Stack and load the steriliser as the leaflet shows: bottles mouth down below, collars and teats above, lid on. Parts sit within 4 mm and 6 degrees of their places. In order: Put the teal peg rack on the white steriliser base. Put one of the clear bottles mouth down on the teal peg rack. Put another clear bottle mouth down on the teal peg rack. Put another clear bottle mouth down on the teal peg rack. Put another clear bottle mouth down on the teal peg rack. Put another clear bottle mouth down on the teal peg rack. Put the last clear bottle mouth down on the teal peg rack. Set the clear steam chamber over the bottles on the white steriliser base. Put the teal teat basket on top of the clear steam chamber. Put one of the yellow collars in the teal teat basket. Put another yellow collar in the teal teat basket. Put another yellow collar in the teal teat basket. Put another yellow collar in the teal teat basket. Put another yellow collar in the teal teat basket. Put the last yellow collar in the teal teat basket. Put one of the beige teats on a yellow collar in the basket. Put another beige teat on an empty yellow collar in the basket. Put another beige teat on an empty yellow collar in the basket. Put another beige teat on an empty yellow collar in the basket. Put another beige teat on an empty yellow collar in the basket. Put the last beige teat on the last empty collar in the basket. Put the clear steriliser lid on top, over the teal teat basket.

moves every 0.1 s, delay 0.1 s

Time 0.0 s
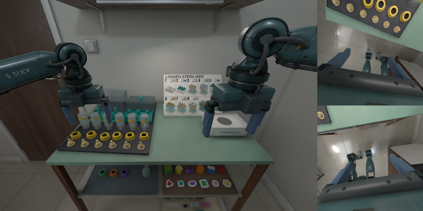C528 R549558314500600500600500508110e616515282 L448567340501600500600499508110e397529286 E495528

hold
E491501
E469505
E437511
E402517
E374521
E357524
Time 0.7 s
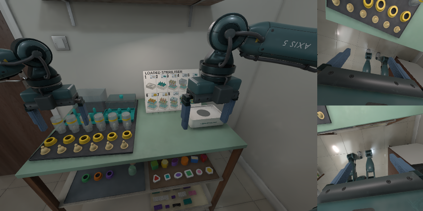C530 R531557322500600500596500528110e603514304 L426566326501600500596499529110e388528263 E483530

E352525
E360524
E381520
E413514
E449508
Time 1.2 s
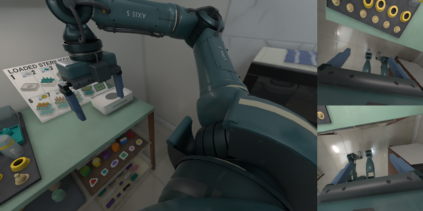C537 R461555317500600500553500585110e527512351 L381563250500600501552499585110e394525177 E441537

hold
hold
hold
hold
hold
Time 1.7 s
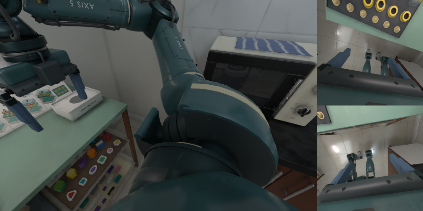C539 R446554308500600500537500593110e505511354 L379563228500600501536499593110e405525159 E431539

hold
R500499500 L500499500
R500494500e500494500 L500494500e500494500
R500485500e500485500 L500485500e500485500
R500477500e500478500 L500477500e500478500
R500474500e500476500 L500474500e500476501
R500474500e500476499 L500474500e500476501
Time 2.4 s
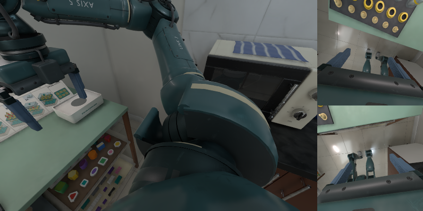C539 R446553308500600500537500593110e505512354 L379562228500600501536499593110e405526159 E431539

R500476500e500478500 L500476500e500477500
R501483500e500480501 L500483500e500480499
R500492500e500487501 L500492500e500488499
hold
hold
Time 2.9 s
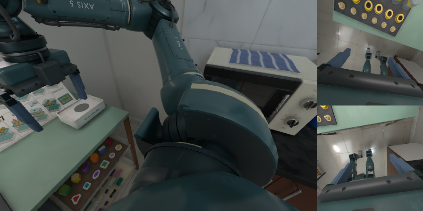C539 R446554308500600500537500593110e505511354 L379563228500600501536499593110e405525159 E431539

hold
hold
hold
B502500495
B507499486
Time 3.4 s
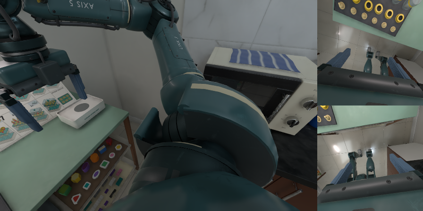C539 R446554308500600500537500593110e505511354 L379563228500600501536499593110e405525159 E431539

B513498474
B518497462
B523495451
B528494443
B532494436
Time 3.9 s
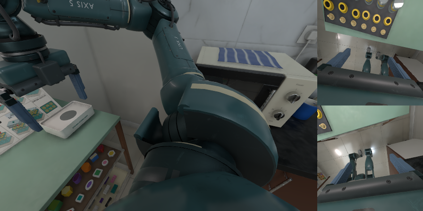C538 R446554308500600500537500593110e504511353 L379563228500600501536499593110e408525156 E431539

B535493428
B536492422
B537491420
B539491418
B539492418
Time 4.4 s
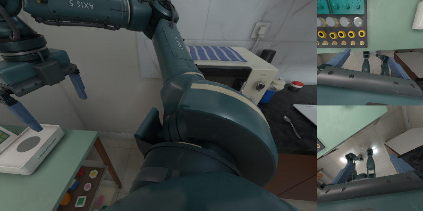C539 R446554308500600500537500593110e503511353 L379563228500600501536499593110e409525155 E431539

B538492420
B537492422
B535492428
B531494435
B527495442
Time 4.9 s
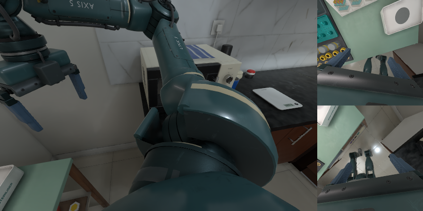C539 R446554308500600500537500593110e504511353 L379563228501600501536499593110e408525155 E431539

B523496450
B519496461
B513497472
B507499484
hold
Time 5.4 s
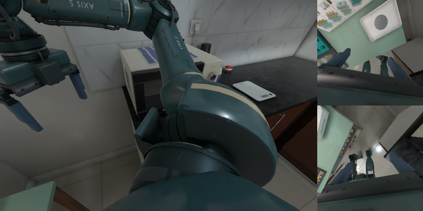C539 R446554308500600500537500593110e505511353 L379563228501600500536499593110e406525158 E431539

hold
hold
hold
hold
hold
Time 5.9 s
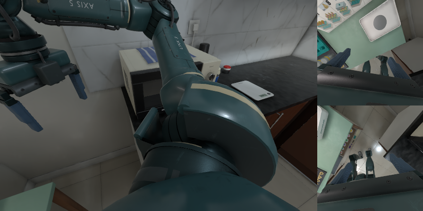C539 R446554308500600500537500593110e505511354 L379563228500600501536499593110e405525159 E431539

hold
E509500
E527501
E553501
E582502
E610502
E634503
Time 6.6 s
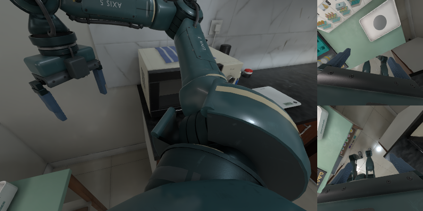C539 R457554314500600500548500587110e521511353 L380563244500600501548499588110e397525172 E438539

E653503
E667504
E674504
E676504
E671503
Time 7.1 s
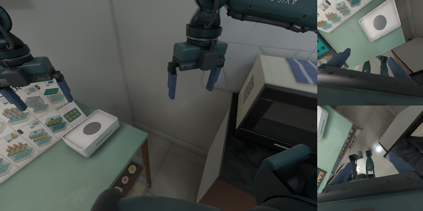C540 R536554322500600500597500522110e607511299 L432562331501600500597499523110e390524271 E486540

E661503
E645503
E623503
E598502
E568501
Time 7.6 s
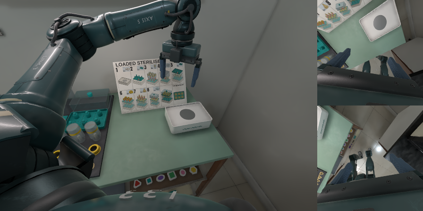C541 R594553268500600500582500443110e625510201 L531562352501600500583499444110e457524342 E534541

hold
hold
hold
hold
hold
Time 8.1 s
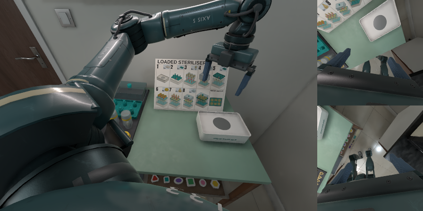C541 R600553247500600500567500426110e615510174 L558562342501600499567499426110e485524349 E547541

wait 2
L493500503500497500460
L485500506500493500460
L475503509499488501460
L470506511499485501460
L467508512499482501460
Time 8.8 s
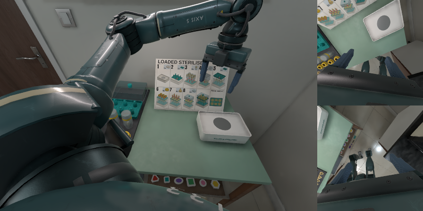C541 R600553246500600500567500425110e615510173 L553562344500600499574499433087e480525351 E548541

L466508513498481501467
L466509513498481501500
L467509512498481501500
L469509511499481501500
L470509511499481501500
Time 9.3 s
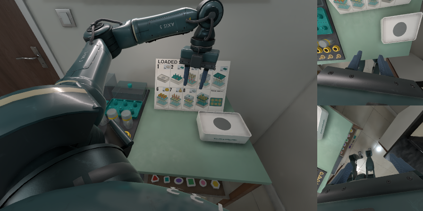C541 R600553246500600500567500425110e615510173 L536567351500600496592499461045e463529352 E548541

L471509511498481501500
L471508511498481501500
L472508511498481500500
L472508511499481500500
L473508510499481500500
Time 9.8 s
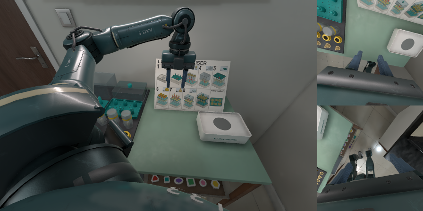C541 R600553246500600500567500425110e615510173 L520571357500600493600499494045e448533350 E548541

L473508510498481501500
L474508510498481500500
L474509510499481500500
L474508510499481500500
L475508510499481500500
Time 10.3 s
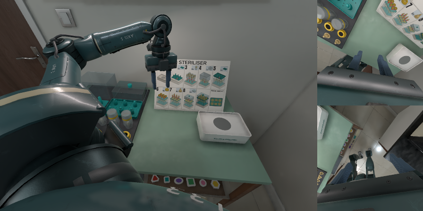C541 R600553246500600500567500425110e615510173 L507575362503600491596500529045e435537345 E548541

L475508510499481499500
L475508510499481499500
L475508510498481499500
L476508510498481500500
L476508509499481500500
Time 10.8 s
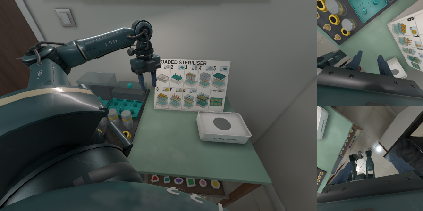C541 R600553246500600500567500425110e615510173 L495579367507599491582500557045e424540338 E548541

L476508510500481499500
L476508510499481499500
L476508510499481499500
L476508510499481499500e487506486
L476508510500481499500e488507486
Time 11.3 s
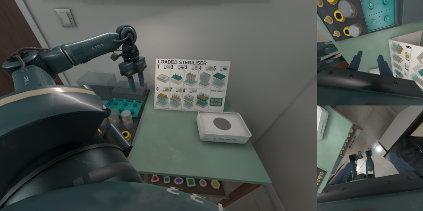C541 R600553246500600500567500425110e615510173 L481584373512599491555500583045e416542332 E548541

L476508510500481499500e489507486
L476508510500481499500
L476508510499481499500
L476509510499481499500
L476508510500481499500
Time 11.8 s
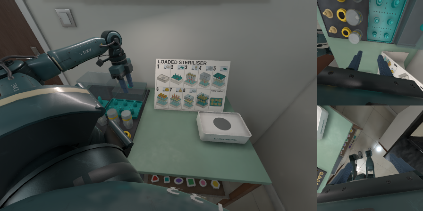C541 R600553246500600500567500425110e615510173 L469588378517599496523500597045e410545325 E548541

L475509510501481499500
L475508511501481498500
L475509511500481498500
L475509511500481499500
L475509511500481499500e495504492
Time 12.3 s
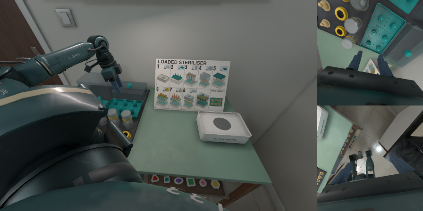C541 R600553246500600500567500425110e615510173 L456592384520598502489500599045e405546319 E548541

L474508511501481499500e495506491
L474508511501481499500
L474509511501481499500
L473510511501481499500
L472510512501481499500
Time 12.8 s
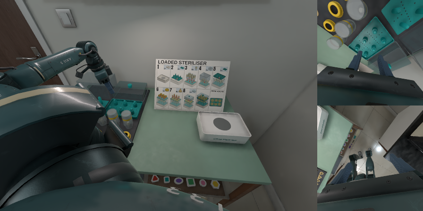C541 R600554246500600500567500425110e615510173 L442597390520597509456501590045e403548315 E548541

L472510512501481499500
L472510512501481499500
L472509512501481500500e499504497
L471510512502481500500
L470511512502481499500
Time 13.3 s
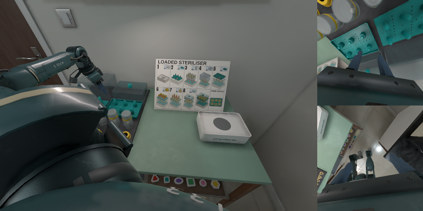C541 R600553246500600500567500425110e615510173 L428602396517597517428501569045e402548313 E548541

L468511513502481499500
L468511513501481500500
L467512514501481500500
L467513514502481500500
L468513513502483500500e506504509
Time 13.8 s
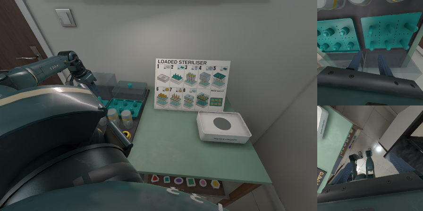C541 R600553246500600500567500425110e615510173 L411608403512596525409501540045e403548315 E548541

L471512511502484500500
L478511509501488500500
L484509506501492501500
L492505503501496501500
hold
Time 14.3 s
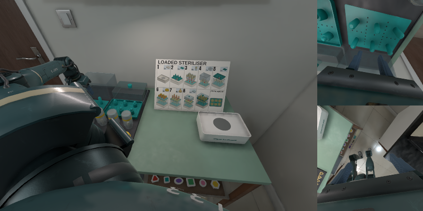C541 R600554246500600500567500425110e615511173 L398615409505596529401500517045e406550319 E548541

L500500500
hold
L500501501
L500506502
L499511504500499500500
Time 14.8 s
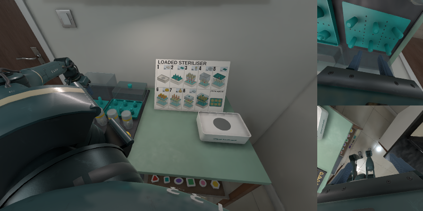C541 R600554246500600500567500425110e615511173 L397616409504595529401500515045e406550320 E548541

L499514504
L500515504
L500515502
L500514501
L500513500
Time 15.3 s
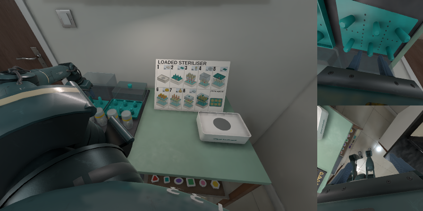C541 R600554246500600500567500425110e615511173 L397623411504596529401500515045e409550324 E548541

L501513500
L500513500
L500511500
L500507500
hold
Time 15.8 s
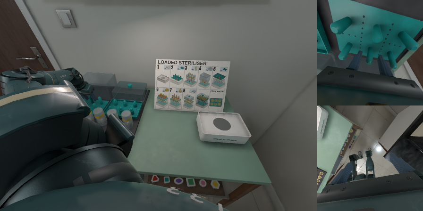C541 R600554246500600500567500425110e615511173 L397629411504596529401500515045e411551326 E548541

hold
hold
L500500500499500500462
hold
hold
hold
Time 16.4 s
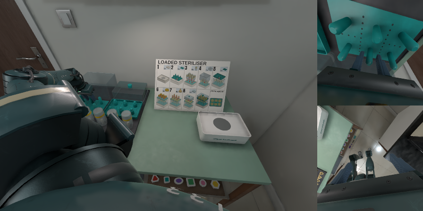C541 R600554246500600500567500425110e615511173 L397630411504596529401500514030e412550327 E548541

hold
hold
hold
hold
L500495500
L500485500
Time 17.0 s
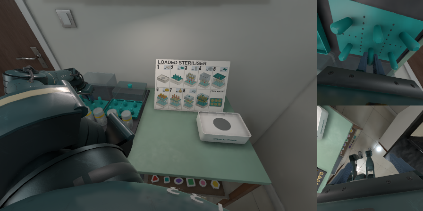C541 R600554246500600500567500425110e615510173 L397630411504596529401500514016e412550327 E548541

L502473498e488500486
L505462496
L511455493
L520452490500499499500
L528455486
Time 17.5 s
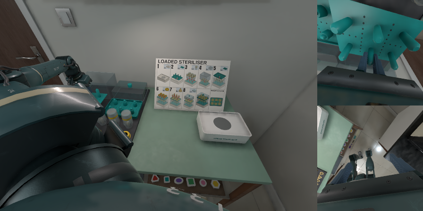C541 R600553246500600500567500425110e615510173 L401611409504596529401500515016e406548320 E548541

L535460482e488497479
L541467480500500500500e491501484
L545473480
L548477479500499499500
L550481479
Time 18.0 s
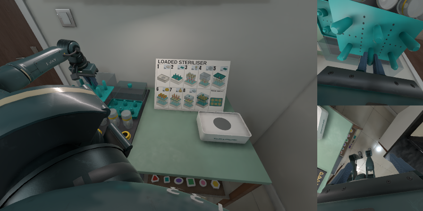C541 R600553246500600500567500425110e615510173 L420593399503595530401499513016e400547310 E548541

L551484479e501500502
L554487479e503501506
L554490480e505500510
L555492481499500499500e507498514
L555493481e511497520
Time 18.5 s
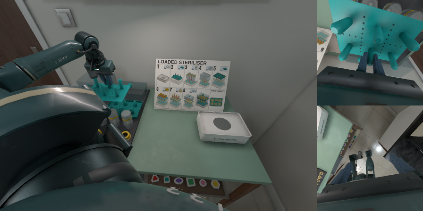C541 R600553246500600500567500425110e615510173 L446586388503595530401500512016e400546310 E548541

L555495482500499500500
L554497483
L554498484
L554499485
L555500485
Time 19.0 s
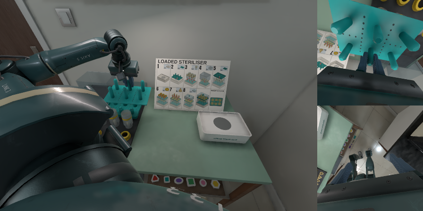C541 R600553246500600500567500425110e615510173 L474583379503595530401500511016e408543322 E548541

L555501486
L555502487500499499500
L555503488
L555504488500499500500e544493530
L555504489e548492527
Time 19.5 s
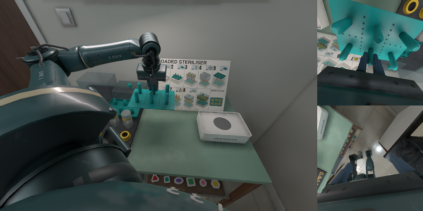C541 R600553246500600500567500425110e615510173 L502585372503596529401500510016e425541339 E548541

L556506490e550492524
L555507491e550496520
L555507492e552498516
L555509492500499500500e554502513
L555510493e555501508
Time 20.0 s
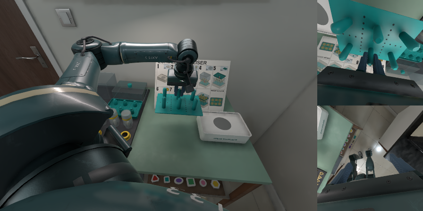C541 R600553246500600500567500425110e615510173 L531588366502596529400500509016e452538351 E548541

L554511494e554501504
L553512496
L554512497
L553516498501500499500
L552518498
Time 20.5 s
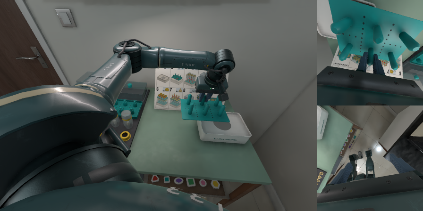C541 R600553246500600500567500425110e615510173 L560595364502596529400499508016e481540352 E548541

L551520499
L546524501
L538527502500500499500
L525526502
L511521502
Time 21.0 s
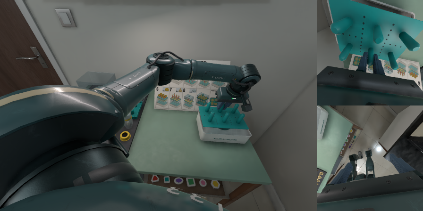C541 R600553246500600500567500425110e615510173 L583608363502596529400500507016e505546344 E548541

L502514502
hold
L500501501
hold
hold
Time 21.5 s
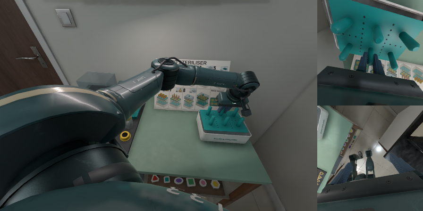C541 R600553246500600500567500425110e615510173 L585613363503596529400500508016e509549342 E548541

L501502498
L502504496
L502505496500501500500
L501505497
L501506498
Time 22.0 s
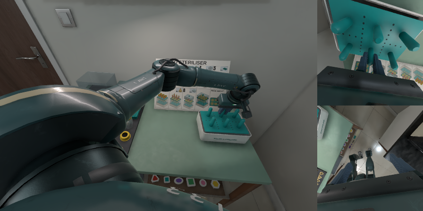C541 R600553246500600500567500425110e615510173 L585614362503596529400500508016e509550342 E548541

L501507499
L500506500
L500506499
hold
hold
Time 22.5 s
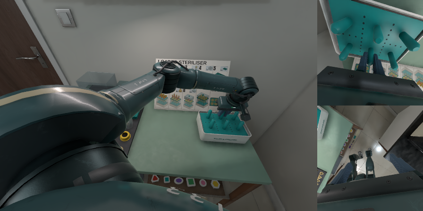C541 R600553246500600500567500425110e615510173 L586617362503596529400501509016e510552341 E548541

hold
L500498501
L501496502
L502496502
L502499502
L501502501499500500500
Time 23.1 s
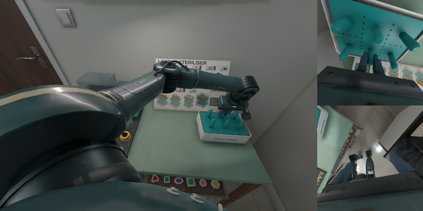C541 R600553246500600500567500425110e615510173 L586617362503596529400500509016e510552341 E548541

L500503501
L500502500
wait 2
L500500500
L500500500500500500530
hold
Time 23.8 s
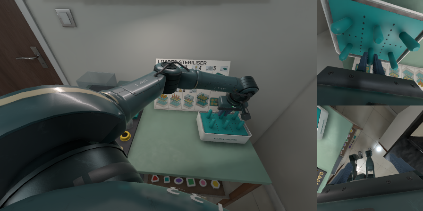C541 R600553246500600500567500425110e615510173 L586618362503596528400501509016e511552341 E548541

hold
hold
hold
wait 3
L500499500
L500491500
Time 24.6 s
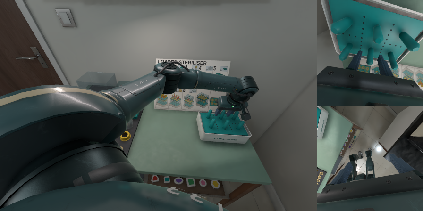C541 R600553246500600500567500425110e615510173 L586618362503596528400501509046e511552341 E548541

L500481500
L497472500500502500500
L492469500500504500500
L479471500500507500500
L466475499500511501500
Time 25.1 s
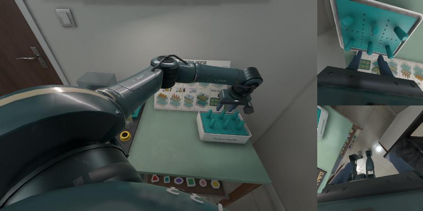C541 R600553246500600500567500425110e615510173 L585609362504596528401501511046e508547343 E548541

L455481499500514501500
L450486499500515500500
L447491499499516500500
L446494499499517501500e439494509
L446496499500518501500e439496502
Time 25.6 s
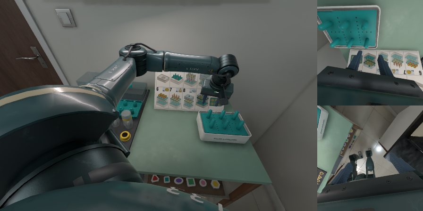C541 R600553246500600500567500425110e615510173 L563598362511596527406501535046e481542352 E548541

L447498498500518501500e439498497
L447500498499519501500e439501493
L448500499499519500500e440501487
L449501498499518500500e441501483
L449501498500518501500
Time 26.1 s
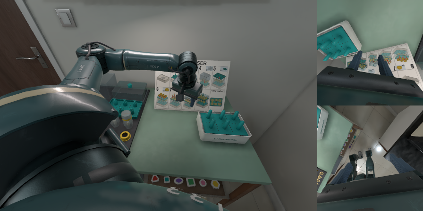C541 R600553246500600500567500425110e615510173 L535596362519595523423500563046e450542351 E548541

L449502498500518501500
L449503498499518500500
L448503498499518500500
L447504498500518500500
L447505498500518501500e458501460
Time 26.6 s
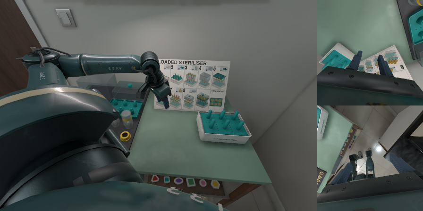C541 R600553246500600500567500425110e615510173 L508597361525595516447500585046e421542336 E548541

L447505498499518501500e464502460
L447506498499517500500e469502459
L448507498500515500500e473500460
L451508498500514500500e479500464
L458508498500512500500e485500471
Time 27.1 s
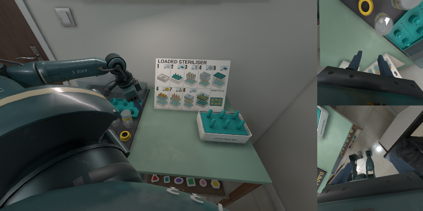C541 R600553246500600500567500425110e615510173 L481599360529595508475500597046e402542314 E548541

L469508499500508500500e491500481
L479507500500505501500e495500489
L489505500500503501500e498500496
Le499500499
hold
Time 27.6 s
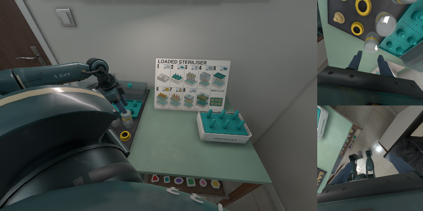C541 R600553246500600500567500425110e615510173 L466603360529596504488500599046e398542305 E548541

hold
L501505501500500500520
L501511502
L501514502
L501514501
L500514501
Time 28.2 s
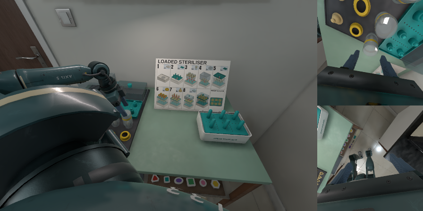C541 R600553246500600500567500425110e615510173 L466607361529596504488500599066e398542306 E548541

L500513501
L500513500
L500513500e501503503
Re501501500 L500513500e501504503
L500512500
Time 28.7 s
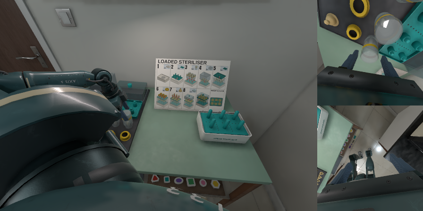C541 R600553246500600500567500425110e615510173 L466614361529596504488500599066e399541308 E548541

L500507500
hold
hold
L500500500500500500476
hold
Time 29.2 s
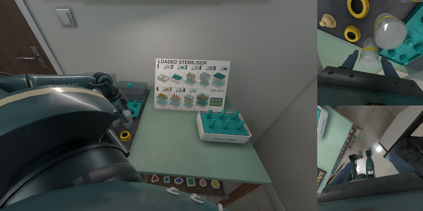C541 R600553246500600500567500425110e615511173 L466617361529595504488500599066e399542308 E548541

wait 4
L500500500500500500494
hold
L500499500
L500491500
L500481500
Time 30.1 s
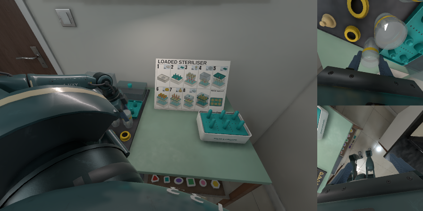C541 R600553246500600500567500425110e615511173 L467617361529595504488500599046e399542308 E548541

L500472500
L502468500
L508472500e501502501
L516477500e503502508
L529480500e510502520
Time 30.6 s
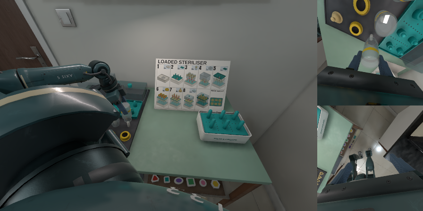C541 R600553246500600500567500425110e615511173 L468604361529596504488500599046e398542306 E548541

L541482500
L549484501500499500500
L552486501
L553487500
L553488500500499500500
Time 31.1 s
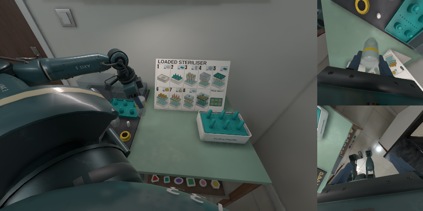C541 R600553246500600500567500425110e615511173 L488595361529596504488500599046e407542321 E548541

L553489500
L553490501
L553491501501499499500
L553491500
Re500500501 L553492500e547495525
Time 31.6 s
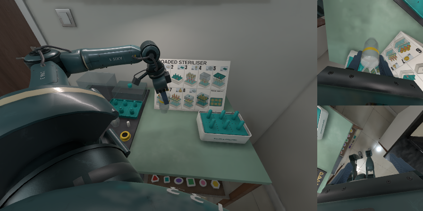C541 R600553246500600500567500425110e615511173 L516590361529596504486500599046e427541341 E548541

L554492500500499500500e549492522
L554492501
L554493500
L553494500
L553495500501499499500
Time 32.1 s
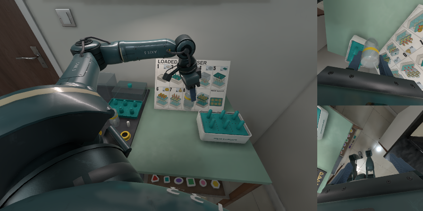C541 R600553246500600500567500425110e615511173 L544586360529596504485501599046e454538351 E548541

L554495500
L554496500
L554496501500499500500
L554497501
L554499500501499499500
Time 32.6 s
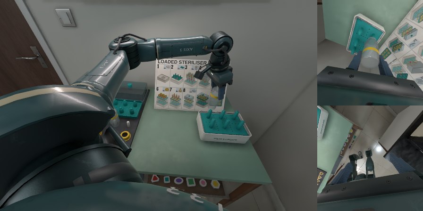C541 R600553246500600500567500425110e615511173 L572583360529596504484500599046e482537352 E548541

L553501500
L548504500
L541506501
L530509501
L518510501
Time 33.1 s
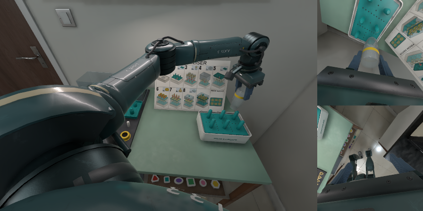C541 R600553246500600500567500425110e615511173 L598585360529596505483500599046e508537343 E548541

L507507501
L502503501500499500500
hold
hold
L500507500
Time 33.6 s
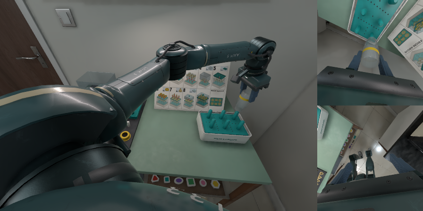C541 R600553246500600500567500425110e615511173 L603587360529596505482500598046e514539339 E548541

L501514500
L501518500
L501517500
L500518500
L500518500
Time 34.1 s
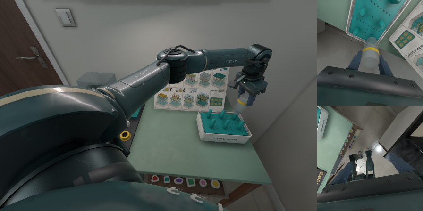C541 R600553246500600500567500425110e615511173 L603594360529596505482500598046e514542339 E548541

L500518500
L500518500
L500516500
L500513500
L500507500
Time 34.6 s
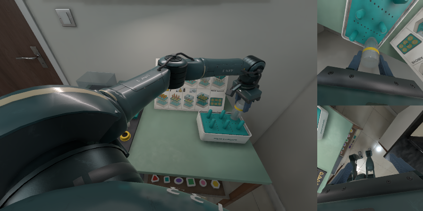C541 R600553246500600500567500425110e615511173 L603603360529596505482500598046e515546339 E548541

L500502500
hold
hold
L500501500500500500520
hold
hold
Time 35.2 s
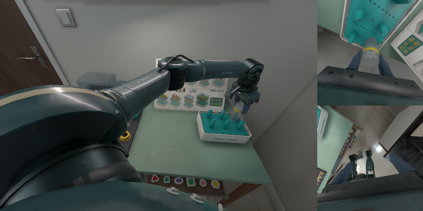C541 R600553246500600500567500425110e615511173 L603605360529596505482500598048e515547339 E548541

hold
hold
hold
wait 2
L500495500
L500485500
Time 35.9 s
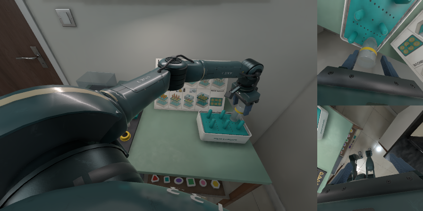C541 R600553246500600500567500425110e615511173 L603605360529596505482500598066e515547339 E548541

L497479500500501500500
L492480500
L481486501500502501500
L467492501499504503500
L454497500499506504500
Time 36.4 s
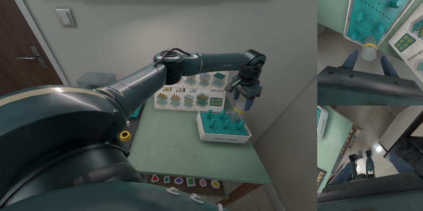C541 R600553246500600500567500425110e615511173 L600597360529596505484500599066e510543342 E548541

L446499500499507504500
L443500500499508504500e448495518
L442500500499509505500
L442501500499509505500
L442502500499509505500
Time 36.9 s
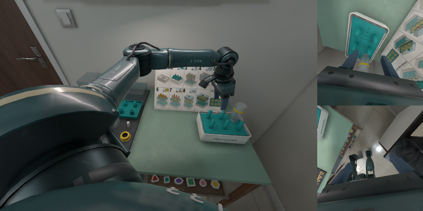C541 R600554246500600500567500425110e616511173 L573597360523597501496500600066e486542352 E548541

L442502501499509506500
L442502501500510506500
L442502500500510506500
L442502500500510506500
L442502501500510506500
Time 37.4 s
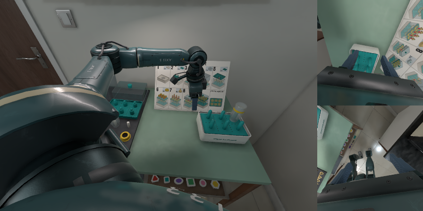C541 R600554246500600500567500425110e615511173 L543597361514599499513499599066e460542353 E548541

L441503501500511506500
L441503501501511506500
L442503501501510506500
L443503501501510506500
L443503501501510506500
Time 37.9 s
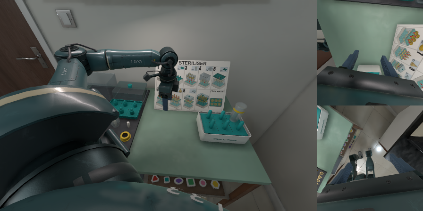C541 R600554246500600500567500425110e616511173 L513599361504600499531500595066e437542346 E548541

L443503501502510505500
L443503501502509505500
L443503502502509505500e463503468
Re500503500 L443504502502509505500e465505466
L443504501502509504500
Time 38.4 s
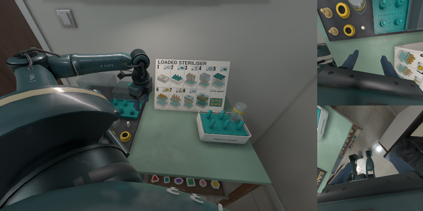C541 R600553246500600500567500425110e615511173 L483600362495600503548499588066e416542332 E548541

L443505501502508504500
L445506501502507504500
L451506501501506503500e480499468
L460506502501505503500e485500473
L471507501501504502500e490500481
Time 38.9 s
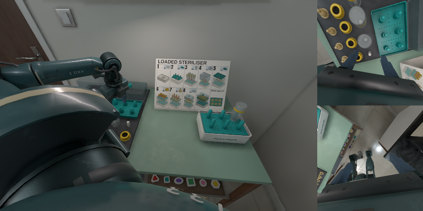C541 R600553246500600500567500425110e616511173 L457602363490599508559500581066e401542313 E548541

L483505501e495499490
Le499502495
hold
hold
hold
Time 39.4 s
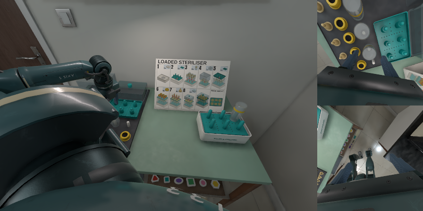C541 R600553246500600500567500425110e616511173 L446604364489599509562500578066e399542307 E548541

L500506500
L500511500
L501514500
L501514500
L501514500
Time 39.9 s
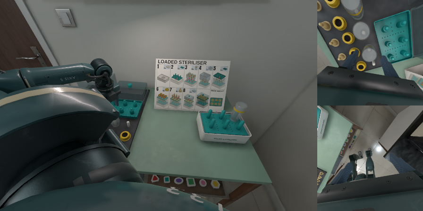C541 R600553246500600500567500425110e616511173 L447608364488599509562500578066e399542308 E548541

L500514500
L500514500
L500513500
L500513500
L500511500
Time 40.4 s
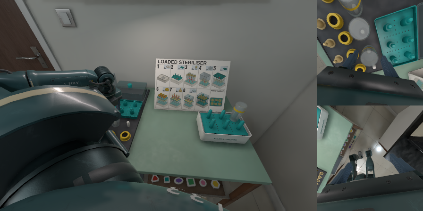C541 R600553246500600500567500425110e616511173 L447615364488599509562500578066e400542309 E548541

L500507500
hold
hold
hold
L500500500500500500476
hold
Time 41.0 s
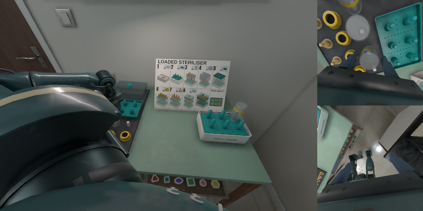C541 R600553246500600500567500425110e616511173 L447618364488599509562500578066e400541310 E548541

hold
hold
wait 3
L500500500500500500492
L500495500
L500485500
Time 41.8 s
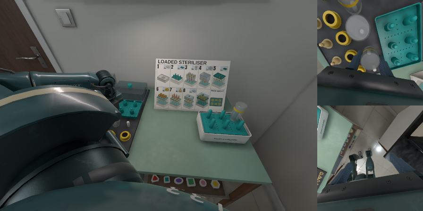C541 R600553246500600500567500425110e616511173 L447618364488599509562500578047e400541310 E548541

L500476500e497502494
L500470500e497504494
L505472499500501500500
L515478498500504501504
L528484497500507501500
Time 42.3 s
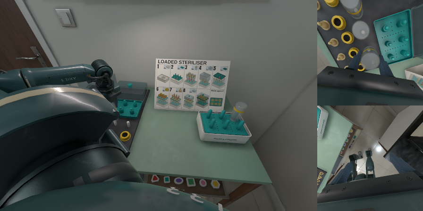C541 R600553246500600500567500425110e616511173 L447607364489599509563500578046e399542308 E548541

L540486496500509500500
L548487495500511500500
L553487495500513500500
L554488495500514500500
L555488494500515499500
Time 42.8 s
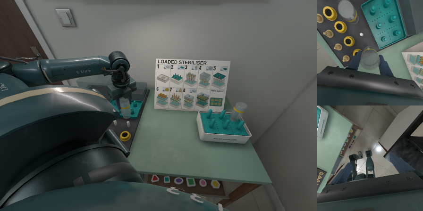C541 R600553246500600500567500425110e616511173 L468599361489599511575500566047e407542321 E548541

L555488494500516499500
L555488494500516500500
L555488494500516500500
L555489494500517500500e544496530
Re500498500 L555489494500517499500e546493526
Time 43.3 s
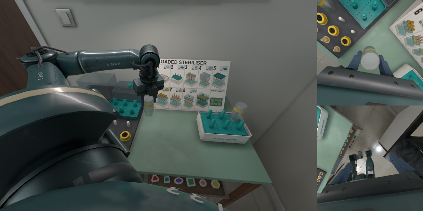C541 R600553246500600500567500425110e615511173 L496593358493599514591500542047e426542340 E548541

L556489494500517499500
L555490494500518500500
L555489494500518500500
L555490494500517500500
L555490493500517499500
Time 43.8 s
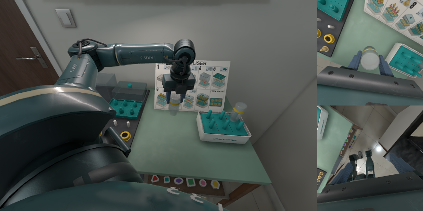C541 R600554246500600500567500425110e615511173 L525588354498599515599501512047e451539351 E548541

L555490493500518499500e550493504
L555490494500518499500e551490500
L555490494501517500500
L555490494501516500500
L555490493500516499500
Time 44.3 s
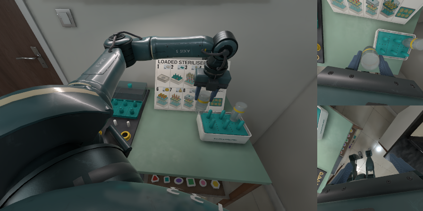C541 R600553246500600500567500425110e615511173 L554582351502599515598501481047e478535352 E548541

L555491493500515499500
L555492493500515499500
L555492494501514499500
L553493494501513499500
L548494495501511500500
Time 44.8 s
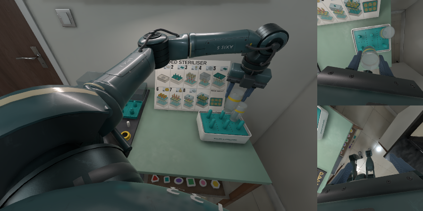C541 R600553246500600500567500425110e615511173 L583578347506599513589500455047e504533344 E548541

L539497496500509500500
L528500497500506499500
L516502499500503499500
L507501500
hold
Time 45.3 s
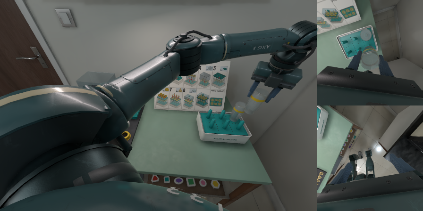C541 R600553246500600500567500425110e615511173 L600577344509599512582500443047e521532333 E548541

hold
hold
L500508500
L501517499
L501524499
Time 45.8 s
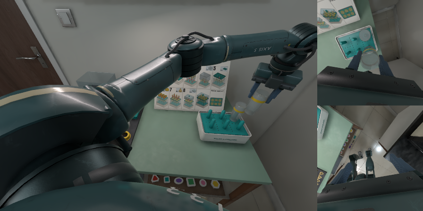C541 R600553246500600500567500425110e615511173 L601579344509599512582500443047e522532332 E548541

L501527499
L500529499
L500529500
L500528501
L500529500
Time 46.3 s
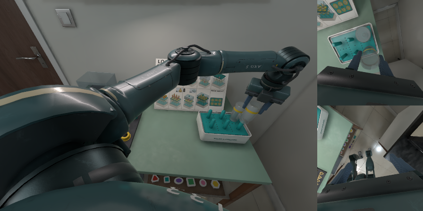C541 R600553246500600500567500425110e615511173 L601593344509599512582500443047e522539333 E548541

L500526500
L500523500
L500518500
L500514500501501500500
L500507500
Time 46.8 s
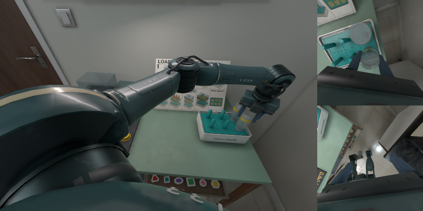C541 R600553246500600500567500425110e615511173 L601605344509599512582500443047e522546333 E548541

hold
hold
hold
L500501500499500500519
hold
hold
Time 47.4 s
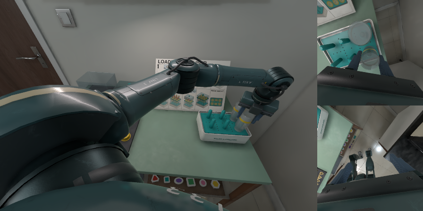C541 R600553246500600500567500425110e615511173 L601606344509599513582500442048e522546333 E548541

hold
hold
hold
L500495500
L500486500
L498477500500499500500
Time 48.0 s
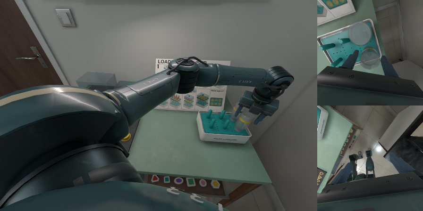C541 R600553246500600500567500425110e615511173 L601605344509599512582500442066e521546333 E548541

L494472501500498500500
L483473502500496501500
L468477504499494501500
L456483505498492501500
L448489507497491501500
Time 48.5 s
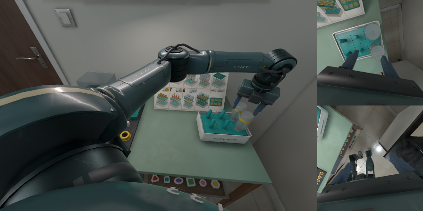C541 R600553246500600500567500425110e615511173 L592592345507599512585500448066e515540339 E548541

L445494507497490502500
L444496506497489502500
L444498506497489501500
L444499506497489501500
L444501506497488502500
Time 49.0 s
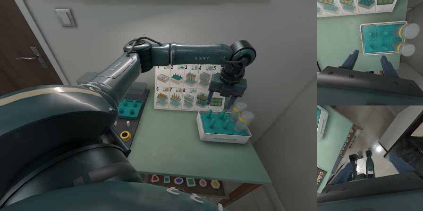C541 R600553246500600500567500425110e615511173 L564589349504600509593499464066e490539351 E548541

L443502506497488502500
L444503506496488501500
L443503506496487501500
L444504506496487501500
L444504506497487501500
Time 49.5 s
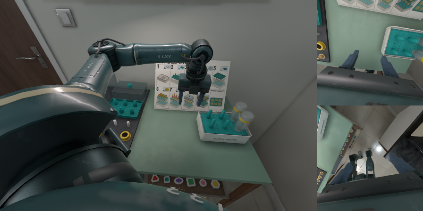C541 R600553246500600500567500425110e615511173 L535590352501600504599499486066e462540353 E548541

L445504506497487501500
L446504506496487501500
L445505506496487500500
L445505506497488500500
L445505506497488500500
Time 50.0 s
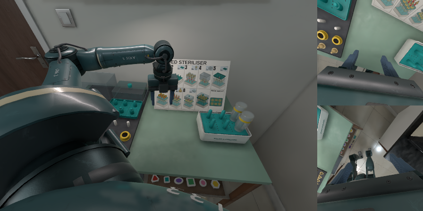C541 R600553246500600500567500425110e615511173 L506592355501600498600499509066e434542345 E548541

L446506506497487500500
L446507506497487500500
L446507506497488500500
L446507506497489500500e469501466
L446507506497489499500e472503466
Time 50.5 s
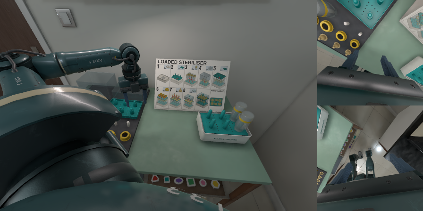C541 R600553246500600500567500425110e615511173 L478595359502600493595500531066e412541328 E548541

L447507506497489499500e475502466
L446507506498489499500e480500468
L446509506498489500500e483500471
L446509506498490499500e487500474
L449510506498491499500e489500478
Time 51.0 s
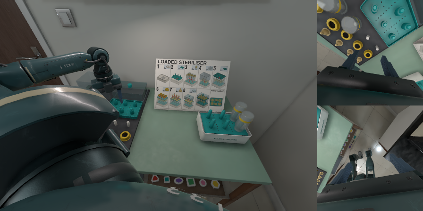C541 R600553246500600500567500425110e615511173 L452599362506599490588500548066e400542311 E548541

L454510505498492500500e493500483
L463509504499493500500
L474508503499495500500
L484506502
L493503501
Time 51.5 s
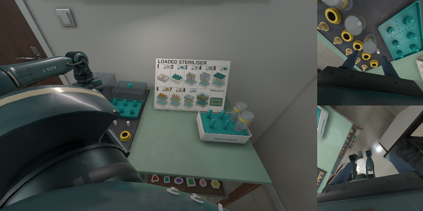C541 R600553246500600500567500425110e615511173 L430604365509599488581500559066e397541302 E548541

hold
hold
L500506501
L500511501
L500514502
L500513501
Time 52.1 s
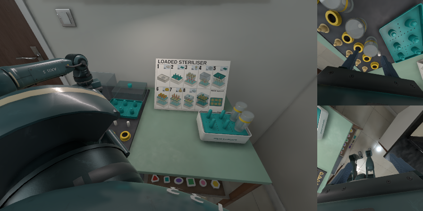C541 R600553246500600500567500425110e615511173 L429606365508599488581500559066e397541303 E548541

L501514501
L500514500
Re500499500 L500513500e500505501
L500513500
L500513500
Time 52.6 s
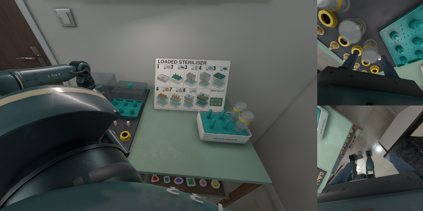C541 R600553246500600500567500425110e615511173 L429614366508599488581501559066e397542304 E548541

L500512500
L500507500
hold
hold
hold
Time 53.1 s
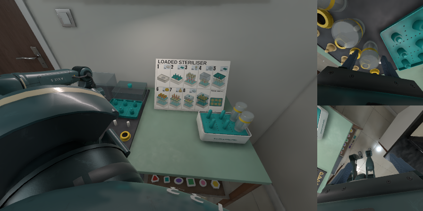C541 R600553246500600500567500425110e615511173 L429618366508599488581500559066e398543305 E548541

L500500500500500500476
hold
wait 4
L500500500500500500494
hold
L500495500
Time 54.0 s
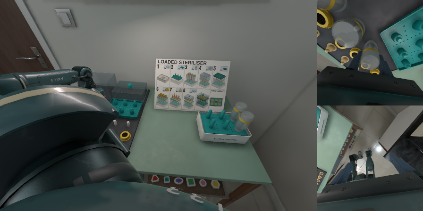C541 R600553246500600500567500425110e615511173 L429618366508599488581500559046e398543305 E548541

L500485500
L500475500
L500469500
L506472500500499500500e499500497
L517479500
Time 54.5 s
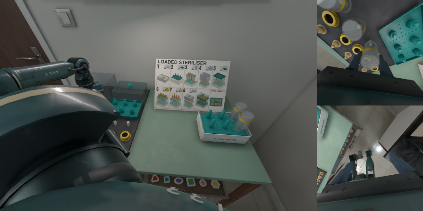C541 R600553246500600500567500425110e615511173 L430608366509599488580500559046e397542303 E548541

L530485500500499500500
L542486500500498500500
L550487499500497500500
L554487498500497499500
L556488498500497499500
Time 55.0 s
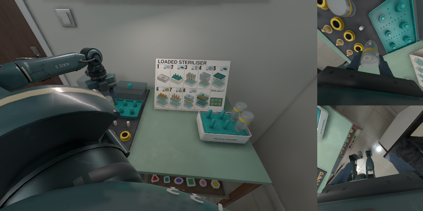C541 R600553246500600500567500425110e615511173 L449600365509599489578500562046e400541309 E548541

L555488499500497500500
L556488499500497500500
L556488499500497499500
L555489499500496499500
L555489499500496500500
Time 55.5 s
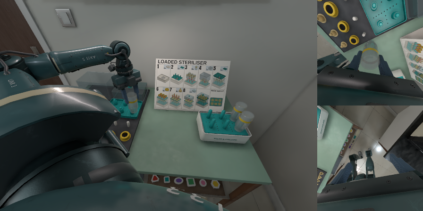C541 R600553246500600500567500425110e615511173 L478593364510599489575500567046e410541325 E548541

L555490499500496500500
L556490499500497499500
L556489499501497499500
Re500500501 L556489499501496500500e543495526
L555490499501496500500
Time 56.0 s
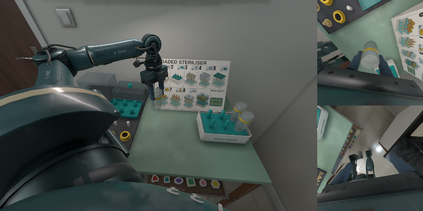C541 R600553246500600500567500425110e615511173 L507588363510599490570500571046e429542341 E548541

L556490499500496500500
L556491498500496499500
L556491498500496499500
L555490499501497499500
L556490499501497500500
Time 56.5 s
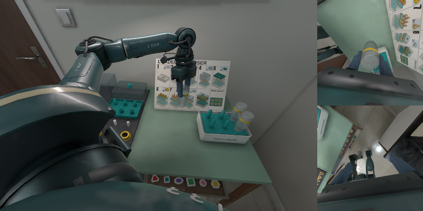C541 R600553246500600500567500425110e615511173 L533584362511599490565500576046e454539351 E548541

L557491499501497500500
L556492498501497499500
L556492499501496499500e555492494
L556492499e556490489
L554493499500497499500
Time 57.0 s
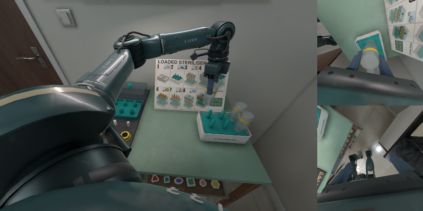C541 R600553246500600500567500425110e616511173 L565579361511599491560500580046e483536352 E548541

L549495499
L540497500501498499500
L529499500
L517501501501499500500
L507501501
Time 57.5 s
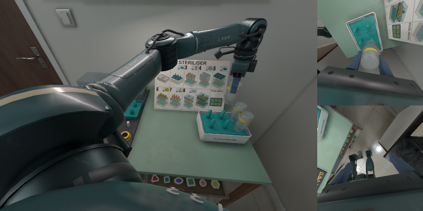C541 R600553246500600500567500425110e615511173 L585577360512599491558500582046e507533343 E548541

hold
hold
hold
hold
L500508501
L499516502
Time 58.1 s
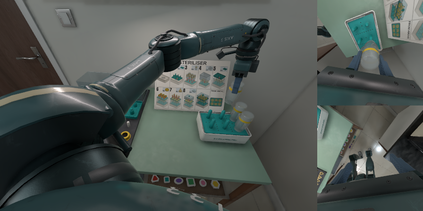C541 R600553246500600500567500425110e615511173 L587577360512599492557500582046e509533342 E548541

L499523502
L499526501
L500528501
L500528500
L500528500
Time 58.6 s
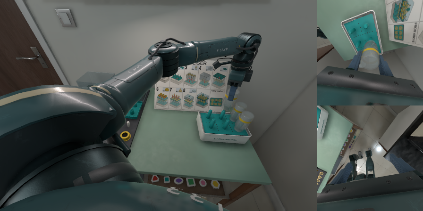C541 R600553246500600500567500425110e615511173 L587587361512599492557500582046e509539343 E548541

L500528500
L499526500
L500523500
L500518500
L500513500
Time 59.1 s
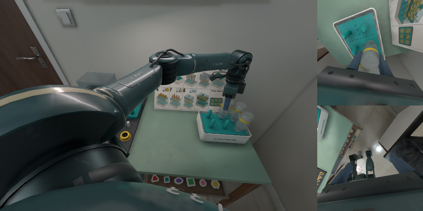C541 R600553246500600500567500425110e615511173 L587603361512599492557500582046e508545343 E548541

L500507500
hold
hold
L500501500500500500520
hold
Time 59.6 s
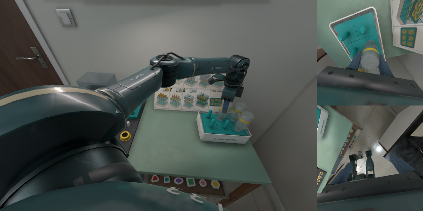C541 R600553246500600500567500425110e616511173 L587606361512599492557500582046e509547343 E548541

hold
hold
hold
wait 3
L500498500
L500490500
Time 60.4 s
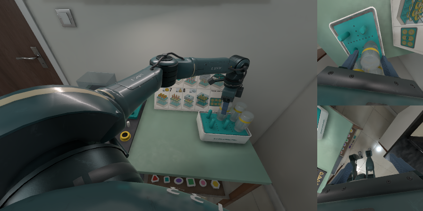C541 R600553246500600500567500425110e615511173 L587606361512599492557500582066e508547343 E548541

L500481500
L497473500
L490472500
L475475501
L460481502500500501500
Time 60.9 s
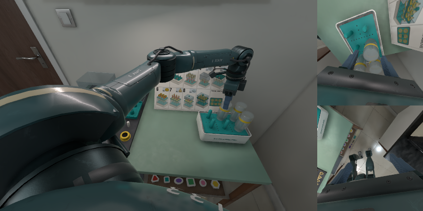C541 R600553246500600500567500425110e615511173 L585596361512599492557500582066e506542344 E548541

L450487502
L446491502500501501500
L443495502501501502500
L444497502
L443499502
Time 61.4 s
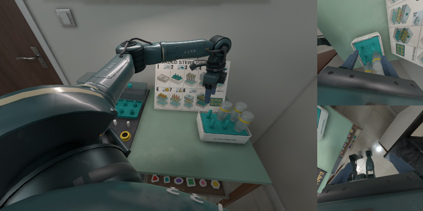C541 R600553246500600500567500425110e615511173 L560589362511599493558499582066e480540352 E548541

L442500502500501502500
L442502502
L443503502500501502500
L443503502
L444503502500501502500
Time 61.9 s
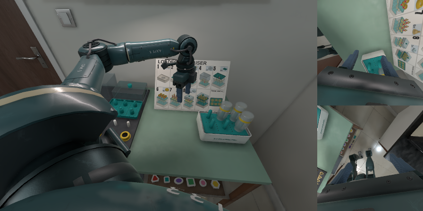C541 R600553246500600500567500425110e615511173 L531590363509599495559499581066e452541351 E548541

L444504502
L444504502500500502500
L444504502501500502500
L444505502
L445505502500501501500
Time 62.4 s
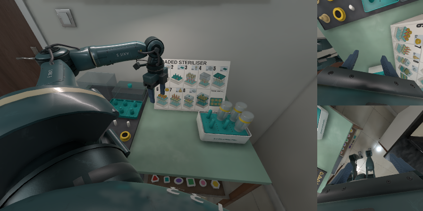C541 R600553246500600500567500425110e615511173 L502591365506600496559500580066e428541341 E548541

L445505502500501501500
Re500500499 L444506501501501502500e467504466
L444506501
L444507502
L444507502500501502500
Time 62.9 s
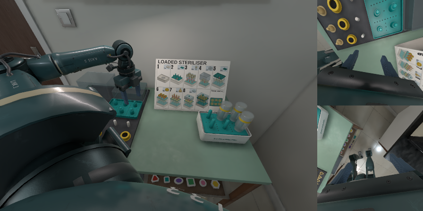C541 R600553246500600500567500425110e615511173 L473594366505600498561499580066e409543324 E548541

L444507502
L445507502501501502500
L445508502e486501469
L445509502e488502472
L445509502501500501500e491502476
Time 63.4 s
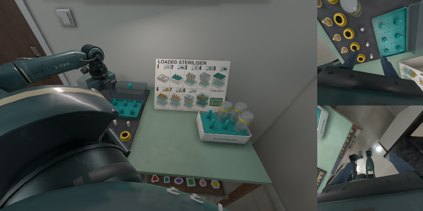C541 R600553246500600500567500425110e615511173 L444598367502600499562500579066e398542307 E548541

L445510502e493502479
L449510501501500502500e495501484
L456509501e497501489
L467509501
L478508501
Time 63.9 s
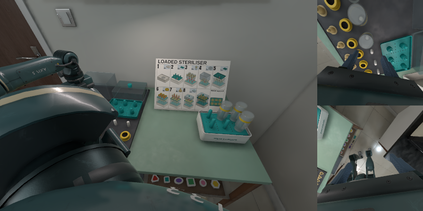C541 R600553246500600500567500425110e615511173 L417603368501600500562500579066e395543297 E548541

L489505500
hold
hold
hold
L500505501500501500500
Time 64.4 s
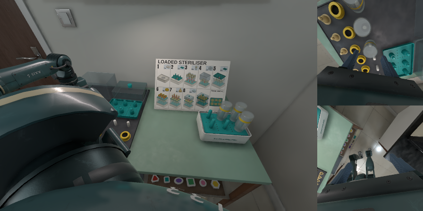C541 R600553246500600500567500425110e615511173 L411605369500600500562500579066e395543295 E548541

L500511501
L500514502
L500513501500500501500
L500513501
L500513500
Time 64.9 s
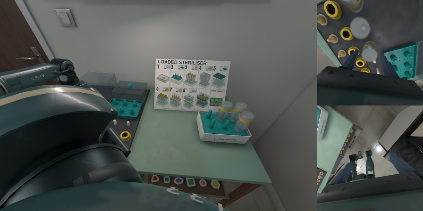C541 R600553246500600500567500425110e615511173 L411611369500600500562500578066e395544296 E548541

L500514500e501507502
L500513500e500505500
Re499499500 L500513500e501503502
L500511499
L500506500
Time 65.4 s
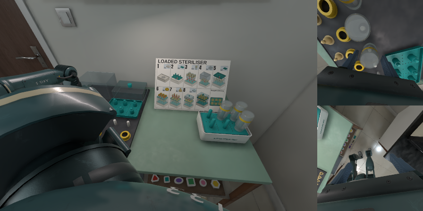C541 R600553246500600500567500425110e615511173 L411617369500600500562500578066e395545297 E548541

hold
hold
hold
L500500500500500500476
hold
hold
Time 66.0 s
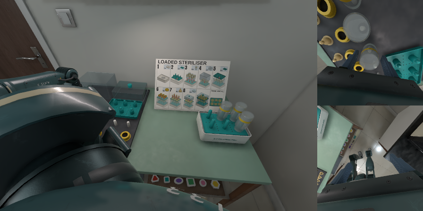C541 R600553246500600500567500425110e615510173 L411619369500600500562500578060e395546298 E548541

hold
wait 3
L500500500500500500492
L500495500
L500486500
L501478500500500500504
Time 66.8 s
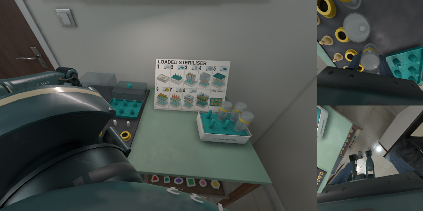C541 R600553246500600500567500425110e615510173 L411618369500600500562500578047e395545298 E548541

L501473500e499498497
L507474499
L518478498
L531482497500501500500
L542483495
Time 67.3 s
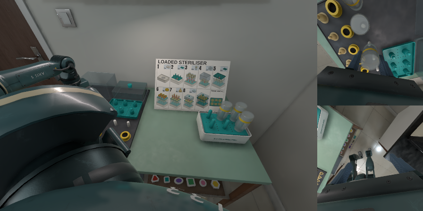C541 R600553246500600500567500425110e615510173 L414606369499600500562500578047e395543296 E548541

L549484494500502499500e503498511
L552485493e505502515
L553486494500502500500
L553487494
L553489493499502500500
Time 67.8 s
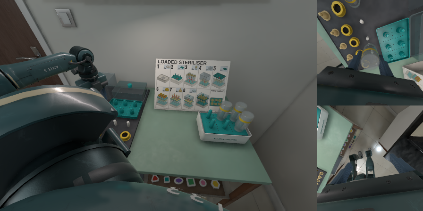C541 R600553246500600500567500425110e615510173 L439597365500600501565500576047e397543303 E548541

L553489494
L553489494500502499500
L554490493500502499500e519502533
L554490493500502500500e524502536
L553490494500502500500
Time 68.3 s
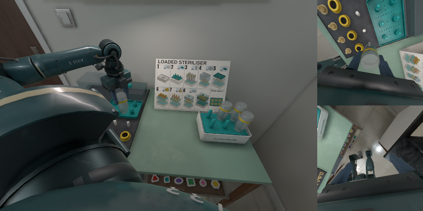C541 R600553246500600500567500425110e615510173 L467592362500600500567500574047e405541319 E548541

L554490494
L554491493500502499500
L554492493500502499500
L553492494500502500500
L553492494500502500500
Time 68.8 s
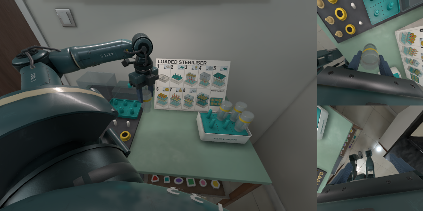C541 R600553246500600500567500425110e615510173 L494587358500600500570500572047e422541337 E548541

L554491493501502500500e547494525
L554491493501502499500e549491521
L554492493500502499500
L553493494500502500500
L554492494500502500500
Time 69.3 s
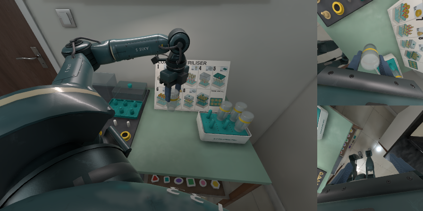C541 R600553246500600500567500425110e615510173 L522583354500600500572500569047e448539350 E548541

L554493493501502499500
L554493493501502499500
L553493494501502499500
L554494493500502499500
L554495493500502499500
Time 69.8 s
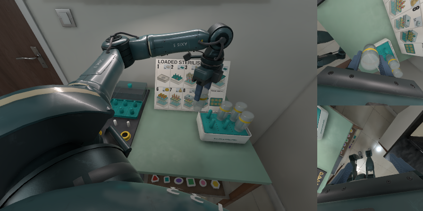C541 R600553246500600500567500425110e615510173 L548579351500600500574500567047e476536353 E548541

L554495493
L551495494501501500500
L547497495501502500500
L538499496
L527501497
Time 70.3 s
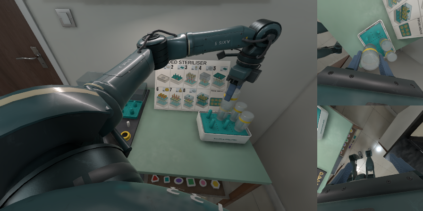C541 R600553246500600500567500425110e615510173 L577577346499600500576501565047e503534345 E548541

L516502499
L507502500
hold
hold
hold
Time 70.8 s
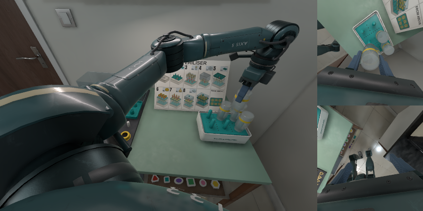C541 R600553246500600500567500425110e615510173 L585577345500600500577500564047e511533341 E548541

hold
L499507501
L499516500
L499524500
L500526500
L499528500
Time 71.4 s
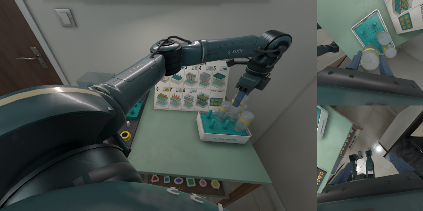C541 R600553246500600500567500425110e615510173 L585583345500600500577500564047e510536341 E548541

L500529500
L500529500
L500527500
L500525500
L500523500
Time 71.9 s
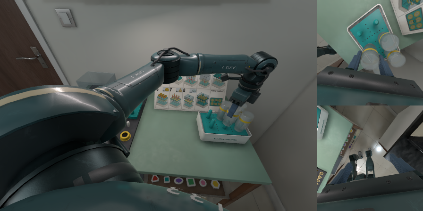C541 R600553246500600500567500425110e615510173 L585598345500600500576500564047e510543342 E548541

L500518500
L500514500
L500507500
hold
hold
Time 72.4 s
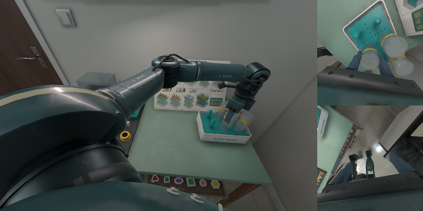C541 R600553246500600500567500425110e615510173 L585606345500600500576500564047e510548342 E548541

L500500500500500500519
hold
hold
hold
hold
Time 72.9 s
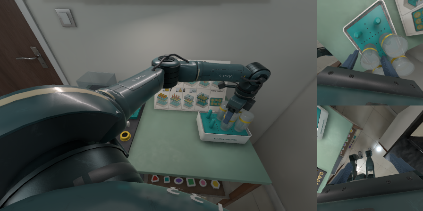C541 R600553246500600500567500425110e615510173 L585606345500600500576500564066e510548342 E548541

hold
L500495500
L500486500
L498477500
L495473501
L484475502
L470478504500499500500
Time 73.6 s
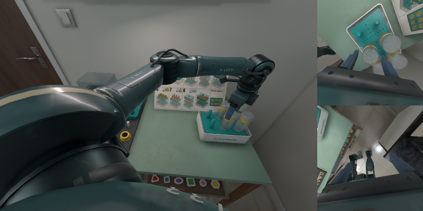C541 R600553246500600500567500425110e615510173 L584600345500600500577500564066e509544343 E548541

L457484506
L450488507499499500500e450493518
L446493507499498500500e447495516
Re500500500 L446496507
L446498506e446500507
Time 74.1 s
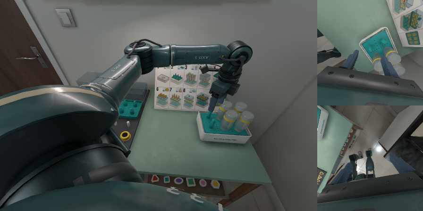C541 R600554246500600500567500425110e615511173 L562591349501600500575499566066e487541351 E548541

L445500507500499501500
L445498507500498501500
L445500507499498501500
L446501507499498501500
L446502507499498500500
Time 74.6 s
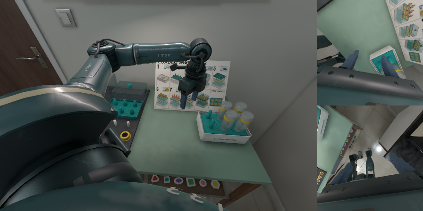C541 R600553246500600500567500425110e615510173 L534589352500600501574499568066e459540352 E548541

L445502507
L446503507500498501500
L446503507500498501500
L445504507500498501500
L445504507499498500500
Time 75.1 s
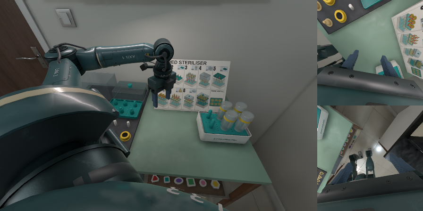C541 R600553246500600500567500425110e615510173 L506590356500600501571499570066e432541343 E548541

L446504507
L446504507500498500500
L446504506500498501500e466501465
L446505506500498501500e471503466
L446505507e473502464
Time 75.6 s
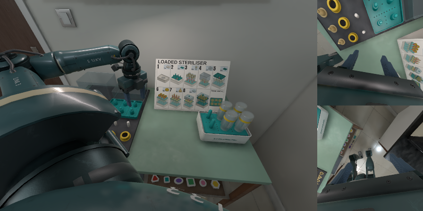C541 R600553246500600500567500425110e615510173 L478592360501600500569499572066e410541326 E548541

L446505508500498500500e477500465
L446506507e481500467
L445506507500498500500e484501469
L447506507500498500500e488501473
L446506507500498501500e490500477
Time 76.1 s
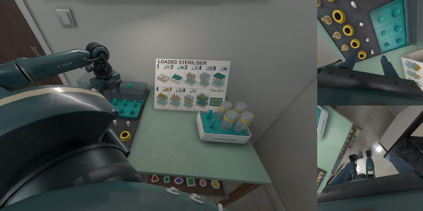C541 R600553246500600500567500425110e615510173 L449595364501600500567499574066e399542308 E548541

L446507506500498501500e493500480
L446507507e493500483
L446508507500498500500e495500487
L447508507e497500491
L446509506e498501494
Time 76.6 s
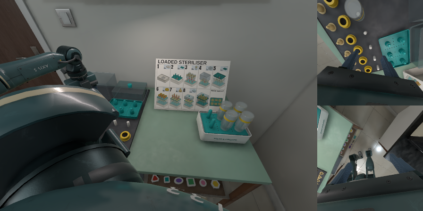C541 R600553246500600500567500425110e615510173 L421599368501600500564499576066e395542298 E548541

L449509506500499501500e499502498
Re501501500 L454508506500498501500e500503501
L464508505
L475508504
L485506502
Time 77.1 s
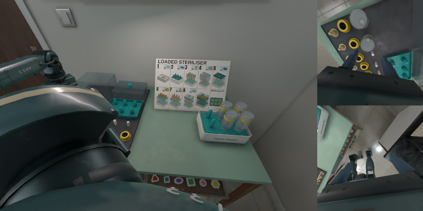C541 R600553246500600500567500425110e615511173 L396603372500600500562500578066e395543296 E548541

L494503501
hold
hold
L500505500
L500510500
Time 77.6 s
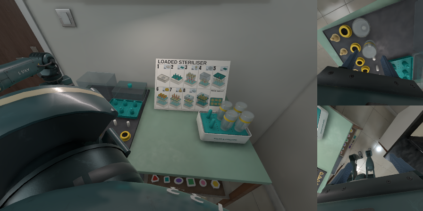C541 R600553246500600500567500425110e615511173 L393605372500600500563500578066e395543297 E548541

L500513500
L500514501
L500514500
L500513500
L500513500e501506502
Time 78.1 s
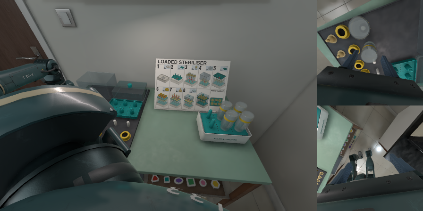C541 R600553246500600500567500425110e615511173 L392612372500600500562500578066e395544298 E548541

L500513500e501507501
L500513500
L500512500
L500507500
hold
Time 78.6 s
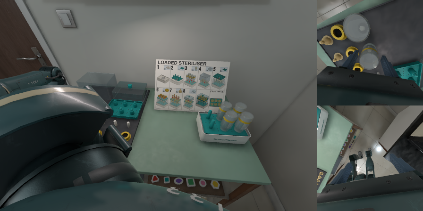C541 R600554246500600500567500425110e616511173 L392619372500600500562500578066e396548299 E548541

hold
hold
L500500500500500500476
hold
hold
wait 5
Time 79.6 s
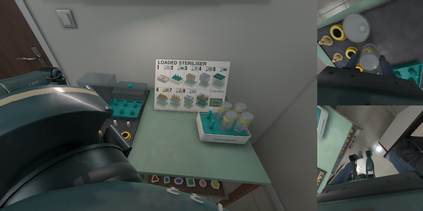C541 R600554246500600500567500425110e616511173 L392620372500600500562500578052e396548299 E548541

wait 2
L500500500500500500492
hold
L500498500
L500490500500500500504
L500481500
L501474500
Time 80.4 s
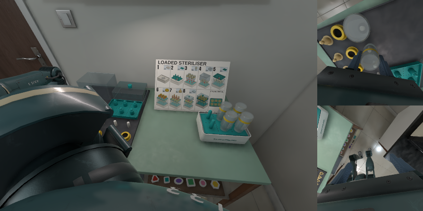C541 R600554246500600500567500425110e616511173 L392618372500600500562500578047e396547298 E548541

L504472500
L513476500e499496497
L525480499500499500500
L538483499
L547484498
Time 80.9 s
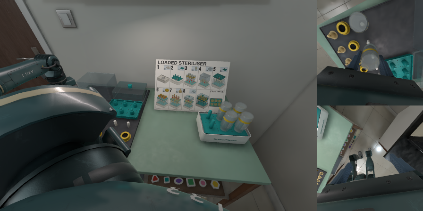C541 R600554246500600500567500425110e616511173 L398606372500600501562500578047e395544297 E548541

L552485498e502498507
L553486498e503501510
L554487498500499499500e504501513
L555487498e506499518
L554489498e508499521
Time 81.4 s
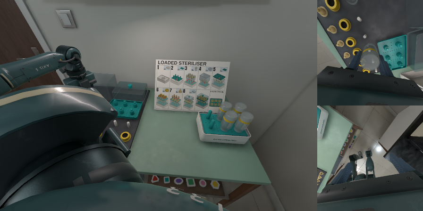C541 R600554246500600500567500425110e616511173 L424598371500600501561500579047e396543300 E548541

L554489498e510499525
L554490498500499500500e512499527
L554490498e515500529
L554490498
L555490498
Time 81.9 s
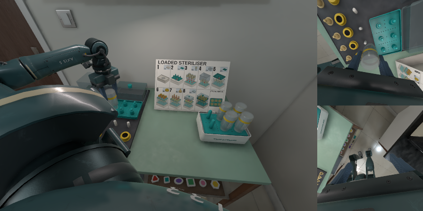C541 R600554246500600500567500425110e616511173 L452592369499600500560500580047e402542313 E548541

L554491498
L555491498500499500500
L554492498
L555492498
L555492497
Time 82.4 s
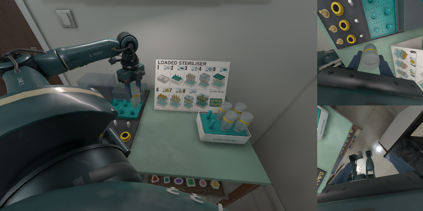C541 R600554246500600500567500425110e616511173 L481588368499600500560500580047e416541331 E548541

L555491497500499499500
L555492498
L555492498
Re500500499 L555493498e548494521
L555493498501499500500
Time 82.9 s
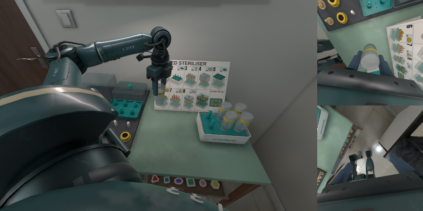C541 R600554246500600500567500425110e616511173 L509583366500600499559501581047e438541346 E548541

L555492498
L554493498
L555494498
L555494498
L555494497501499499500
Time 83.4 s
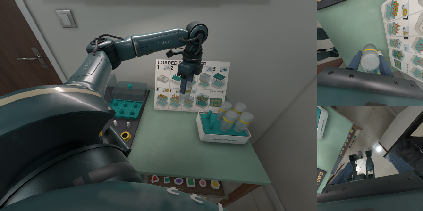C541 R600554246500600500567500425110e616511173 L538580365499600499558501581047e465538353 E548541

L553495497
L550497498
L544498499
L533500499
L522501500
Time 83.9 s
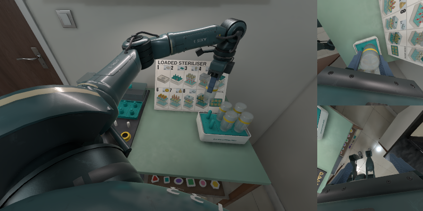C541 R600554246500600500567500425110e615511173 L564578363500600500557501582047e491536350 E548541

L511502500
hold
L500500500
hold
L500501501
L500508500
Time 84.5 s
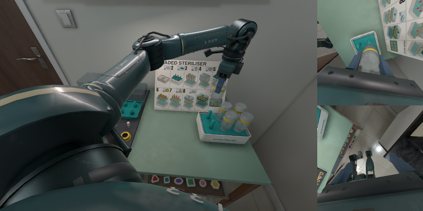C541 R600554246500600500567500425110e616511173 L570578363500600500557500582047e497535348 E548541

L499516500
L499523500
L499527500
L500528500
L500528500
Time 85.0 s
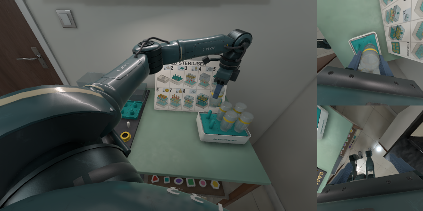C541 R600554246500600500567500425110e616511173 L570587363500600500557500582047e497539348 E548541

L500528500
L499528501
L500526501
L500523500
L500518499
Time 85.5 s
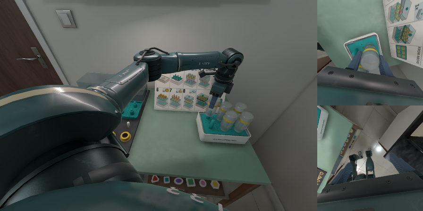C541 R600554246500600500567500425110e616511173 L570600363500600500557500582047e496546348 E548541

L500513500
L500507500
hold
hold
L500500500500500500519
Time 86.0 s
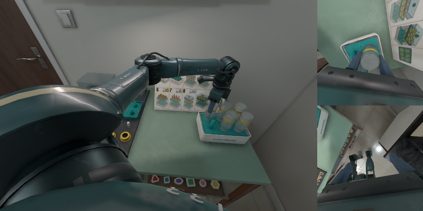C541 R600554246500600500567500425110e616511173 L570607363500600500557500582047e496549348 E548541

hold
hold
hold
hold
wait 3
L500495500
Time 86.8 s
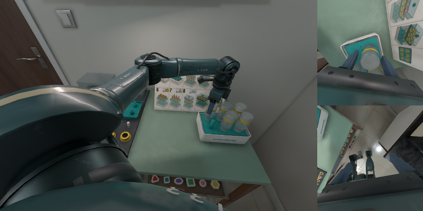C541 R600554246500600500567500425110e616511173 L570607363500600500557500582066e496549348 E548541

L500486500
L498477500
L494473500e493485503
L483474501500499500500e484484507
L469478502
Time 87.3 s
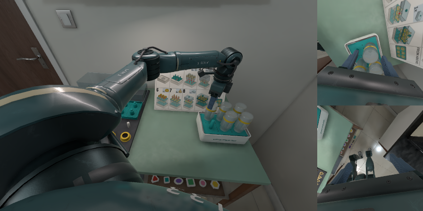C541 R600555246500600500567500425110e615511173 L568598363501600500557500582066e495545349 E548541

L456484503
L449488503499499500500
L445493502499498501500
L445495502
L445497503500498500500
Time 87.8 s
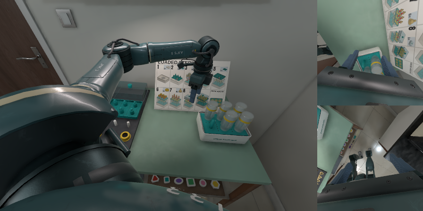C541 R600554246500600500567500425110e615511173 L544590364500600500555500583066e473541353 E548541

L444499503
L445500503499498501500
L445501503
L445501503499498501500
L444502502
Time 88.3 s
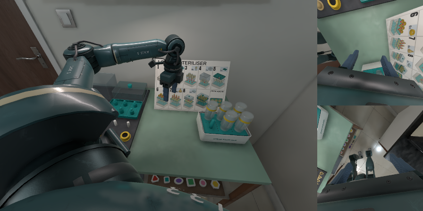C541 R600554246500600500567500425110e615511173 L515590366500600500553500585066e445541349 E548541

L444502502500498500500
L445503503
L446503503500498500500
L445503503
L445503503499498501500
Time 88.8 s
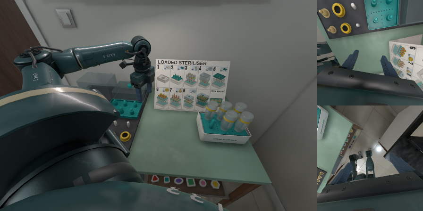C541 R600554246500600500567500425110e615511173 L487591368501600500550499587066e421541336 E548541

L445504502499498501500
L445505502500498500500
L445505502500498500500e475500467
L445504503e480502470
L446505503500498501500e483501471
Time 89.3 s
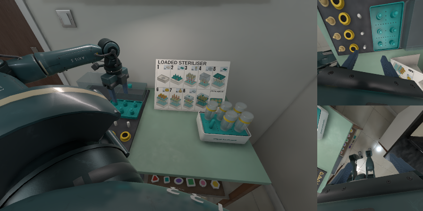C541 R600554246500600500567500425110e616511173 L458593369501600500547500588066e405541318 E548541

L445506503500498501500e485500472
L445506502500498500500e488500474
L445506503500498500500e490500477
L446506503500498500500e493500482
L445506503e494500484
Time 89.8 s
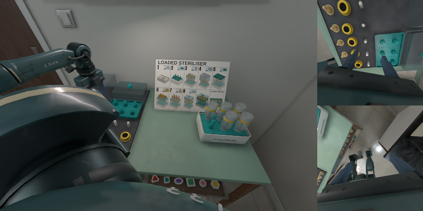C541 R600554246500600500567500425110e616511173 L429597371500600500544500590066e397541304 E548541

L445507502500498500500e496499488
L445507502e497500492
L445507502500498501500e498502495
L445508503e499502499
L446509503500499501500e502504503
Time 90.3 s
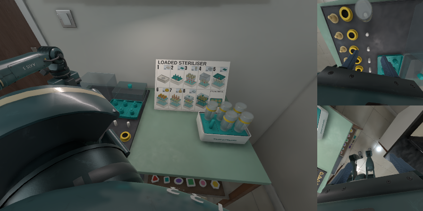C541 R600554246500600500567500425110e616511173 L400600373501600500542500591066e395541298 E548541

L448509503500499501500
L453509502
L462508502500499500500
L473507502
L485505502
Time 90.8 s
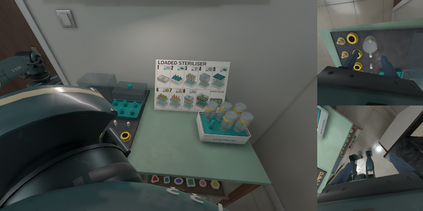C541 R600554246500600500567500425110e616511173 L377605374501600499540500592066e397543302 E548541

L494503501
hold
hold
L500505501500499501500
L500511501
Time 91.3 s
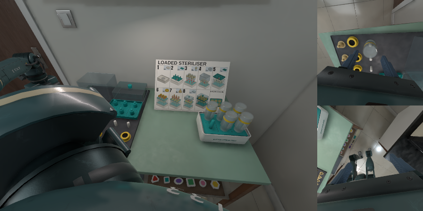C541 R600554246500600500567500425110e616511173 L374606375500600500540500592066e397544304 E548541

L500514502
L499514501501500500500
L499514501
L500513500
L501513500
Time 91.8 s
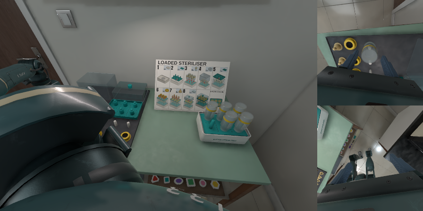C541 R600554246500600500567500425110e616511173 L374613375500600500539500592066e398546305 E548541

L501514500
L500513500e501508503
L500511501
L500507500
hold
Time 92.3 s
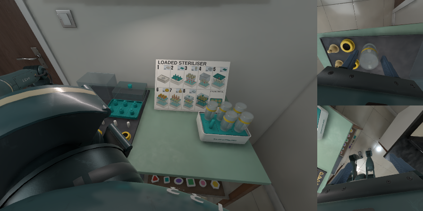C541 R600554246500600500567500425110e616511173 L374619375500600500539500592066e398548306 E548541

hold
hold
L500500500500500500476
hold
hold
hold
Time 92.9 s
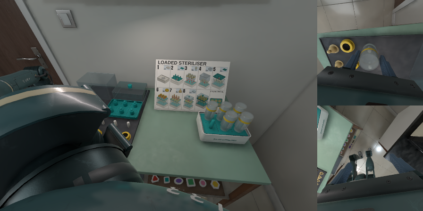C541 R600554246500600500567500425110e616511173 L374620375500600500539500592052e398549306 E548541

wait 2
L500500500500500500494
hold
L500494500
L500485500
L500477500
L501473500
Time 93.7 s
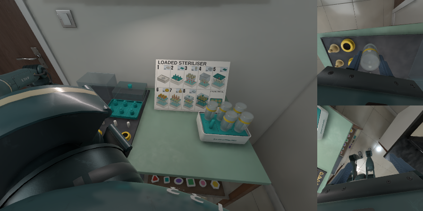C541 R600554246500600500567500425110e616511173 L374617375500600500539500592046e398547305 E548541

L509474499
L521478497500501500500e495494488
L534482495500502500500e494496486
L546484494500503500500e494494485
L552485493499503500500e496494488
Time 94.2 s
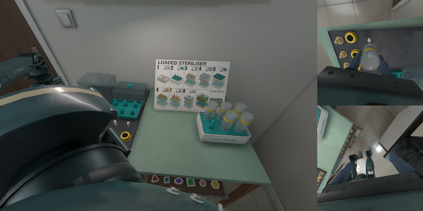C541 R600554246500600500567500425110e616511173 L382605374499600501541500591046e396543300 E548541

L555486493499504499500e497497492
L556487493500504499500
L556488493500504499500
L556489493500503499500
L557490493499503499500e503499510
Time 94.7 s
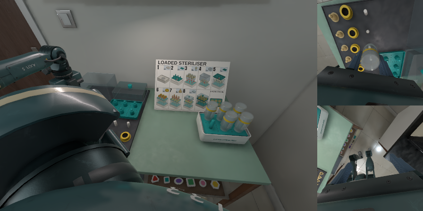C541 R600554246500600500567500425110e616511173 L410598370499600501547500588046e395541296 E548541

L557491493499504499500e504503514
L556490493500504500500
L556490493500504500500
L557491492500505500500
L556491493500505499500
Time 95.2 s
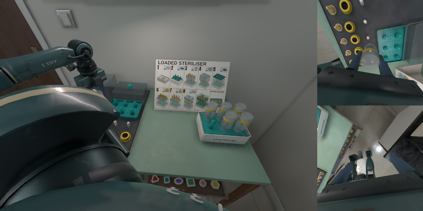C541 R600554246500600500567500425110e616511173 L439593366499600500552500585046e397540303 E548541

L556491493500504499500e515503531
L556492493500504499500e520505535
L557492493500505500500
L556492492500505500500
L556492492500504500500
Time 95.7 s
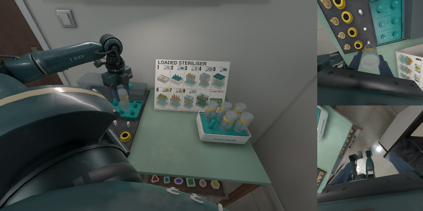C541 R600554246500600500567500425110e616511173 L468588362499600501559500580046e406541320 E548541

L556492493500504499500
L556492493500504499500
L556493493500504500500
L556493493500504500500
L557493493500505500500
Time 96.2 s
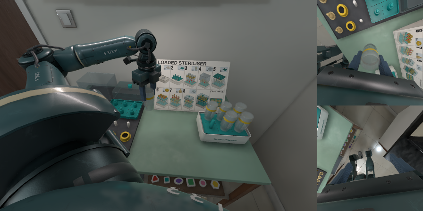C541 R600554246500600500567500425110e616511173 L497584357499600500565500576046e426541339 E548541

L556493492500504499500e552497523
L556493492500504499500e553495519
L556494493500504499500e553495515
L556494493501504500500
L556494493501504500500
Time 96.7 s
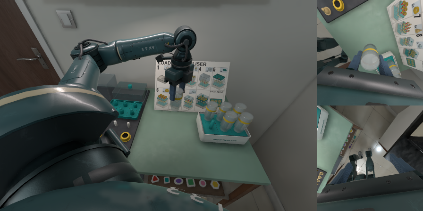C541 R600555246500600500567500425110e616511173 L527581353499600500571501571046e453540351 E548541

L556494492500504499500
L556496492500503499500
L554496493501503499500
L549497494501503500500
L541499495
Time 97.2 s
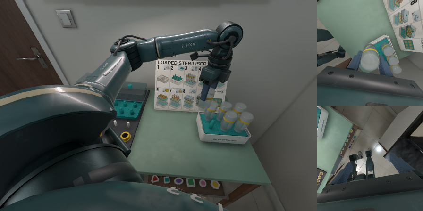C541 R600554246500600500567500425110e615511173 L556578349499600500575501566046e482538352 E548541

L529502497500501499500
L517502499500501499500
hold
hold
L500500500
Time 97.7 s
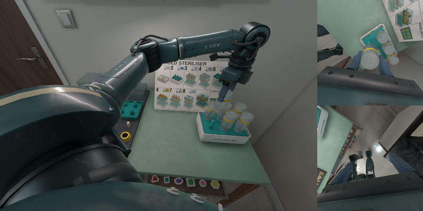C541 R600554246500600500567500425110e616511173 L569578347499600500577501564046e496537349 E548541

hold
L500505500
L499512500
L498520500
L498525499
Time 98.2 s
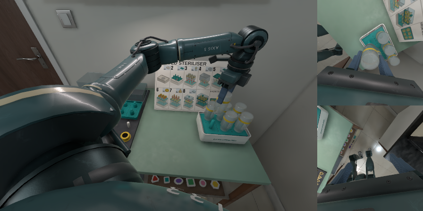C541 R600554246500600500567500425110e616511173 L569580347500600500577500564046e495538349 E548541

L499527499
L500528499
L500528500
L500529500
L500527500
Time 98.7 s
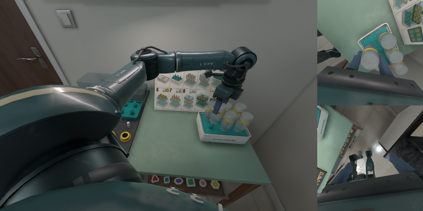C541 R600554246500600500567500425110e616511173 L569596347499600500576501564046e494545349 E548541

L500524501
L500520500
L500516500
L500510500
L500504500
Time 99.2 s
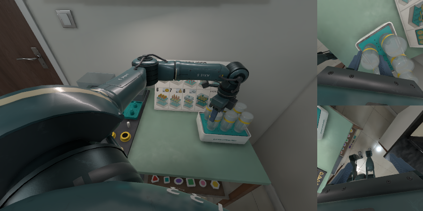C541 R600554246500600500567500425110e616511173 L569607347499600500576500564046e494550349 E548541

hold
hold
L500502500500500500520
hold
hold
hold
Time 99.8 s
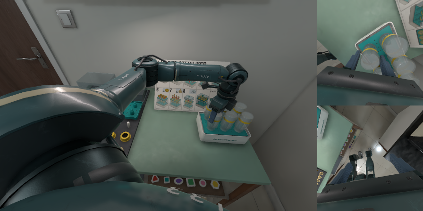C541 R600554246500600500567500425110e616511173 L569607347500600500576500564060e494551349 E548541

hold
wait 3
L500494500
L500485500
L500473500
L500463500
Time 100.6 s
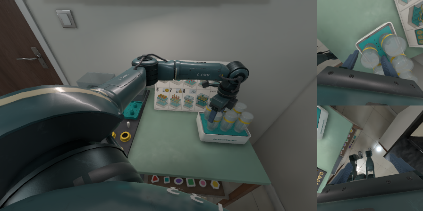C541 R600554246500600500567500425110e616511173 L569604347500600500576500564066e494550349 E548541

L500461500
L500466500
L500479500
L500490500
hold
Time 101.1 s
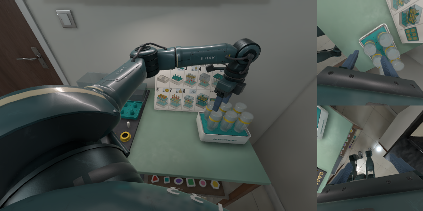C541 R600554246500600500567500425110e616511173 L569589347500600500577500564066e494542349 E548541

hold
hold
R500498500 L500498500e500495501
R500492500e500493500 L500492500e500488500
R500484500e500485500 L500484500e500481500
R500476500e500479500 L500477500e500478500
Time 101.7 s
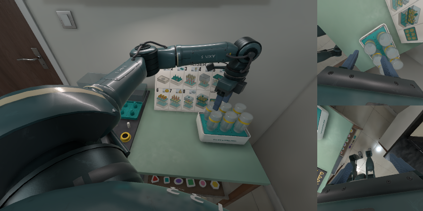C541 R600554246500600500567500425110e616511173 L569587347500600500577500564066e494541349 E548541

R500471500e499475501 L500472500e500475500
R500476500e500478500 L500476500e500477500
R500478500e500479500 L500478500e500478500
R500480500e500479500 L500479500e500479500
R500480500e500479500 L500480500e500480500
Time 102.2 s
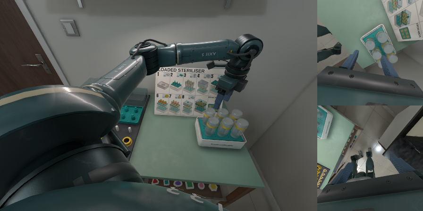C541 R600553246500600500567500425110e615511173 L569586347500600500577500564066e494540349 E548541

R500485500e501481499 L500485500e500482500
R500492500e501488499 L500492500e500489500
hold
L500501500
hold
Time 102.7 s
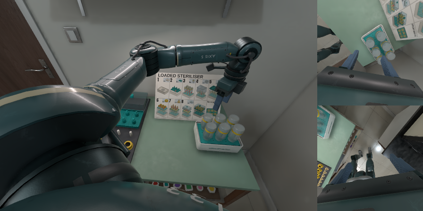C541 R600555246500600500567500425110e616511173 L569588347500600500577500564066e494541349 E548541

hold
hold
B498504493
B495509482
B493512477
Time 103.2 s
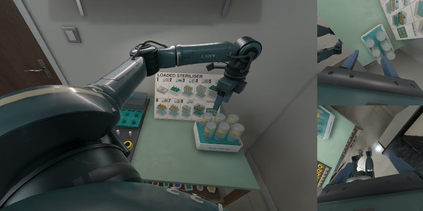C541 R600554246500600500567500425110e616511174 L569587347500600500577500564066e493541349 E548541

B495508484
B497506489
B496508485
B494511478
B494509482
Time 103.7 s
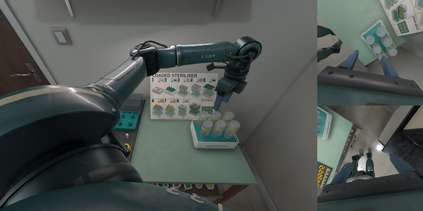C541 R600554246500600500567500425110e616511174 L569587347499600500577500564066e493541349 E548541

B496506488
B495507486
B494510479
B494509481
hold
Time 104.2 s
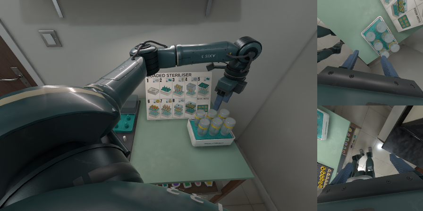C541 R600554246500600500567500425110e616511174 L569587347500600500577500564066e494541349 E548541

hold
hold
hold
hold
hold
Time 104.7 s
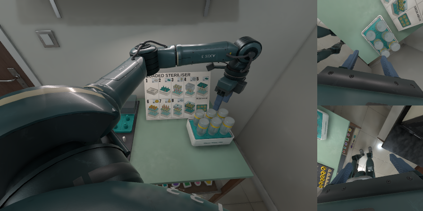C541 R600554246500600500567500425110e616511173 L569587347500600500577500564066e494541349 E548541

hold
hold
R500504500e500504500 L500504500e500504500
R500511500e500511500 L500511500e500511500
R500520500e500519500 L500520500e500519500
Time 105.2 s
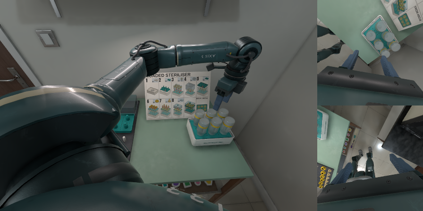C541 R600554246500600500567500425110e616511173 L569587347500600500577500564066e494541349 E548541

R500525500e501524500 L500525500e500524500
R500526500e501524500 L500526500e500524500
R500523500e500522500 L500523500e500522500
R500520500e499521500 L500520500e500521500
R500513500e499517500 L500513500e500517500
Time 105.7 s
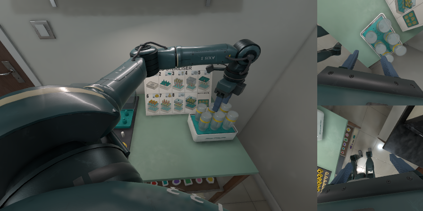C541 R600556246500600500567500425110e616511173 L569589347500600500577500564066e494541349 E548541

hold
hold
hold
hold
hold
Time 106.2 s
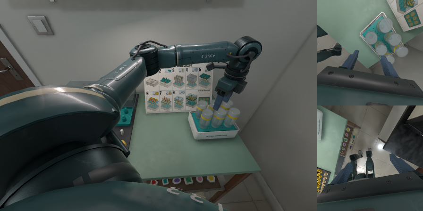C541 R600554246500600500567500425110e616511173 L569587347500600500577500564066e494541349 E548541

L491501503500499500462
L480500506500498500500
L467500511500497500500
L459501513500496501500
L453502515501494501500
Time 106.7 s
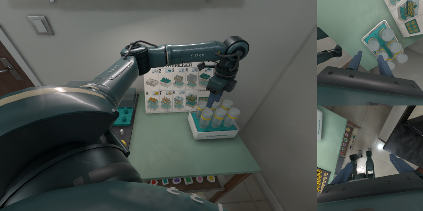C541 R600554246500600500567500425110e616511173 L561587349500600500575500566046e487542351 E548541

L450502515501494501500
L447502516501493501500
L447503517500493501500
L448503517500493501500
L448503516500493502500
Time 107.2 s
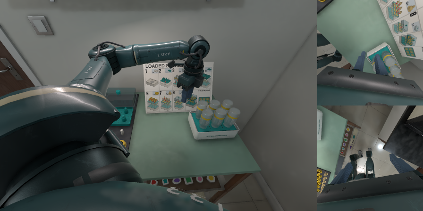C541 R600554246500600500567500425110e616511173 L533589359498600502566500575028e462543353 E548541

L447504516501493502500
L447504516501492501500
L448504516500492501500
L447504516500492502500
L448504516501492502500
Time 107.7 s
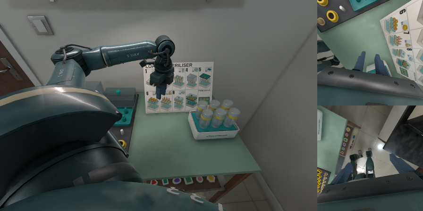C541 R600554246500600500567500425110e616511173 L506590367496600503555500583028e437543346 E548541

L447504517501492502500
L447504516501492501500
L447504516500491501500
L447504516500491502500
L448504516501492502500
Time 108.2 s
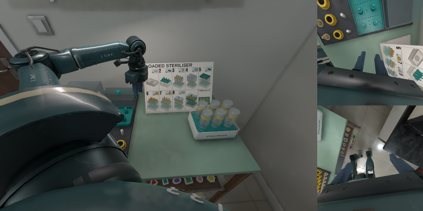C541 R600554246500600500567500425110e616511173 L478593376494600503542500591028e419541335 E548541

L447505517501492502500e480500481
L447505516500492502500e483501483
L448505516500492502500e486500484
L448505516501492501500e488499486
L448506515501492502500
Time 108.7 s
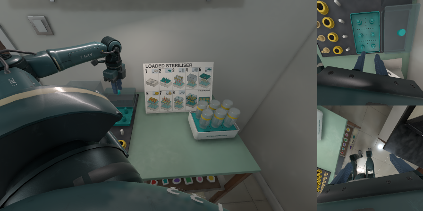C541 R600554246500600500567500425110e616511173 L451595385490599502528500596028e410540325 E548541

L448505516501492502500
L447506516500493502500
L448506516500493501500
L448506515500493501500
L448506516501493502500
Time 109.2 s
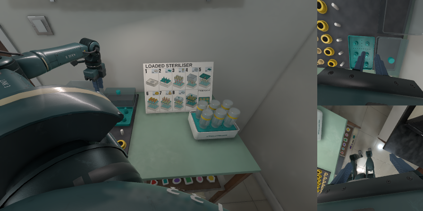C541 R600554246500600500567500425110e616511173 L423598393488599501515501599028e407540321 E548541

L448507516501493502500
L449507516501494502500
L453508514500495501500
L460508513500496501500
L470507510500497501500
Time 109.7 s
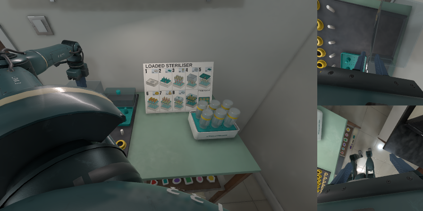C541 R600554246500600500567500425110e616511173 L397602401486599500504501600028e410540326 E548541

L481506507501498501500
L491504504501499501500
hold
hold
hold
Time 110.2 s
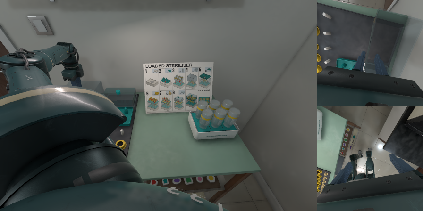C541 R600554246500600500567500425110e616511173 L390604404485599500501500600028e415541331 E548541

L501505500500499500500
L502511500
L503513500500499500500
L503513501500499500500
L502512501
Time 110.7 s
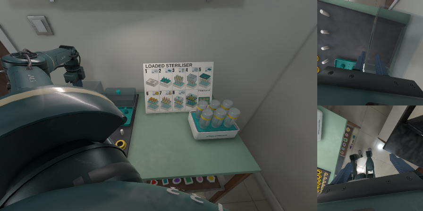C541 R600554246500600500567500425110e616511173 L391608404485599500500500600028e415541331 E548541

L501512500
L500513500
L500513500
L500512500
L500510500
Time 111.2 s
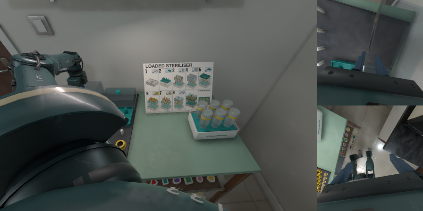C541 R600554246500600500567500425110e616511173 L391615404485599500499500600028e417543333 E548541

L499506500
hold
hold
hold
L500500500500500500472
hold
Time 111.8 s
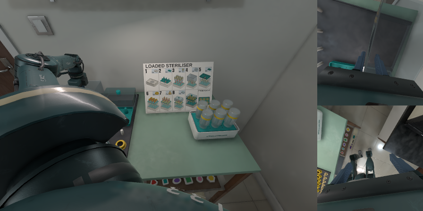C541 R600554246500600500567500425110e616511173 L391617404485599500499500600028e418543334 E548541

hold
hold
hold
hold
hold
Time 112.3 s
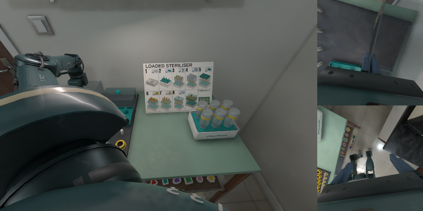C541 R600554246500600500567500425110e616511173 L391617404485599500499500600003e418543334 E548541

hold
L501495500
L501486500
L500473500
L500461500
L502459498e489497490
L504463495500499500500e488498489
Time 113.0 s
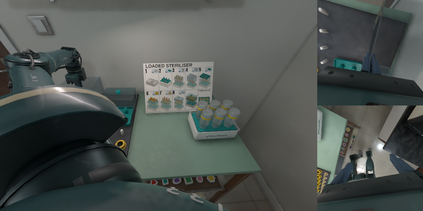C541 R600554246500600500567500425110e616511173 L392607404485599500499500600003e416541331 E548541

L512469488e483499481
L523474479
L532478471
L538480467
L543483466
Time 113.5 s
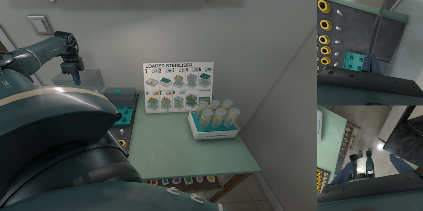C541 R600554246500600500567500425110e616511173 L400591396484599500499500600003e407540321 E548541

L545486466e488500480
L547488467500499499500e491504484
L547488469e494496487
L548489470e497489493
L549490471e500486498
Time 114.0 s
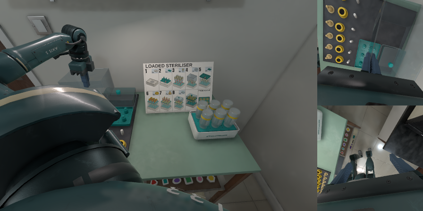C541 R600554246500600500567500425110e616511173 L422583379485599500498499600003e400539310 E548541

L551491473e503484503
L551492474e505488508
L552492475e508490513
L553493476500499499500e512493519
L554494477
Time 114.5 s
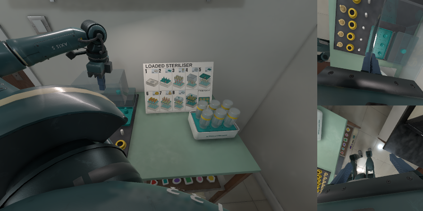C541 R600554246500600500567500425110e616511173 L447578364485599500497500600002e402532312 E548541

L554494478
L554494480
L555495481
L553495484500500500500
L546496487
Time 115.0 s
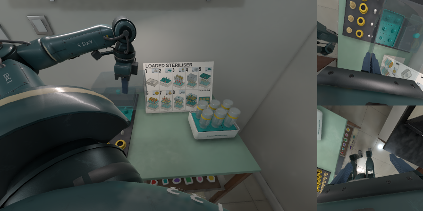C541 R600554246500600500567500425110e616511173 L475575353485599500496500600002e414536329 E548541

Re500499500 L541497489e536510528
Re500499500 L544496489e539501526
L550494489e547497526
L554496489500499500500e554497525
Re500500500 L556497490e554492521
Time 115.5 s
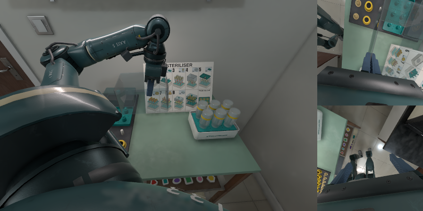C541 R600554246500600500567500425110e616511173 L499573347485599499496500600002e436541345 E548541

L556497492e553483515
L556496493e552477510
L556496495e550474505
L557497496e551471500
L556498498501499499500e550473496
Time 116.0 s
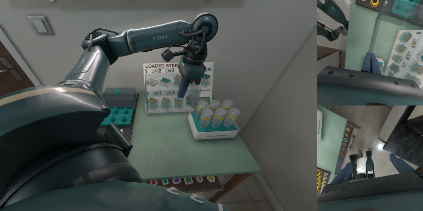C541 R600554246500600500567500425110e616511173 L528572342485599498495501600002e463532352 E548541

L556498500e552481493
L557499502e554490490
L557500503501500500500
L557502505
L556503506
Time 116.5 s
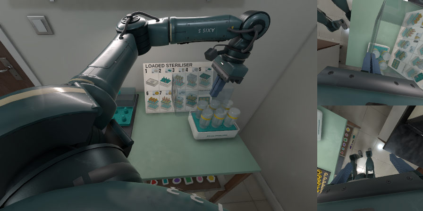C541 R600554246500600500567500425110e616511173 L557571342484599498494501600002e491524348 E548541

L552504507
L546506508501500499500
L536508508
L524510507
L512508504
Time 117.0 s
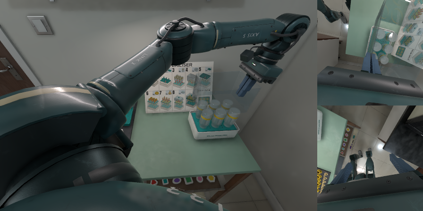C541 R600554246500600500567500425110e615511173 L582573345485599499493500600002e516526335 E548541

hold
L500501501
hold
hold
L499505500501500502500
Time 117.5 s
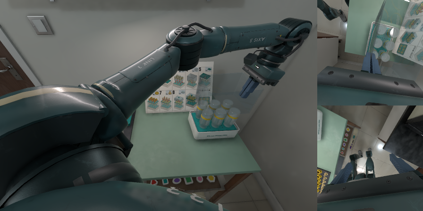C541 R600554246500600500567500425110e616511173 L586576346485599499494500600002e520527333 E548541

L499512499501500503500
L499518499501500503500
L499520499500500503500
L499521499
L500521499501501501500
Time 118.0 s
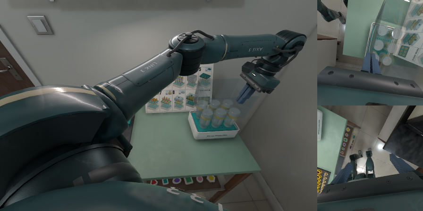C541 R600554246500600500567500425110e616511173 L585582346481598499494500600002e521531332 E548541

L500521500502500501500
L500521500502500502500
L500522499502500502500
L500522499503500502500
L500520499503500502500
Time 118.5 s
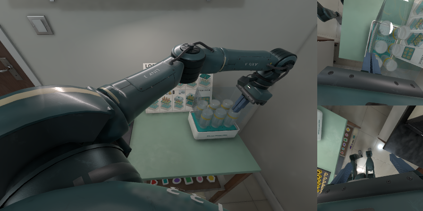C541 R600554246500600500567500425110e615511173 L585594345479598501494498600002e523536332 E548541

L500517500503500502500
L500510500
hold
L500500499
hold
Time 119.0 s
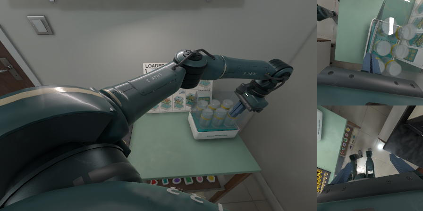C541 R600554246500600500567500425110e615511173 L585601345477597504494494600002e524540331 E548541

hold
L500501500
L500503500
L500504500
L500504500
L502503499
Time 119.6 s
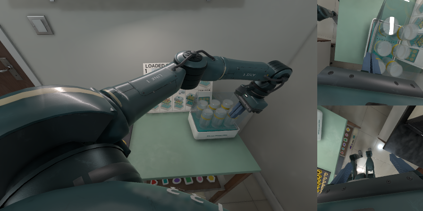C541 R600554246500600500567500425110e615511173 L585603345477597504494495600002e524541331 E548541

L503503497
L503503497499501500500
L500503500498501499500
L498503502497500499500
L498502503497500498500
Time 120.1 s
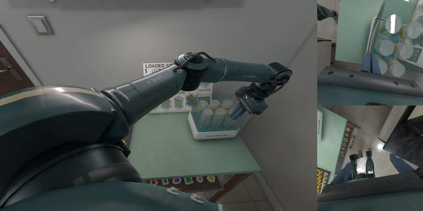C541 R600554246500600500567500425110e615511173 L586604344478597503494496600002e524542330 E548541

L498502503498500498500
L498504502
L499504501
L499506501
hold
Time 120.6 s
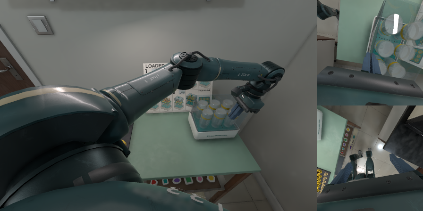C541 R600554246500600500567500425110e616511173 L586605345482598499494500600002e522542333 E548541

L501500500500500501500
L500500500
L500500500
hold
hold
hold
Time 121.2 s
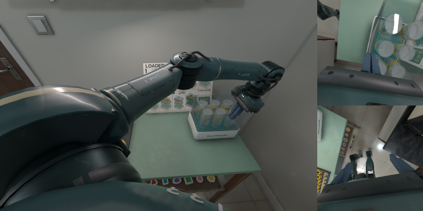C541 R600554246500600500567500425110e616511173 L586604345481598498494500600002e522542333 E548541

L499500501502501501500
L498500502502502502500
L498501502
hold
L499502502
L499503502
hold
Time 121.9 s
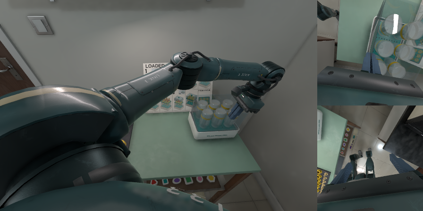C541 R600554246500600500567500425110e616511173 L585604345481598499495500600003e522542333 E548541

hold
L499502501501501501512
L500501501
L500500500
hold
L500497499500500500500
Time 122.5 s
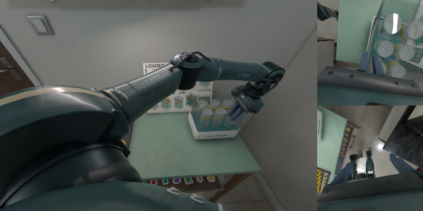C541 R600554246500600500567500425110e616511173 L585605345481598500495500600015e522542332 E548541

L500496500
L500493500
L500492500
L500494500
hold
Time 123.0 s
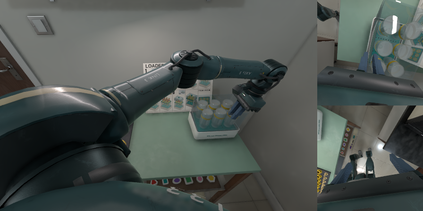C541 R600554246500600500567500425110e616511173 L585602345480598500495499600015e522541333 E548541

hold
hold
R500498500 L500498500
R500491500e500491500 L500491500e500491500
R500482500e500482500 L500482500e500482500
R500476500e500477500 L500476500e500476500
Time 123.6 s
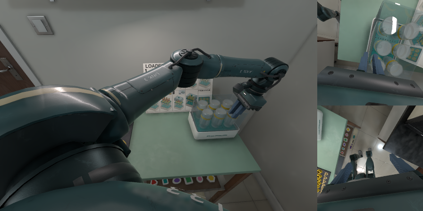C541 R600553246500600500567500425110e615511173 L585601345480598500495499600015e522540333 E548541

R500474500e500477500 L500475500e500476500
R500475500e500477500 L500475500e500477500
R500480500e500478500 L500480500e500479500
R500488500e501484499 L500488500e500485500
R500496500
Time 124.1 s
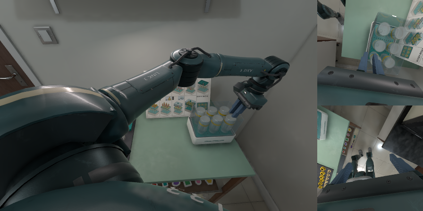C541 R600553246500600500567500425110e615511173 L585600345480598500495499600015e522540333 E548541

hold
hold
L500499500
hold
L495500501500501500533
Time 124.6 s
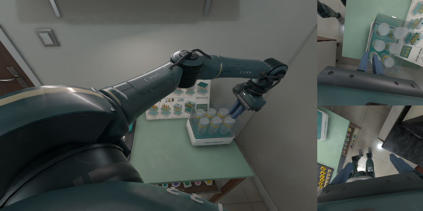C541 R600554246500600500567500425110e616511173 L585602345480598500495499600015e522541333 E548541

L486501503500502500500
L473502506500504499500
L461503508500507499500
L453505510499509499500
L449507510499510499500
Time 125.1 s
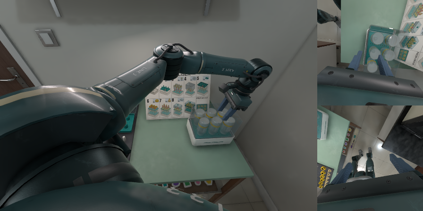C541 R600554246500600500567500425110e616511173 L573603348482598502503499600048e511539341 E548541

L447508511499511499500
L446509510499512499500
L446510511499513498500
L446511510499513498500
L447511510499513499500
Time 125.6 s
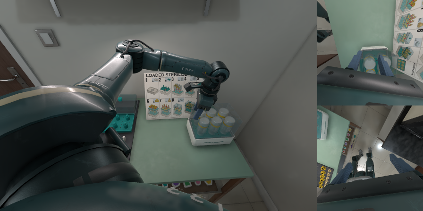C541 R600554246500600500567500425110e616511173 L545607354486599504524499597048e482540352 E548541

L447512510499514499500
L447512511498514498500
L447513511498514498500
L448513510499514499500
L447513510499514499500
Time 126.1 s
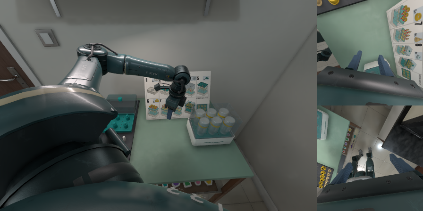C541 R600554246500600500567500425110e616511173 L518614359491599506548499588048e452542351 E548541

L448513510498514499500
L447514510498514499500
L448514510498514498500
L448515509498514498500
L447515509498514499500
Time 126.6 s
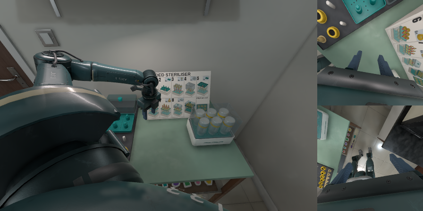C541 R600554246500600500567500425110e616511173 L491621365496600505568499573048e427544340 E548541

L447515510498513499500
L448515510498513499500e474500474
L447516510498513499500e477501474
L449516509498512499500e482501477
L449517509498512499500e486499481
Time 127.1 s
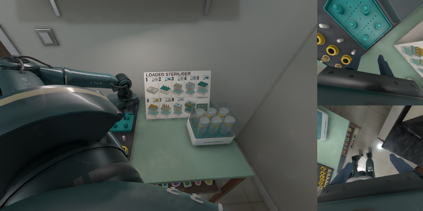C541 R600553246500600500567500425110e616511173 L463628370499600502583500555048e411543327 E548541

L450518509499511499500
L455517508499509499500
L464515506499507500500
L475512505499505500500
L486508503500503500500
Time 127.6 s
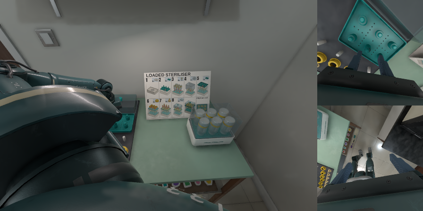C541 R600554246500600500567500425110e616511173 L442636374501600500591499542048e406543320 E548541

L494504501
L498501500500501501500
L500500500
L501500501500500500500
hold
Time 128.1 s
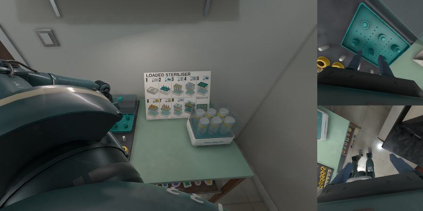C541 R600554246500600500567500425110e616511173 L438639375500600500592500539048e406543321 E548541

hold
L503505498
L505510496
L505513496
L504513498
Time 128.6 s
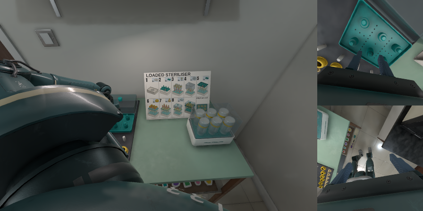C541 R600554246500600500567500425110e616511173 L440641374500600500592500539048e407543322 E548541

L502513499500499500500
L501513499
L500513500
L500513500
L500512500
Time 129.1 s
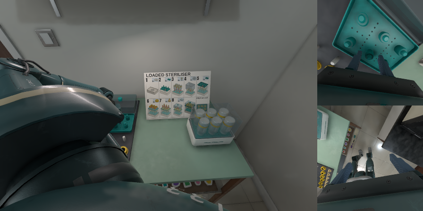C541 R600554246500600500567500425110e616511173 L441648374500600500592500540048e410543326 E548541

L500511500
L500507500
hold
hold
hold
L500500500500500500467
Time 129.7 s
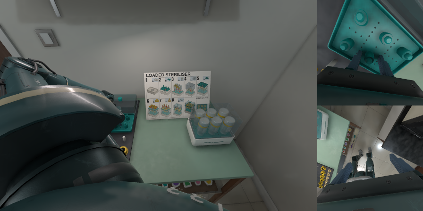C541 R600554246500600500567500425110e616511173 L441652374500600500592500540048e413544328 E548541

hold
hold
hold
hold
hold
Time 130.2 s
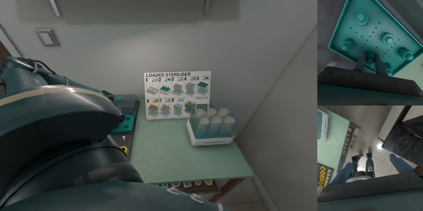C541 R600554246500600500567500425110e616511173 L440652374500600500592500540025e413544328 E548541

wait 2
L500495500
L501485500
L503473499
L507462496
L514456492
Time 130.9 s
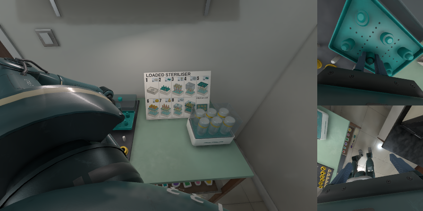C541 R600554246500600500567500425110e616511173 L441644373500600500592500540024e410543325 E548541

L523455488
L532459484500499500500
L539464482
L543468482e502503504
L545473483e507506511
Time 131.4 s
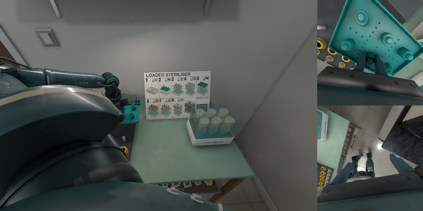C541 R600554246500600500567500425110e616511173 L456623366500600500591500541024e405540318 E548541

L549476484
L551480484500499500500
L551482485
L552484486
L553485487
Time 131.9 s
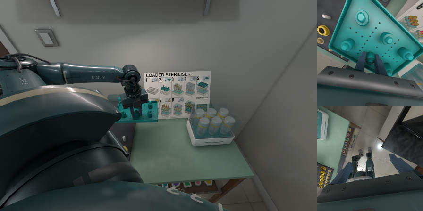C541 R600554246500600500567500425110e616511173 L482612357500600500591500541024e412542328 E548541

L554487489
L554489491500499500500
L555490492
L556491493
L556492494501500499500e551497523
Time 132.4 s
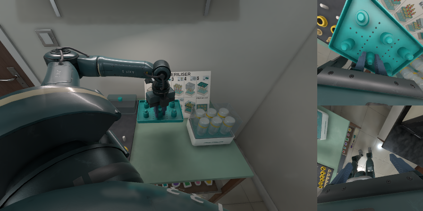C541 R600554246500600500567500425110e616511173 L510606351499600499591501542024e433543344 E548541

L556494496e553495519
L556495498
L556496499500499500500
L556496500
L555497502
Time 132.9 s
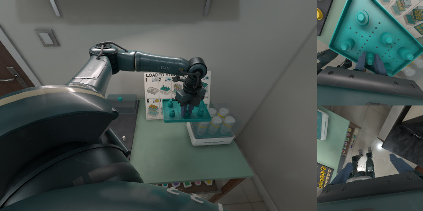C541 R600554246500600500567500425110e616511173 L536603350499600500590501543024e462542353 E548541

L555499505501500499500
L555500507
L554501508
L550502509
L541504509501499499500
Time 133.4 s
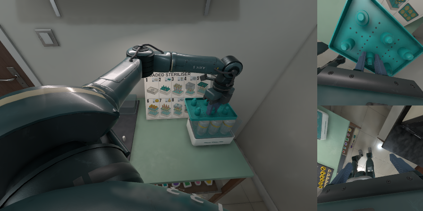C541 R600554246500600500567500425110e616511173 L568603352499600499590501543024e490543350 E548541

L528507508
L513511505
L503511503
hold
L500501501
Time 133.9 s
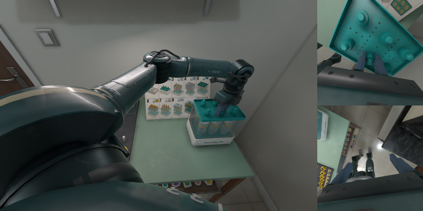C541 R600554246500600500567500425110e616511173 L578607354500600500590500544024e503545345 E548541

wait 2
L500500500
L500503500
L500505500
L500506500
L500505500
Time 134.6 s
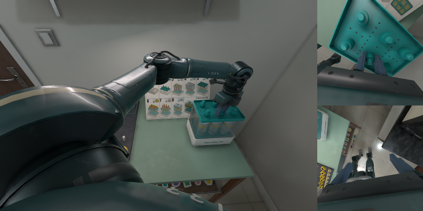C541 R600554246500600500567500425110e616511173 L578609354500600500590500544024e503546345 E548541

L500505500
L500504500
L500503500
hold
hold
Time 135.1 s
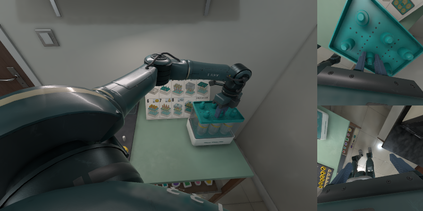C541 R600554246500600500567500425110e616511173 L578611354500600499590500544024e504547345 E548541

L500500500500500500500
hold
hold
hold
L500500500500500500523
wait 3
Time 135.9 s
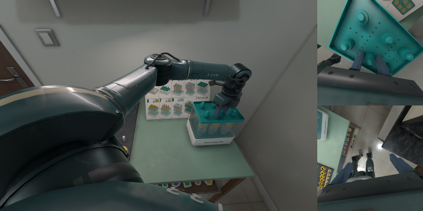C541 R600554246500600500567500425110e616511173 L578611354500600499590500544041e504547345 E548541

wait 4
L500499500
L500491500501500500500
L499482500501499500500
L496471499501497501500
L490466498501495501500
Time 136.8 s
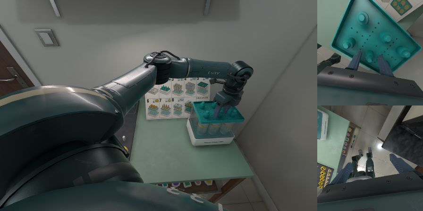C541 R600554246500600500567500425110e616511173 L578607354500600500590500545047e503545345 E548541

L478469497502493501500
L464479495503491502500
L452492493503489503500
L447502492503488503500
L445509491503487503500
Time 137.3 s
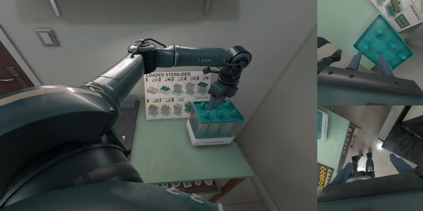C541 R600554246500600500567500425110e616511173 L567595353498600504584500555047e490539350 E548541

L445513491504487504500
L445517491504486505500
L445520491503485505500
L447521491503485504500
L447522492503485505500
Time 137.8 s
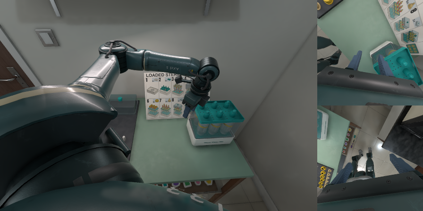C541 R600554246500600500567500425110e616511173 L535602348489599510566500575047e467541353 E548541

L447522492503485505500e464503495
L449523491502485505500
L449523490502485505500
L449524491502485506500
L449525491502486506500
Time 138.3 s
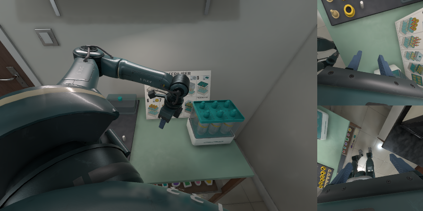C541 R600553246500600500567500425110e615511173 L508613344479597511544500590047e447544350 E548541

L449526491502486506500
L450527491501486506500
L451527491501486505500
L452527491501487505500
L452527490501488505500
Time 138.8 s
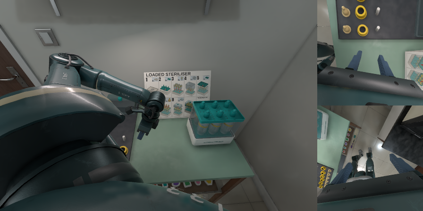C541 R600553246500600500567500425110e616511173 L485625340468594507522500598047e431546343 E548541

L457526492500490504500
L462525493500491503500
L472520495500494502500
L482515496500496502500
L492508498
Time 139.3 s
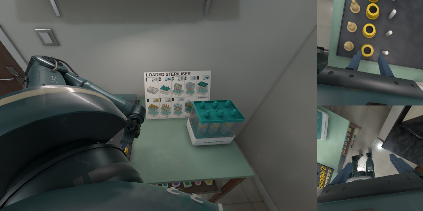C541 R600553246500600500567500425110e616511173 L461640335460592500502501600047e422546337 E548541

hold
hold
hold
L499504499500500500517
L498508498
L498511498
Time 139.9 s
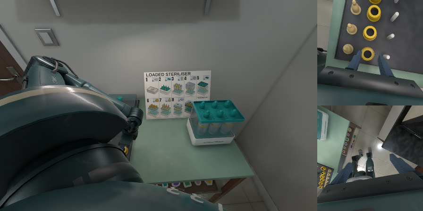C541 R600553246500600500567500425110e616511173 L459642335459591500500500600051e422546337 E548541

L499511498
L500511499501500500500
L500511500
L500511500
L500511500e508501506
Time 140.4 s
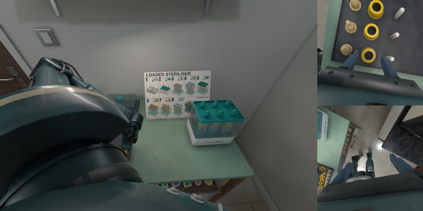C541 R600553246500600500567500425110e615511173 L459648334459591500500500600064e425548339 E548541

L500511500
L500510501
hold
L500502500
hold
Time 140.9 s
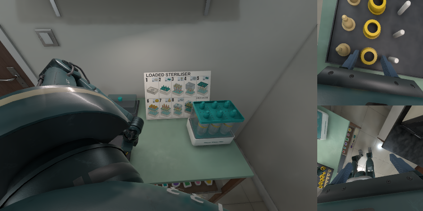C541 R600554246500600500567500425110e616511173 L458653334459591500500500600064e428550341 E548541

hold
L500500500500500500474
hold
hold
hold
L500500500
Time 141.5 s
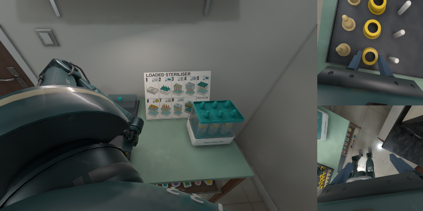C541 R600554246500600500567500425110e616511173 L458654334459591500500500600045e428550341 E548541

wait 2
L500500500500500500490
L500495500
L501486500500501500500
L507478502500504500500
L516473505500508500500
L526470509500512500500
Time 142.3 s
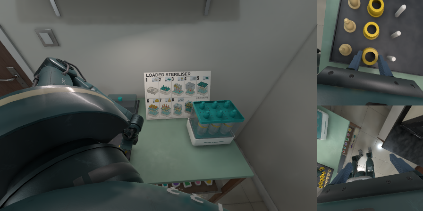C541 R600554246500600500567500425110e616511173 L460648334459591501502500600045e426548339 E548541

L535469512500516500500
L540470513500519501500
L540472512499519501500
L539474512500518500500
L538476512500519500500
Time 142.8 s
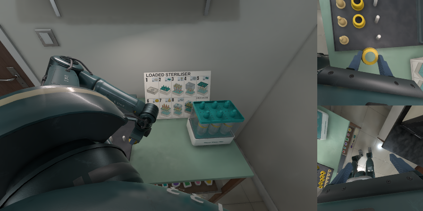C541 R600554246500600500567500425110e616511173 L477633340461591512531500595045e432548343 E548541

L537478512500519500500
L536478512500519500500e525493511
L536479512500518500500e526492510
L536480512500518500500e523493509
L536481511500519500500
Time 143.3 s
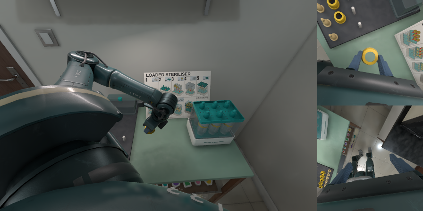C541 R600554246500600500567500425110e616511173 L496621346468591525561500580045e445546349 E548541

L535481511500519500500
L536481510500519500500
L535482510500519500500
L535483511500519500500
L536483511500518500500
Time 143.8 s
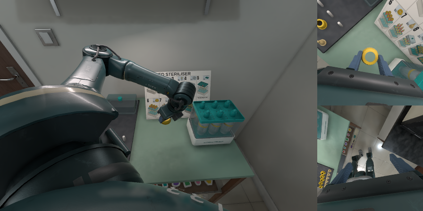C541 R600553246500600500567500425110e615511173 L514611351477591534584500554045e456542352 E548541

L536483510500518500500
L536483510500519500500
L536484510500519500500
L537484510500519499500
L537485510500519499500
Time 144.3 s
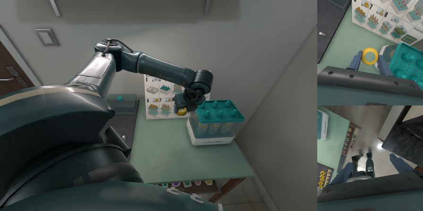C541 R600553246500600500567500425110e616511173 L533602356490591539597501524045e467539353 E548541

L538485510500519500500
L538485510500519500500
L539486510500519500500
L540486511501519500500e523490497
L542487511501519500500e524491496
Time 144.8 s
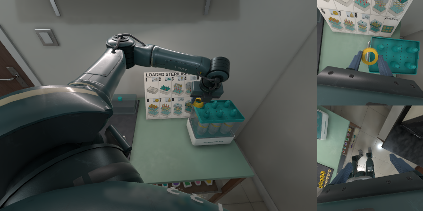C541 R600553246500600500567500425110e615511173 L553594361504592540599501489045e477536353 E548541

L543488511500519499500
L543491511500519499500
L546492512500519500500
L548497512500519500500
L546505511500517500500
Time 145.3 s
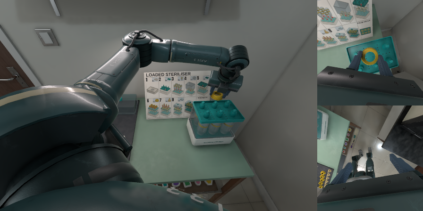C541 R600553246500600500567500425110e616511173 L576589367517591537590500457045e491534350 E548541

L539515509500515500500
L527520507501513500500
L515521504501510499500
L505516501500506499500
L501508500
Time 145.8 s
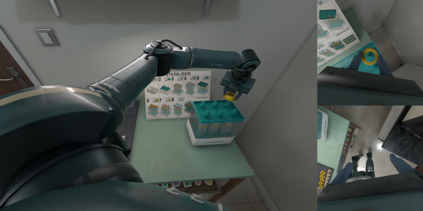C541 R600553246500600500567500425110e615511173 L593595371526591532576501435045e504539345 E548541

hold
hold
hold
L500505500
L500510500
L500512500
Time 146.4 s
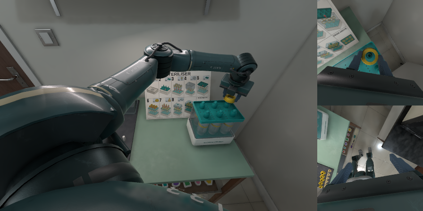C541 R600553246500600500567500425110e616511173 L594598371527591531575500434045e504540345 E548541

L501511500
L500512500
L500512500
L500511501
L500511500
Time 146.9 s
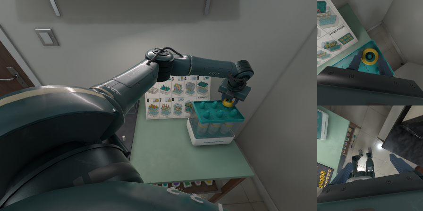C541 R600553246500600500567500425110e616511173 L594604371527591531575500434045e505543345 E548541

L499512500
L500511500
L500506500
L500502500
hold
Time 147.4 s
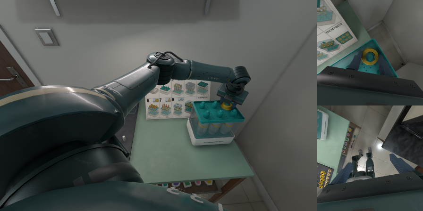C541 R600553246500600500567500425110e616511173 L594609371527591531575500434045e505546344 E548541

hold
L500501500500500501510
L500501500500500501508
hold
hold
hold
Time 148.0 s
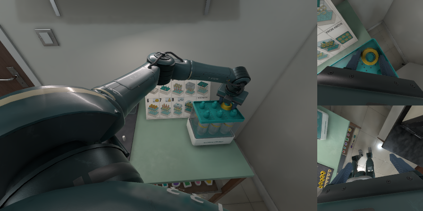C541 R600553246500600500567500425110e616511173 L594609371527591531575500434053e505546344 E548541

hold
L500494500
L500485500
L496476500500498500500
L489470498499495500500
L477470495499492501500
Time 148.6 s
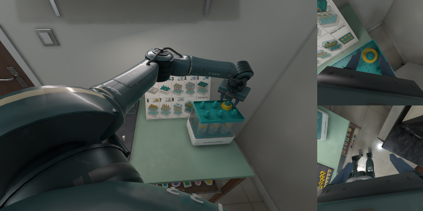C541 R600553246500600500567500425110e615511173 L592602371526591531576500435053e504543345 E548541

L463476491499490501500
L452486489498489501500
L446495488497488501500
L444502487497487502500
L444506486498486502500
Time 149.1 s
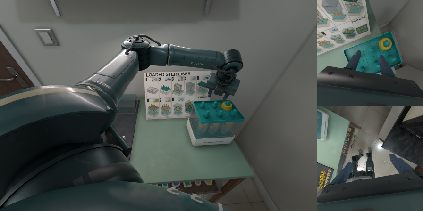C541 R600553246500600500567500425110e616511173 L571594366519593533587500451053e488537351 E548541

L444509486498485502500
L444511487497485501500
L445512487496485501500e458503500
L445514486496484501500e460501497
L445515486497484502500e461503495
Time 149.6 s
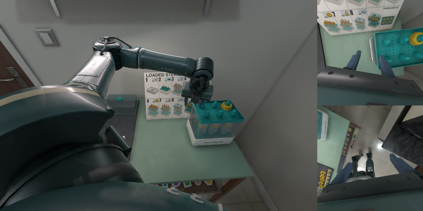C541 R600554246500600500567500425110e616511173 L542599359509594532597499475053e465538353 E548541

L445516486497484501500
L446515487497484501500
L446517486496484501500
L447518486496483500500
L448519486497483500500
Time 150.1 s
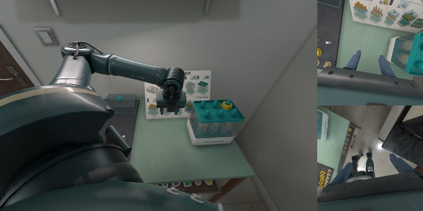C541 R600553246500600500567500425110e615511173 L517604353500596529600500500053e443540349 E548541

L448519486497484500500e457503477
L448518486497485500500
L448519486497485500500
L449520486497485500500
L450521487497485499500
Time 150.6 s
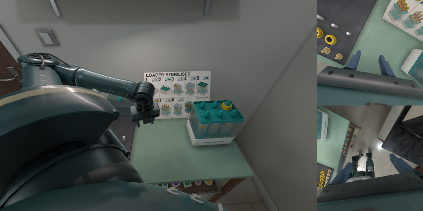C541 R600554246500600500567500425110e616511173 L490615346493597522596500529053e420543336 E548541

L450521487498485499500
L450522486498485499500
L451522486498486499500e473493459
L451524487498487499500e477493460
L451525488498487499500e482493463
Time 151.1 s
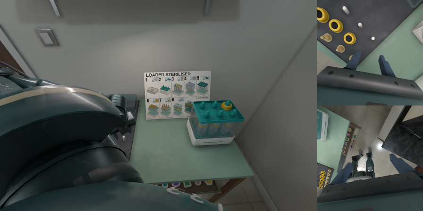C541 R600553246500600500567500425110e616511173 L461628339490598515583500556053e403540315 E548541

L454525488498489499500e488492470
L460525489498490499500e492494478
L470523491499492499500e495498486
L480519495499494499500
R500500500 L490513498
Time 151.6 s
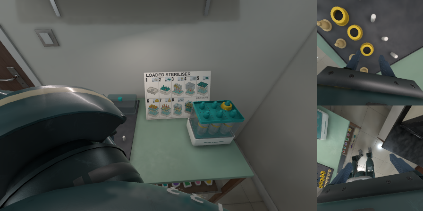C541 R600554246500600500567500425110e616511173 L441641334489599511572500570053e396537301 E548541

L496506499500499500500
hold
hold
hold
L501504500500500500512
L501508500e504500511
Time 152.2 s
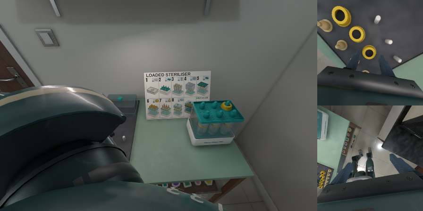C541 R600554246500600500567500425110e616511173 L439643333489599510571500571053e396538301 E548541

L501511500e506499516
L501511499e506500515
L501511499e505501513
L500510499e506501513
L500510500e507499515
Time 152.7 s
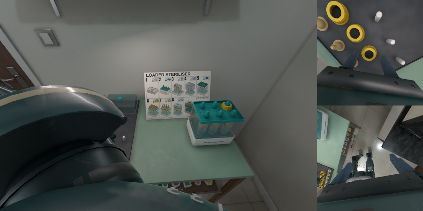C541 R600554246500600500567500425110e616511173 L439648333489599510570500571065e399538307 E548541

L500511500e507502514
L500510500e507502513
L500509500e506502511
L499506501e505502508
Le503501504
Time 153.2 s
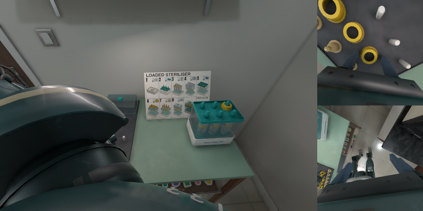C541 R600554246500600500567500425110e616511173 L440653333490599510570500571065e402539314 E548541

hold
hold
L501499500500500500474
hold
hold
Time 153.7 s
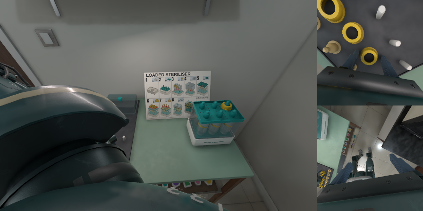C541 R600554246500600500567500425110e616511173 L440654333489599510570500571059e403539315 E548541

hold
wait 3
L500500500500500500490
L500499500
L500492500e499494497
L503484500500501500500e498489495
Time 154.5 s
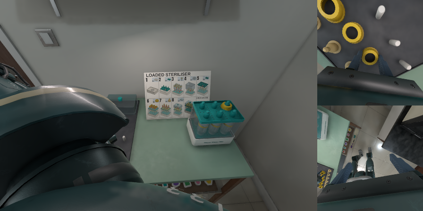C541 R600554246500600500567500425110e616511173 L440653333489599510570500571045e403539315 E548541

L512480501500503500500e499492496
L524479503500506500500e502497502
L535477506500509500500e505501508
L543475507500510500500e508504514
L548474507500511500500e511510518
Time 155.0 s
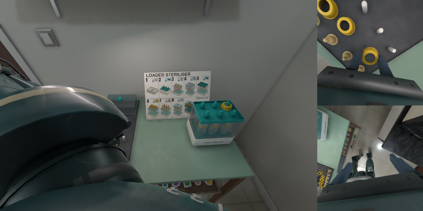C541 R600554246500600500567500425110e616511173 L451642335491599511577500564045e403535315 E548541

L551473508500513500500e514512522
L550473509500514500500
L550474508500514500500
L550475508500514500500
L551475508500515500500
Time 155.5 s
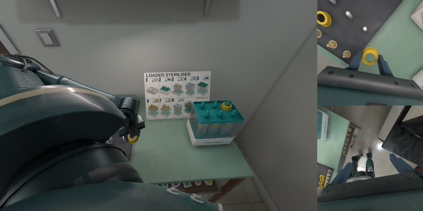C541 R600554246500600500567500425110e616511173 L477629338493599513590500544045e411541327 E548541

L552475508500515500500
L552476508500515500500
L552477508500516500500
L552476508500516499500
L552476508500516499500
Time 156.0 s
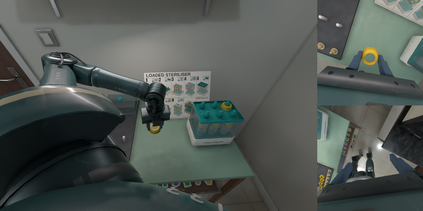C541 R600554246500600500567500425110e616511173 L503616342497599514599501517045e430545342 E548541

L552477508500516500500e545494520
L553478508500516500500
L553478508501516500500
L553479508500516499500
L552480508500516499500
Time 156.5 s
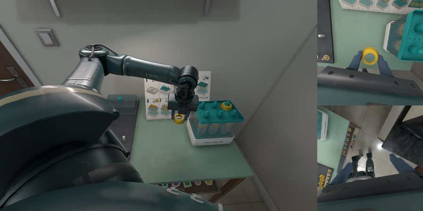C541 R600554246500600500567500425110e616511173 L531604346501599515599501488045e454543352 E548541

L553481508500516500500
L554481508501516500500
L554482508501515500500
L554483508500515499500
L554486508500514499500
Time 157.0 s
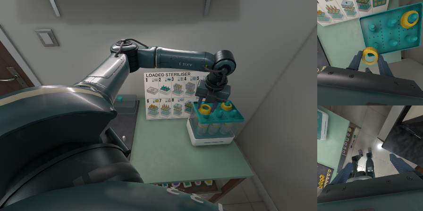C541 R600554246500600500567500425110e616511173 L558594350505599514592501461045e479540353 E548541

L555489508501513499500
L555493508501513500500
L555497508501513500500
L547507508501511499500
L538516506501508499500
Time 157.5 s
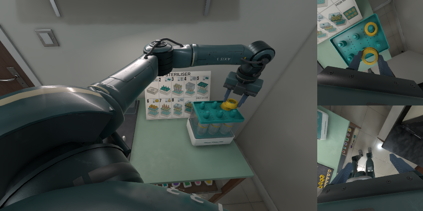C541 R600554246500600500567500425110e616511173 L587590353508599512580500440045e505538345 E548541

L523521505500506499500
L511520503500504500500
L502513502501502500500
L500505501
L500500501500500499500
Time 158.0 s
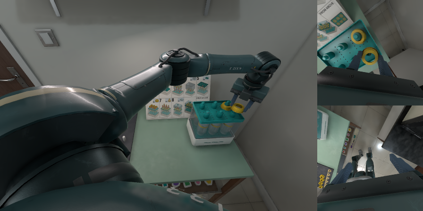C541 R600554246500600500567500425110e616511173 L596598354510599511575500433045e516542338 E548541

hold
L499501500
L498506501
L497510502
L497512502
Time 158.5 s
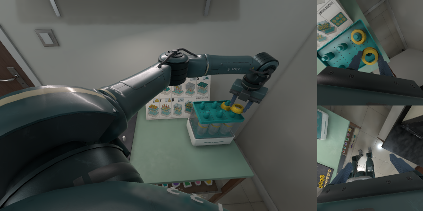C541 R600554246500600500567500425110e616511173 L595600355510599511575500433045e515543339 E548541

L498512501
L500512501
L500511500
L500511500
L500512500
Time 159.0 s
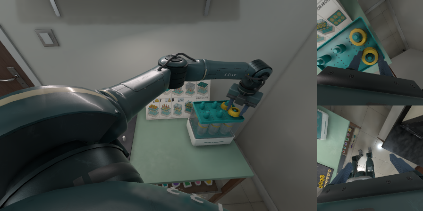C541 R600554246500600500567500425110e616511173 L594606355510599511575500434045e515546339 E548541

L500511500
L500510500
L500506500
hold
hold
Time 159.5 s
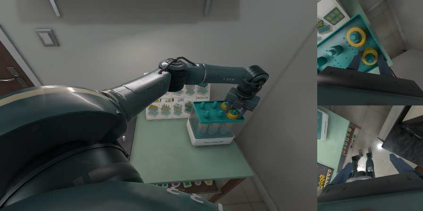C541 R600554246500600500567500425110e616511173 L595610355510599511575500434045e515548338 E548541

hold
hold
L500501500500500500510
L500501500500500500507
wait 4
L500495500
L500485500
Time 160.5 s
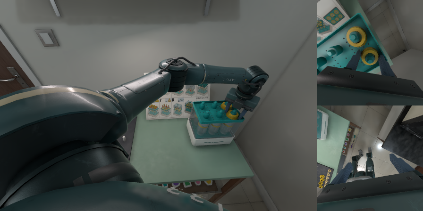C541 R600554246500600500567500425110e616511173 L594610355510599511575500434052e515548338 E548541

L496475500500497500500
L489470499500492500500
L477473497500488500500
L463479496500484500500
L454487495500482500500
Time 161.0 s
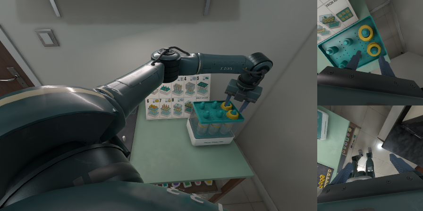C541 R600554246500600500567500425110e615511173 L588598355509599513582500443052e510543342 E548541

L451495494500481500500e458491518
L452500494500481500500e458496515
L454503494499481501500e461500511
L455506495499481501500e462503509
L456507495499481500500e465502506
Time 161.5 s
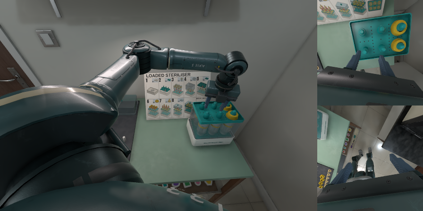C541 R600554246500600500567500425110e616511173 L564596352504599515597500474052e488540351 E548541

L458507495500481500500
L458509494500481501500
L460508495500482501500
L461509495499482500500
L462509495499481500500
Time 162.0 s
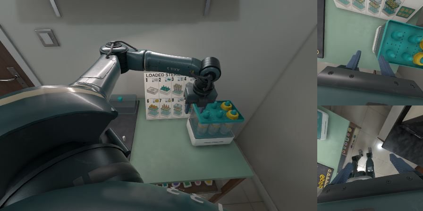C541 R600554246500600500567500425110e616511173 L542600350499599516600500507052e470541353 E548541

L461510495500481500500
L462510495500482500500
L462510495500481500500
L463510495500481500500
L464510495500481501500
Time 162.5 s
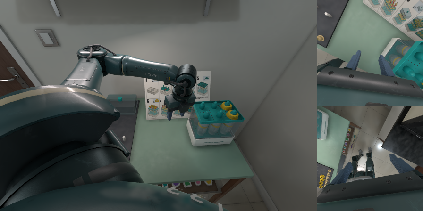C541 R600554246500600500567500425110e616511173 L522605347495599514591499541052e453543351 E548541

L464510495500482501500
L463511495499481500500
L464511495500481500500
L464511495500482500500
L464511494500482500500
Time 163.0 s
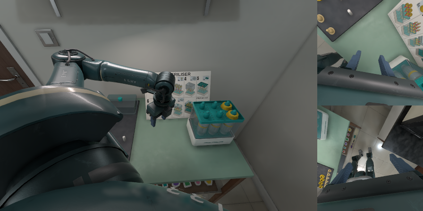C541 R600554246500600500567500425110e616511173 L503611345490599512573499569052e436544345 E548541

L464511495500482500500
L464512495500481500500
L464512495500481500500
L464512494500481500500
L463512494500482500500
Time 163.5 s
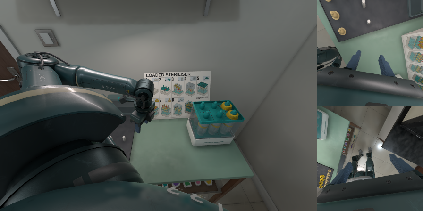C541 R600554246500600500567500425110e616511173 L484617342487599508546499589052e420543335 E548541

L463513494500482500500e474496474
L463513495500481500500e476497473
L463513495499481500500
L462514494500481500500
L460515494500482501500
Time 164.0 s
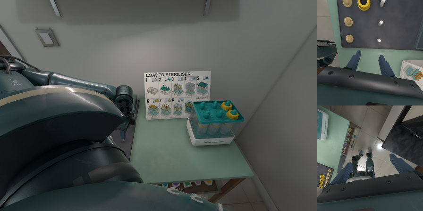C541 R600554246500600500567500425110e616511173 L465623340485599502513500599052e407540321 E548541

L460515494500482500500
L459516494500481500500e485493471
L459516494500481500500e486495471
L458517494500482500500
L456519493500482500500
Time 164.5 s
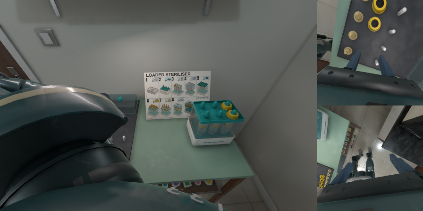C541 R600554246500600500567500425110e616511173 L444632337486599497480500598052e399536307 E548541

L456519493500482500500
L459518494500484500500e494500481
L466517494500487500500e496502487
L476514496500491500500e498501494
L486509498500494501500e499501498
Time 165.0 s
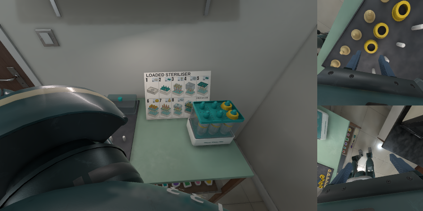C541 R600554246500600500567500425110e616511173 L424641334487599493453500588052e395534297 E548541

L494504499
L499501500
hold
L500500500
L499502500500500500513
L499506499
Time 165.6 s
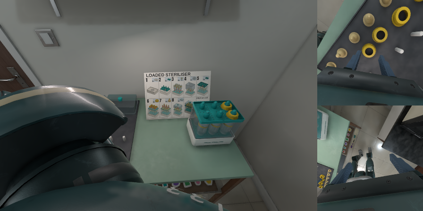C541 R600554246500600500567500425110e616511173 L421643333487599493450500587052e395535297 E548541

L499510499
L499511499
L499511499500500499500
L500510500
L500511500
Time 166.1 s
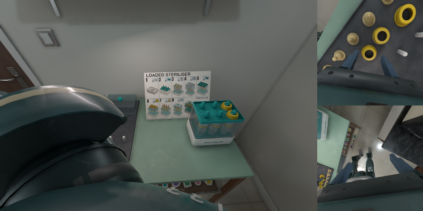C541 R600554246500600500567500425110e616511173 L420648333487599493450500587065e396536299 E548541

L500511500
L499511500
L500510500
L501508500
hold
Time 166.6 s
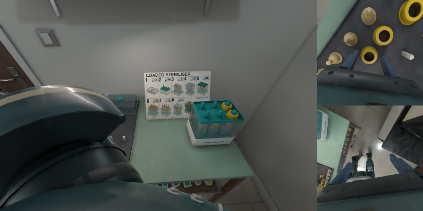C541 R600554246500600500567500425110e616511173 L420654333487599493450500587065e397539303 E548541

hold
hold
L500500500500501500474
hold
L500500500500500500500
hold
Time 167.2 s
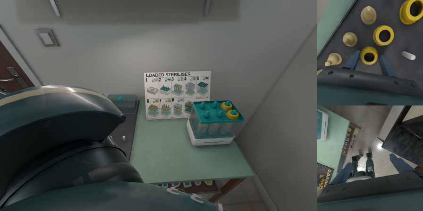C541 R600554246500600500567500425110e616511173 L420654333487599493451500587052e397539304 E548541

hold
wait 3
L500495500500500500490
L500487500
L507479502500502500500
L517476504500505500500
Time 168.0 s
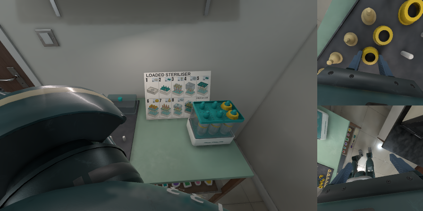C541 R600554246500600500567500425110e616511173 L420652333487599493450500587045e397538302 E548541

L529475507500508500500
L539474510500510500500
L546473512500511500500e506502516
L549474512500512500500e508507520
L550476512500513500500e511510525
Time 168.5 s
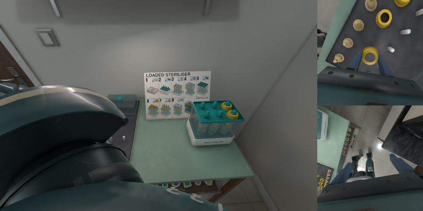C541 R600554246500600500567500425110e616511173 L436638337487599495463500593045e398535305 E548541

L550476512500514500500e514509529
L550477513500514500500e519511533
L551478513500514500500
L551479513500515500500
L551479513500515500500
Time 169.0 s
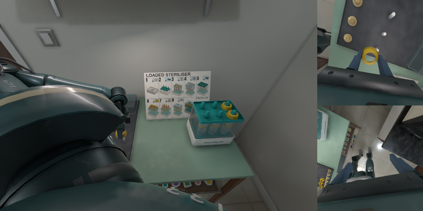C541 R600554246500600500567500425110e616511173 L462626343485599498487500599045e406540320 E548541

L551479513500515500500
L551480512500516500500
L552480512500516500500
L552481513500516500500
L552481513500516500500
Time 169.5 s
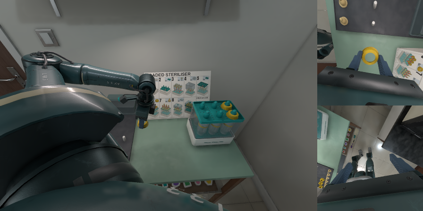C541 R600554246500600500567500425110e616511173 L489615349485599503516500599045e424544339 E548541

L552482513500516500500e546497524
L553482513500516499500e547493521
L552483513500516499500
L552483513500515500500
L553483513500515500500
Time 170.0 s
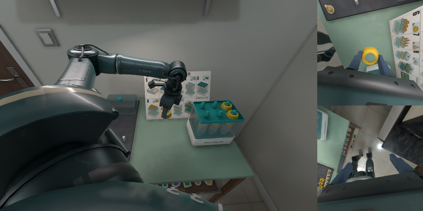C541 R600554246500600500567500425110e616511173 L516605355487599506543500590045e449542350 E548541

L554484513500515500500
L554485513501515499500
L553486513501514499500
L554487513501514500500
L554490513501513500500
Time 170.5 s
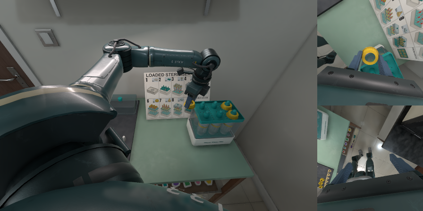C541 R600554246500600500567500425110e616511173 L544597362489599509566500575045e475540353 E548541

L555492513501513499500
L552496513501512499500
L548502513501510500500
L537509510501508500500
L522514506501506499500
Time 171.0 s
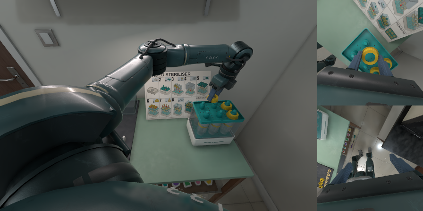C541 R600554246500600500567500425110e616511173 L569594367491599511580500561045e503539346 E548541

L509513504
L502507503500501500500
hold
L500500500
hold
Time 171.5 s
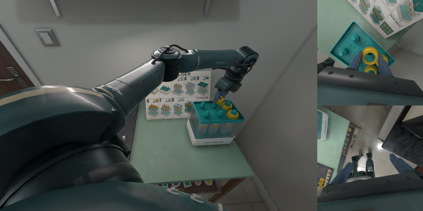C541 R600554246500600500567500425110e616511173 L578599369492599512584500555045e510541342 E548541

L499502501
L499507502
L498512503
L498512502
L499511501
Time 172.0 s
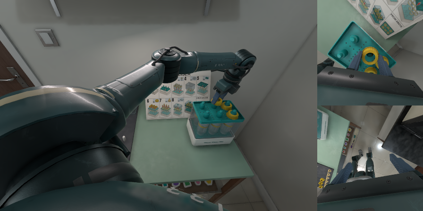C541 R600554246500600500567500425110e616511173 L577602370492599512584500555045e510543342 E548541

L500511500
L500512500
L500511500
L500511500
L500511500
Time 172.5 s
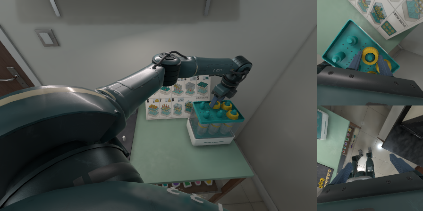C541 R600554246500600500567500425110e616511173 L577607370492599512584500555045e510545342 E548541

L500509500
hold
hold
hold
L500500500500501500510
L500500500500501500507
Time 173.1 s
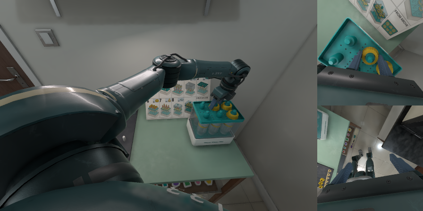C541 R600554246500600500567500425110e616511173 L577610370492599512584500555045e510547342 E548541

L500500500500500500500
hold
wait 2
L500495500
L500486500
L498474499
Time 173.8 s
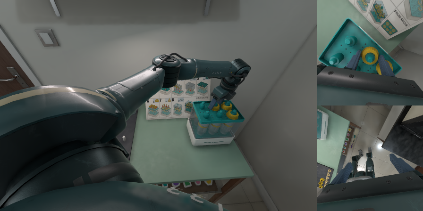C541 R600554246500600500567500425110e616511173 L577609370492599512584500554052e510547342 E548541

L493464497499500499500
L481462496498500499500
L467467493497500499500
L456477490497500498500
L450486488497500498500e441490517
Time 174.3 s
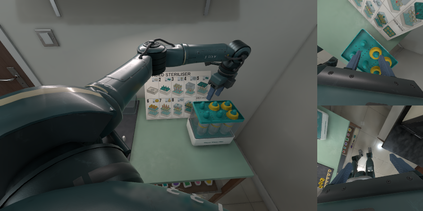C541 R600554246500600500567500425110e616511173 L568592368494599510584500554052e500539347 E548541

L446494487497500499500e442497513
L445500487496501499500e442502508
L445505487496501499500e441503503
L446509487496500498500
L447510487496500498500
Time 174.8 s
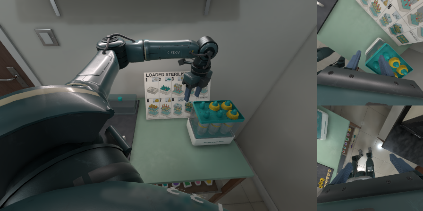C541 R600553246500600500567500425110e616511173 L540590362498600506585499553052e469537353 E548541

L447512487495500499500
L446513487495501499500
L447514487496501498500
L447515487496500498500
L448516487496500498500
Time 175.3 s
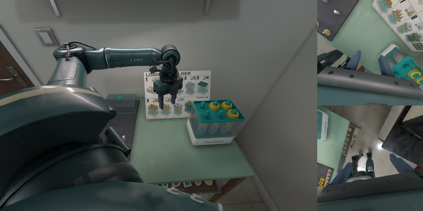C541 R600553246500600500567500425110e615511173 L512596355502600499585499553052e439541347 E548541

L448517488496500498500
L449517488496501498500
L449517488496501499500
L449518487496500499500
L450519487496500498500
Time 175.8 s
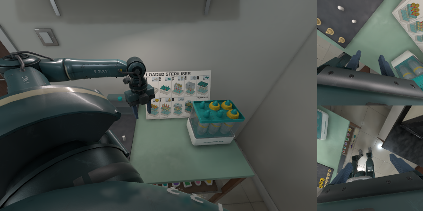C541 R600553246500600500567500425110e616511173 L485605349505600492585499552052e414542330 E548541

L450519487496501498500
L449520488496501498500e473495457
L450519488496500498500e479496459
L450520488496500498500e483496461
L449521487496500499500e487495465
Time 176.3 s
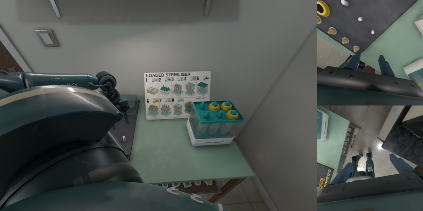C541 R600554246500600500567500425110e616511173 L459616343509599486586500552052e399540308 E548541

L451521488497501498500e490497468
L450522488497501498500e492497471
L450522488497501499500e494499475
L450522488497500499500
L451523488497500499500
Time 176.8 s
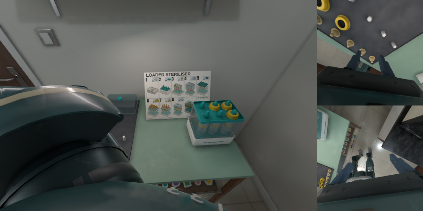C541 R600554246500600500567500425110e616511173 L436626338512597480586500550052e394538291 E548541

L452524488497500499500
L455523489497501499500e498509491
L458522490498501499500
L466519492499500499500
L476516495499500500500
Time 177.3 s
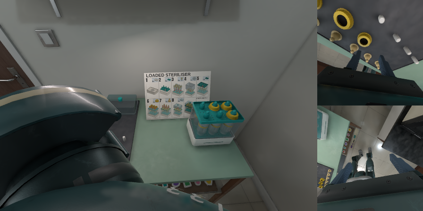C541 R600554246500600500567500425110e616511173 L409639332515596475587500550052e393542285 E548541

L487510497499500500500
L495505499
hold
hold
L501504500500500500513
L501508500
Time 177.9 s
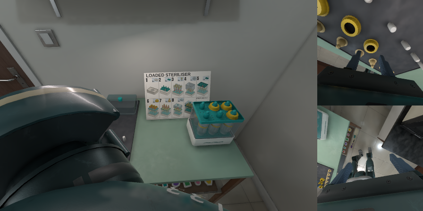C541 R600554246500600500567500425110e616511173 L404643331515596474586500550052e393544286 E548541

L501511501
L501511501
L500510500
L500510500
L500510500
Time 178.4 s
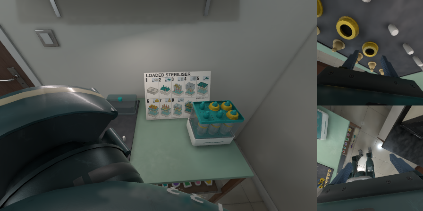C541 R600554246500600500567500425110e616511173 L405648331515595474586500550065e393546288 E548541

L500511500
L500511500e501508502
L500510500e501508501
Le500504499
L500502500
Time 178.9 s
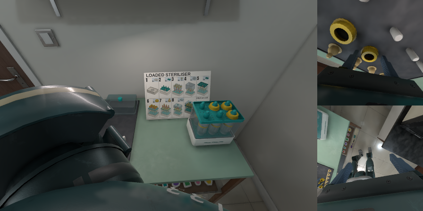C541 R600554246500600500567500425110e616511173 L405653331515595474586500550065e394550290 E548541

hold
hold
L500500500500500501474
hold
hold
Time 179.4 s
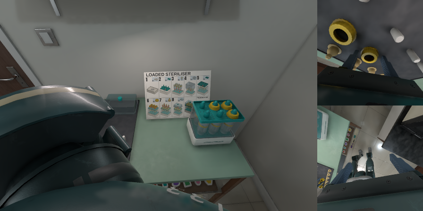C541 R600553246500600500567500425110e616511173 L405653331515596475586500550065e394549290 E548541

hold
hold
hold
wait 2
L500498500500500500490
L501491500
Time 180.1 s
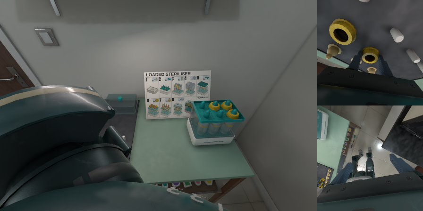C541 R600553246500600500567500425110e615511173 L405653331514596475586500550045e394549290 E548541

L503483500
L512477501
L523476503
L536475506e500490501
L545474507
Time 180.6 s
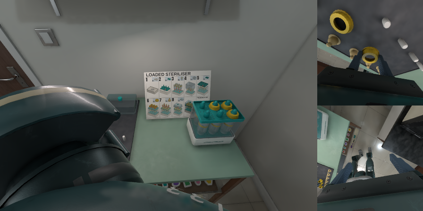C541 R600553246500600500567500425110e616511173 L412643332514596475586501550045e393543288 E548541

L549475508
L550477507500499499500
L552477508e503498514
L553477508e505501519
L553478508e507503524
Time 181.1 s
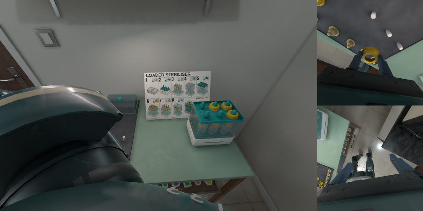C541 R600554246500600500567500425110e616511173 L438631335515596475586500551045e394540293 E548541

L553479508e509504528
L553480508500499500500e510505531
L553480508e514505534
L553481508e517506536
L554480508
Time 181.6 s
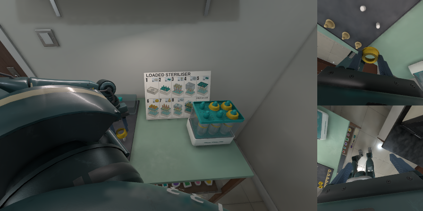C541 R600554246500600500567500425110e616511173 L465620339515596474586501552045e399542308 E548541

L553482508500499500500
L553482508
L554482508
L553482508
L554483508501499499500
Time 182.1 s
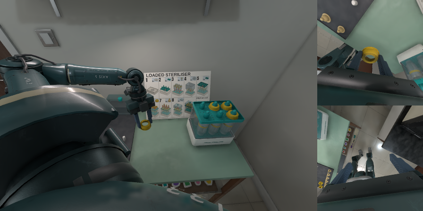C541 R600554246500600500567500425110e616511173 L493611343515596474585501552045e414543329 E548541

L554483508
L554484508
L554484508
Re500500499 L555485508500499500500e550492523
L555486508e552491519
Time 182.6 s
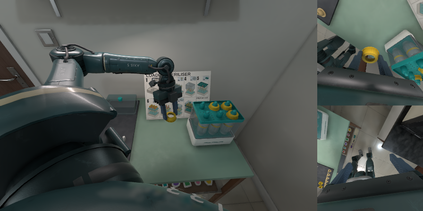C541 R600554246500600500567500425110e616511173 L521602346515596475585501553045e437542346 E548541

L555486508e553493515
L555487508e551493510
L555489508
L555490509501499499500
L556491508
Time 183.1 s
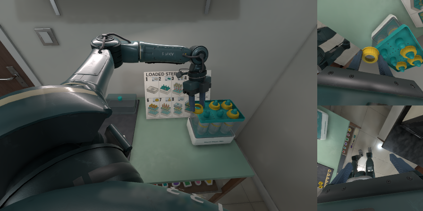C541 R600553246500600500567500425110e615511173 L550594350515596475584501554045e465536353 E548541

L555495508
L551500508
L544506507
L530511505
L516514503
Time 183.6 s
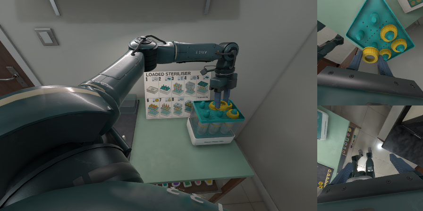C541 R600553246500600500567500425110e615511173 L576594353515596475584501554045e493537349 E548541

L506510502
L501504501
hold
hold
L498505500
L497510500
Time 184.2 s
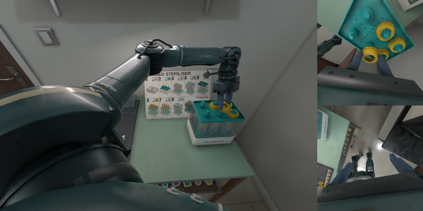C541 R600553246500600500567500425110e615511173 L579597354516596475584500554045e498539348 E548541

L498513500
L499512500
L499512500
L500511500
L500511500
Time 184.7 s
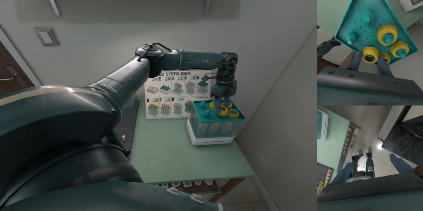C541 R600553246500600500567500425110e615511173 L578602354516596475584500554045e497542348 E548541

L500511500
L500511500
L500510500
L500507500
hold
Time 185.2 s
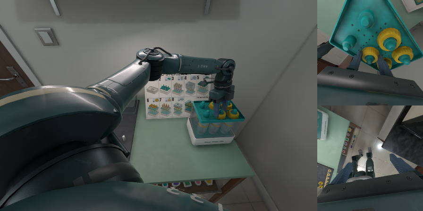C541 R600553246500600500567500425110e615511173 L578608354516596475584500554045e497544348 E548541

hold
L500501500500500500510
L500501500500500500507
hold
hold
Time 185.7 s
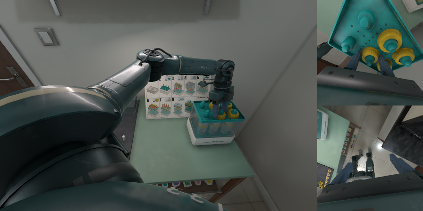C541 R600553246500600500567500425110e615511173 L578609354516595475584500554052e498545348 E548541

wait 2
L500494500
L500485500
L497473500500499500500
L491464499500498500500
L479462497500498500500
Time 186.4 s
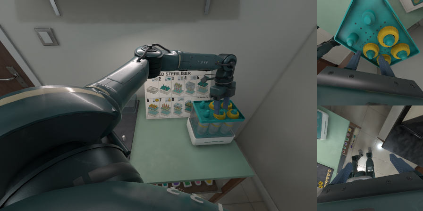C541 R600553246500600500567500425110e615511173 L577601354516596475584500555052e496542348 E548541

L464467496500498500500
L453477495500497500500
L446486494499497500500
L444495493499497501500e441495502
L444499493499497501500
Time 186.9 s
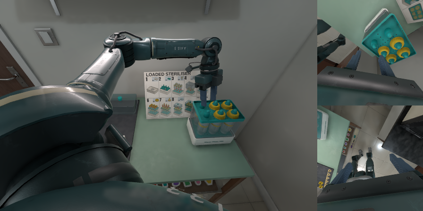C541 R600553246500600500567500425110e615511173 L556588352518596476581499559052e475535353 E548541

L443504493499496501500
L442507493499496500500
L443509493500496500500
L444510493500497501500
L444511493499497501500
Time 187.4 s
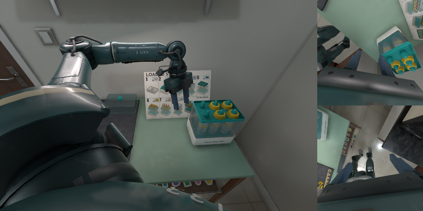C541 R600553246500600500567500425110e615511173 L527590348520596478576499565052e445537349 E548541

L444513493499496501500
L444514494499496500500
L444514494500496500500
L445515493500496501500
L446515493500496501500e461510456
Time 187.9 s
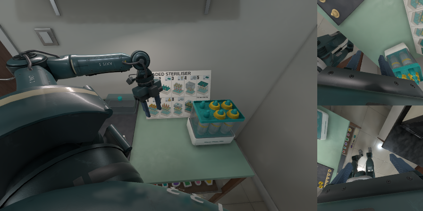C541 R600553246500600500567500425110e615511173 L498597345521596479572499570052e418542333 E548541

L446516494499496501500
L446517494499496500500
L446518493500496500500
L446517493500496500500e478505451
L447517493500496501500e483505454
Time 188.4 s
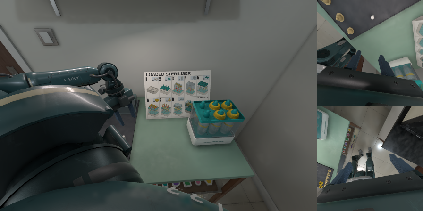C541 R600553246500600500567500425110e615511173 L470606342523595481566499575052e400546309 E548541

L447519494499496501500
L447519494500496501500
L446519494500496500500e493499463
L447520494500496500500e496502469
L448521494500496500500e498504474
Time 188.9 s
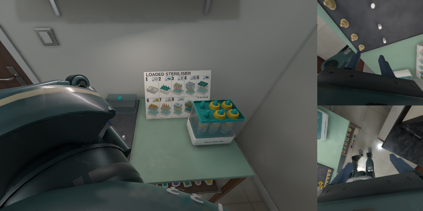C541 R600553246500600500567500425110e615511173 L442615340524595482560500580052e393547287 E548541

L448521494500497501500e498493480
L448521493500497501500e498480490
L447521493500496501500e499475499
L448521494500496500500e500484502
L448521495500497500500
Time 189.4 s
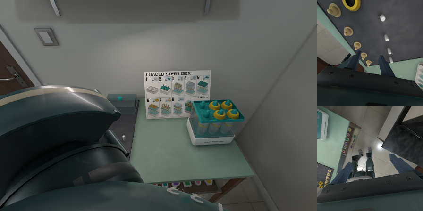C541 R600553246500600500567500425110e615511173 L414627337525596484555500584052e392542279 E548541

L448523494500497501500
L452522494500497501500
L456522495
L464519496500498500500
L475515497
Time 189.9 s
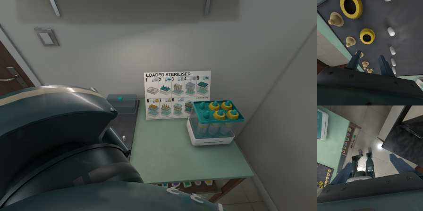C541 R600554246500600500567500425110e616511173 L389639334526595485551500586052e392546280 E548541

L486509498
L494504500
hold
L500500500
hold
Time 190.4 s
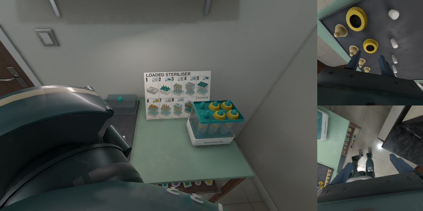C541 R600554246500600500567500425110e616511173 L384642334526595485550500587052e393550282 E548541

L500502500500500500513
L500507500
L501510500
L501511500
L501510500
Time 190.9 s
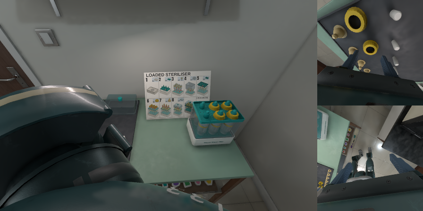C541 R600554246500600500567500425110e616511173 L384645333526595485550500587065e393552283 E548541

L500510500e501509500
L500511500
L500511500
L500510500
L500510500
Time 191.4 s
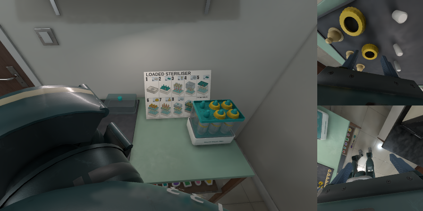C541 R600552246500600500567500425110e615511173 L384649333526595485550500587065e393555284 E548541

L500508500
L500504500
hold
hold
hold
L500500500500499501474
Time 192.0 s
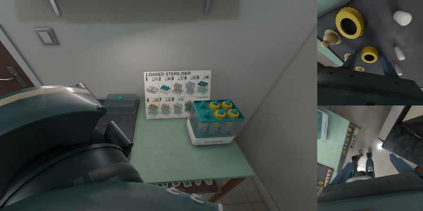C541 R600553246500600500567500425110e615511173 L384652333526595485550500587065e394557285 E548541

hold
L500500500500500500500
hold
hold
hold
hold
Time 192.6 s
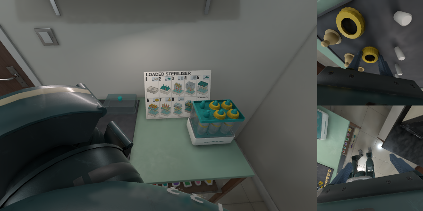C541 R600553246500600500567500425110e615511173 L384652333525596485550500587045e394557285 E548541

L500500500500500500490
L500496500
L501488500
L507483501
L518482504
L530482507500501500500
L540480509e498484497
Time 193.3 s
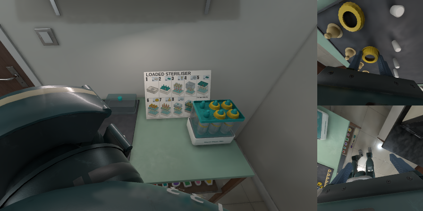C541 R600553246500600500567500425110e615511173 L387646334525596485550500587045e393552283 E548541

L546478510500501500500e499485497
L549478510500501499500
L550479510500502499500
L550480511
L551480511500502500500
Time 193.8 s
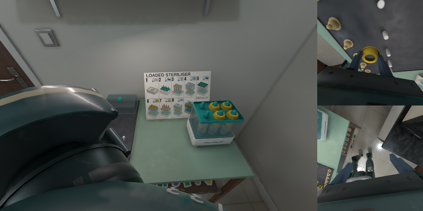C541 R600554246500600500567500425110e616511173 L411637339525596485552500586045e392545283 E548541

Re499500500 L550480511e502495514
L551480511500502499500e503498516
Re499499500 L551480511e504499520
L550481511500502500500e506498525
L551482511e507501527
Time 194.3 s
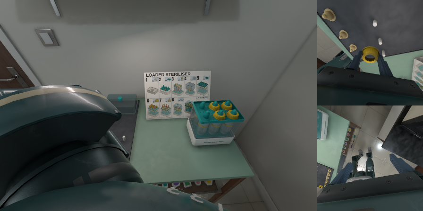C541 R600554246500600500567500425110e615510173 L437626344524596484554500584045e394541292 E548541

L551482511500502500500e510503531
L551481511500502499500e511503531
L552481511500502499500e514504535
L552482511500502499500e517505537
L552483512500502500500
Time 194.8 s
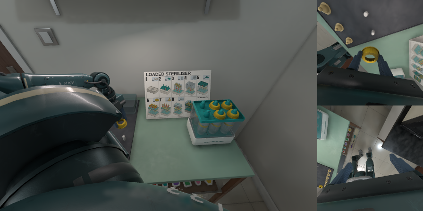C541 R600553246500600500567500425110e615510173 L464615349524596483557500582045e399541308 E548541

L551483511501502500500
L551483511
L551483511500502499500
L552484511
L552484511500502500500
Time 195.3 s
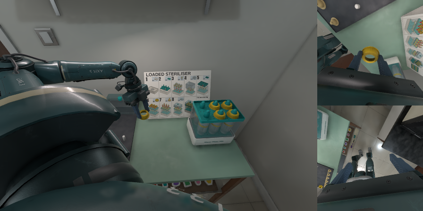C541 R600553246500600500567500425110e615510173 L491606355523596482560500580045e413542329 E548541

L552485511501502500500
L552485511501502500500
L552486511
Re500500499 L552486511500501500500e548494523
L553487511500502499500
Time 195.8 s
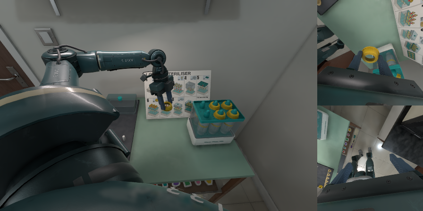C541 R600553246500600500567500425110e615510173 L518599360522596481562501578045e435542345 E548541

L553488512501502499500
L553490511
L553492512501501500500
L551496511
L547502510501501500500
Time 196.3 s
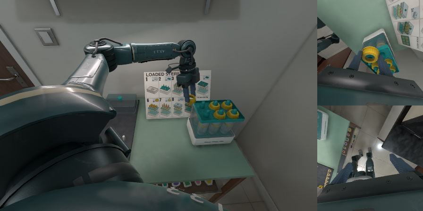C541 R600553246500600500567500425110e615510173 L543593365522596481564500576045e462540353 E548541

L535508508
L521512505500501499500
L509512503
hold
hold
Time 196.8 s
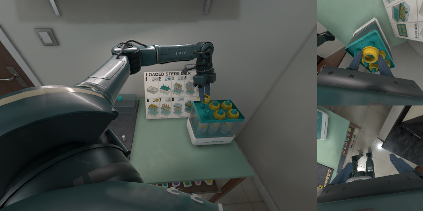C541 R600553246500600500567500425110e615510173 L562596369522595480566500575045e479541353 E548541

hold
L499505501
L499510501
L499513501e501500501
L499512500e501501500
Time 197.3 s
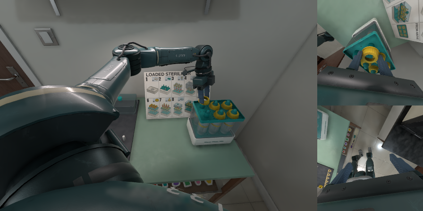C541 R600553246500600500567500425110e615510173 L562599369522595480566500575045e479543353 E548541

L500511500
L499512500
L500511501
L500511500
L500511500
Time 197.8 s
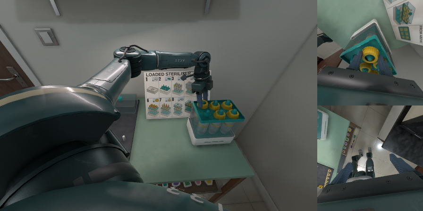C541 R600553246500600500567500425110e615510173 L561605369522595480566500575045e479544353 E548541

L500510500
L500507500
hold
hold
L500502500500500501510
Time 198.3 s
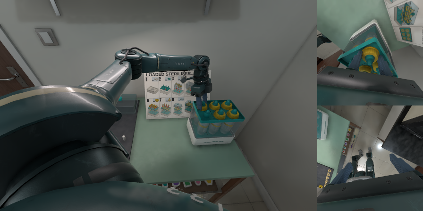C541 R600553246500600500567500425110e615510173 L561609369522595480566500575045e480546352 E548541

L500502500500500501507
hold
hold
L500499500
hold
L500494500
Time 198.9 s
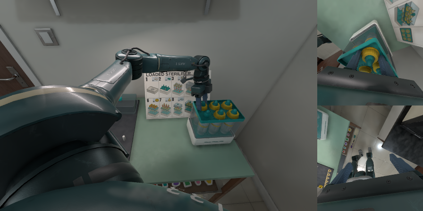C541 R600553246500600500567500425110e615510173 L561609369522596480566501575052e480546352 E548541

L500485500
L496476499501498500500
L487471498501496501500
L474472496502493502500
L460478493502490502500
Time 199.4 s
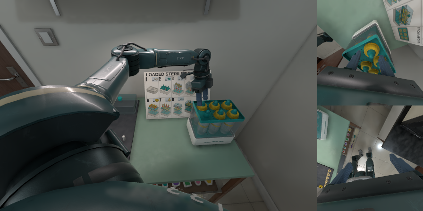C541 R600553246500600500567500425110e615510173 L559600369522596482564500577052e477542353 E548541

L450488491502489503500
L445495490501488503500
L444500490501488504500
L443504490501487504500
L443507490501487505500
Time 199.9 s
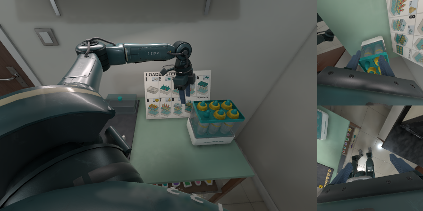C541 R600553246500600500567500425110e615510173 L534594365520597490548500588052e451539351 E548541

L443508489501487505500
L444509489501486505500
L444510490501486505500
L443511490501485506500
L445511489501485506500
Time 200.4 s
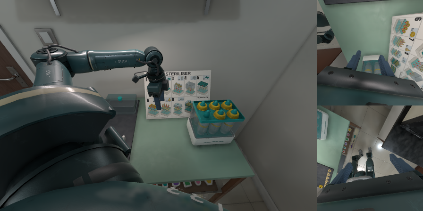C541 R600553246500600500567500425110e615510173 L505598360514599497524500597052e425542339 E548541

L446512489500485505500e464506465
Re500503500 L445513489500485505500e466507463
L444513490500485506500e469506460
L444513489499485506500e473503460
L445514489499485505500
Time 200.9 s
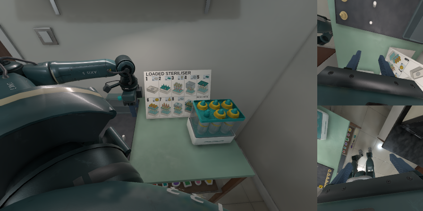C541 R600552246500600500567500425110e615510173 L476604355504600501497499600052e406544320 E548541

L444515488499484506500
L445514488499484506500
L446515488498484506500e486499462
L446515489498485505500
L446516489498485505500
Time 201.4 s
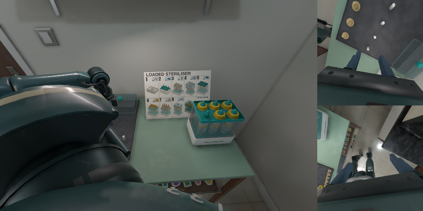C541 R600553246500600500567500425110e615510173 L447612349495600498469500595052e396544299 E548541

L445516488498485505500e494495471
L445516488497485505500e495497474
L446516488497486505500e496499478
L446516488497486505500e498498483
L447517488497486504500e498499485
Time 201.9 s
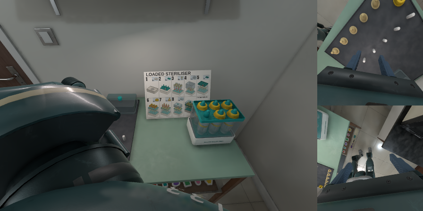C541 R600552246500600500567500425110e615510173 L419620343488599492445500583052e392542284 E548541

L447518488497486504500
L448518488497487504500e500492498
L448517488497487504500e500494501
L448517488497488503500e500501503
L448519488497488503500e500508505
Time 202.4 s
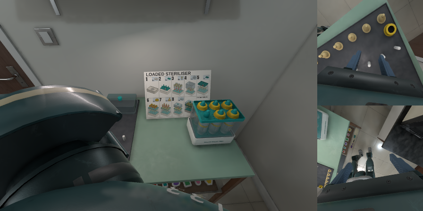C541 R600553246500600500567500425110e615510173 L391629337484597483426500567052e392540281 E548541

Re501502500 L451519489497489502500e501512506
L455518490498490502500e501515507
L464516492498493502500e502514507
L475513495499495502500
L486508497499497501500
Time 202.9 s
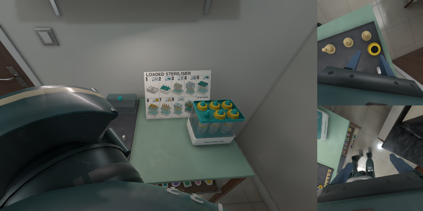C541 R600553246500600500567500425110e615511173 L367639332485596475415501552052e393547284 E548541

L494504498
hold
hold
L499504500500500500513
L498509500
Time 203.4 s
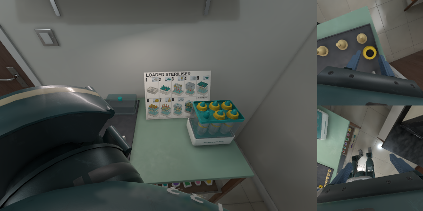C541 R600553246500600500567500425110e616511173 L363642331485595474413500550052e393549286 E548541

L497511500
L497511500
L499511499501500501500
L500511499
L500511500
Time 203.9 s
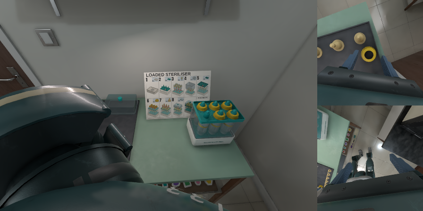C541 R600553246500600500567500425110e616511173 L362648331485595474413500550065e394553287 E548541

L500511501
L500511500
L500510500
hold
L500502500
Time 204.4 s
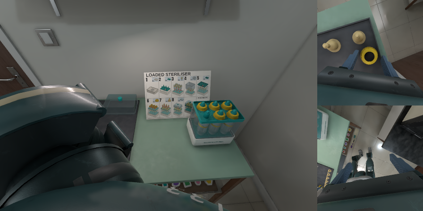C541 R600553246500600500567500425110e616511173 L362653331485595474413499550065e395556289 E548541

hold
hold
L500500500500501500474
hold
hold
hold
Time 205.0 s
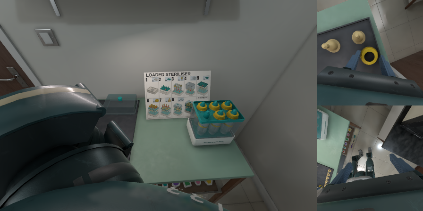C541 R600553246500600500567500425110e616511173 L362653331484595475414499550050e395557289 E548541

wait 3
L500500500500500500490
L500495500
L501488500500499500500
L508483501500498500500
L520482502500497499500e496488493
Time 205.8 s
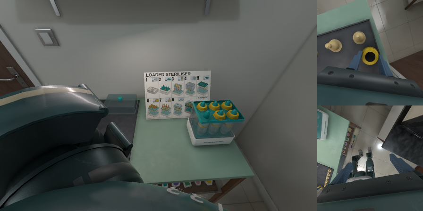C541 R600553246500600500567500425110e616511173 L362650331485595474413499550045e394555289 E548541

L533482504500495499500e497485491
L543481505500493500500e498485492
L550479506500491500500
L552480506500491500500
L554481506500490500500e499490501
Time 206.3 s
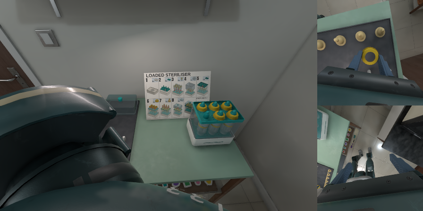C541 R600554246500600500567500425110e616511173 L382641333488596474408499540045e393547285 E548541

L554481506499490499500e500496503
L554480506499489499500
L554480507500489499500
L554482507500489500500e502500513
L554482507500489500500e503503516
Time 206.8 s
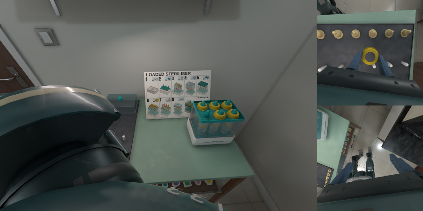C541 R600553246500600500567500425110e615511173 L410629336493596471402500522045e393542287 E548541

L555482507500489500500e504504519
L554482507500488499500e505504521
L554482507500488499500e506504523
L555482507500488500500e508505527
L555483507500488500500e509505528
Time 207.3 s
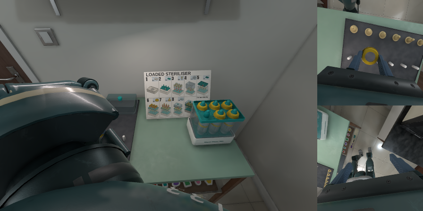C541 R600553246500600500567500425110e615511173 L439619339499596471400500502045e395544297 E548541

L554484507500488499500e512503531
L554484507500488499500e515503533
L555484507500487500500
L555483507500487500500
L555484507500488500500
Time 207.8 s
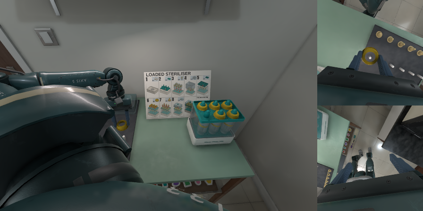C541 R600553246500600500567500425110e615511173 L467611342505596471402499480045e402545314 E548541

L555484507500488499500
L555485507500488499500
L555485507500488499500
L555485507501488500500
L555485508501488500500
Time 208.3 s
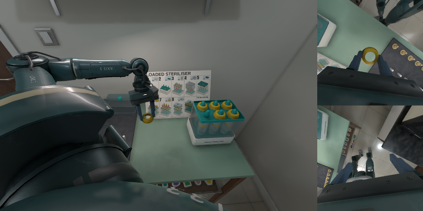C541 R600553246500600500567500425110e615511173 L496603345512595473409500459045e417543333 E548541

L555486508500489500500
L556487507500489499500e544490525
L555488507500489499500e543490521
L556488508501489499500e547490519
L555489508501490500500e547490515
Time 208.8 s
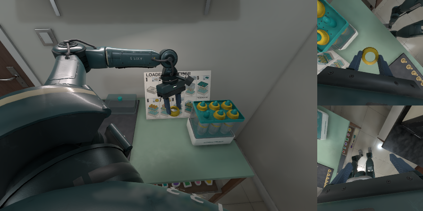C541 R600553246500600500567500425110e616510173 L525596349517595475419500442045e439539347 E548541

L556491507501490500500
L556493507500491500500
L554496507500492499500
L549502507501492499500
L538507505501494499500
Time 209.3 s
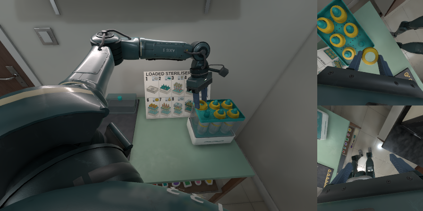C541 R600552246500600500567500425110e615510174 L554591352521595479429499430045e465534353 E548541

L524512504500496499500
L511512502500497500500
L503507501
hold
hold
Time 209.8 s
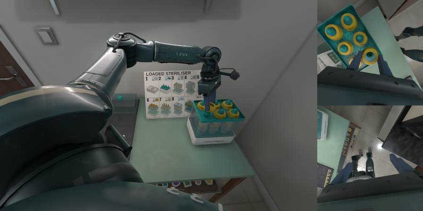C541 R600552246500600500567500425110e615510174 L563596353522596480434500425045e477535353 E548541

hold
L499505499
L499509499
L499512499
L499512499
L500512499
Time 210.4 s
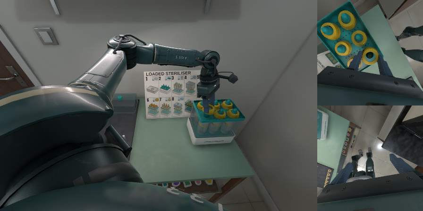C541 R600552246500600500567500425110e615510173 L562599353522596480433500425045e476537353 E548541

L500512500
L500512500
L500512500
L500511500
L500510500
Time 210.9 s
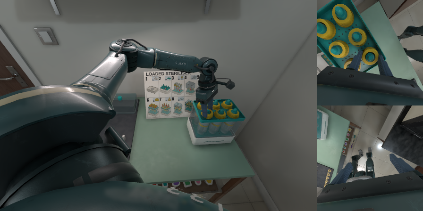C541 R600552246500600500567500425110e615510173 L562606353522596480433500425045e477539353 E548541

L500506500
hold
hold
L500501500500500500510
L500501500500500500508
hold
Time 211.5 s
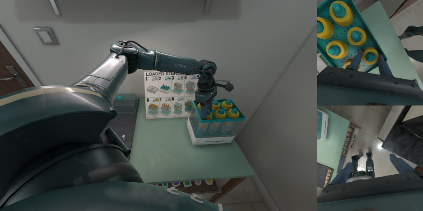C541 R600552246500600500567500425110e615510174 L562608353522595480434500425046e477540353 E548541

L500500500
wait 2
L500494500
L500485500
L497475499
L491468497
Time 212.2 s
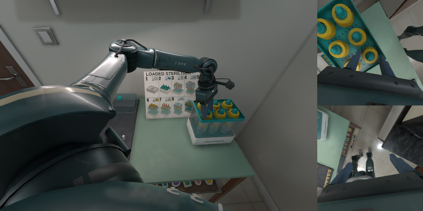C541 R600552246500600500567500425110e615510173 L562604353522595480433500425053e477539353 E548541

L480470492500501499500
L466478487499501499500
L454491484e452496497
L449501482499501499500e449501494
L448510481498501499500e447507490
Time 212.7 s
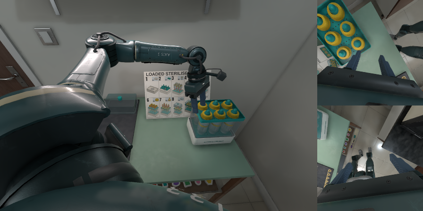C541 R600552246500600500567500425110e615511173 L546594347523595480433501426053e461536352 E548541

L447515481498501499500e448511486
L449518481498501499500e448511481
L450519481498501499500e450509478
L450521481498501499500
L450522482
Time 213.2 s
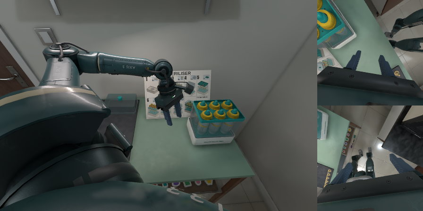C541 R600553246500600500567500425110e615511173 L520602338526594477432501427053e434540344 E548541

L451524482499501499500
L452524482498502499500
L452526482
L453526483498501499500
L453527483e469499457
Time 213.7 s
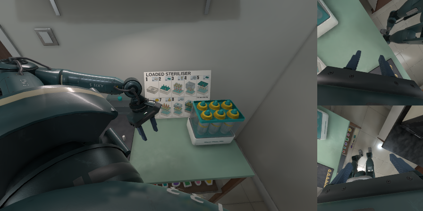C541 R600553246500600500567500425110e615511173 L494615329527593474430500428053e411544326 E548541

L453527483499501499500e473499457
L454528483499501499500e479496461
L454529483e483493465
L456529484499501500500e487493470
L460527485e491494476
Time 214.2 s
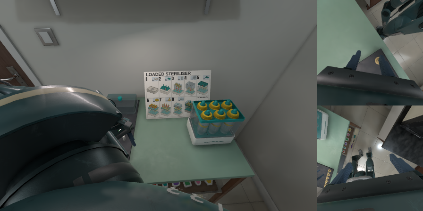C541 R600553246500600500567500425110e615511173 L470629320529592473430501429053e398542306 E548541

L468524488499501500500e494497484
L478519492
L488512496
hold
hold
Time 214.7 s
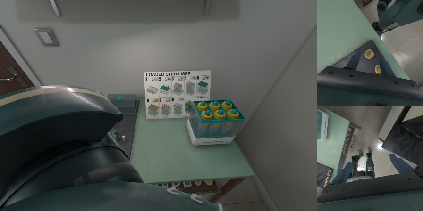C541 R600553246500600500567500425110e615511173 L458640316529591471429500430053e395541298 E548541

L500500500
hold
L500503500500500500493
L500507499e502499507
L500511498e504499512
L499512498e505498514
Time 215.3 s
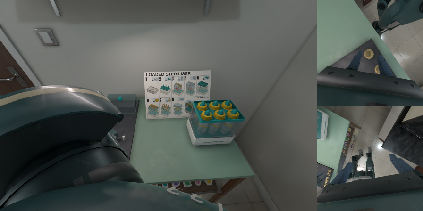C541 R600553246500600500567500425110e615511173 L458642316529591471429500430046e396541299 E548541

L499512499e506499515
L500512499500499500500e505499514
L500512499e506501514
L500512500e508500517
L499512500e509500518
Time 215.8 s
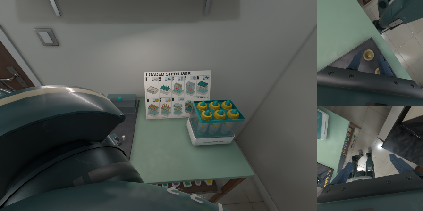C541 R600553246500600500567500425110e615511173 L458648315529591471430500429046e399540307 E548541

L500511500e508500516
L500509501e506501512
hold
hold
hold
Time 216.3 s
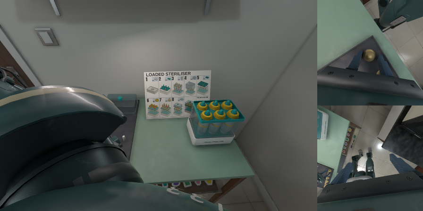C541 R600553246500600500567500425110e615511173 L458652315529591471430500429046e402540314 E548541

L500500500500500500474
hold
hold
hold
hold
hold
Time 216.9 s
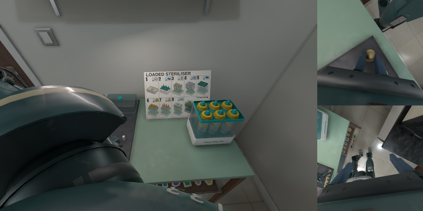C541 R600553246500600500567500425110e615511173 L458652315529591471430500429024e402540314 E548541

L500500500500500500493
L500500500500500500504
L500495500
L500486500e498491494
L506478503500499500500e499485496
L517473506500498500500e502485501
L529471511500497500500
L538469515500496500500
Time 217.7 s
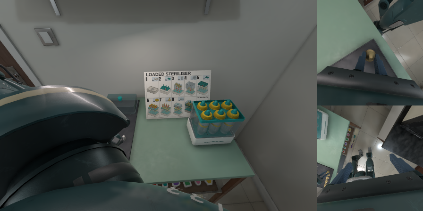C541 R600553246500600500567500425110e615511174 L461644316529591472431500428024e401535312 E548541

L543468518500495499500
L545469519500495499500
L546471519500495500500
L547472520500494500500
L547472520500494499500
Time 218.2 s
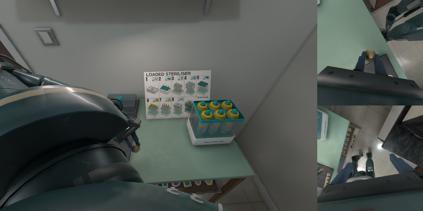C541 R600553246500600500567500425110e615511173 L482628325531591474437500423024e405537319 E548541

L547473520500494499500
L547474520500494500500
L548475520500493500500
L548475520500493500500
L549475520500493499500
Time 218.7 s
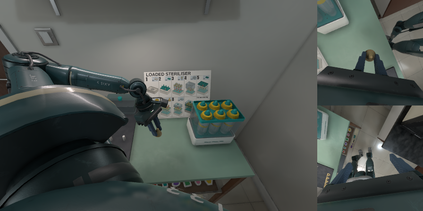C541 R600553246500600500567500425110e615511173 L507614335534591478446500416024e417542333 E548541

L549476521500493499500
Re500500499 L549477521501493500500e541500525
L549478521501494500500e543496523
L549478521501494500500
L550479521500493500500
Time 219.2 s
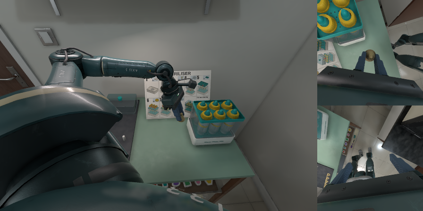C541 R600553246500600500567500425110e615511173 L532601345537591482456500410024e438544346 E548541

L549480521500493500500
L550481521501494499500
L551483521501494499500
L551485521501494500500
L552486522501494500500e553492500
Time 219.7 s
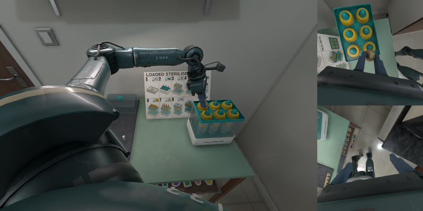C541 R600553246500600500567500425110e615511173 L558591356538591486467500406024e463542353 E548541

L552490523501494499500e555492497
L552496523501495499500
L548504521501495499500
L540515517501496500500
L528521513501497500500
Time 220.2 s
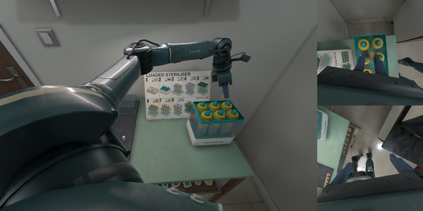C541 R600554246500600500567500425110e616511173 L585589367540591490476499403024e492541350 E548541

L515522507501497499500
L505516504501498499500
L500509502
hold
hold
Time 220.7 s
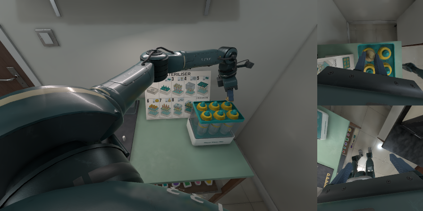C541 R600554246500600500567500425110e616511173 L593597370540591492480500402024e501545346 E548541

hold
L500503501
L500505501
L500507501
L500507501
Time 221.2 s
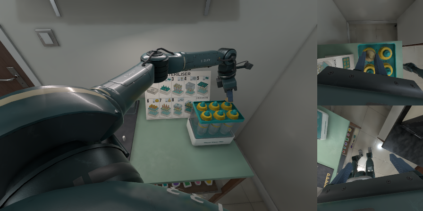C541 R600554246500600500567500425110e616511173 L593598371540591492480500402024e501545346 E548541

L500507500
L500507500
L500506500
L500506500
L500504500
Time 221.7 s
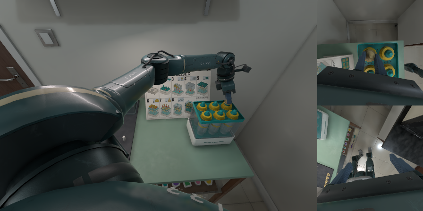C541 R600554246500600500567500425110e616511173 L593602371540591492480500402024e502547346 E548541

hold
hold
L500500500500500500522
hold
hold
hold
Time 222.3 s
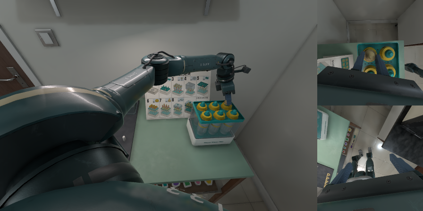C541 R600554246500600500567500425110e616511173 L593602371540591492480500402036e502547346 E548541

hold
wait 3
L500495500
L500486500
L496478499
L490477497500501500500
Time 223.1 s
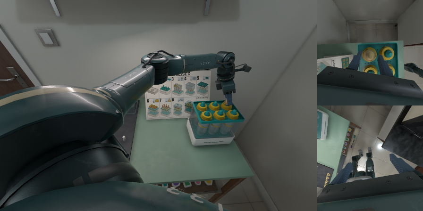C541 R600554246500600500567500425110e615511173 L593600371540591492480500402046e502546346 E548541

L478482495500502500500
L464488491499503500500
L452494489499504500500
L447499487500505500500
L446503486500505501500
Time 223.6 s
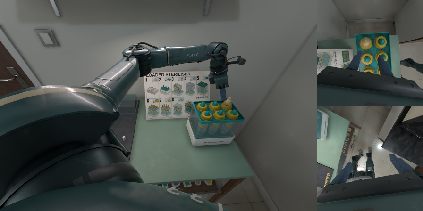C541 R600554246500600500567500425110e615511173 L579592367540591490476500403046e485542352 E548541

L445506485499506501500
L445507485499506500500
L444508485499506500500
L445509486499506501500
L445509486499506501500
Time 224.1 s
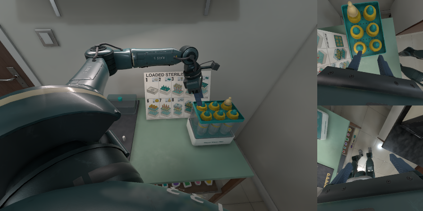C541 R600554246500600500567500425110e615511173 L554594361540591488468501405046e455544352 E548541

L445510486499506501500
L445510486499506500500
L446511486499507500500
L446511486499507500500
L446511485499507501500
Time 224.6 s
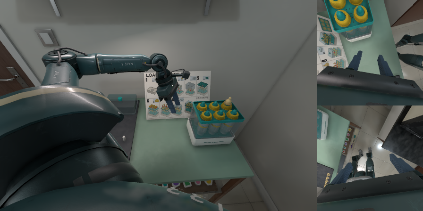C541 R600554246500600500567500425110e616511173 L522599354538591483457501410046e430543342 E548541

L445511486500506501500
L446511486500506501500e462494465
L445512486499507500500e466496463
L446512486499507500500
L446512486500506500500
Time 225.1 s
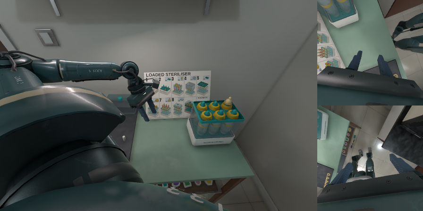C541 R600553246500600500567500425110e615511173 L494604347535591478447500415046e409540324 E548541

L446513485500507501500
L446513486499507501500
L446513487499507501500e484493464
L446513487500506500500e486495463
L447513486500506500500e489497465
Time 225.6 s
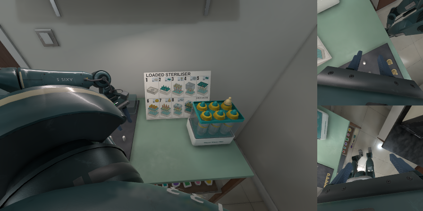C541 R600554246500600500567500425110e615511173 L466611340532591474437500422046e398536304 E548541

L445513485500507500500e492496468
L447513486500507500500e494496472
L447513487500506501500e496497477
L446514487500506501500e497499479
L446514486500506500500e498499482
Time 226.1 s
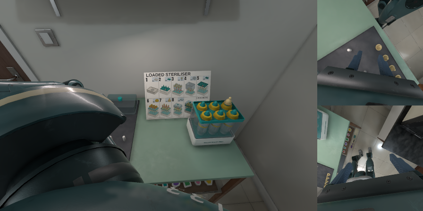C541 R600554246500600500567500425110e615511173 L438618333529591471429500430046e393534288 E548541

L447514486500506500500e498502483
L447514486500506501500e499502489
L447515487500506501500e499504492
L447515487500506501500e500499500
L447515486500506500500e500499503
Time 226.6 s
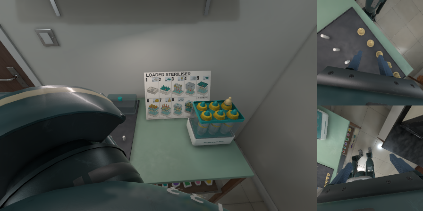C541 R600554246500600500567500425110e616511173 L410626326526591468422500438046e392535280 E548541

L447515486500506500500e500504504
L447515487500505500500e499514503
L447516488500505501500e499519505
L450516488500505501500e499519506
L455515489500504501500e501523506
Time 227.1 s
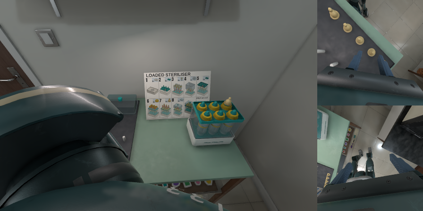C541 R600554246500600500567500425110e616511173 L382634319523591466416500445046e392540282 E548541

L463513491500503501500e501523506
L474511494500503501500e502518505
L485508497
L494504499
hold
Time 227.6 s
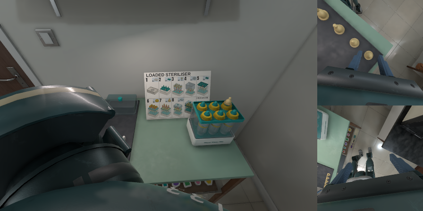C541 R600554246500600500567500425110e616511173 L365640315520591465414500450046e393549285 E548541

L500500500500500500500
hold
hold
L500505501
L500510502
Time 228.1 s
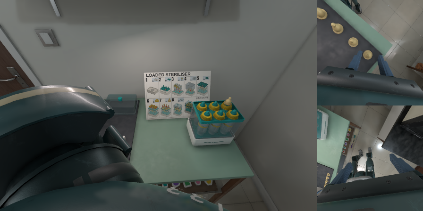C541 R600554246500600500567500425110e616511173 L365640315520591465413500450046e393550285 E548541

L500513502
L500513501
L500513500
L500512500
L500512501
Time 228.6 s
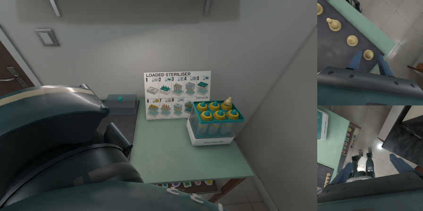C541 R600554246500600500567500425110e616511173 L365646316520591465413500450046e394555287 E548541

L500513500e503514501
L500513500e503517501
L500511500e504513500
L500506500
hold
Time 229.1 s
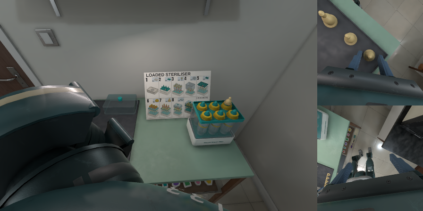C541 R600554246500600500567500425110e616511173 L365653316521591465414500450046e396562289 E548541

hold
hold
L500500500500500500474
hold
hold
hold
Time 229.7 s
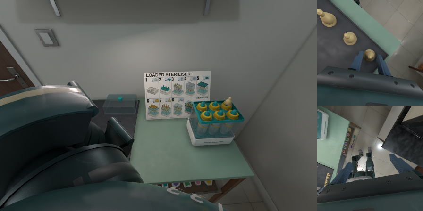C541 R600554246500600500567500425110e616511173 L365653316520591465414500450035e396562289 E548541

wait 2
L500500500500500500492
hold
L500495500
L500485500
L505474502500500500504
L515466506500499500500
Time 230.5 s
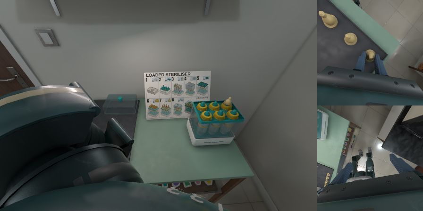C541 R600554246500600500567500425110e616511173 L365651316520591465413500450025e395560288 E548541

L527464512
L536465515500498499500e496469488
L543469517500498499500e498476489
Re499498500 L546472518500498499500e499480493
Re499499498 L548475518500498499500e500483498
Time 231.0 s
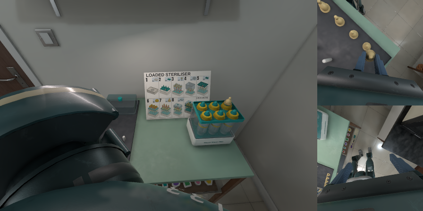C541 R600554246500600500567500425110e616511173 L379633322521592465414500448025e392544281 E548541

L549478517500497499500e500487502
Re501502501 L550479517e501489504
L550481517500498500500e501492506
L552482516500498500500
L552481516500497499500
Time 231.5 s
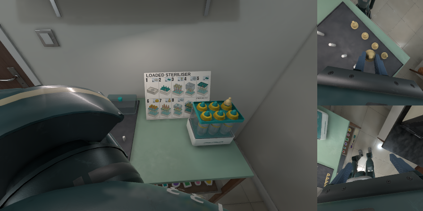C541 R600554246500600500567500425110e616511173 L405621330522592466416500445025e392537282 E548541

L552484515500497499500
L553484516e502501517
L553485515500498500500e503503520
L553485514500497500500e505502524
L554486513e506503527
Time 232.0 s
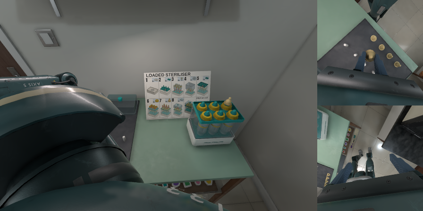C541 R600554246500600500567500425110e616511173 L432613338523592467419500442025e394535291 E548541

L554486513500498499500e507505528
L554487513500498499500e510505532
L554488512500497500500e512506533
L555487511500497500500
L555488511
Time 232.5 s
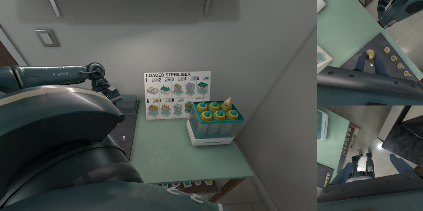C541 R600554246500600500567500425110e616511173 L461606344525591468421500439025e399538307 E548541

L555489510500498499500
L555489510501497499500
L554490510501497500500
L555490509500497500500
L556491508
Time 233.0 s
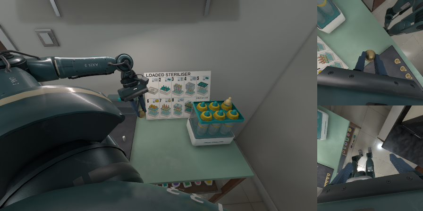C541 R600554246500600500567500425110e616511173 L489600349526592469424500435025e411540327 E548541

L556491508500498499500
L556491507501498500500
L556491506501497500500
L556492506e545502525
L556493506500498499500e547499521
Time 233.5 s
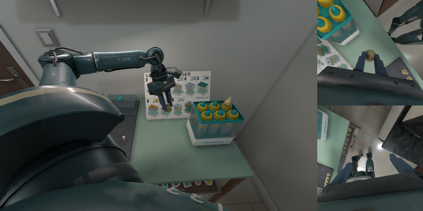C541 R600554246500600500567500425110e616511173 L519595353527591470427500432025e433544344 E548541

L556493505501497499500
L556495504
L557495503501498500500
L556496503500498500500
L556497502500497499500
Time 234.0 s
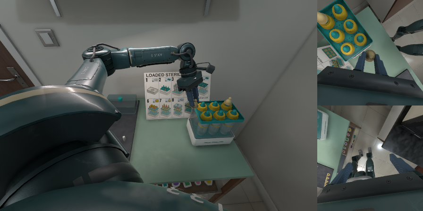C541 R600554246500600500567500425110e616511173 L548592355528591471429500429025e459544352 E548541

L557498502
L557499501501498500500
L557501500501498500500
L553505500
L548509499501498499500
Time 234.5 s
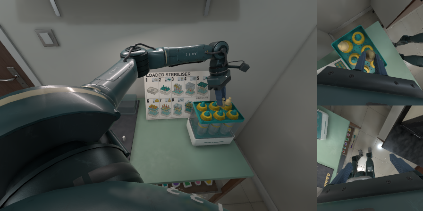C541 R600554246500600500567500425110e615511173 L577591355529591472432499427025e489544351 E548541

L537512499
L524515499
L511513501
L503507501
hold
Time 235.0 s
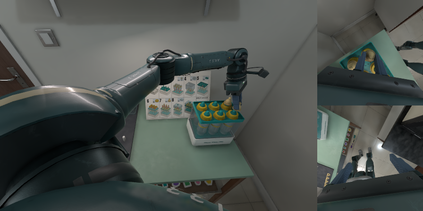C541 R600554246500600500567500425110e615511173 L594597354530591473433500426025e507546344 E548541

hold
hold
L499502501
L499505502
L499507502
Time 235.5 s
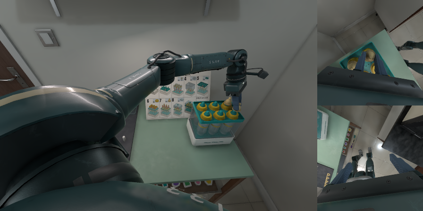C541 R600554246500600500567500425110e616511173 L594598354530591473433500426025e507546344 E548541

L499507502
L500507501
L500507501
L500507500
L500506500
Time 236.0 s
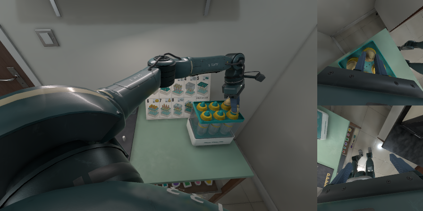C541 R600554246500600500567500425110e616511173 L594601355530591473433500426025e507548343 E548541

L500504500
hold
hold
L500501500500500500521
hold
hold
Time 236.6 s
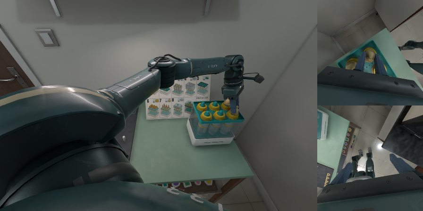C541 R600554246500600500567500425110e616511173 L594603355531591473433500426025e507549343 E548541

hold
hold
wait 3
L500494500
L500485500
L497478499500501500500
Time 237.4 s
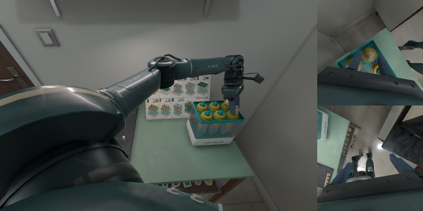C541 R600554246500600500567500425110e616511173 L594602355531591473433500426046e507549343 E548541

L491476497500502500500
L479479494500504501500
L464487490500506501500
L453495487500507501500
L447501486500509501500
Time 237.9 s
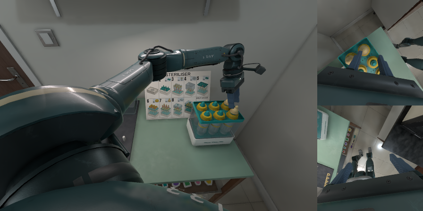C541 R600554246500600500567500425110e615511173 L586592353528592472429500429046e497544348 E548541

L445506485500510501500e449498511
L446509485500510501500e450499507
L445510484500511501500
L445512484500511501500
L445513485500512501500
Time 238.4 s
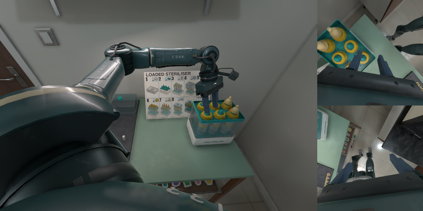C541 R600553246500600500567500425110e615511173 L561593346524592470420501440046e471543353 E548541

L446515485500512501500
L445515485501512501500
L445516485501512502500
L447516486500512501500
L447517486500512501500
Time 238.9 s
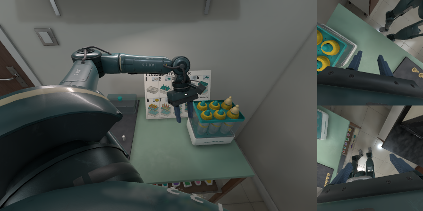C541 R600553246500600500567500425110e615511173 L530600338515593468408501460046e446545350 E548541

L447516486501512501500
L447517486501512501500e461493479
L447518486501512501500
L448518486501512501500
L447519486501512501500
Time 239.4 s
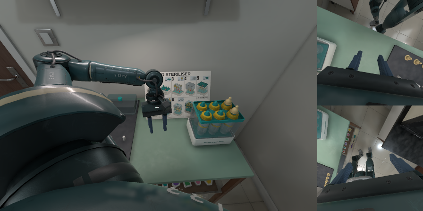C541 R600554246500600500567500425110e616511173 L502610331507594467402501480046e425544339 E548541

L448518486501512500500
L448519486501512500500
L449520486501511501500
L450521487501510501500
L449521487501510500500e481486469
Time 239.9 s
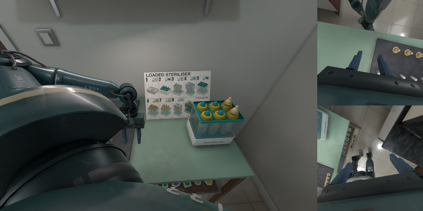C541 R600554246500600500567500425110e616511173 L475620324500595468400500502046e409538323 E548541

L449522487501510500500e484486471
L450523487501510500500e488486475
L453524488501509501500e492489481
L458524489501508500500
L468522491500506500500
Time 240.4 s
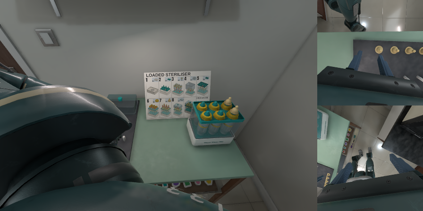C541 R600554246500600500567500425110e616511173 L449632317494595471402500519046e401530310 E548541

L479519495500504500500
L489513498
hold
hold
hold
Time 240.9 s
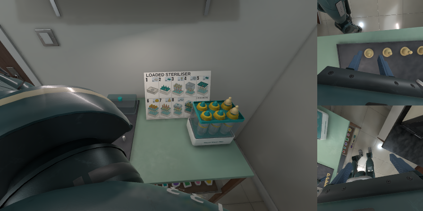C541 R600554246500600500567500425110e616511173 L439640315493595471403501525046e401529309 E548541

L500500500
L500501500
L499505501500501500500
L499510501
L499512501
L500512501500500501500
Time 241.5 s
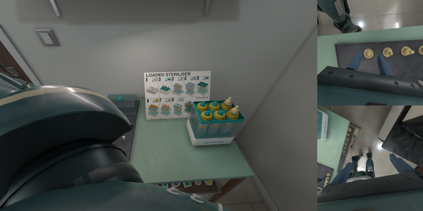C541 R600554246500600500567500425110e616511173 L439643315493596471403500526046e401530311 E548541

L500512501
L500513501
L499513500
L500512500
L500512500
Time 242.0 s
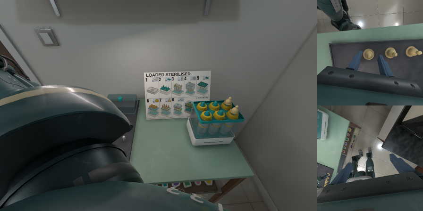C541 R600554246500600500567500425110e616511173 L439650315492595471403500526046e404534317 E548541

L500511500e508502513
L500507500e506502509
hold
hold
L500499500
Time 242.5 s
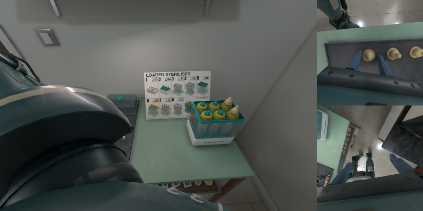C541 R600554246500600500567500425110e616511173 L439654315492595471403499526046e407536321 E548541

L500500500501500500474
L500500500
L500500500500500500500
hold
hold
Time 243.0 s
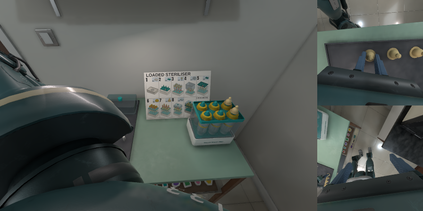C541 R600554246500600500567500425110e616511173 L439653315492596472403499526025e407536321 E548541

L500500500
L500500500500500500493
L500500500500500500504
L500499500
L500492500
L503484501
L512480504500497500500
L523480508500494500500
L534478513500492500500
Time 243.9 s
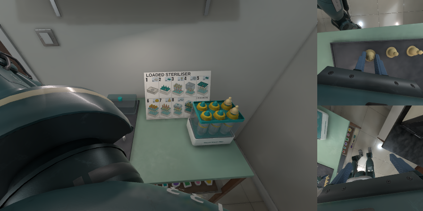C541 R600554246500600500567500425110e616511173 L441648316492596472403499525024e405533318 E548541

L541476516500490500500
L546475518500488500500
L547476518500487499500
L548476518500487499500
L548476519500486500500
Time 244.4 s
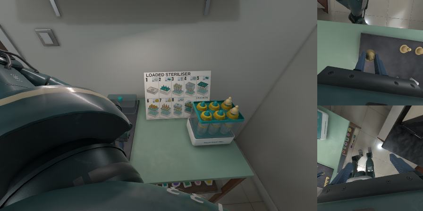C541 R600554246500600500567500425110e616511173 L459637323497596471400499508024e407536321 E548541

L548476519500486500500
L549476519500485500500
L549477519500485500500
L549478520500485499500
L549478519500485499500
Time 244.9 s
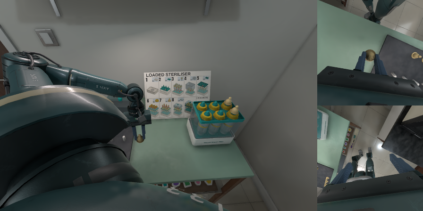C541 R600554246500600500567500425110e616511173 L487623333505596471402499480024e416542332 E548541

L549478519500484500500
L549478519500484500500e531504523
L549479520501484500500e534501521
L549479520501485499500e536500519
L549480519501485499500e536501517
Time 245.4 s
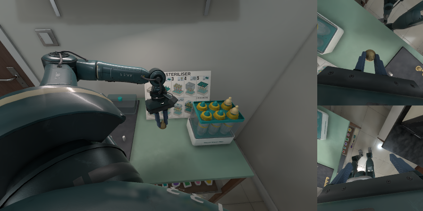C541 R600554246500600500567500425110e616511173 L512611343513596474411499454024e432545344 E548541

L549480520500485500500e540499516
L550481520500485500500
L550481520501485499500
L549483520501485499500
L550483521501486500500
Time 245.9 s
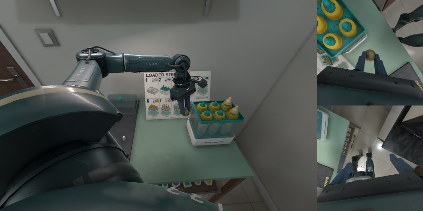C541 R600554246500600500567500425110e615511173 L538601353520596478427500432024e453545351 E548541

L551485521501487500500
L551487521501487500500
L549490521501488499500
L546495519501489499500
L540502517501491499500
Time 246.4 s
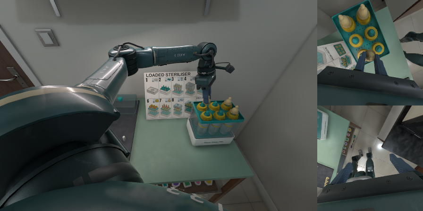C541 R600554246500600500567500425110e616511173 L565594364524596484445499416024e479543353 E548541

L528510512501493499500
L515514507501496500500
L504511503500498500500
hold
hold
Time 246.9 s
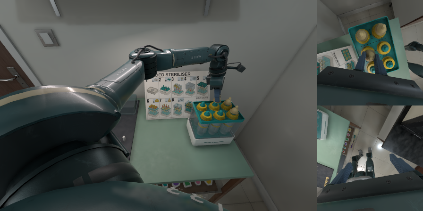C541 R600554246500600500567500425110e616511173 L577598369526596487455500411024e492544350 E548541

L500500500
hold
L500503501
L501505502
L501506503
L501506502
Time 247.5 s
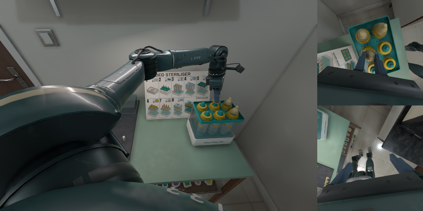C541 R600554246500600500567500425110e616511173 L577599369526595486455500411024e493545350 E548541

L500507501
L500507500
L500507500
L500506500
L500504500
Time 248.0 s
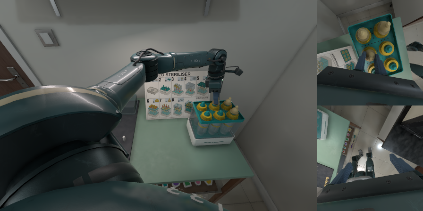C541 R600554246500600500567500425110e616511173 L578602370526596486455500411024e493547349 E548541

hold
hold
L500501500500500500522
hold
hold
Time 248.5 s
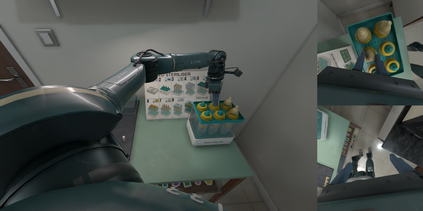C541 R600554246500600500567500425110e616511173 L578603370526595486455500411033e493547349 E548541

hold
hold
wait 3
L500495500
L500486500
L497478499500501500500
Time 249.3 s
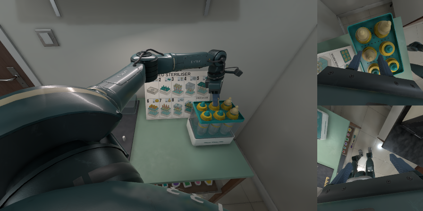C541 R600554246500600500567500425110e616511173 L578602370526595486455500411046e493547349 E548541

L492475497500503500500e491484504
L481478493500506500500e478487506
L467484488500508500500
L456491484499510499500
L450498482499512499500
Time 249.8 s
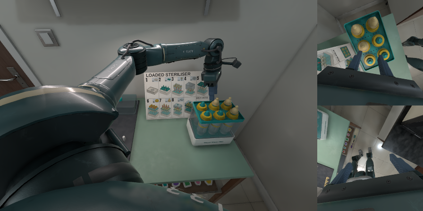C541 R600554246500600500567500425110e615511173 L567591366525595485447500415046e484541352 E548541

L448503481499514500500
L448505480498514500500
L447506480498515500500
L448508481498515500500
L448510481499515500500
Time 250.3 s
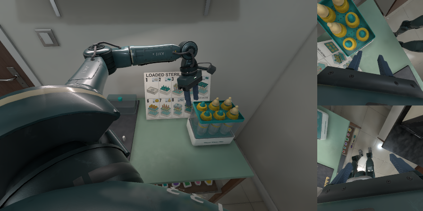C541 R600554246500600500567500425110e616511173 L541592357522595478428500431046e458543352 E548541

L448511481498516499500
L448511480498516499500
L448512481498517500500
L448513481499517500500
L448513481498517500500
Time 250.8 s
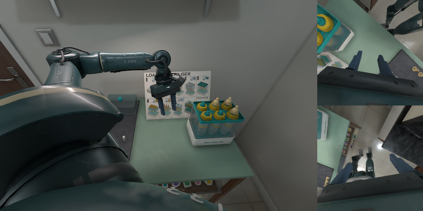C541 R600554246500600500567500425110e616511173 L514598347516594470411501454046e434544345 E548541

L448513481498516500500
L448514482498517500500
L449515482499517500500
L449516482499517500500e470495472
L450516482498516501500e473496471
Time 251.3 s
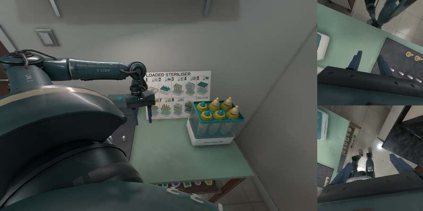C541 R600554246500600500567500425110e616511173 L487606338507594465402501482046e415541331 E548541

L449516482498516501500
L450517482498516500500
L450518483499516500500
L450519483499516500500e484491470
L451519483499515501500e486490472
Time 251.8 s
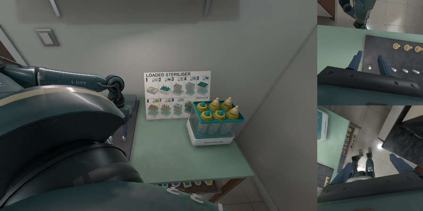C541 R600554246500600500567500425110e616511173 L460615329496593463401501511046e403537315 E548541

L452520483499515501500e489490474
L451522484499514500500e492487477
L451524484499514500500e495490481
L453525484499513501500e496491485
L458527486499512501500e498495492
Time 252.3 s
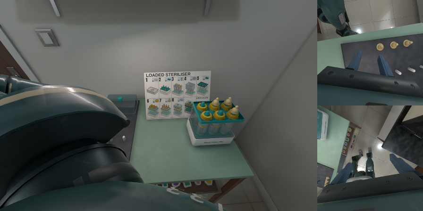C541 R600554246500600500567500425110e616511173 L435626320486592463407501536046e397531302 E548541

L464529488499510501500e499498498
L474526492500508500500
L485521495500506500500
L493514498500504500500
L498507500
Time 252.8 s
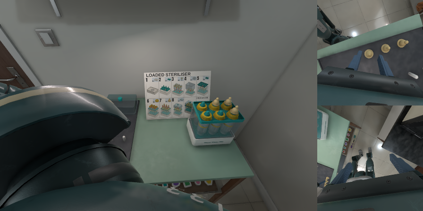C541 R600554246500600500567500425110e616511173 L421639316480591464413501550046e397531302 E548541

hold
L500500500
hold
L500502500
L500507500
L499511500500500501500
L499513500
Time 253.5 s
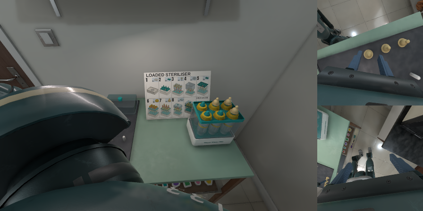C541 R600554246500600500567500425110e616511173 L421642316480591465414501550046e398532304 E548541

L499513500
L500512500
L500512500
L500513500e507503515
L500513501e508502516
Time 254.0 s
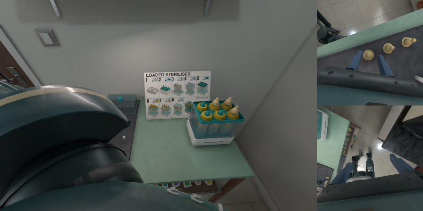C541 R600554246500600500567500425110e616511173 L420648315479591465414500550046e400535310 E548541

L500512500e509501517
L500508500
hold
L500501500
hold
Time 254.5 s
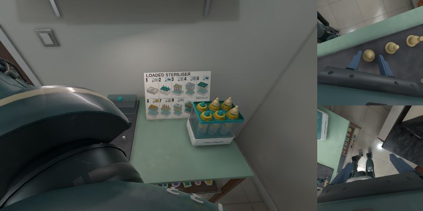C541 R600554246500600500567500425110e616511173 L420653316479591465414500550046e404536316 E548541

hold
L500500500500500500474
hold
hold
hold
hold
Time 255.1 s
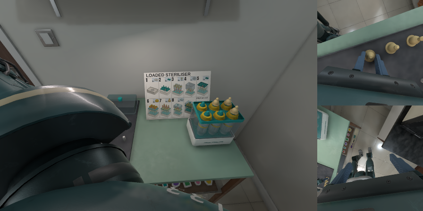C541 R600554246500600500567500425110e616511173 L420653316479591465414500550025e404536316 E548541

hold
L500500500500500500492
hold
L501496500
L501488500500499500500e498490495
L507482502500498500504e498488494
L518481504500496500500
L531480507500494500500
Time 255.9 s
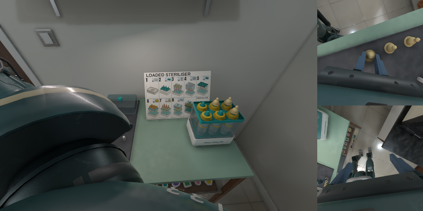C541 R600554246500600500567500425110e616511173 L421649316480591465413500549025e403533315 E548541

L541478509500491500500
L546477511500490500500
L550476512500489500500
L550477512500488500500
L551477512500487500500e508512514
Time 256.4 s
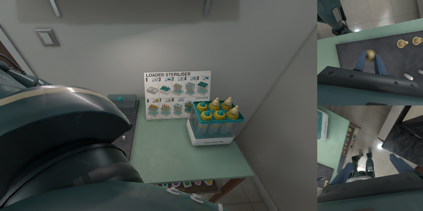C541 R600554246500600500567500425110e616511173 L442637321485591462406499535025e404533316 E548541

L552478512500487499500e510514516
L551478512500487499500e513513518
L551478512500487500500
L551479512500486500500
L552479513500486500500
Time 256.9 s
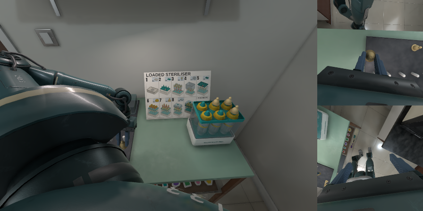C541 R600553246500600500567500425110e616511173 L469625327495591460401500512025e410539325 E548541

L552479513500485500500
L552480512500485499500
L552480513500485499500
L552480513500486500500
L553480513500486500500e533503523
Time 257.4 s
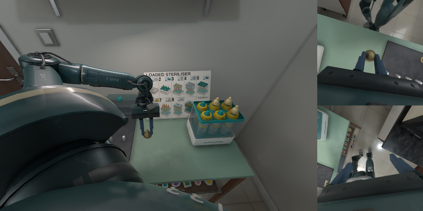C541 R600553246500600500567500425110e615511173 L496614333505591460401500486025e422544337 E548541

L553481513500485499500e533501520
L553481514501485499500e536499519
L552482513501486500500
L552482513500486500500
L553482514500486499500
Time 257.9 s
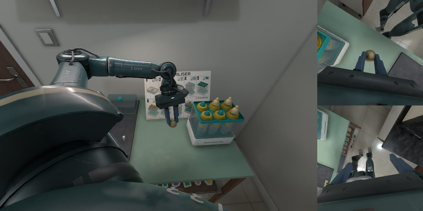C541 R600554246500600500567500425110e616511173 L523604339515591462408499461025e441545348 E548541

L553483514501486499500
L553484514501487500500
L554485514500487500500
L554487514500488500500
L553490514501488499500
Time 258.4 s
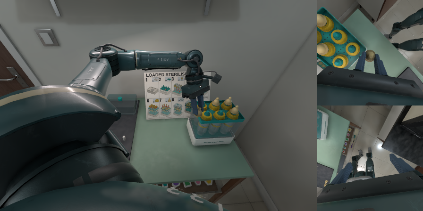C541 R600554246500600500567500425110e616511173 L551595346524591467420499440024e464544353 E548541

L551494513501489499500
L547500512501491499500
L536506510501493500500
L522513507501495500500
L510513504
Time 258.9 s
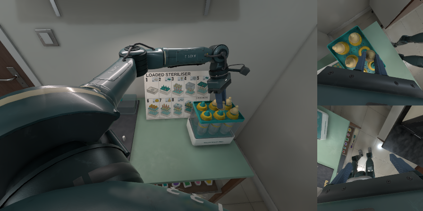C541 R600554246500600500567500425110e615511173 L576593352529591472431499427024e486543351 E548541

hold
hold
L499500500500499500500
Le500496501
hold
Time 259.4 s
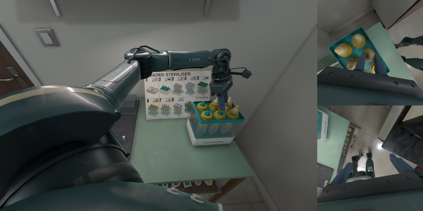C541 R600554246500600500567500425110e615511173 L578596353530591473433500425024e488545351 E548541

hold
L500500500
L500502501
L500504502
L500506502
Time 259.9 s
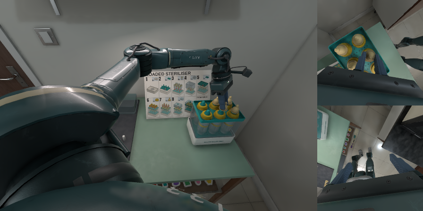C541 R600552246500600500567500425110e615510173 L578595353530591473434500425024e488543351 E548541

L500507501
L500507500
L500507500
L500507500
L500507500
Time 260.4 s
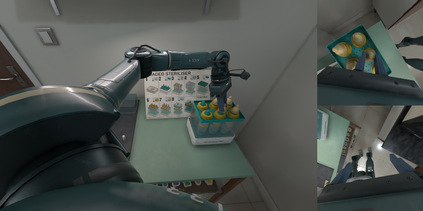C541 R600552246500600500567500425110e615510173 L578599354530591473434500425024e489544351 E548541

L500505500
hold
L500501500
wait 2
L500501500500500500521
hold
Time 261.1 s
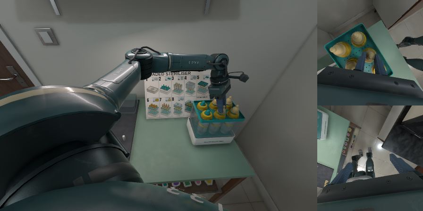C541 R600552246500600500567500425110e615510173 L578601354530591473434500425024e489545351 E548541

hold
hold
hold
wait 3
L500494500
L500486500
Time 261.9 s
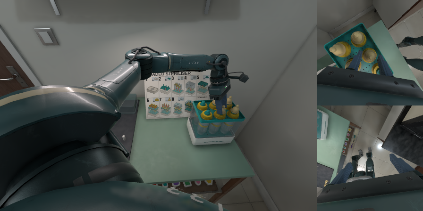C541 R600552246500600500567500425110e615510173 L578601354530591473434500425045e489545351 E548541

L497479499500501500500
L492476498500502500500
L480480496500503500500
L467487493499505499500
L455495490499507499500
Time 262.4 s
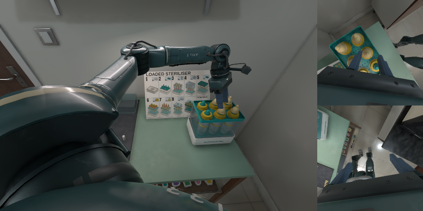C541 R600552246500600500567500425110e615510173 L575592353530591472432500427045e485541352 E548541

L449501488499508500500
L447505487499508500500
L447508487498508500500
L447510487498509500500
L446511487499510500500
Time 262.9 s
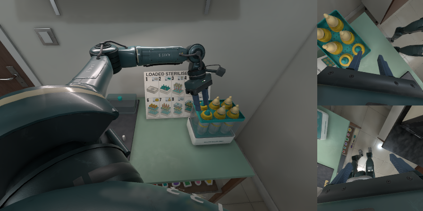C541 R600552246500600500567500425110e615510173 L549592347527591468423500436045e460542353 E548541

L447512488499510500500
L447513488498510500500
L447513488498511500500
L447513487498511500500
L447514487499510499500
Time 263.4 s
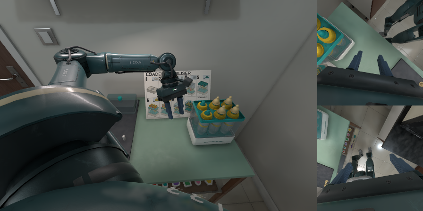C541 R600552246500600500567500425110e615510173 L521598341522590462413500451045e436544346 E548541

L447515488499510499500
L448515488498511500500
L448515488498511501500
L448515488499511500500
L447515488499511500500e472495471
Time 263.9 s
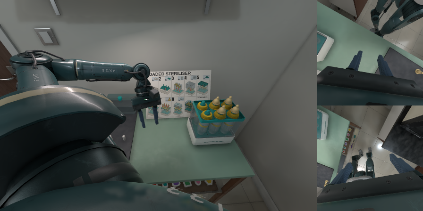C541 R600552246500600500567500425110e615510173 L494606335515589456405500468045e417542332 E548541

L448516488498511500500e475497471
L449516489498511500500
L449516489499510500500
L447516488499510501500
L448516488499510501500e486492474
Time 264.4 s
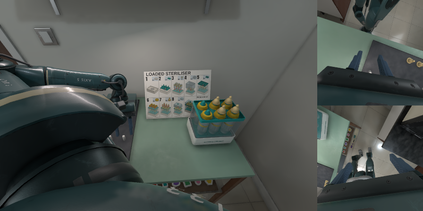C541 R600552246500600500567500425110e615510173 L467614329507588453401501487045e404538317 E548541

L448517488499511500500e488493475
L449518489499510500500e489493476
L447518489499510500500
L449518489499509500500
L449518489499509501500
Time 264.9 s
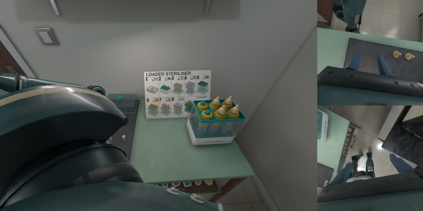C541 R600552246500600500567500425110e615510173 L439623323498587451400501505045e398534304 E548541

L449518489499509501500e496496487
L449519489499509500500e496499488
L452519490499508500500e497500491
L456518491499507501500
L466515493500505501500
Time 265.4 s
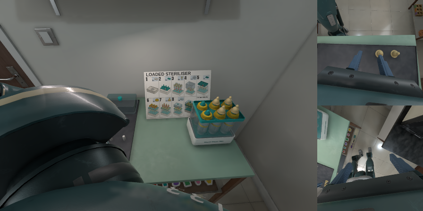C541 R600552246500600500567500425110e615511173 L413633318490586450402501520045e396532298 E548541

L476512495500504500500
L486509497
hold
L499501500
hold
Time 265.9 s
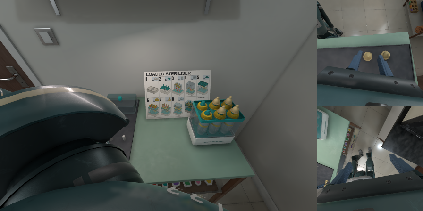C541 R600552246500600500567500425110e615510173 L402639316487586450403501526045e396532299 E548541

hold
L500505500
L500510500
L501513500
L500513501501500501500e501507505
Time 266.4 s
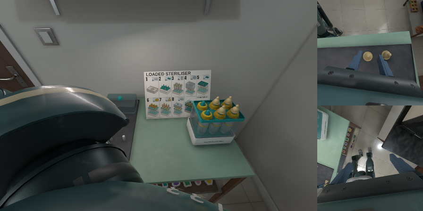C541 R600552246500600500567500425110e615510173 L402641315487586450403500526045e396533300 E548541

L500513501e501508505
L500512500
L501513500
L500513500
L500512500
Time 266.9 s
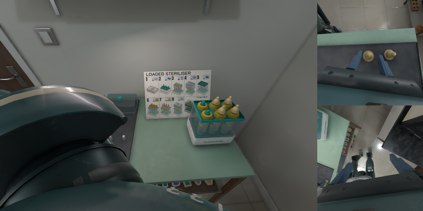C541 R600552246500600500567500425110e615510173 L402647316486586451403499526045e397537304 E548541

L500510500
L500506500
L500502500
hold
hold
L500500500500500500475
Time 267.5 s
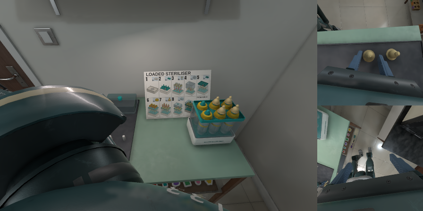C541 R600552246500600500567500425110e615510173 L402652316486586451403499526045e398539307 E548541

hold
hold
hold
L500500500500500500493
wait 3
L500496500
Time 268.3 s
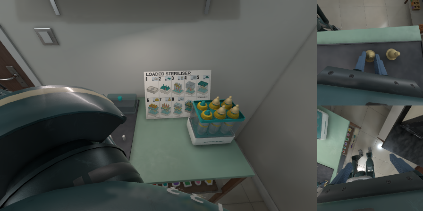C541 R600552246500600500567500425110e615510173 L402651316486586451403499526024e398539307 E548541

L501488500
L508483502500498500500
L518482506500496500500e498495494
L531482510500494500500e499498497
L542480514500492499500e501499502
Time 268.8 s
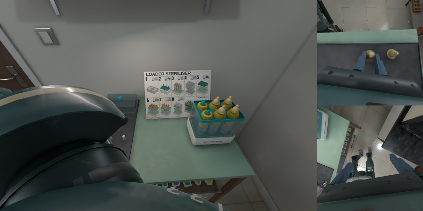C541 R600552246500600500567500425110e615510174 L407645317488586450403499522024e397536304 E548541

L548479515499490500500e503500508
L550479516499489500500e504503510
L551480517500488500500e505504512
L551480516500487499500e505505512
L552480516500487499500e507506515
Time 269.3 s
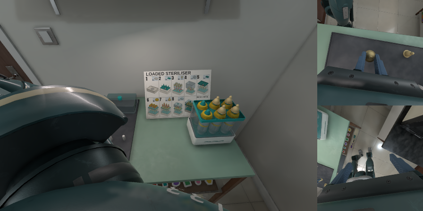C541 R600552246500600500567500425110e615510173 L432633325498586449400499503024e399537307 E548541

L553480517500487500500e508507517
L552481517500486500500e509508517
L551480517500486499500e510507518
L551481517500486499500e512506520
L552481518500486500500e515505522
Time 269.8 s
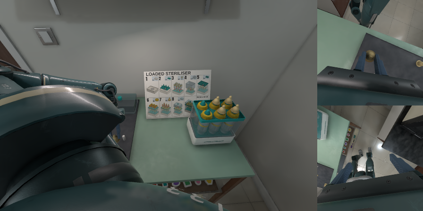C541 R600552246500600500567500425110e615511173 L459623334511586450402500479024e403540316 E548541

L553482518500485500500
L553482518500485500500
L552482518501485500500
L552482518501485499500
L552482518500485499500
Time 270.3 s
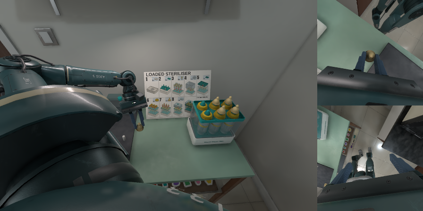C541 R600553246500600500567500425110e615511173 L486614343523586455411500454024e412542328 E548541

L552482518500485500500
L552483519500486500500
L552483519501486499500
L552484518501486499500
L552484518501486500500
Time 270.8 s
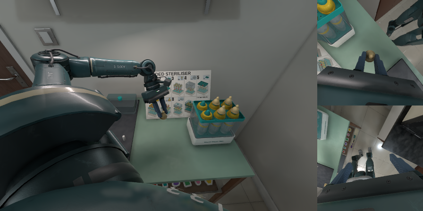C541 R600553246500600500567500425110e615511173 L513605352534586462426500433024e426543340 E548541

Re500501500 L553484519500487500500e537495519
L553484519500487500500e539493518
L552485519501488500500e540493515
L552487519501488499500e542495513
L551489518501489499500
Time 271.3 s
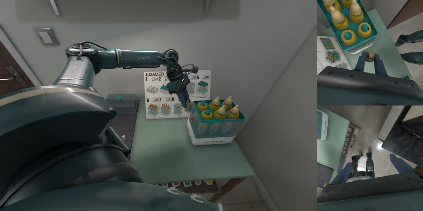C541 R600552246500600500567500425110e615511173 L541597361542586471443500418024e446541350 E548541

L547492516500491500500
L538497513500493500500
L525504509501495500500
L513506506501497499500
L505504503
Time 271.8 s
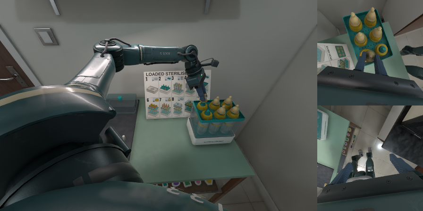C541 R600552246500600500567500425110e615510173 L561595368545586477454500411024e465540353 E548541

hold
hold
hold
L500502501
L500505502
L500506502
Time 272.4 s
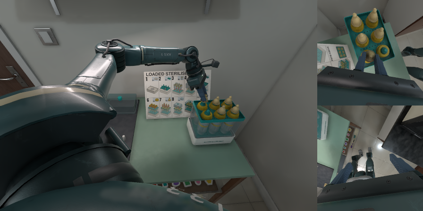C541 R600552246500600500567500425110e615510174 L561595368546586477455500411024e466540353 E548541

L500506502
L500506501
L500507500
L500507500
L500506500
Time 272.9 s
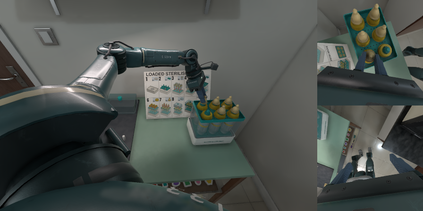C541 R600552246500600500567500425110e615510173 L561599369546586477455500411024e467542353 E548541

L500504500
L500502500
hold
hold
L500501500500500500522
hold
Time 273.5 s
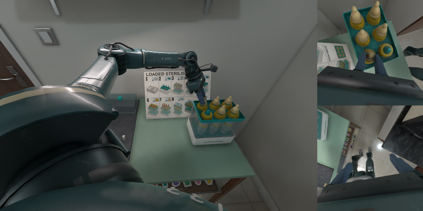C541 R600552246500600500567500425110e615510174 L561600369546586477455500411024e467542353 E548541

hold
hold
L500499500
hold
hold
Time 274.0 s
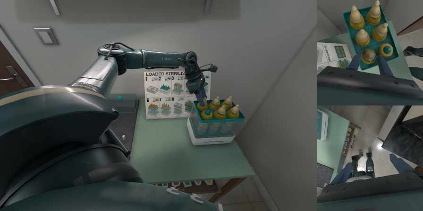C541 R600552246500600500567500425110e615510173 L561601369546586477455500411046e467542353 E548541

hold
L500495500
L500486500
L497478499
L491476497500501500500
L479480494500503500500
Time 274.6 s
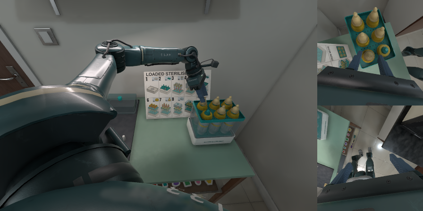C541 R600552246500600500567500425110e615510173 L560594369546586477455501411046e466541353 E548541

L466488489500504500500
L454496486499505500500
L449501484499506500500
L446505483499506501500
L446508482500507501500
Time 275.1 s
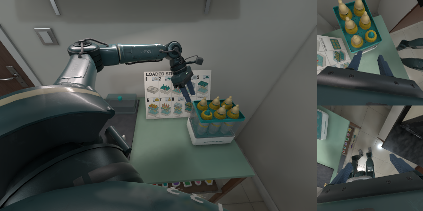C541 R600552246500600500567500425110e615510173 L540590363544586473448501415046e448539350 E548541

L446510482500507500500
L447511483499508500500
L446512483499508500500
L447513483499508501500
L447513483499508501500
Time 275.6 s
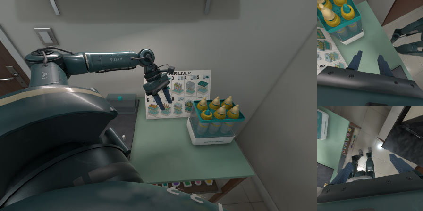C541 R600552246500600500567500425110e615510173 L512596354540586468437501422046e425542339 E548541

L447513484500508500500e468503468
Re501501500 L447514484500508500500e469504467
L448515483499508500500e472504466
L449515483499508500500e476502467
L447516483500508501500e478500466
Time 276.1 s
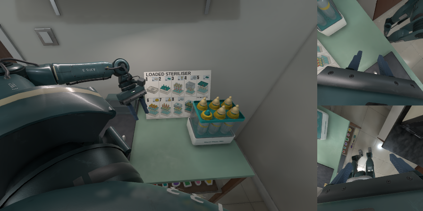C541 R600552246500600500567500425110e616511174 L484603346536586463427501432046e408544322 E548541

L447515484500508501500e481500466
L448515484499508501500e483499467
L448516484499508500500e486497469
L448517483500508500500e488496469
L448516484500508501500e490497471
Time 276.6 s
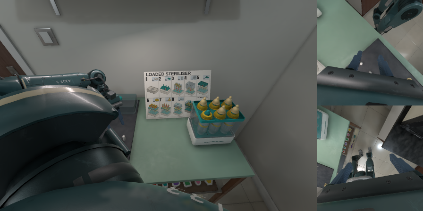C541 R600553246500600500567500425110e616511174 L457611337530586458418500443046e398543305 E548541

L448516484500508501500e492496475
L448517484500508500500e493496477
L448518484500508500500e495497480
L448518484500508500500e496499482
L448518484500508501500e497499484
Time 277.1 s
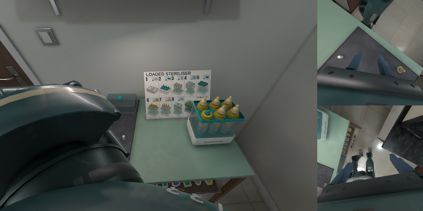C541 R600552246500600500567500425110e616511174 L430620329524586454411501455046e394542291 E548541

L449518484500507501500e497500486
L449518484500507501500e498501491
Re500500501 L448519484500507500500e499503492
Re500500500 L449519485500506500500e499505495
L452519486500506500500e500507498
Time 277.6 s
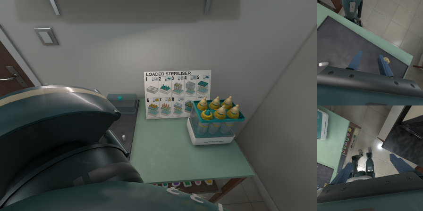C541 R600552246500600500567500425110e616511174 L403630321518586452406500467046e392542285 E548541

L457518487500505501500e500509501
L465516489500504501500e500510502
Re499496499 L475513492500503501500
L486509496
L494504499500501500500
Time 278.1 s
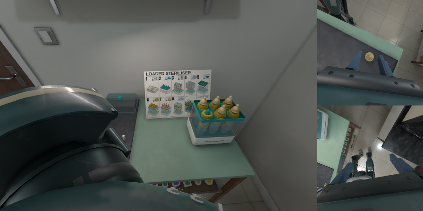C541 R600552246500600500567500425110e615511174 L384638316514586450404500473046e393546284 E548541

hold
L500499500
hold
hold
L499505500
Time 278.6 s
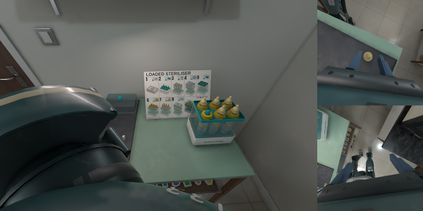C541 R600552246500600500567500425110e615510173 L383639316514586450403500474046e393547285 E548541

L499511500
L499513500
L500513500
L500512500
L500513500
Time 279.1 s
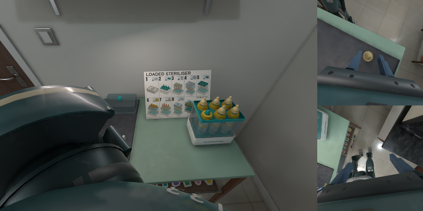C541 R600552246500600500567500425110e615510173 L383644316514586450404500474046e393550287 E548541

L499513500
L500512501e502510501
L500511500e502510500
L501511500
L500507500
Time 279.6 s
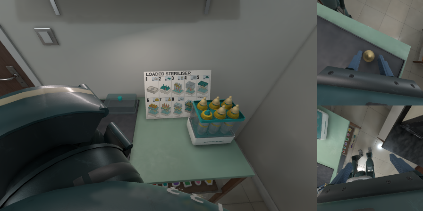C541 R600552246500600500567500425110e615510173 L383650316514586450404500474046e394555288 E548541

L500503501501501501500
hold
L500499499500500500500
hold
L500500500
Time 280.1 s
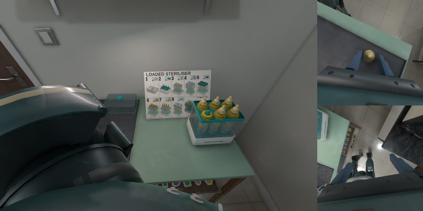C541 R600552246500600500567500425110e615510173 L383652316513586451403500474046e394556289 E548541

L500500500500500500474
hold
hold
hold
hold
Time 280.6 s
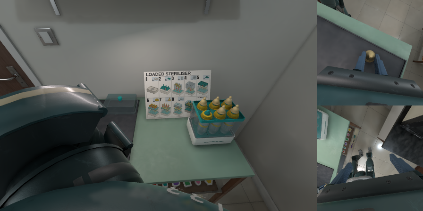C541 R600552246500600500567500425110e615510173 L383652316513586450403500474025e394556289 E548541

L500501500500500500493
hold
L500501500500500500504
L500499500
L500492501
L502484501
L511480502
L521479504500499500500
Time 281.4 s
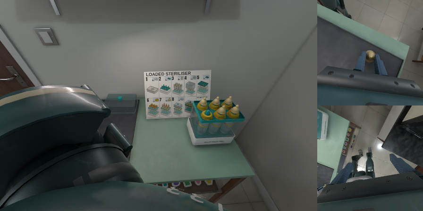C541 R600552246500600500567500425110e615510173 L384647316513586451403499474024e394553288 E548541

L534479507500498500500e498485492
L543479509500497500500e498488495
L548480510e499490498
L550481511500498499500
L550481511500497499500
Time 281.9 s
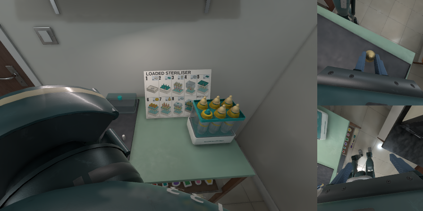C541 R600552246500600500567500425110e615511173 L404636320514586451404499472024e393545285 E548541

L551483511499497499500e501496509
L552482511499497499500e502499513
L551483512500497500500e503501516
L551484512500497500500e503503516
L552485511500497499500e505504521
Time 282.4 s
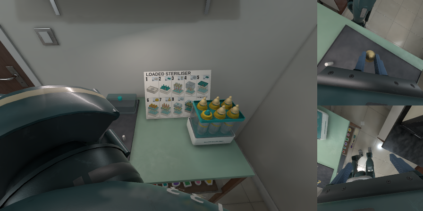C541 R600552246500600500567500425110e615510173 L430627325516586452406499467024e393544291 E548541

L552485511500497499500e506504523
L551485511500497500500e508505526
L552484512500497500500
L552485512500497500500
L552486512500497499500
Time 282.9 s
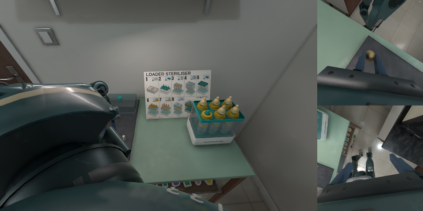C541 R600552246500600500567500425110e615510173 L457619331519586453408499462024e398546304 E548541

L552486511500497499500
L552486511501497500500e522503535
L552486511501497500500
L552486512500497499500
L552487512500496499500
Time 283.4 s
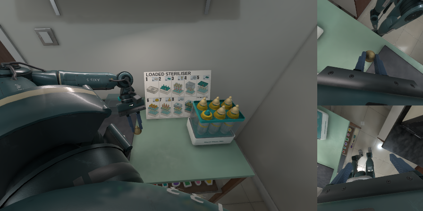C541 R600553246500600500567500425110e615510173 L485612336521586454410500457024e408546323 E548541

L552486512500496500500
L552486511500497500500
L552487511500497500500
L552488511501497499500
L552488511501497499500
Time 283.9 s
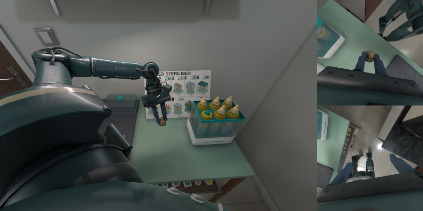C541 R600553246500600500567500425110e615510173 L512605342524586455412499452024e427542341 E548541

L552487512
L553487512500497500500e548490518
L553488511500497500500e547489514
L552489511501497500500
L551490511
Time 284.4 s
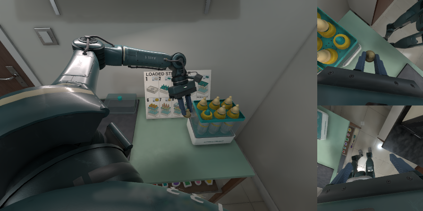C541 R600552246500600500567500425110e615510173 L539598347526586456414499448024e451537351 E548541

L548491511500498499500
L541493509500498499500
L531496507
L521499505501499500500
L511501503
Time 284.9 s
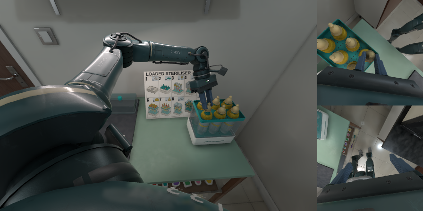C541 R600552246500600500567500425110e615510173 L560594352527586457416499446024e473535353 E548541

hold
hold
hold
hold
L500503501
L500505502
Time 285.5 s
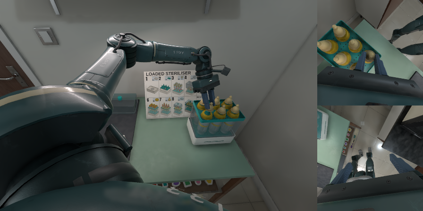C541 R600552246500600500567500425110e615510173 L562595352528586457416500445024e476535353 E548541

L500507502
L500507501
L500507500
L500506500
L499507500
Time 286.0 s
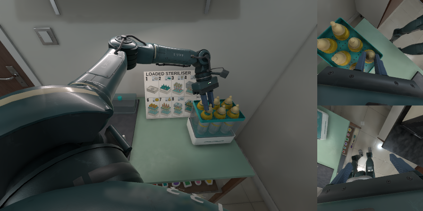C541 R600552246500600500567500425110e615510173 L562598353528586457416500445024e477537353 E548541

L499507500
hold
hold
L500501500500500500521
hold
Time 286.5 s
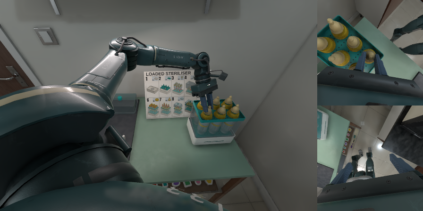C541 R600552246500600500567500425110e615510173 L562600353528586457416500445024e477538353 E548541

hold
hold
hold
hold
L501498500
L500490500
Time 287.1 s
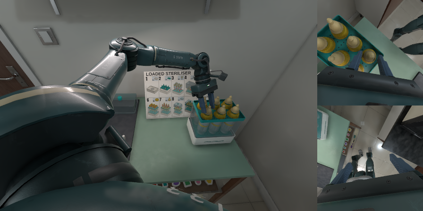C541 R600552246500600500567500425110e615510173 L562600353528586457416500446045e477538353 E548541

L499480500500501500500
L494475500500505500500
L486476500500510500500
L476483502501515501500
L468490503501518501500
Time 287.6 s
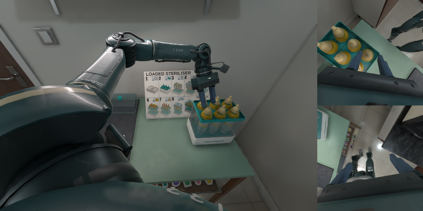C541 R600552246500600500567500425110e615510174 L559591353525586456413500451045e475535353 E548541

L465496504501519501500
L465499505501519501500
L466500505501520501500
L467502506501520500500e490497500
L469503507501519500500
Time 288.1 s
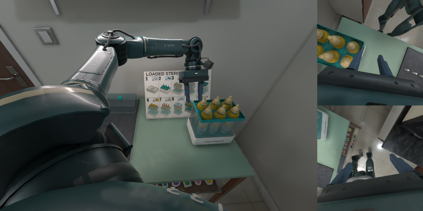C541 R600552246500600500567500425110e615510173 L542589355508588452401500483045e468534353 E548541

L469504507501519501500
L470505507501519501500
L471505508501519500500
L472505509501519500500
L472505509501519500500
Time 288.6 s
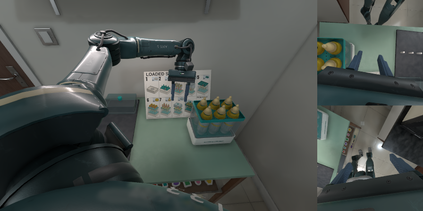C541 R600552246500600500567500425110e615510173 L526591359492589454402500518045e463534353 E548541

L473505509501519500500
L474506509501519500500
L475506510501520500500
L475506510501519500500
L475506511501519500500
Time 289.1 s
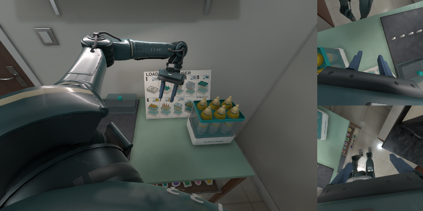C541 R600552246500600500567500425110e615510173 L512594364478589461414500551045e458535352 E548541

L475506511501519499500
L476506511501519499500
L477506512501519499500
L477506512501519499500
L477506512501519499500
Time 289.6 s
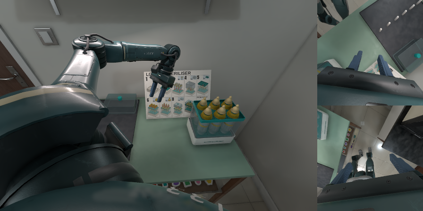C541 R600552246500600500567500425110e615510173 L501597369468590472434500575045e451536351 E548541

L478507512501519499500
L478507512500519499500
L478507512500519499500
L478507513500519499500e486500495
L479507513500519499500
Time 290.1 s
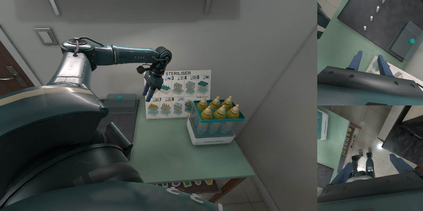C541 R600552246500600500567500425110e615510173 L488601377462592486466500594045e443538349 E548541

L479507514500519499500
L480507514500519499500
L480508514500520499500
L480508514500519499500
L479508514500519499500
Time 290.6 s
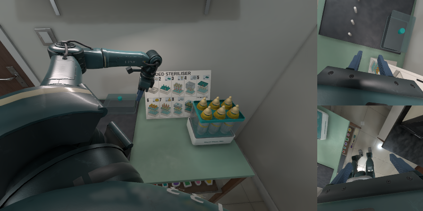C541 R600553246500600500567500425110e615510173 L477605384462592500501501600045e436539345 E548541

L479508515500519498500
L480508515500519498500
L480508516500519499500
L481509516500519499500
L480509516499519499500
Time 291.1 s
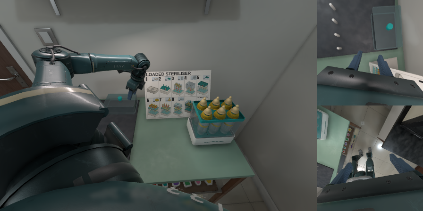C541 R600553246500600500567500425110e615510173 L467609392466593512535500594045e427542340 E548541

L480509517499519499500
L480509517499520499500
L480509517499519499500
L480510518499519499500
L480510519500519499500
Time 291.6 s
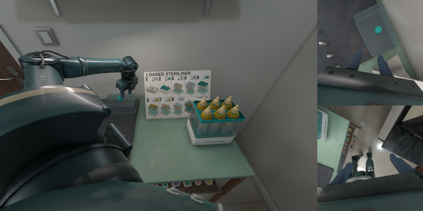C541 R600553246500600500567500425110e615510173 L456614401474594521565501576045e421543336 E548541

L480511519499520499500
L480511520499520499500
L480511522499519499500
L479512522499519499500
L481512522499518499500
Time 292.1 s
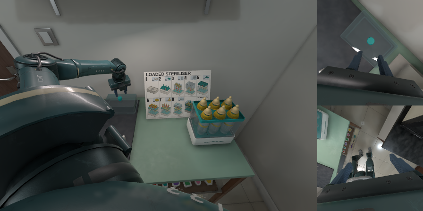C541 R600553246500600500567500425110e615510173 L447619410483595527585500553045e419544334 E548541

L483512520499516500500
L487511515499513500500
L491509510500509500500
L495504506
L499501502
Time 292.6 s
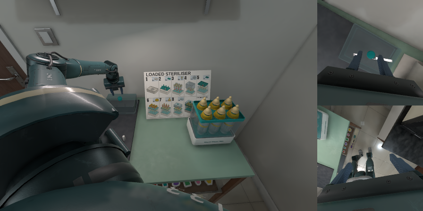C541 R600553246500600500567500425110e615510173 L438625420492596529597500526045e423544338 E548541

hold
hold
L503504499500500500505
L506508499
L507510499
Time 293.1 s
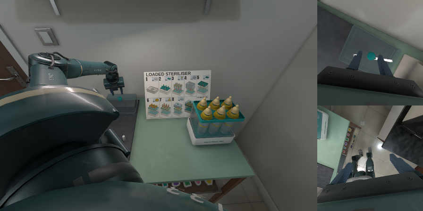C541 R600553246500600500567500425110e615510173 L438626421492595529597500526050e424544338 E548541

L505509500500499500500
L503509500
L502509500
L501510500
L500510500
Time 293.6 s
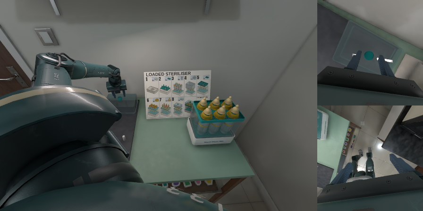C541 R600553246500600500567500425110e615510173 L441631420492595529596500526050e426545340 E548541

L500510500
L499509500
L500506500
hold
hold
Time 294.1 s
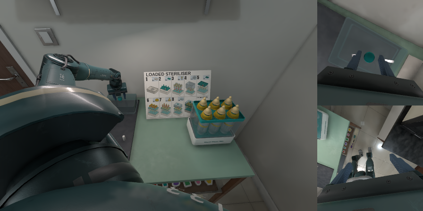C541 R600553246500600500567500425110e615510173 L441636420492595529596500526050e429546341 E548541

hold
L500500500500500500467
hold
hold
hold
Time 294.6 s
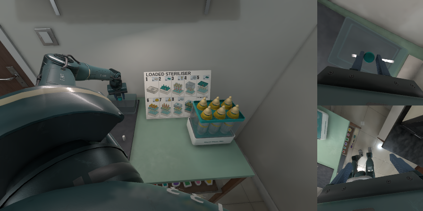C541 R600553246500600500567500425110e615510173 L441636420492595529596500526031e429546341 E548541

hold
hold
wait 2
L500495501
L500485500
L500473498
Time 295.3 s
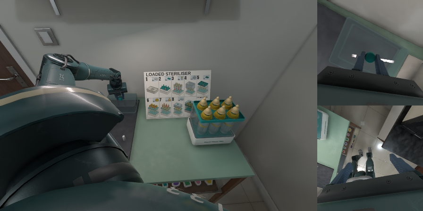C541 R600553246500600500567500425110e615510173 L441635421492595529597500526029e429546341 E548541

L501461493
L503455486499499500500
L504454477
L507456469
L509459463
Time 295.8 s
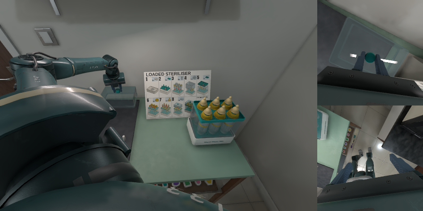C541 R600553246500600500567500425110e615510173 L442614413492596528596500527029e417543333 E548541

L511463460e477508472
L513466457e479508473
L516470456e485506479
L519472454499499500500
L522473454
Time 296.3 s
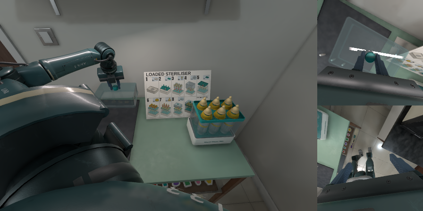C541 R600552246500600500567500425110e615510173 L448595392491595529596501527029e406546319 E548541

L524475454
L526477455e496502494
L529478455e501504501
L532480458500499499500
L535481459
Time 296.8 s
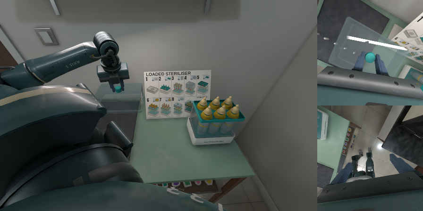C541 R600552246500600500567500425110e615510173 L461583369491595529596500528029e403547315 E548541

L538483461
L541483463
L544485467
L548486470499500500500
L551488474
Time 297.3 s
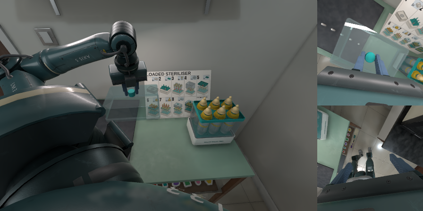C541 R600552246500600500567500425110e615510173 L481574350491595529596500529029e412543327 E548541

L552489479
L554491483499500500500e559479536
L555492488e562479529
L556493493500499500500e560478522
L557495497e557474514
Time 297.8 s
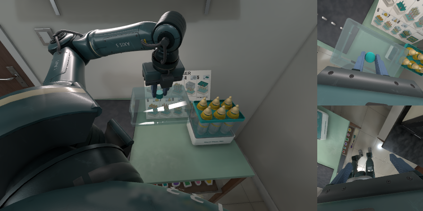C541 R600553246500600500567500425110e615510173 L508569341491596528596501529029e440533347 E548541

L556496502e553467505
L555496506e548472501
L555497511501500499500e547481499
L555499514e547490498
L554501517e546495496
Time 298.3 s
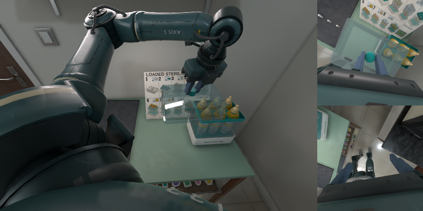C541 R600553246500600500567500425110e615510173 L537567343490596528595501531029e468520350 E548541

L553502520500500499500
L552503523
L550504526
L547506527
L543507526501500500500
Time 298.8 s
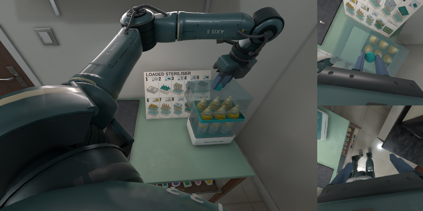C541 R600553246500600500567500425110e615510173 L564569354490596527595501531029e492520346 E548541

L533511522
L521515516
L510522510
L504529505
L501529502
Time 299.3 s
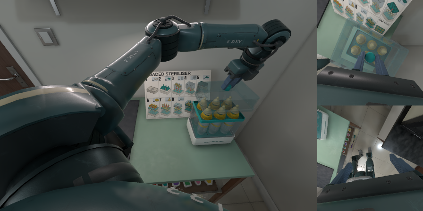C541 R600553246500600500567500425110e615510173 L577577362490596528595501531029e507525341 E548541

L499523500
L499513500
hold
hold
hold
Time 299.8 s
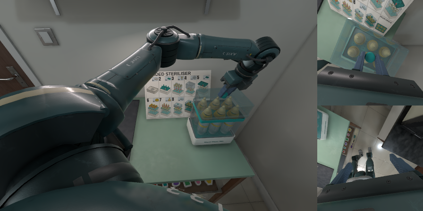C541 R600553246500600500567500425110e615510173 L577586362490596528595500531029e507530342 E548541

L500500501
L500502502
L500505502
L501505501500501500500
L500505501
L500505500
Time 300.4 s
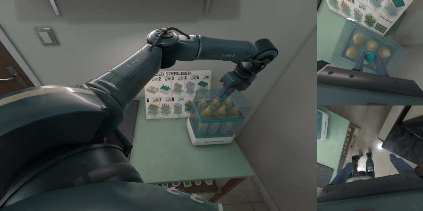C541 R600553246500600500567500425110e615510173 L577587363491596528595500530029e507530342 E548541

L500507500
L501506500
L500506500
L500505500
hold
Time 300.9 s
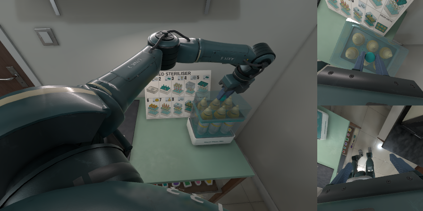C541 R600553246500600500567500425110e615510173 L577590363490596528595501530029e508532343 E548541

hold
hold
L500500500500500500500
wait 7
L500500500500500500521
hold
hold
hold
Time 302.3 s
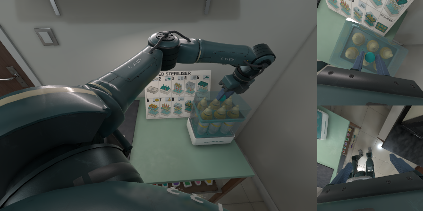C541 R600553246500600500567500425110e615510173 L577591363490596528595501530037e508532342 E548541

hold
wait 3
L500498500
L500492500500500499500
L500483499
L497472495
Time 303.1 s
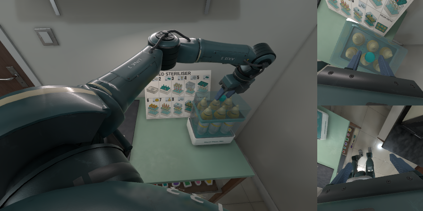C541 R600553246500600500567500425110e615510173 L577590363490596528595501530050e508532342 E548541

L493465488
L487464477
L482469468500499500500
L479478464
L480485465
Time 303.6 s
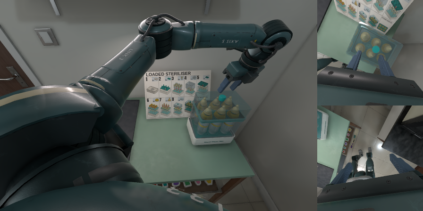C541 R600553246500600500567500425110e615510173 L572573354491596528595500530050e502523344 E548541

L484492472
L488496479
L494499489
hold
L500501500
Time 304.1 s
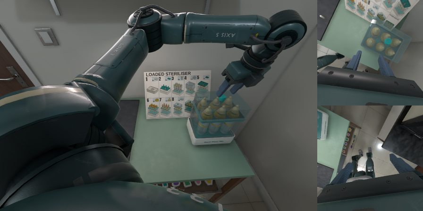C541 R600553246500600500567500425110e615510173 L565569341491595528595500531050e497520345 E548541

hold
hold
hold
hold
hold
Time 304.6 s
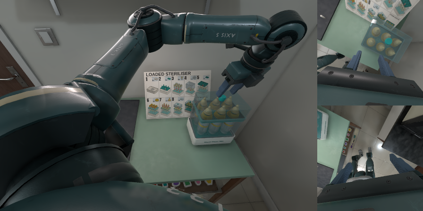C541 R600553246500600500567500425110e615510173 L565569341491596528595500531050e497520345 E548541

hold
hold
hold
hold
hold
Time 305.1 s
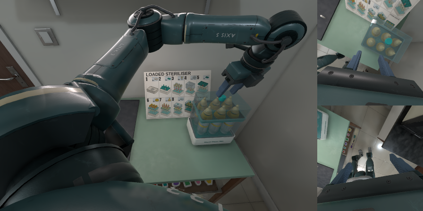C541 R600553246500600500567500425110e615510173 L565569341491596528595500531050e497520345 E548541

done
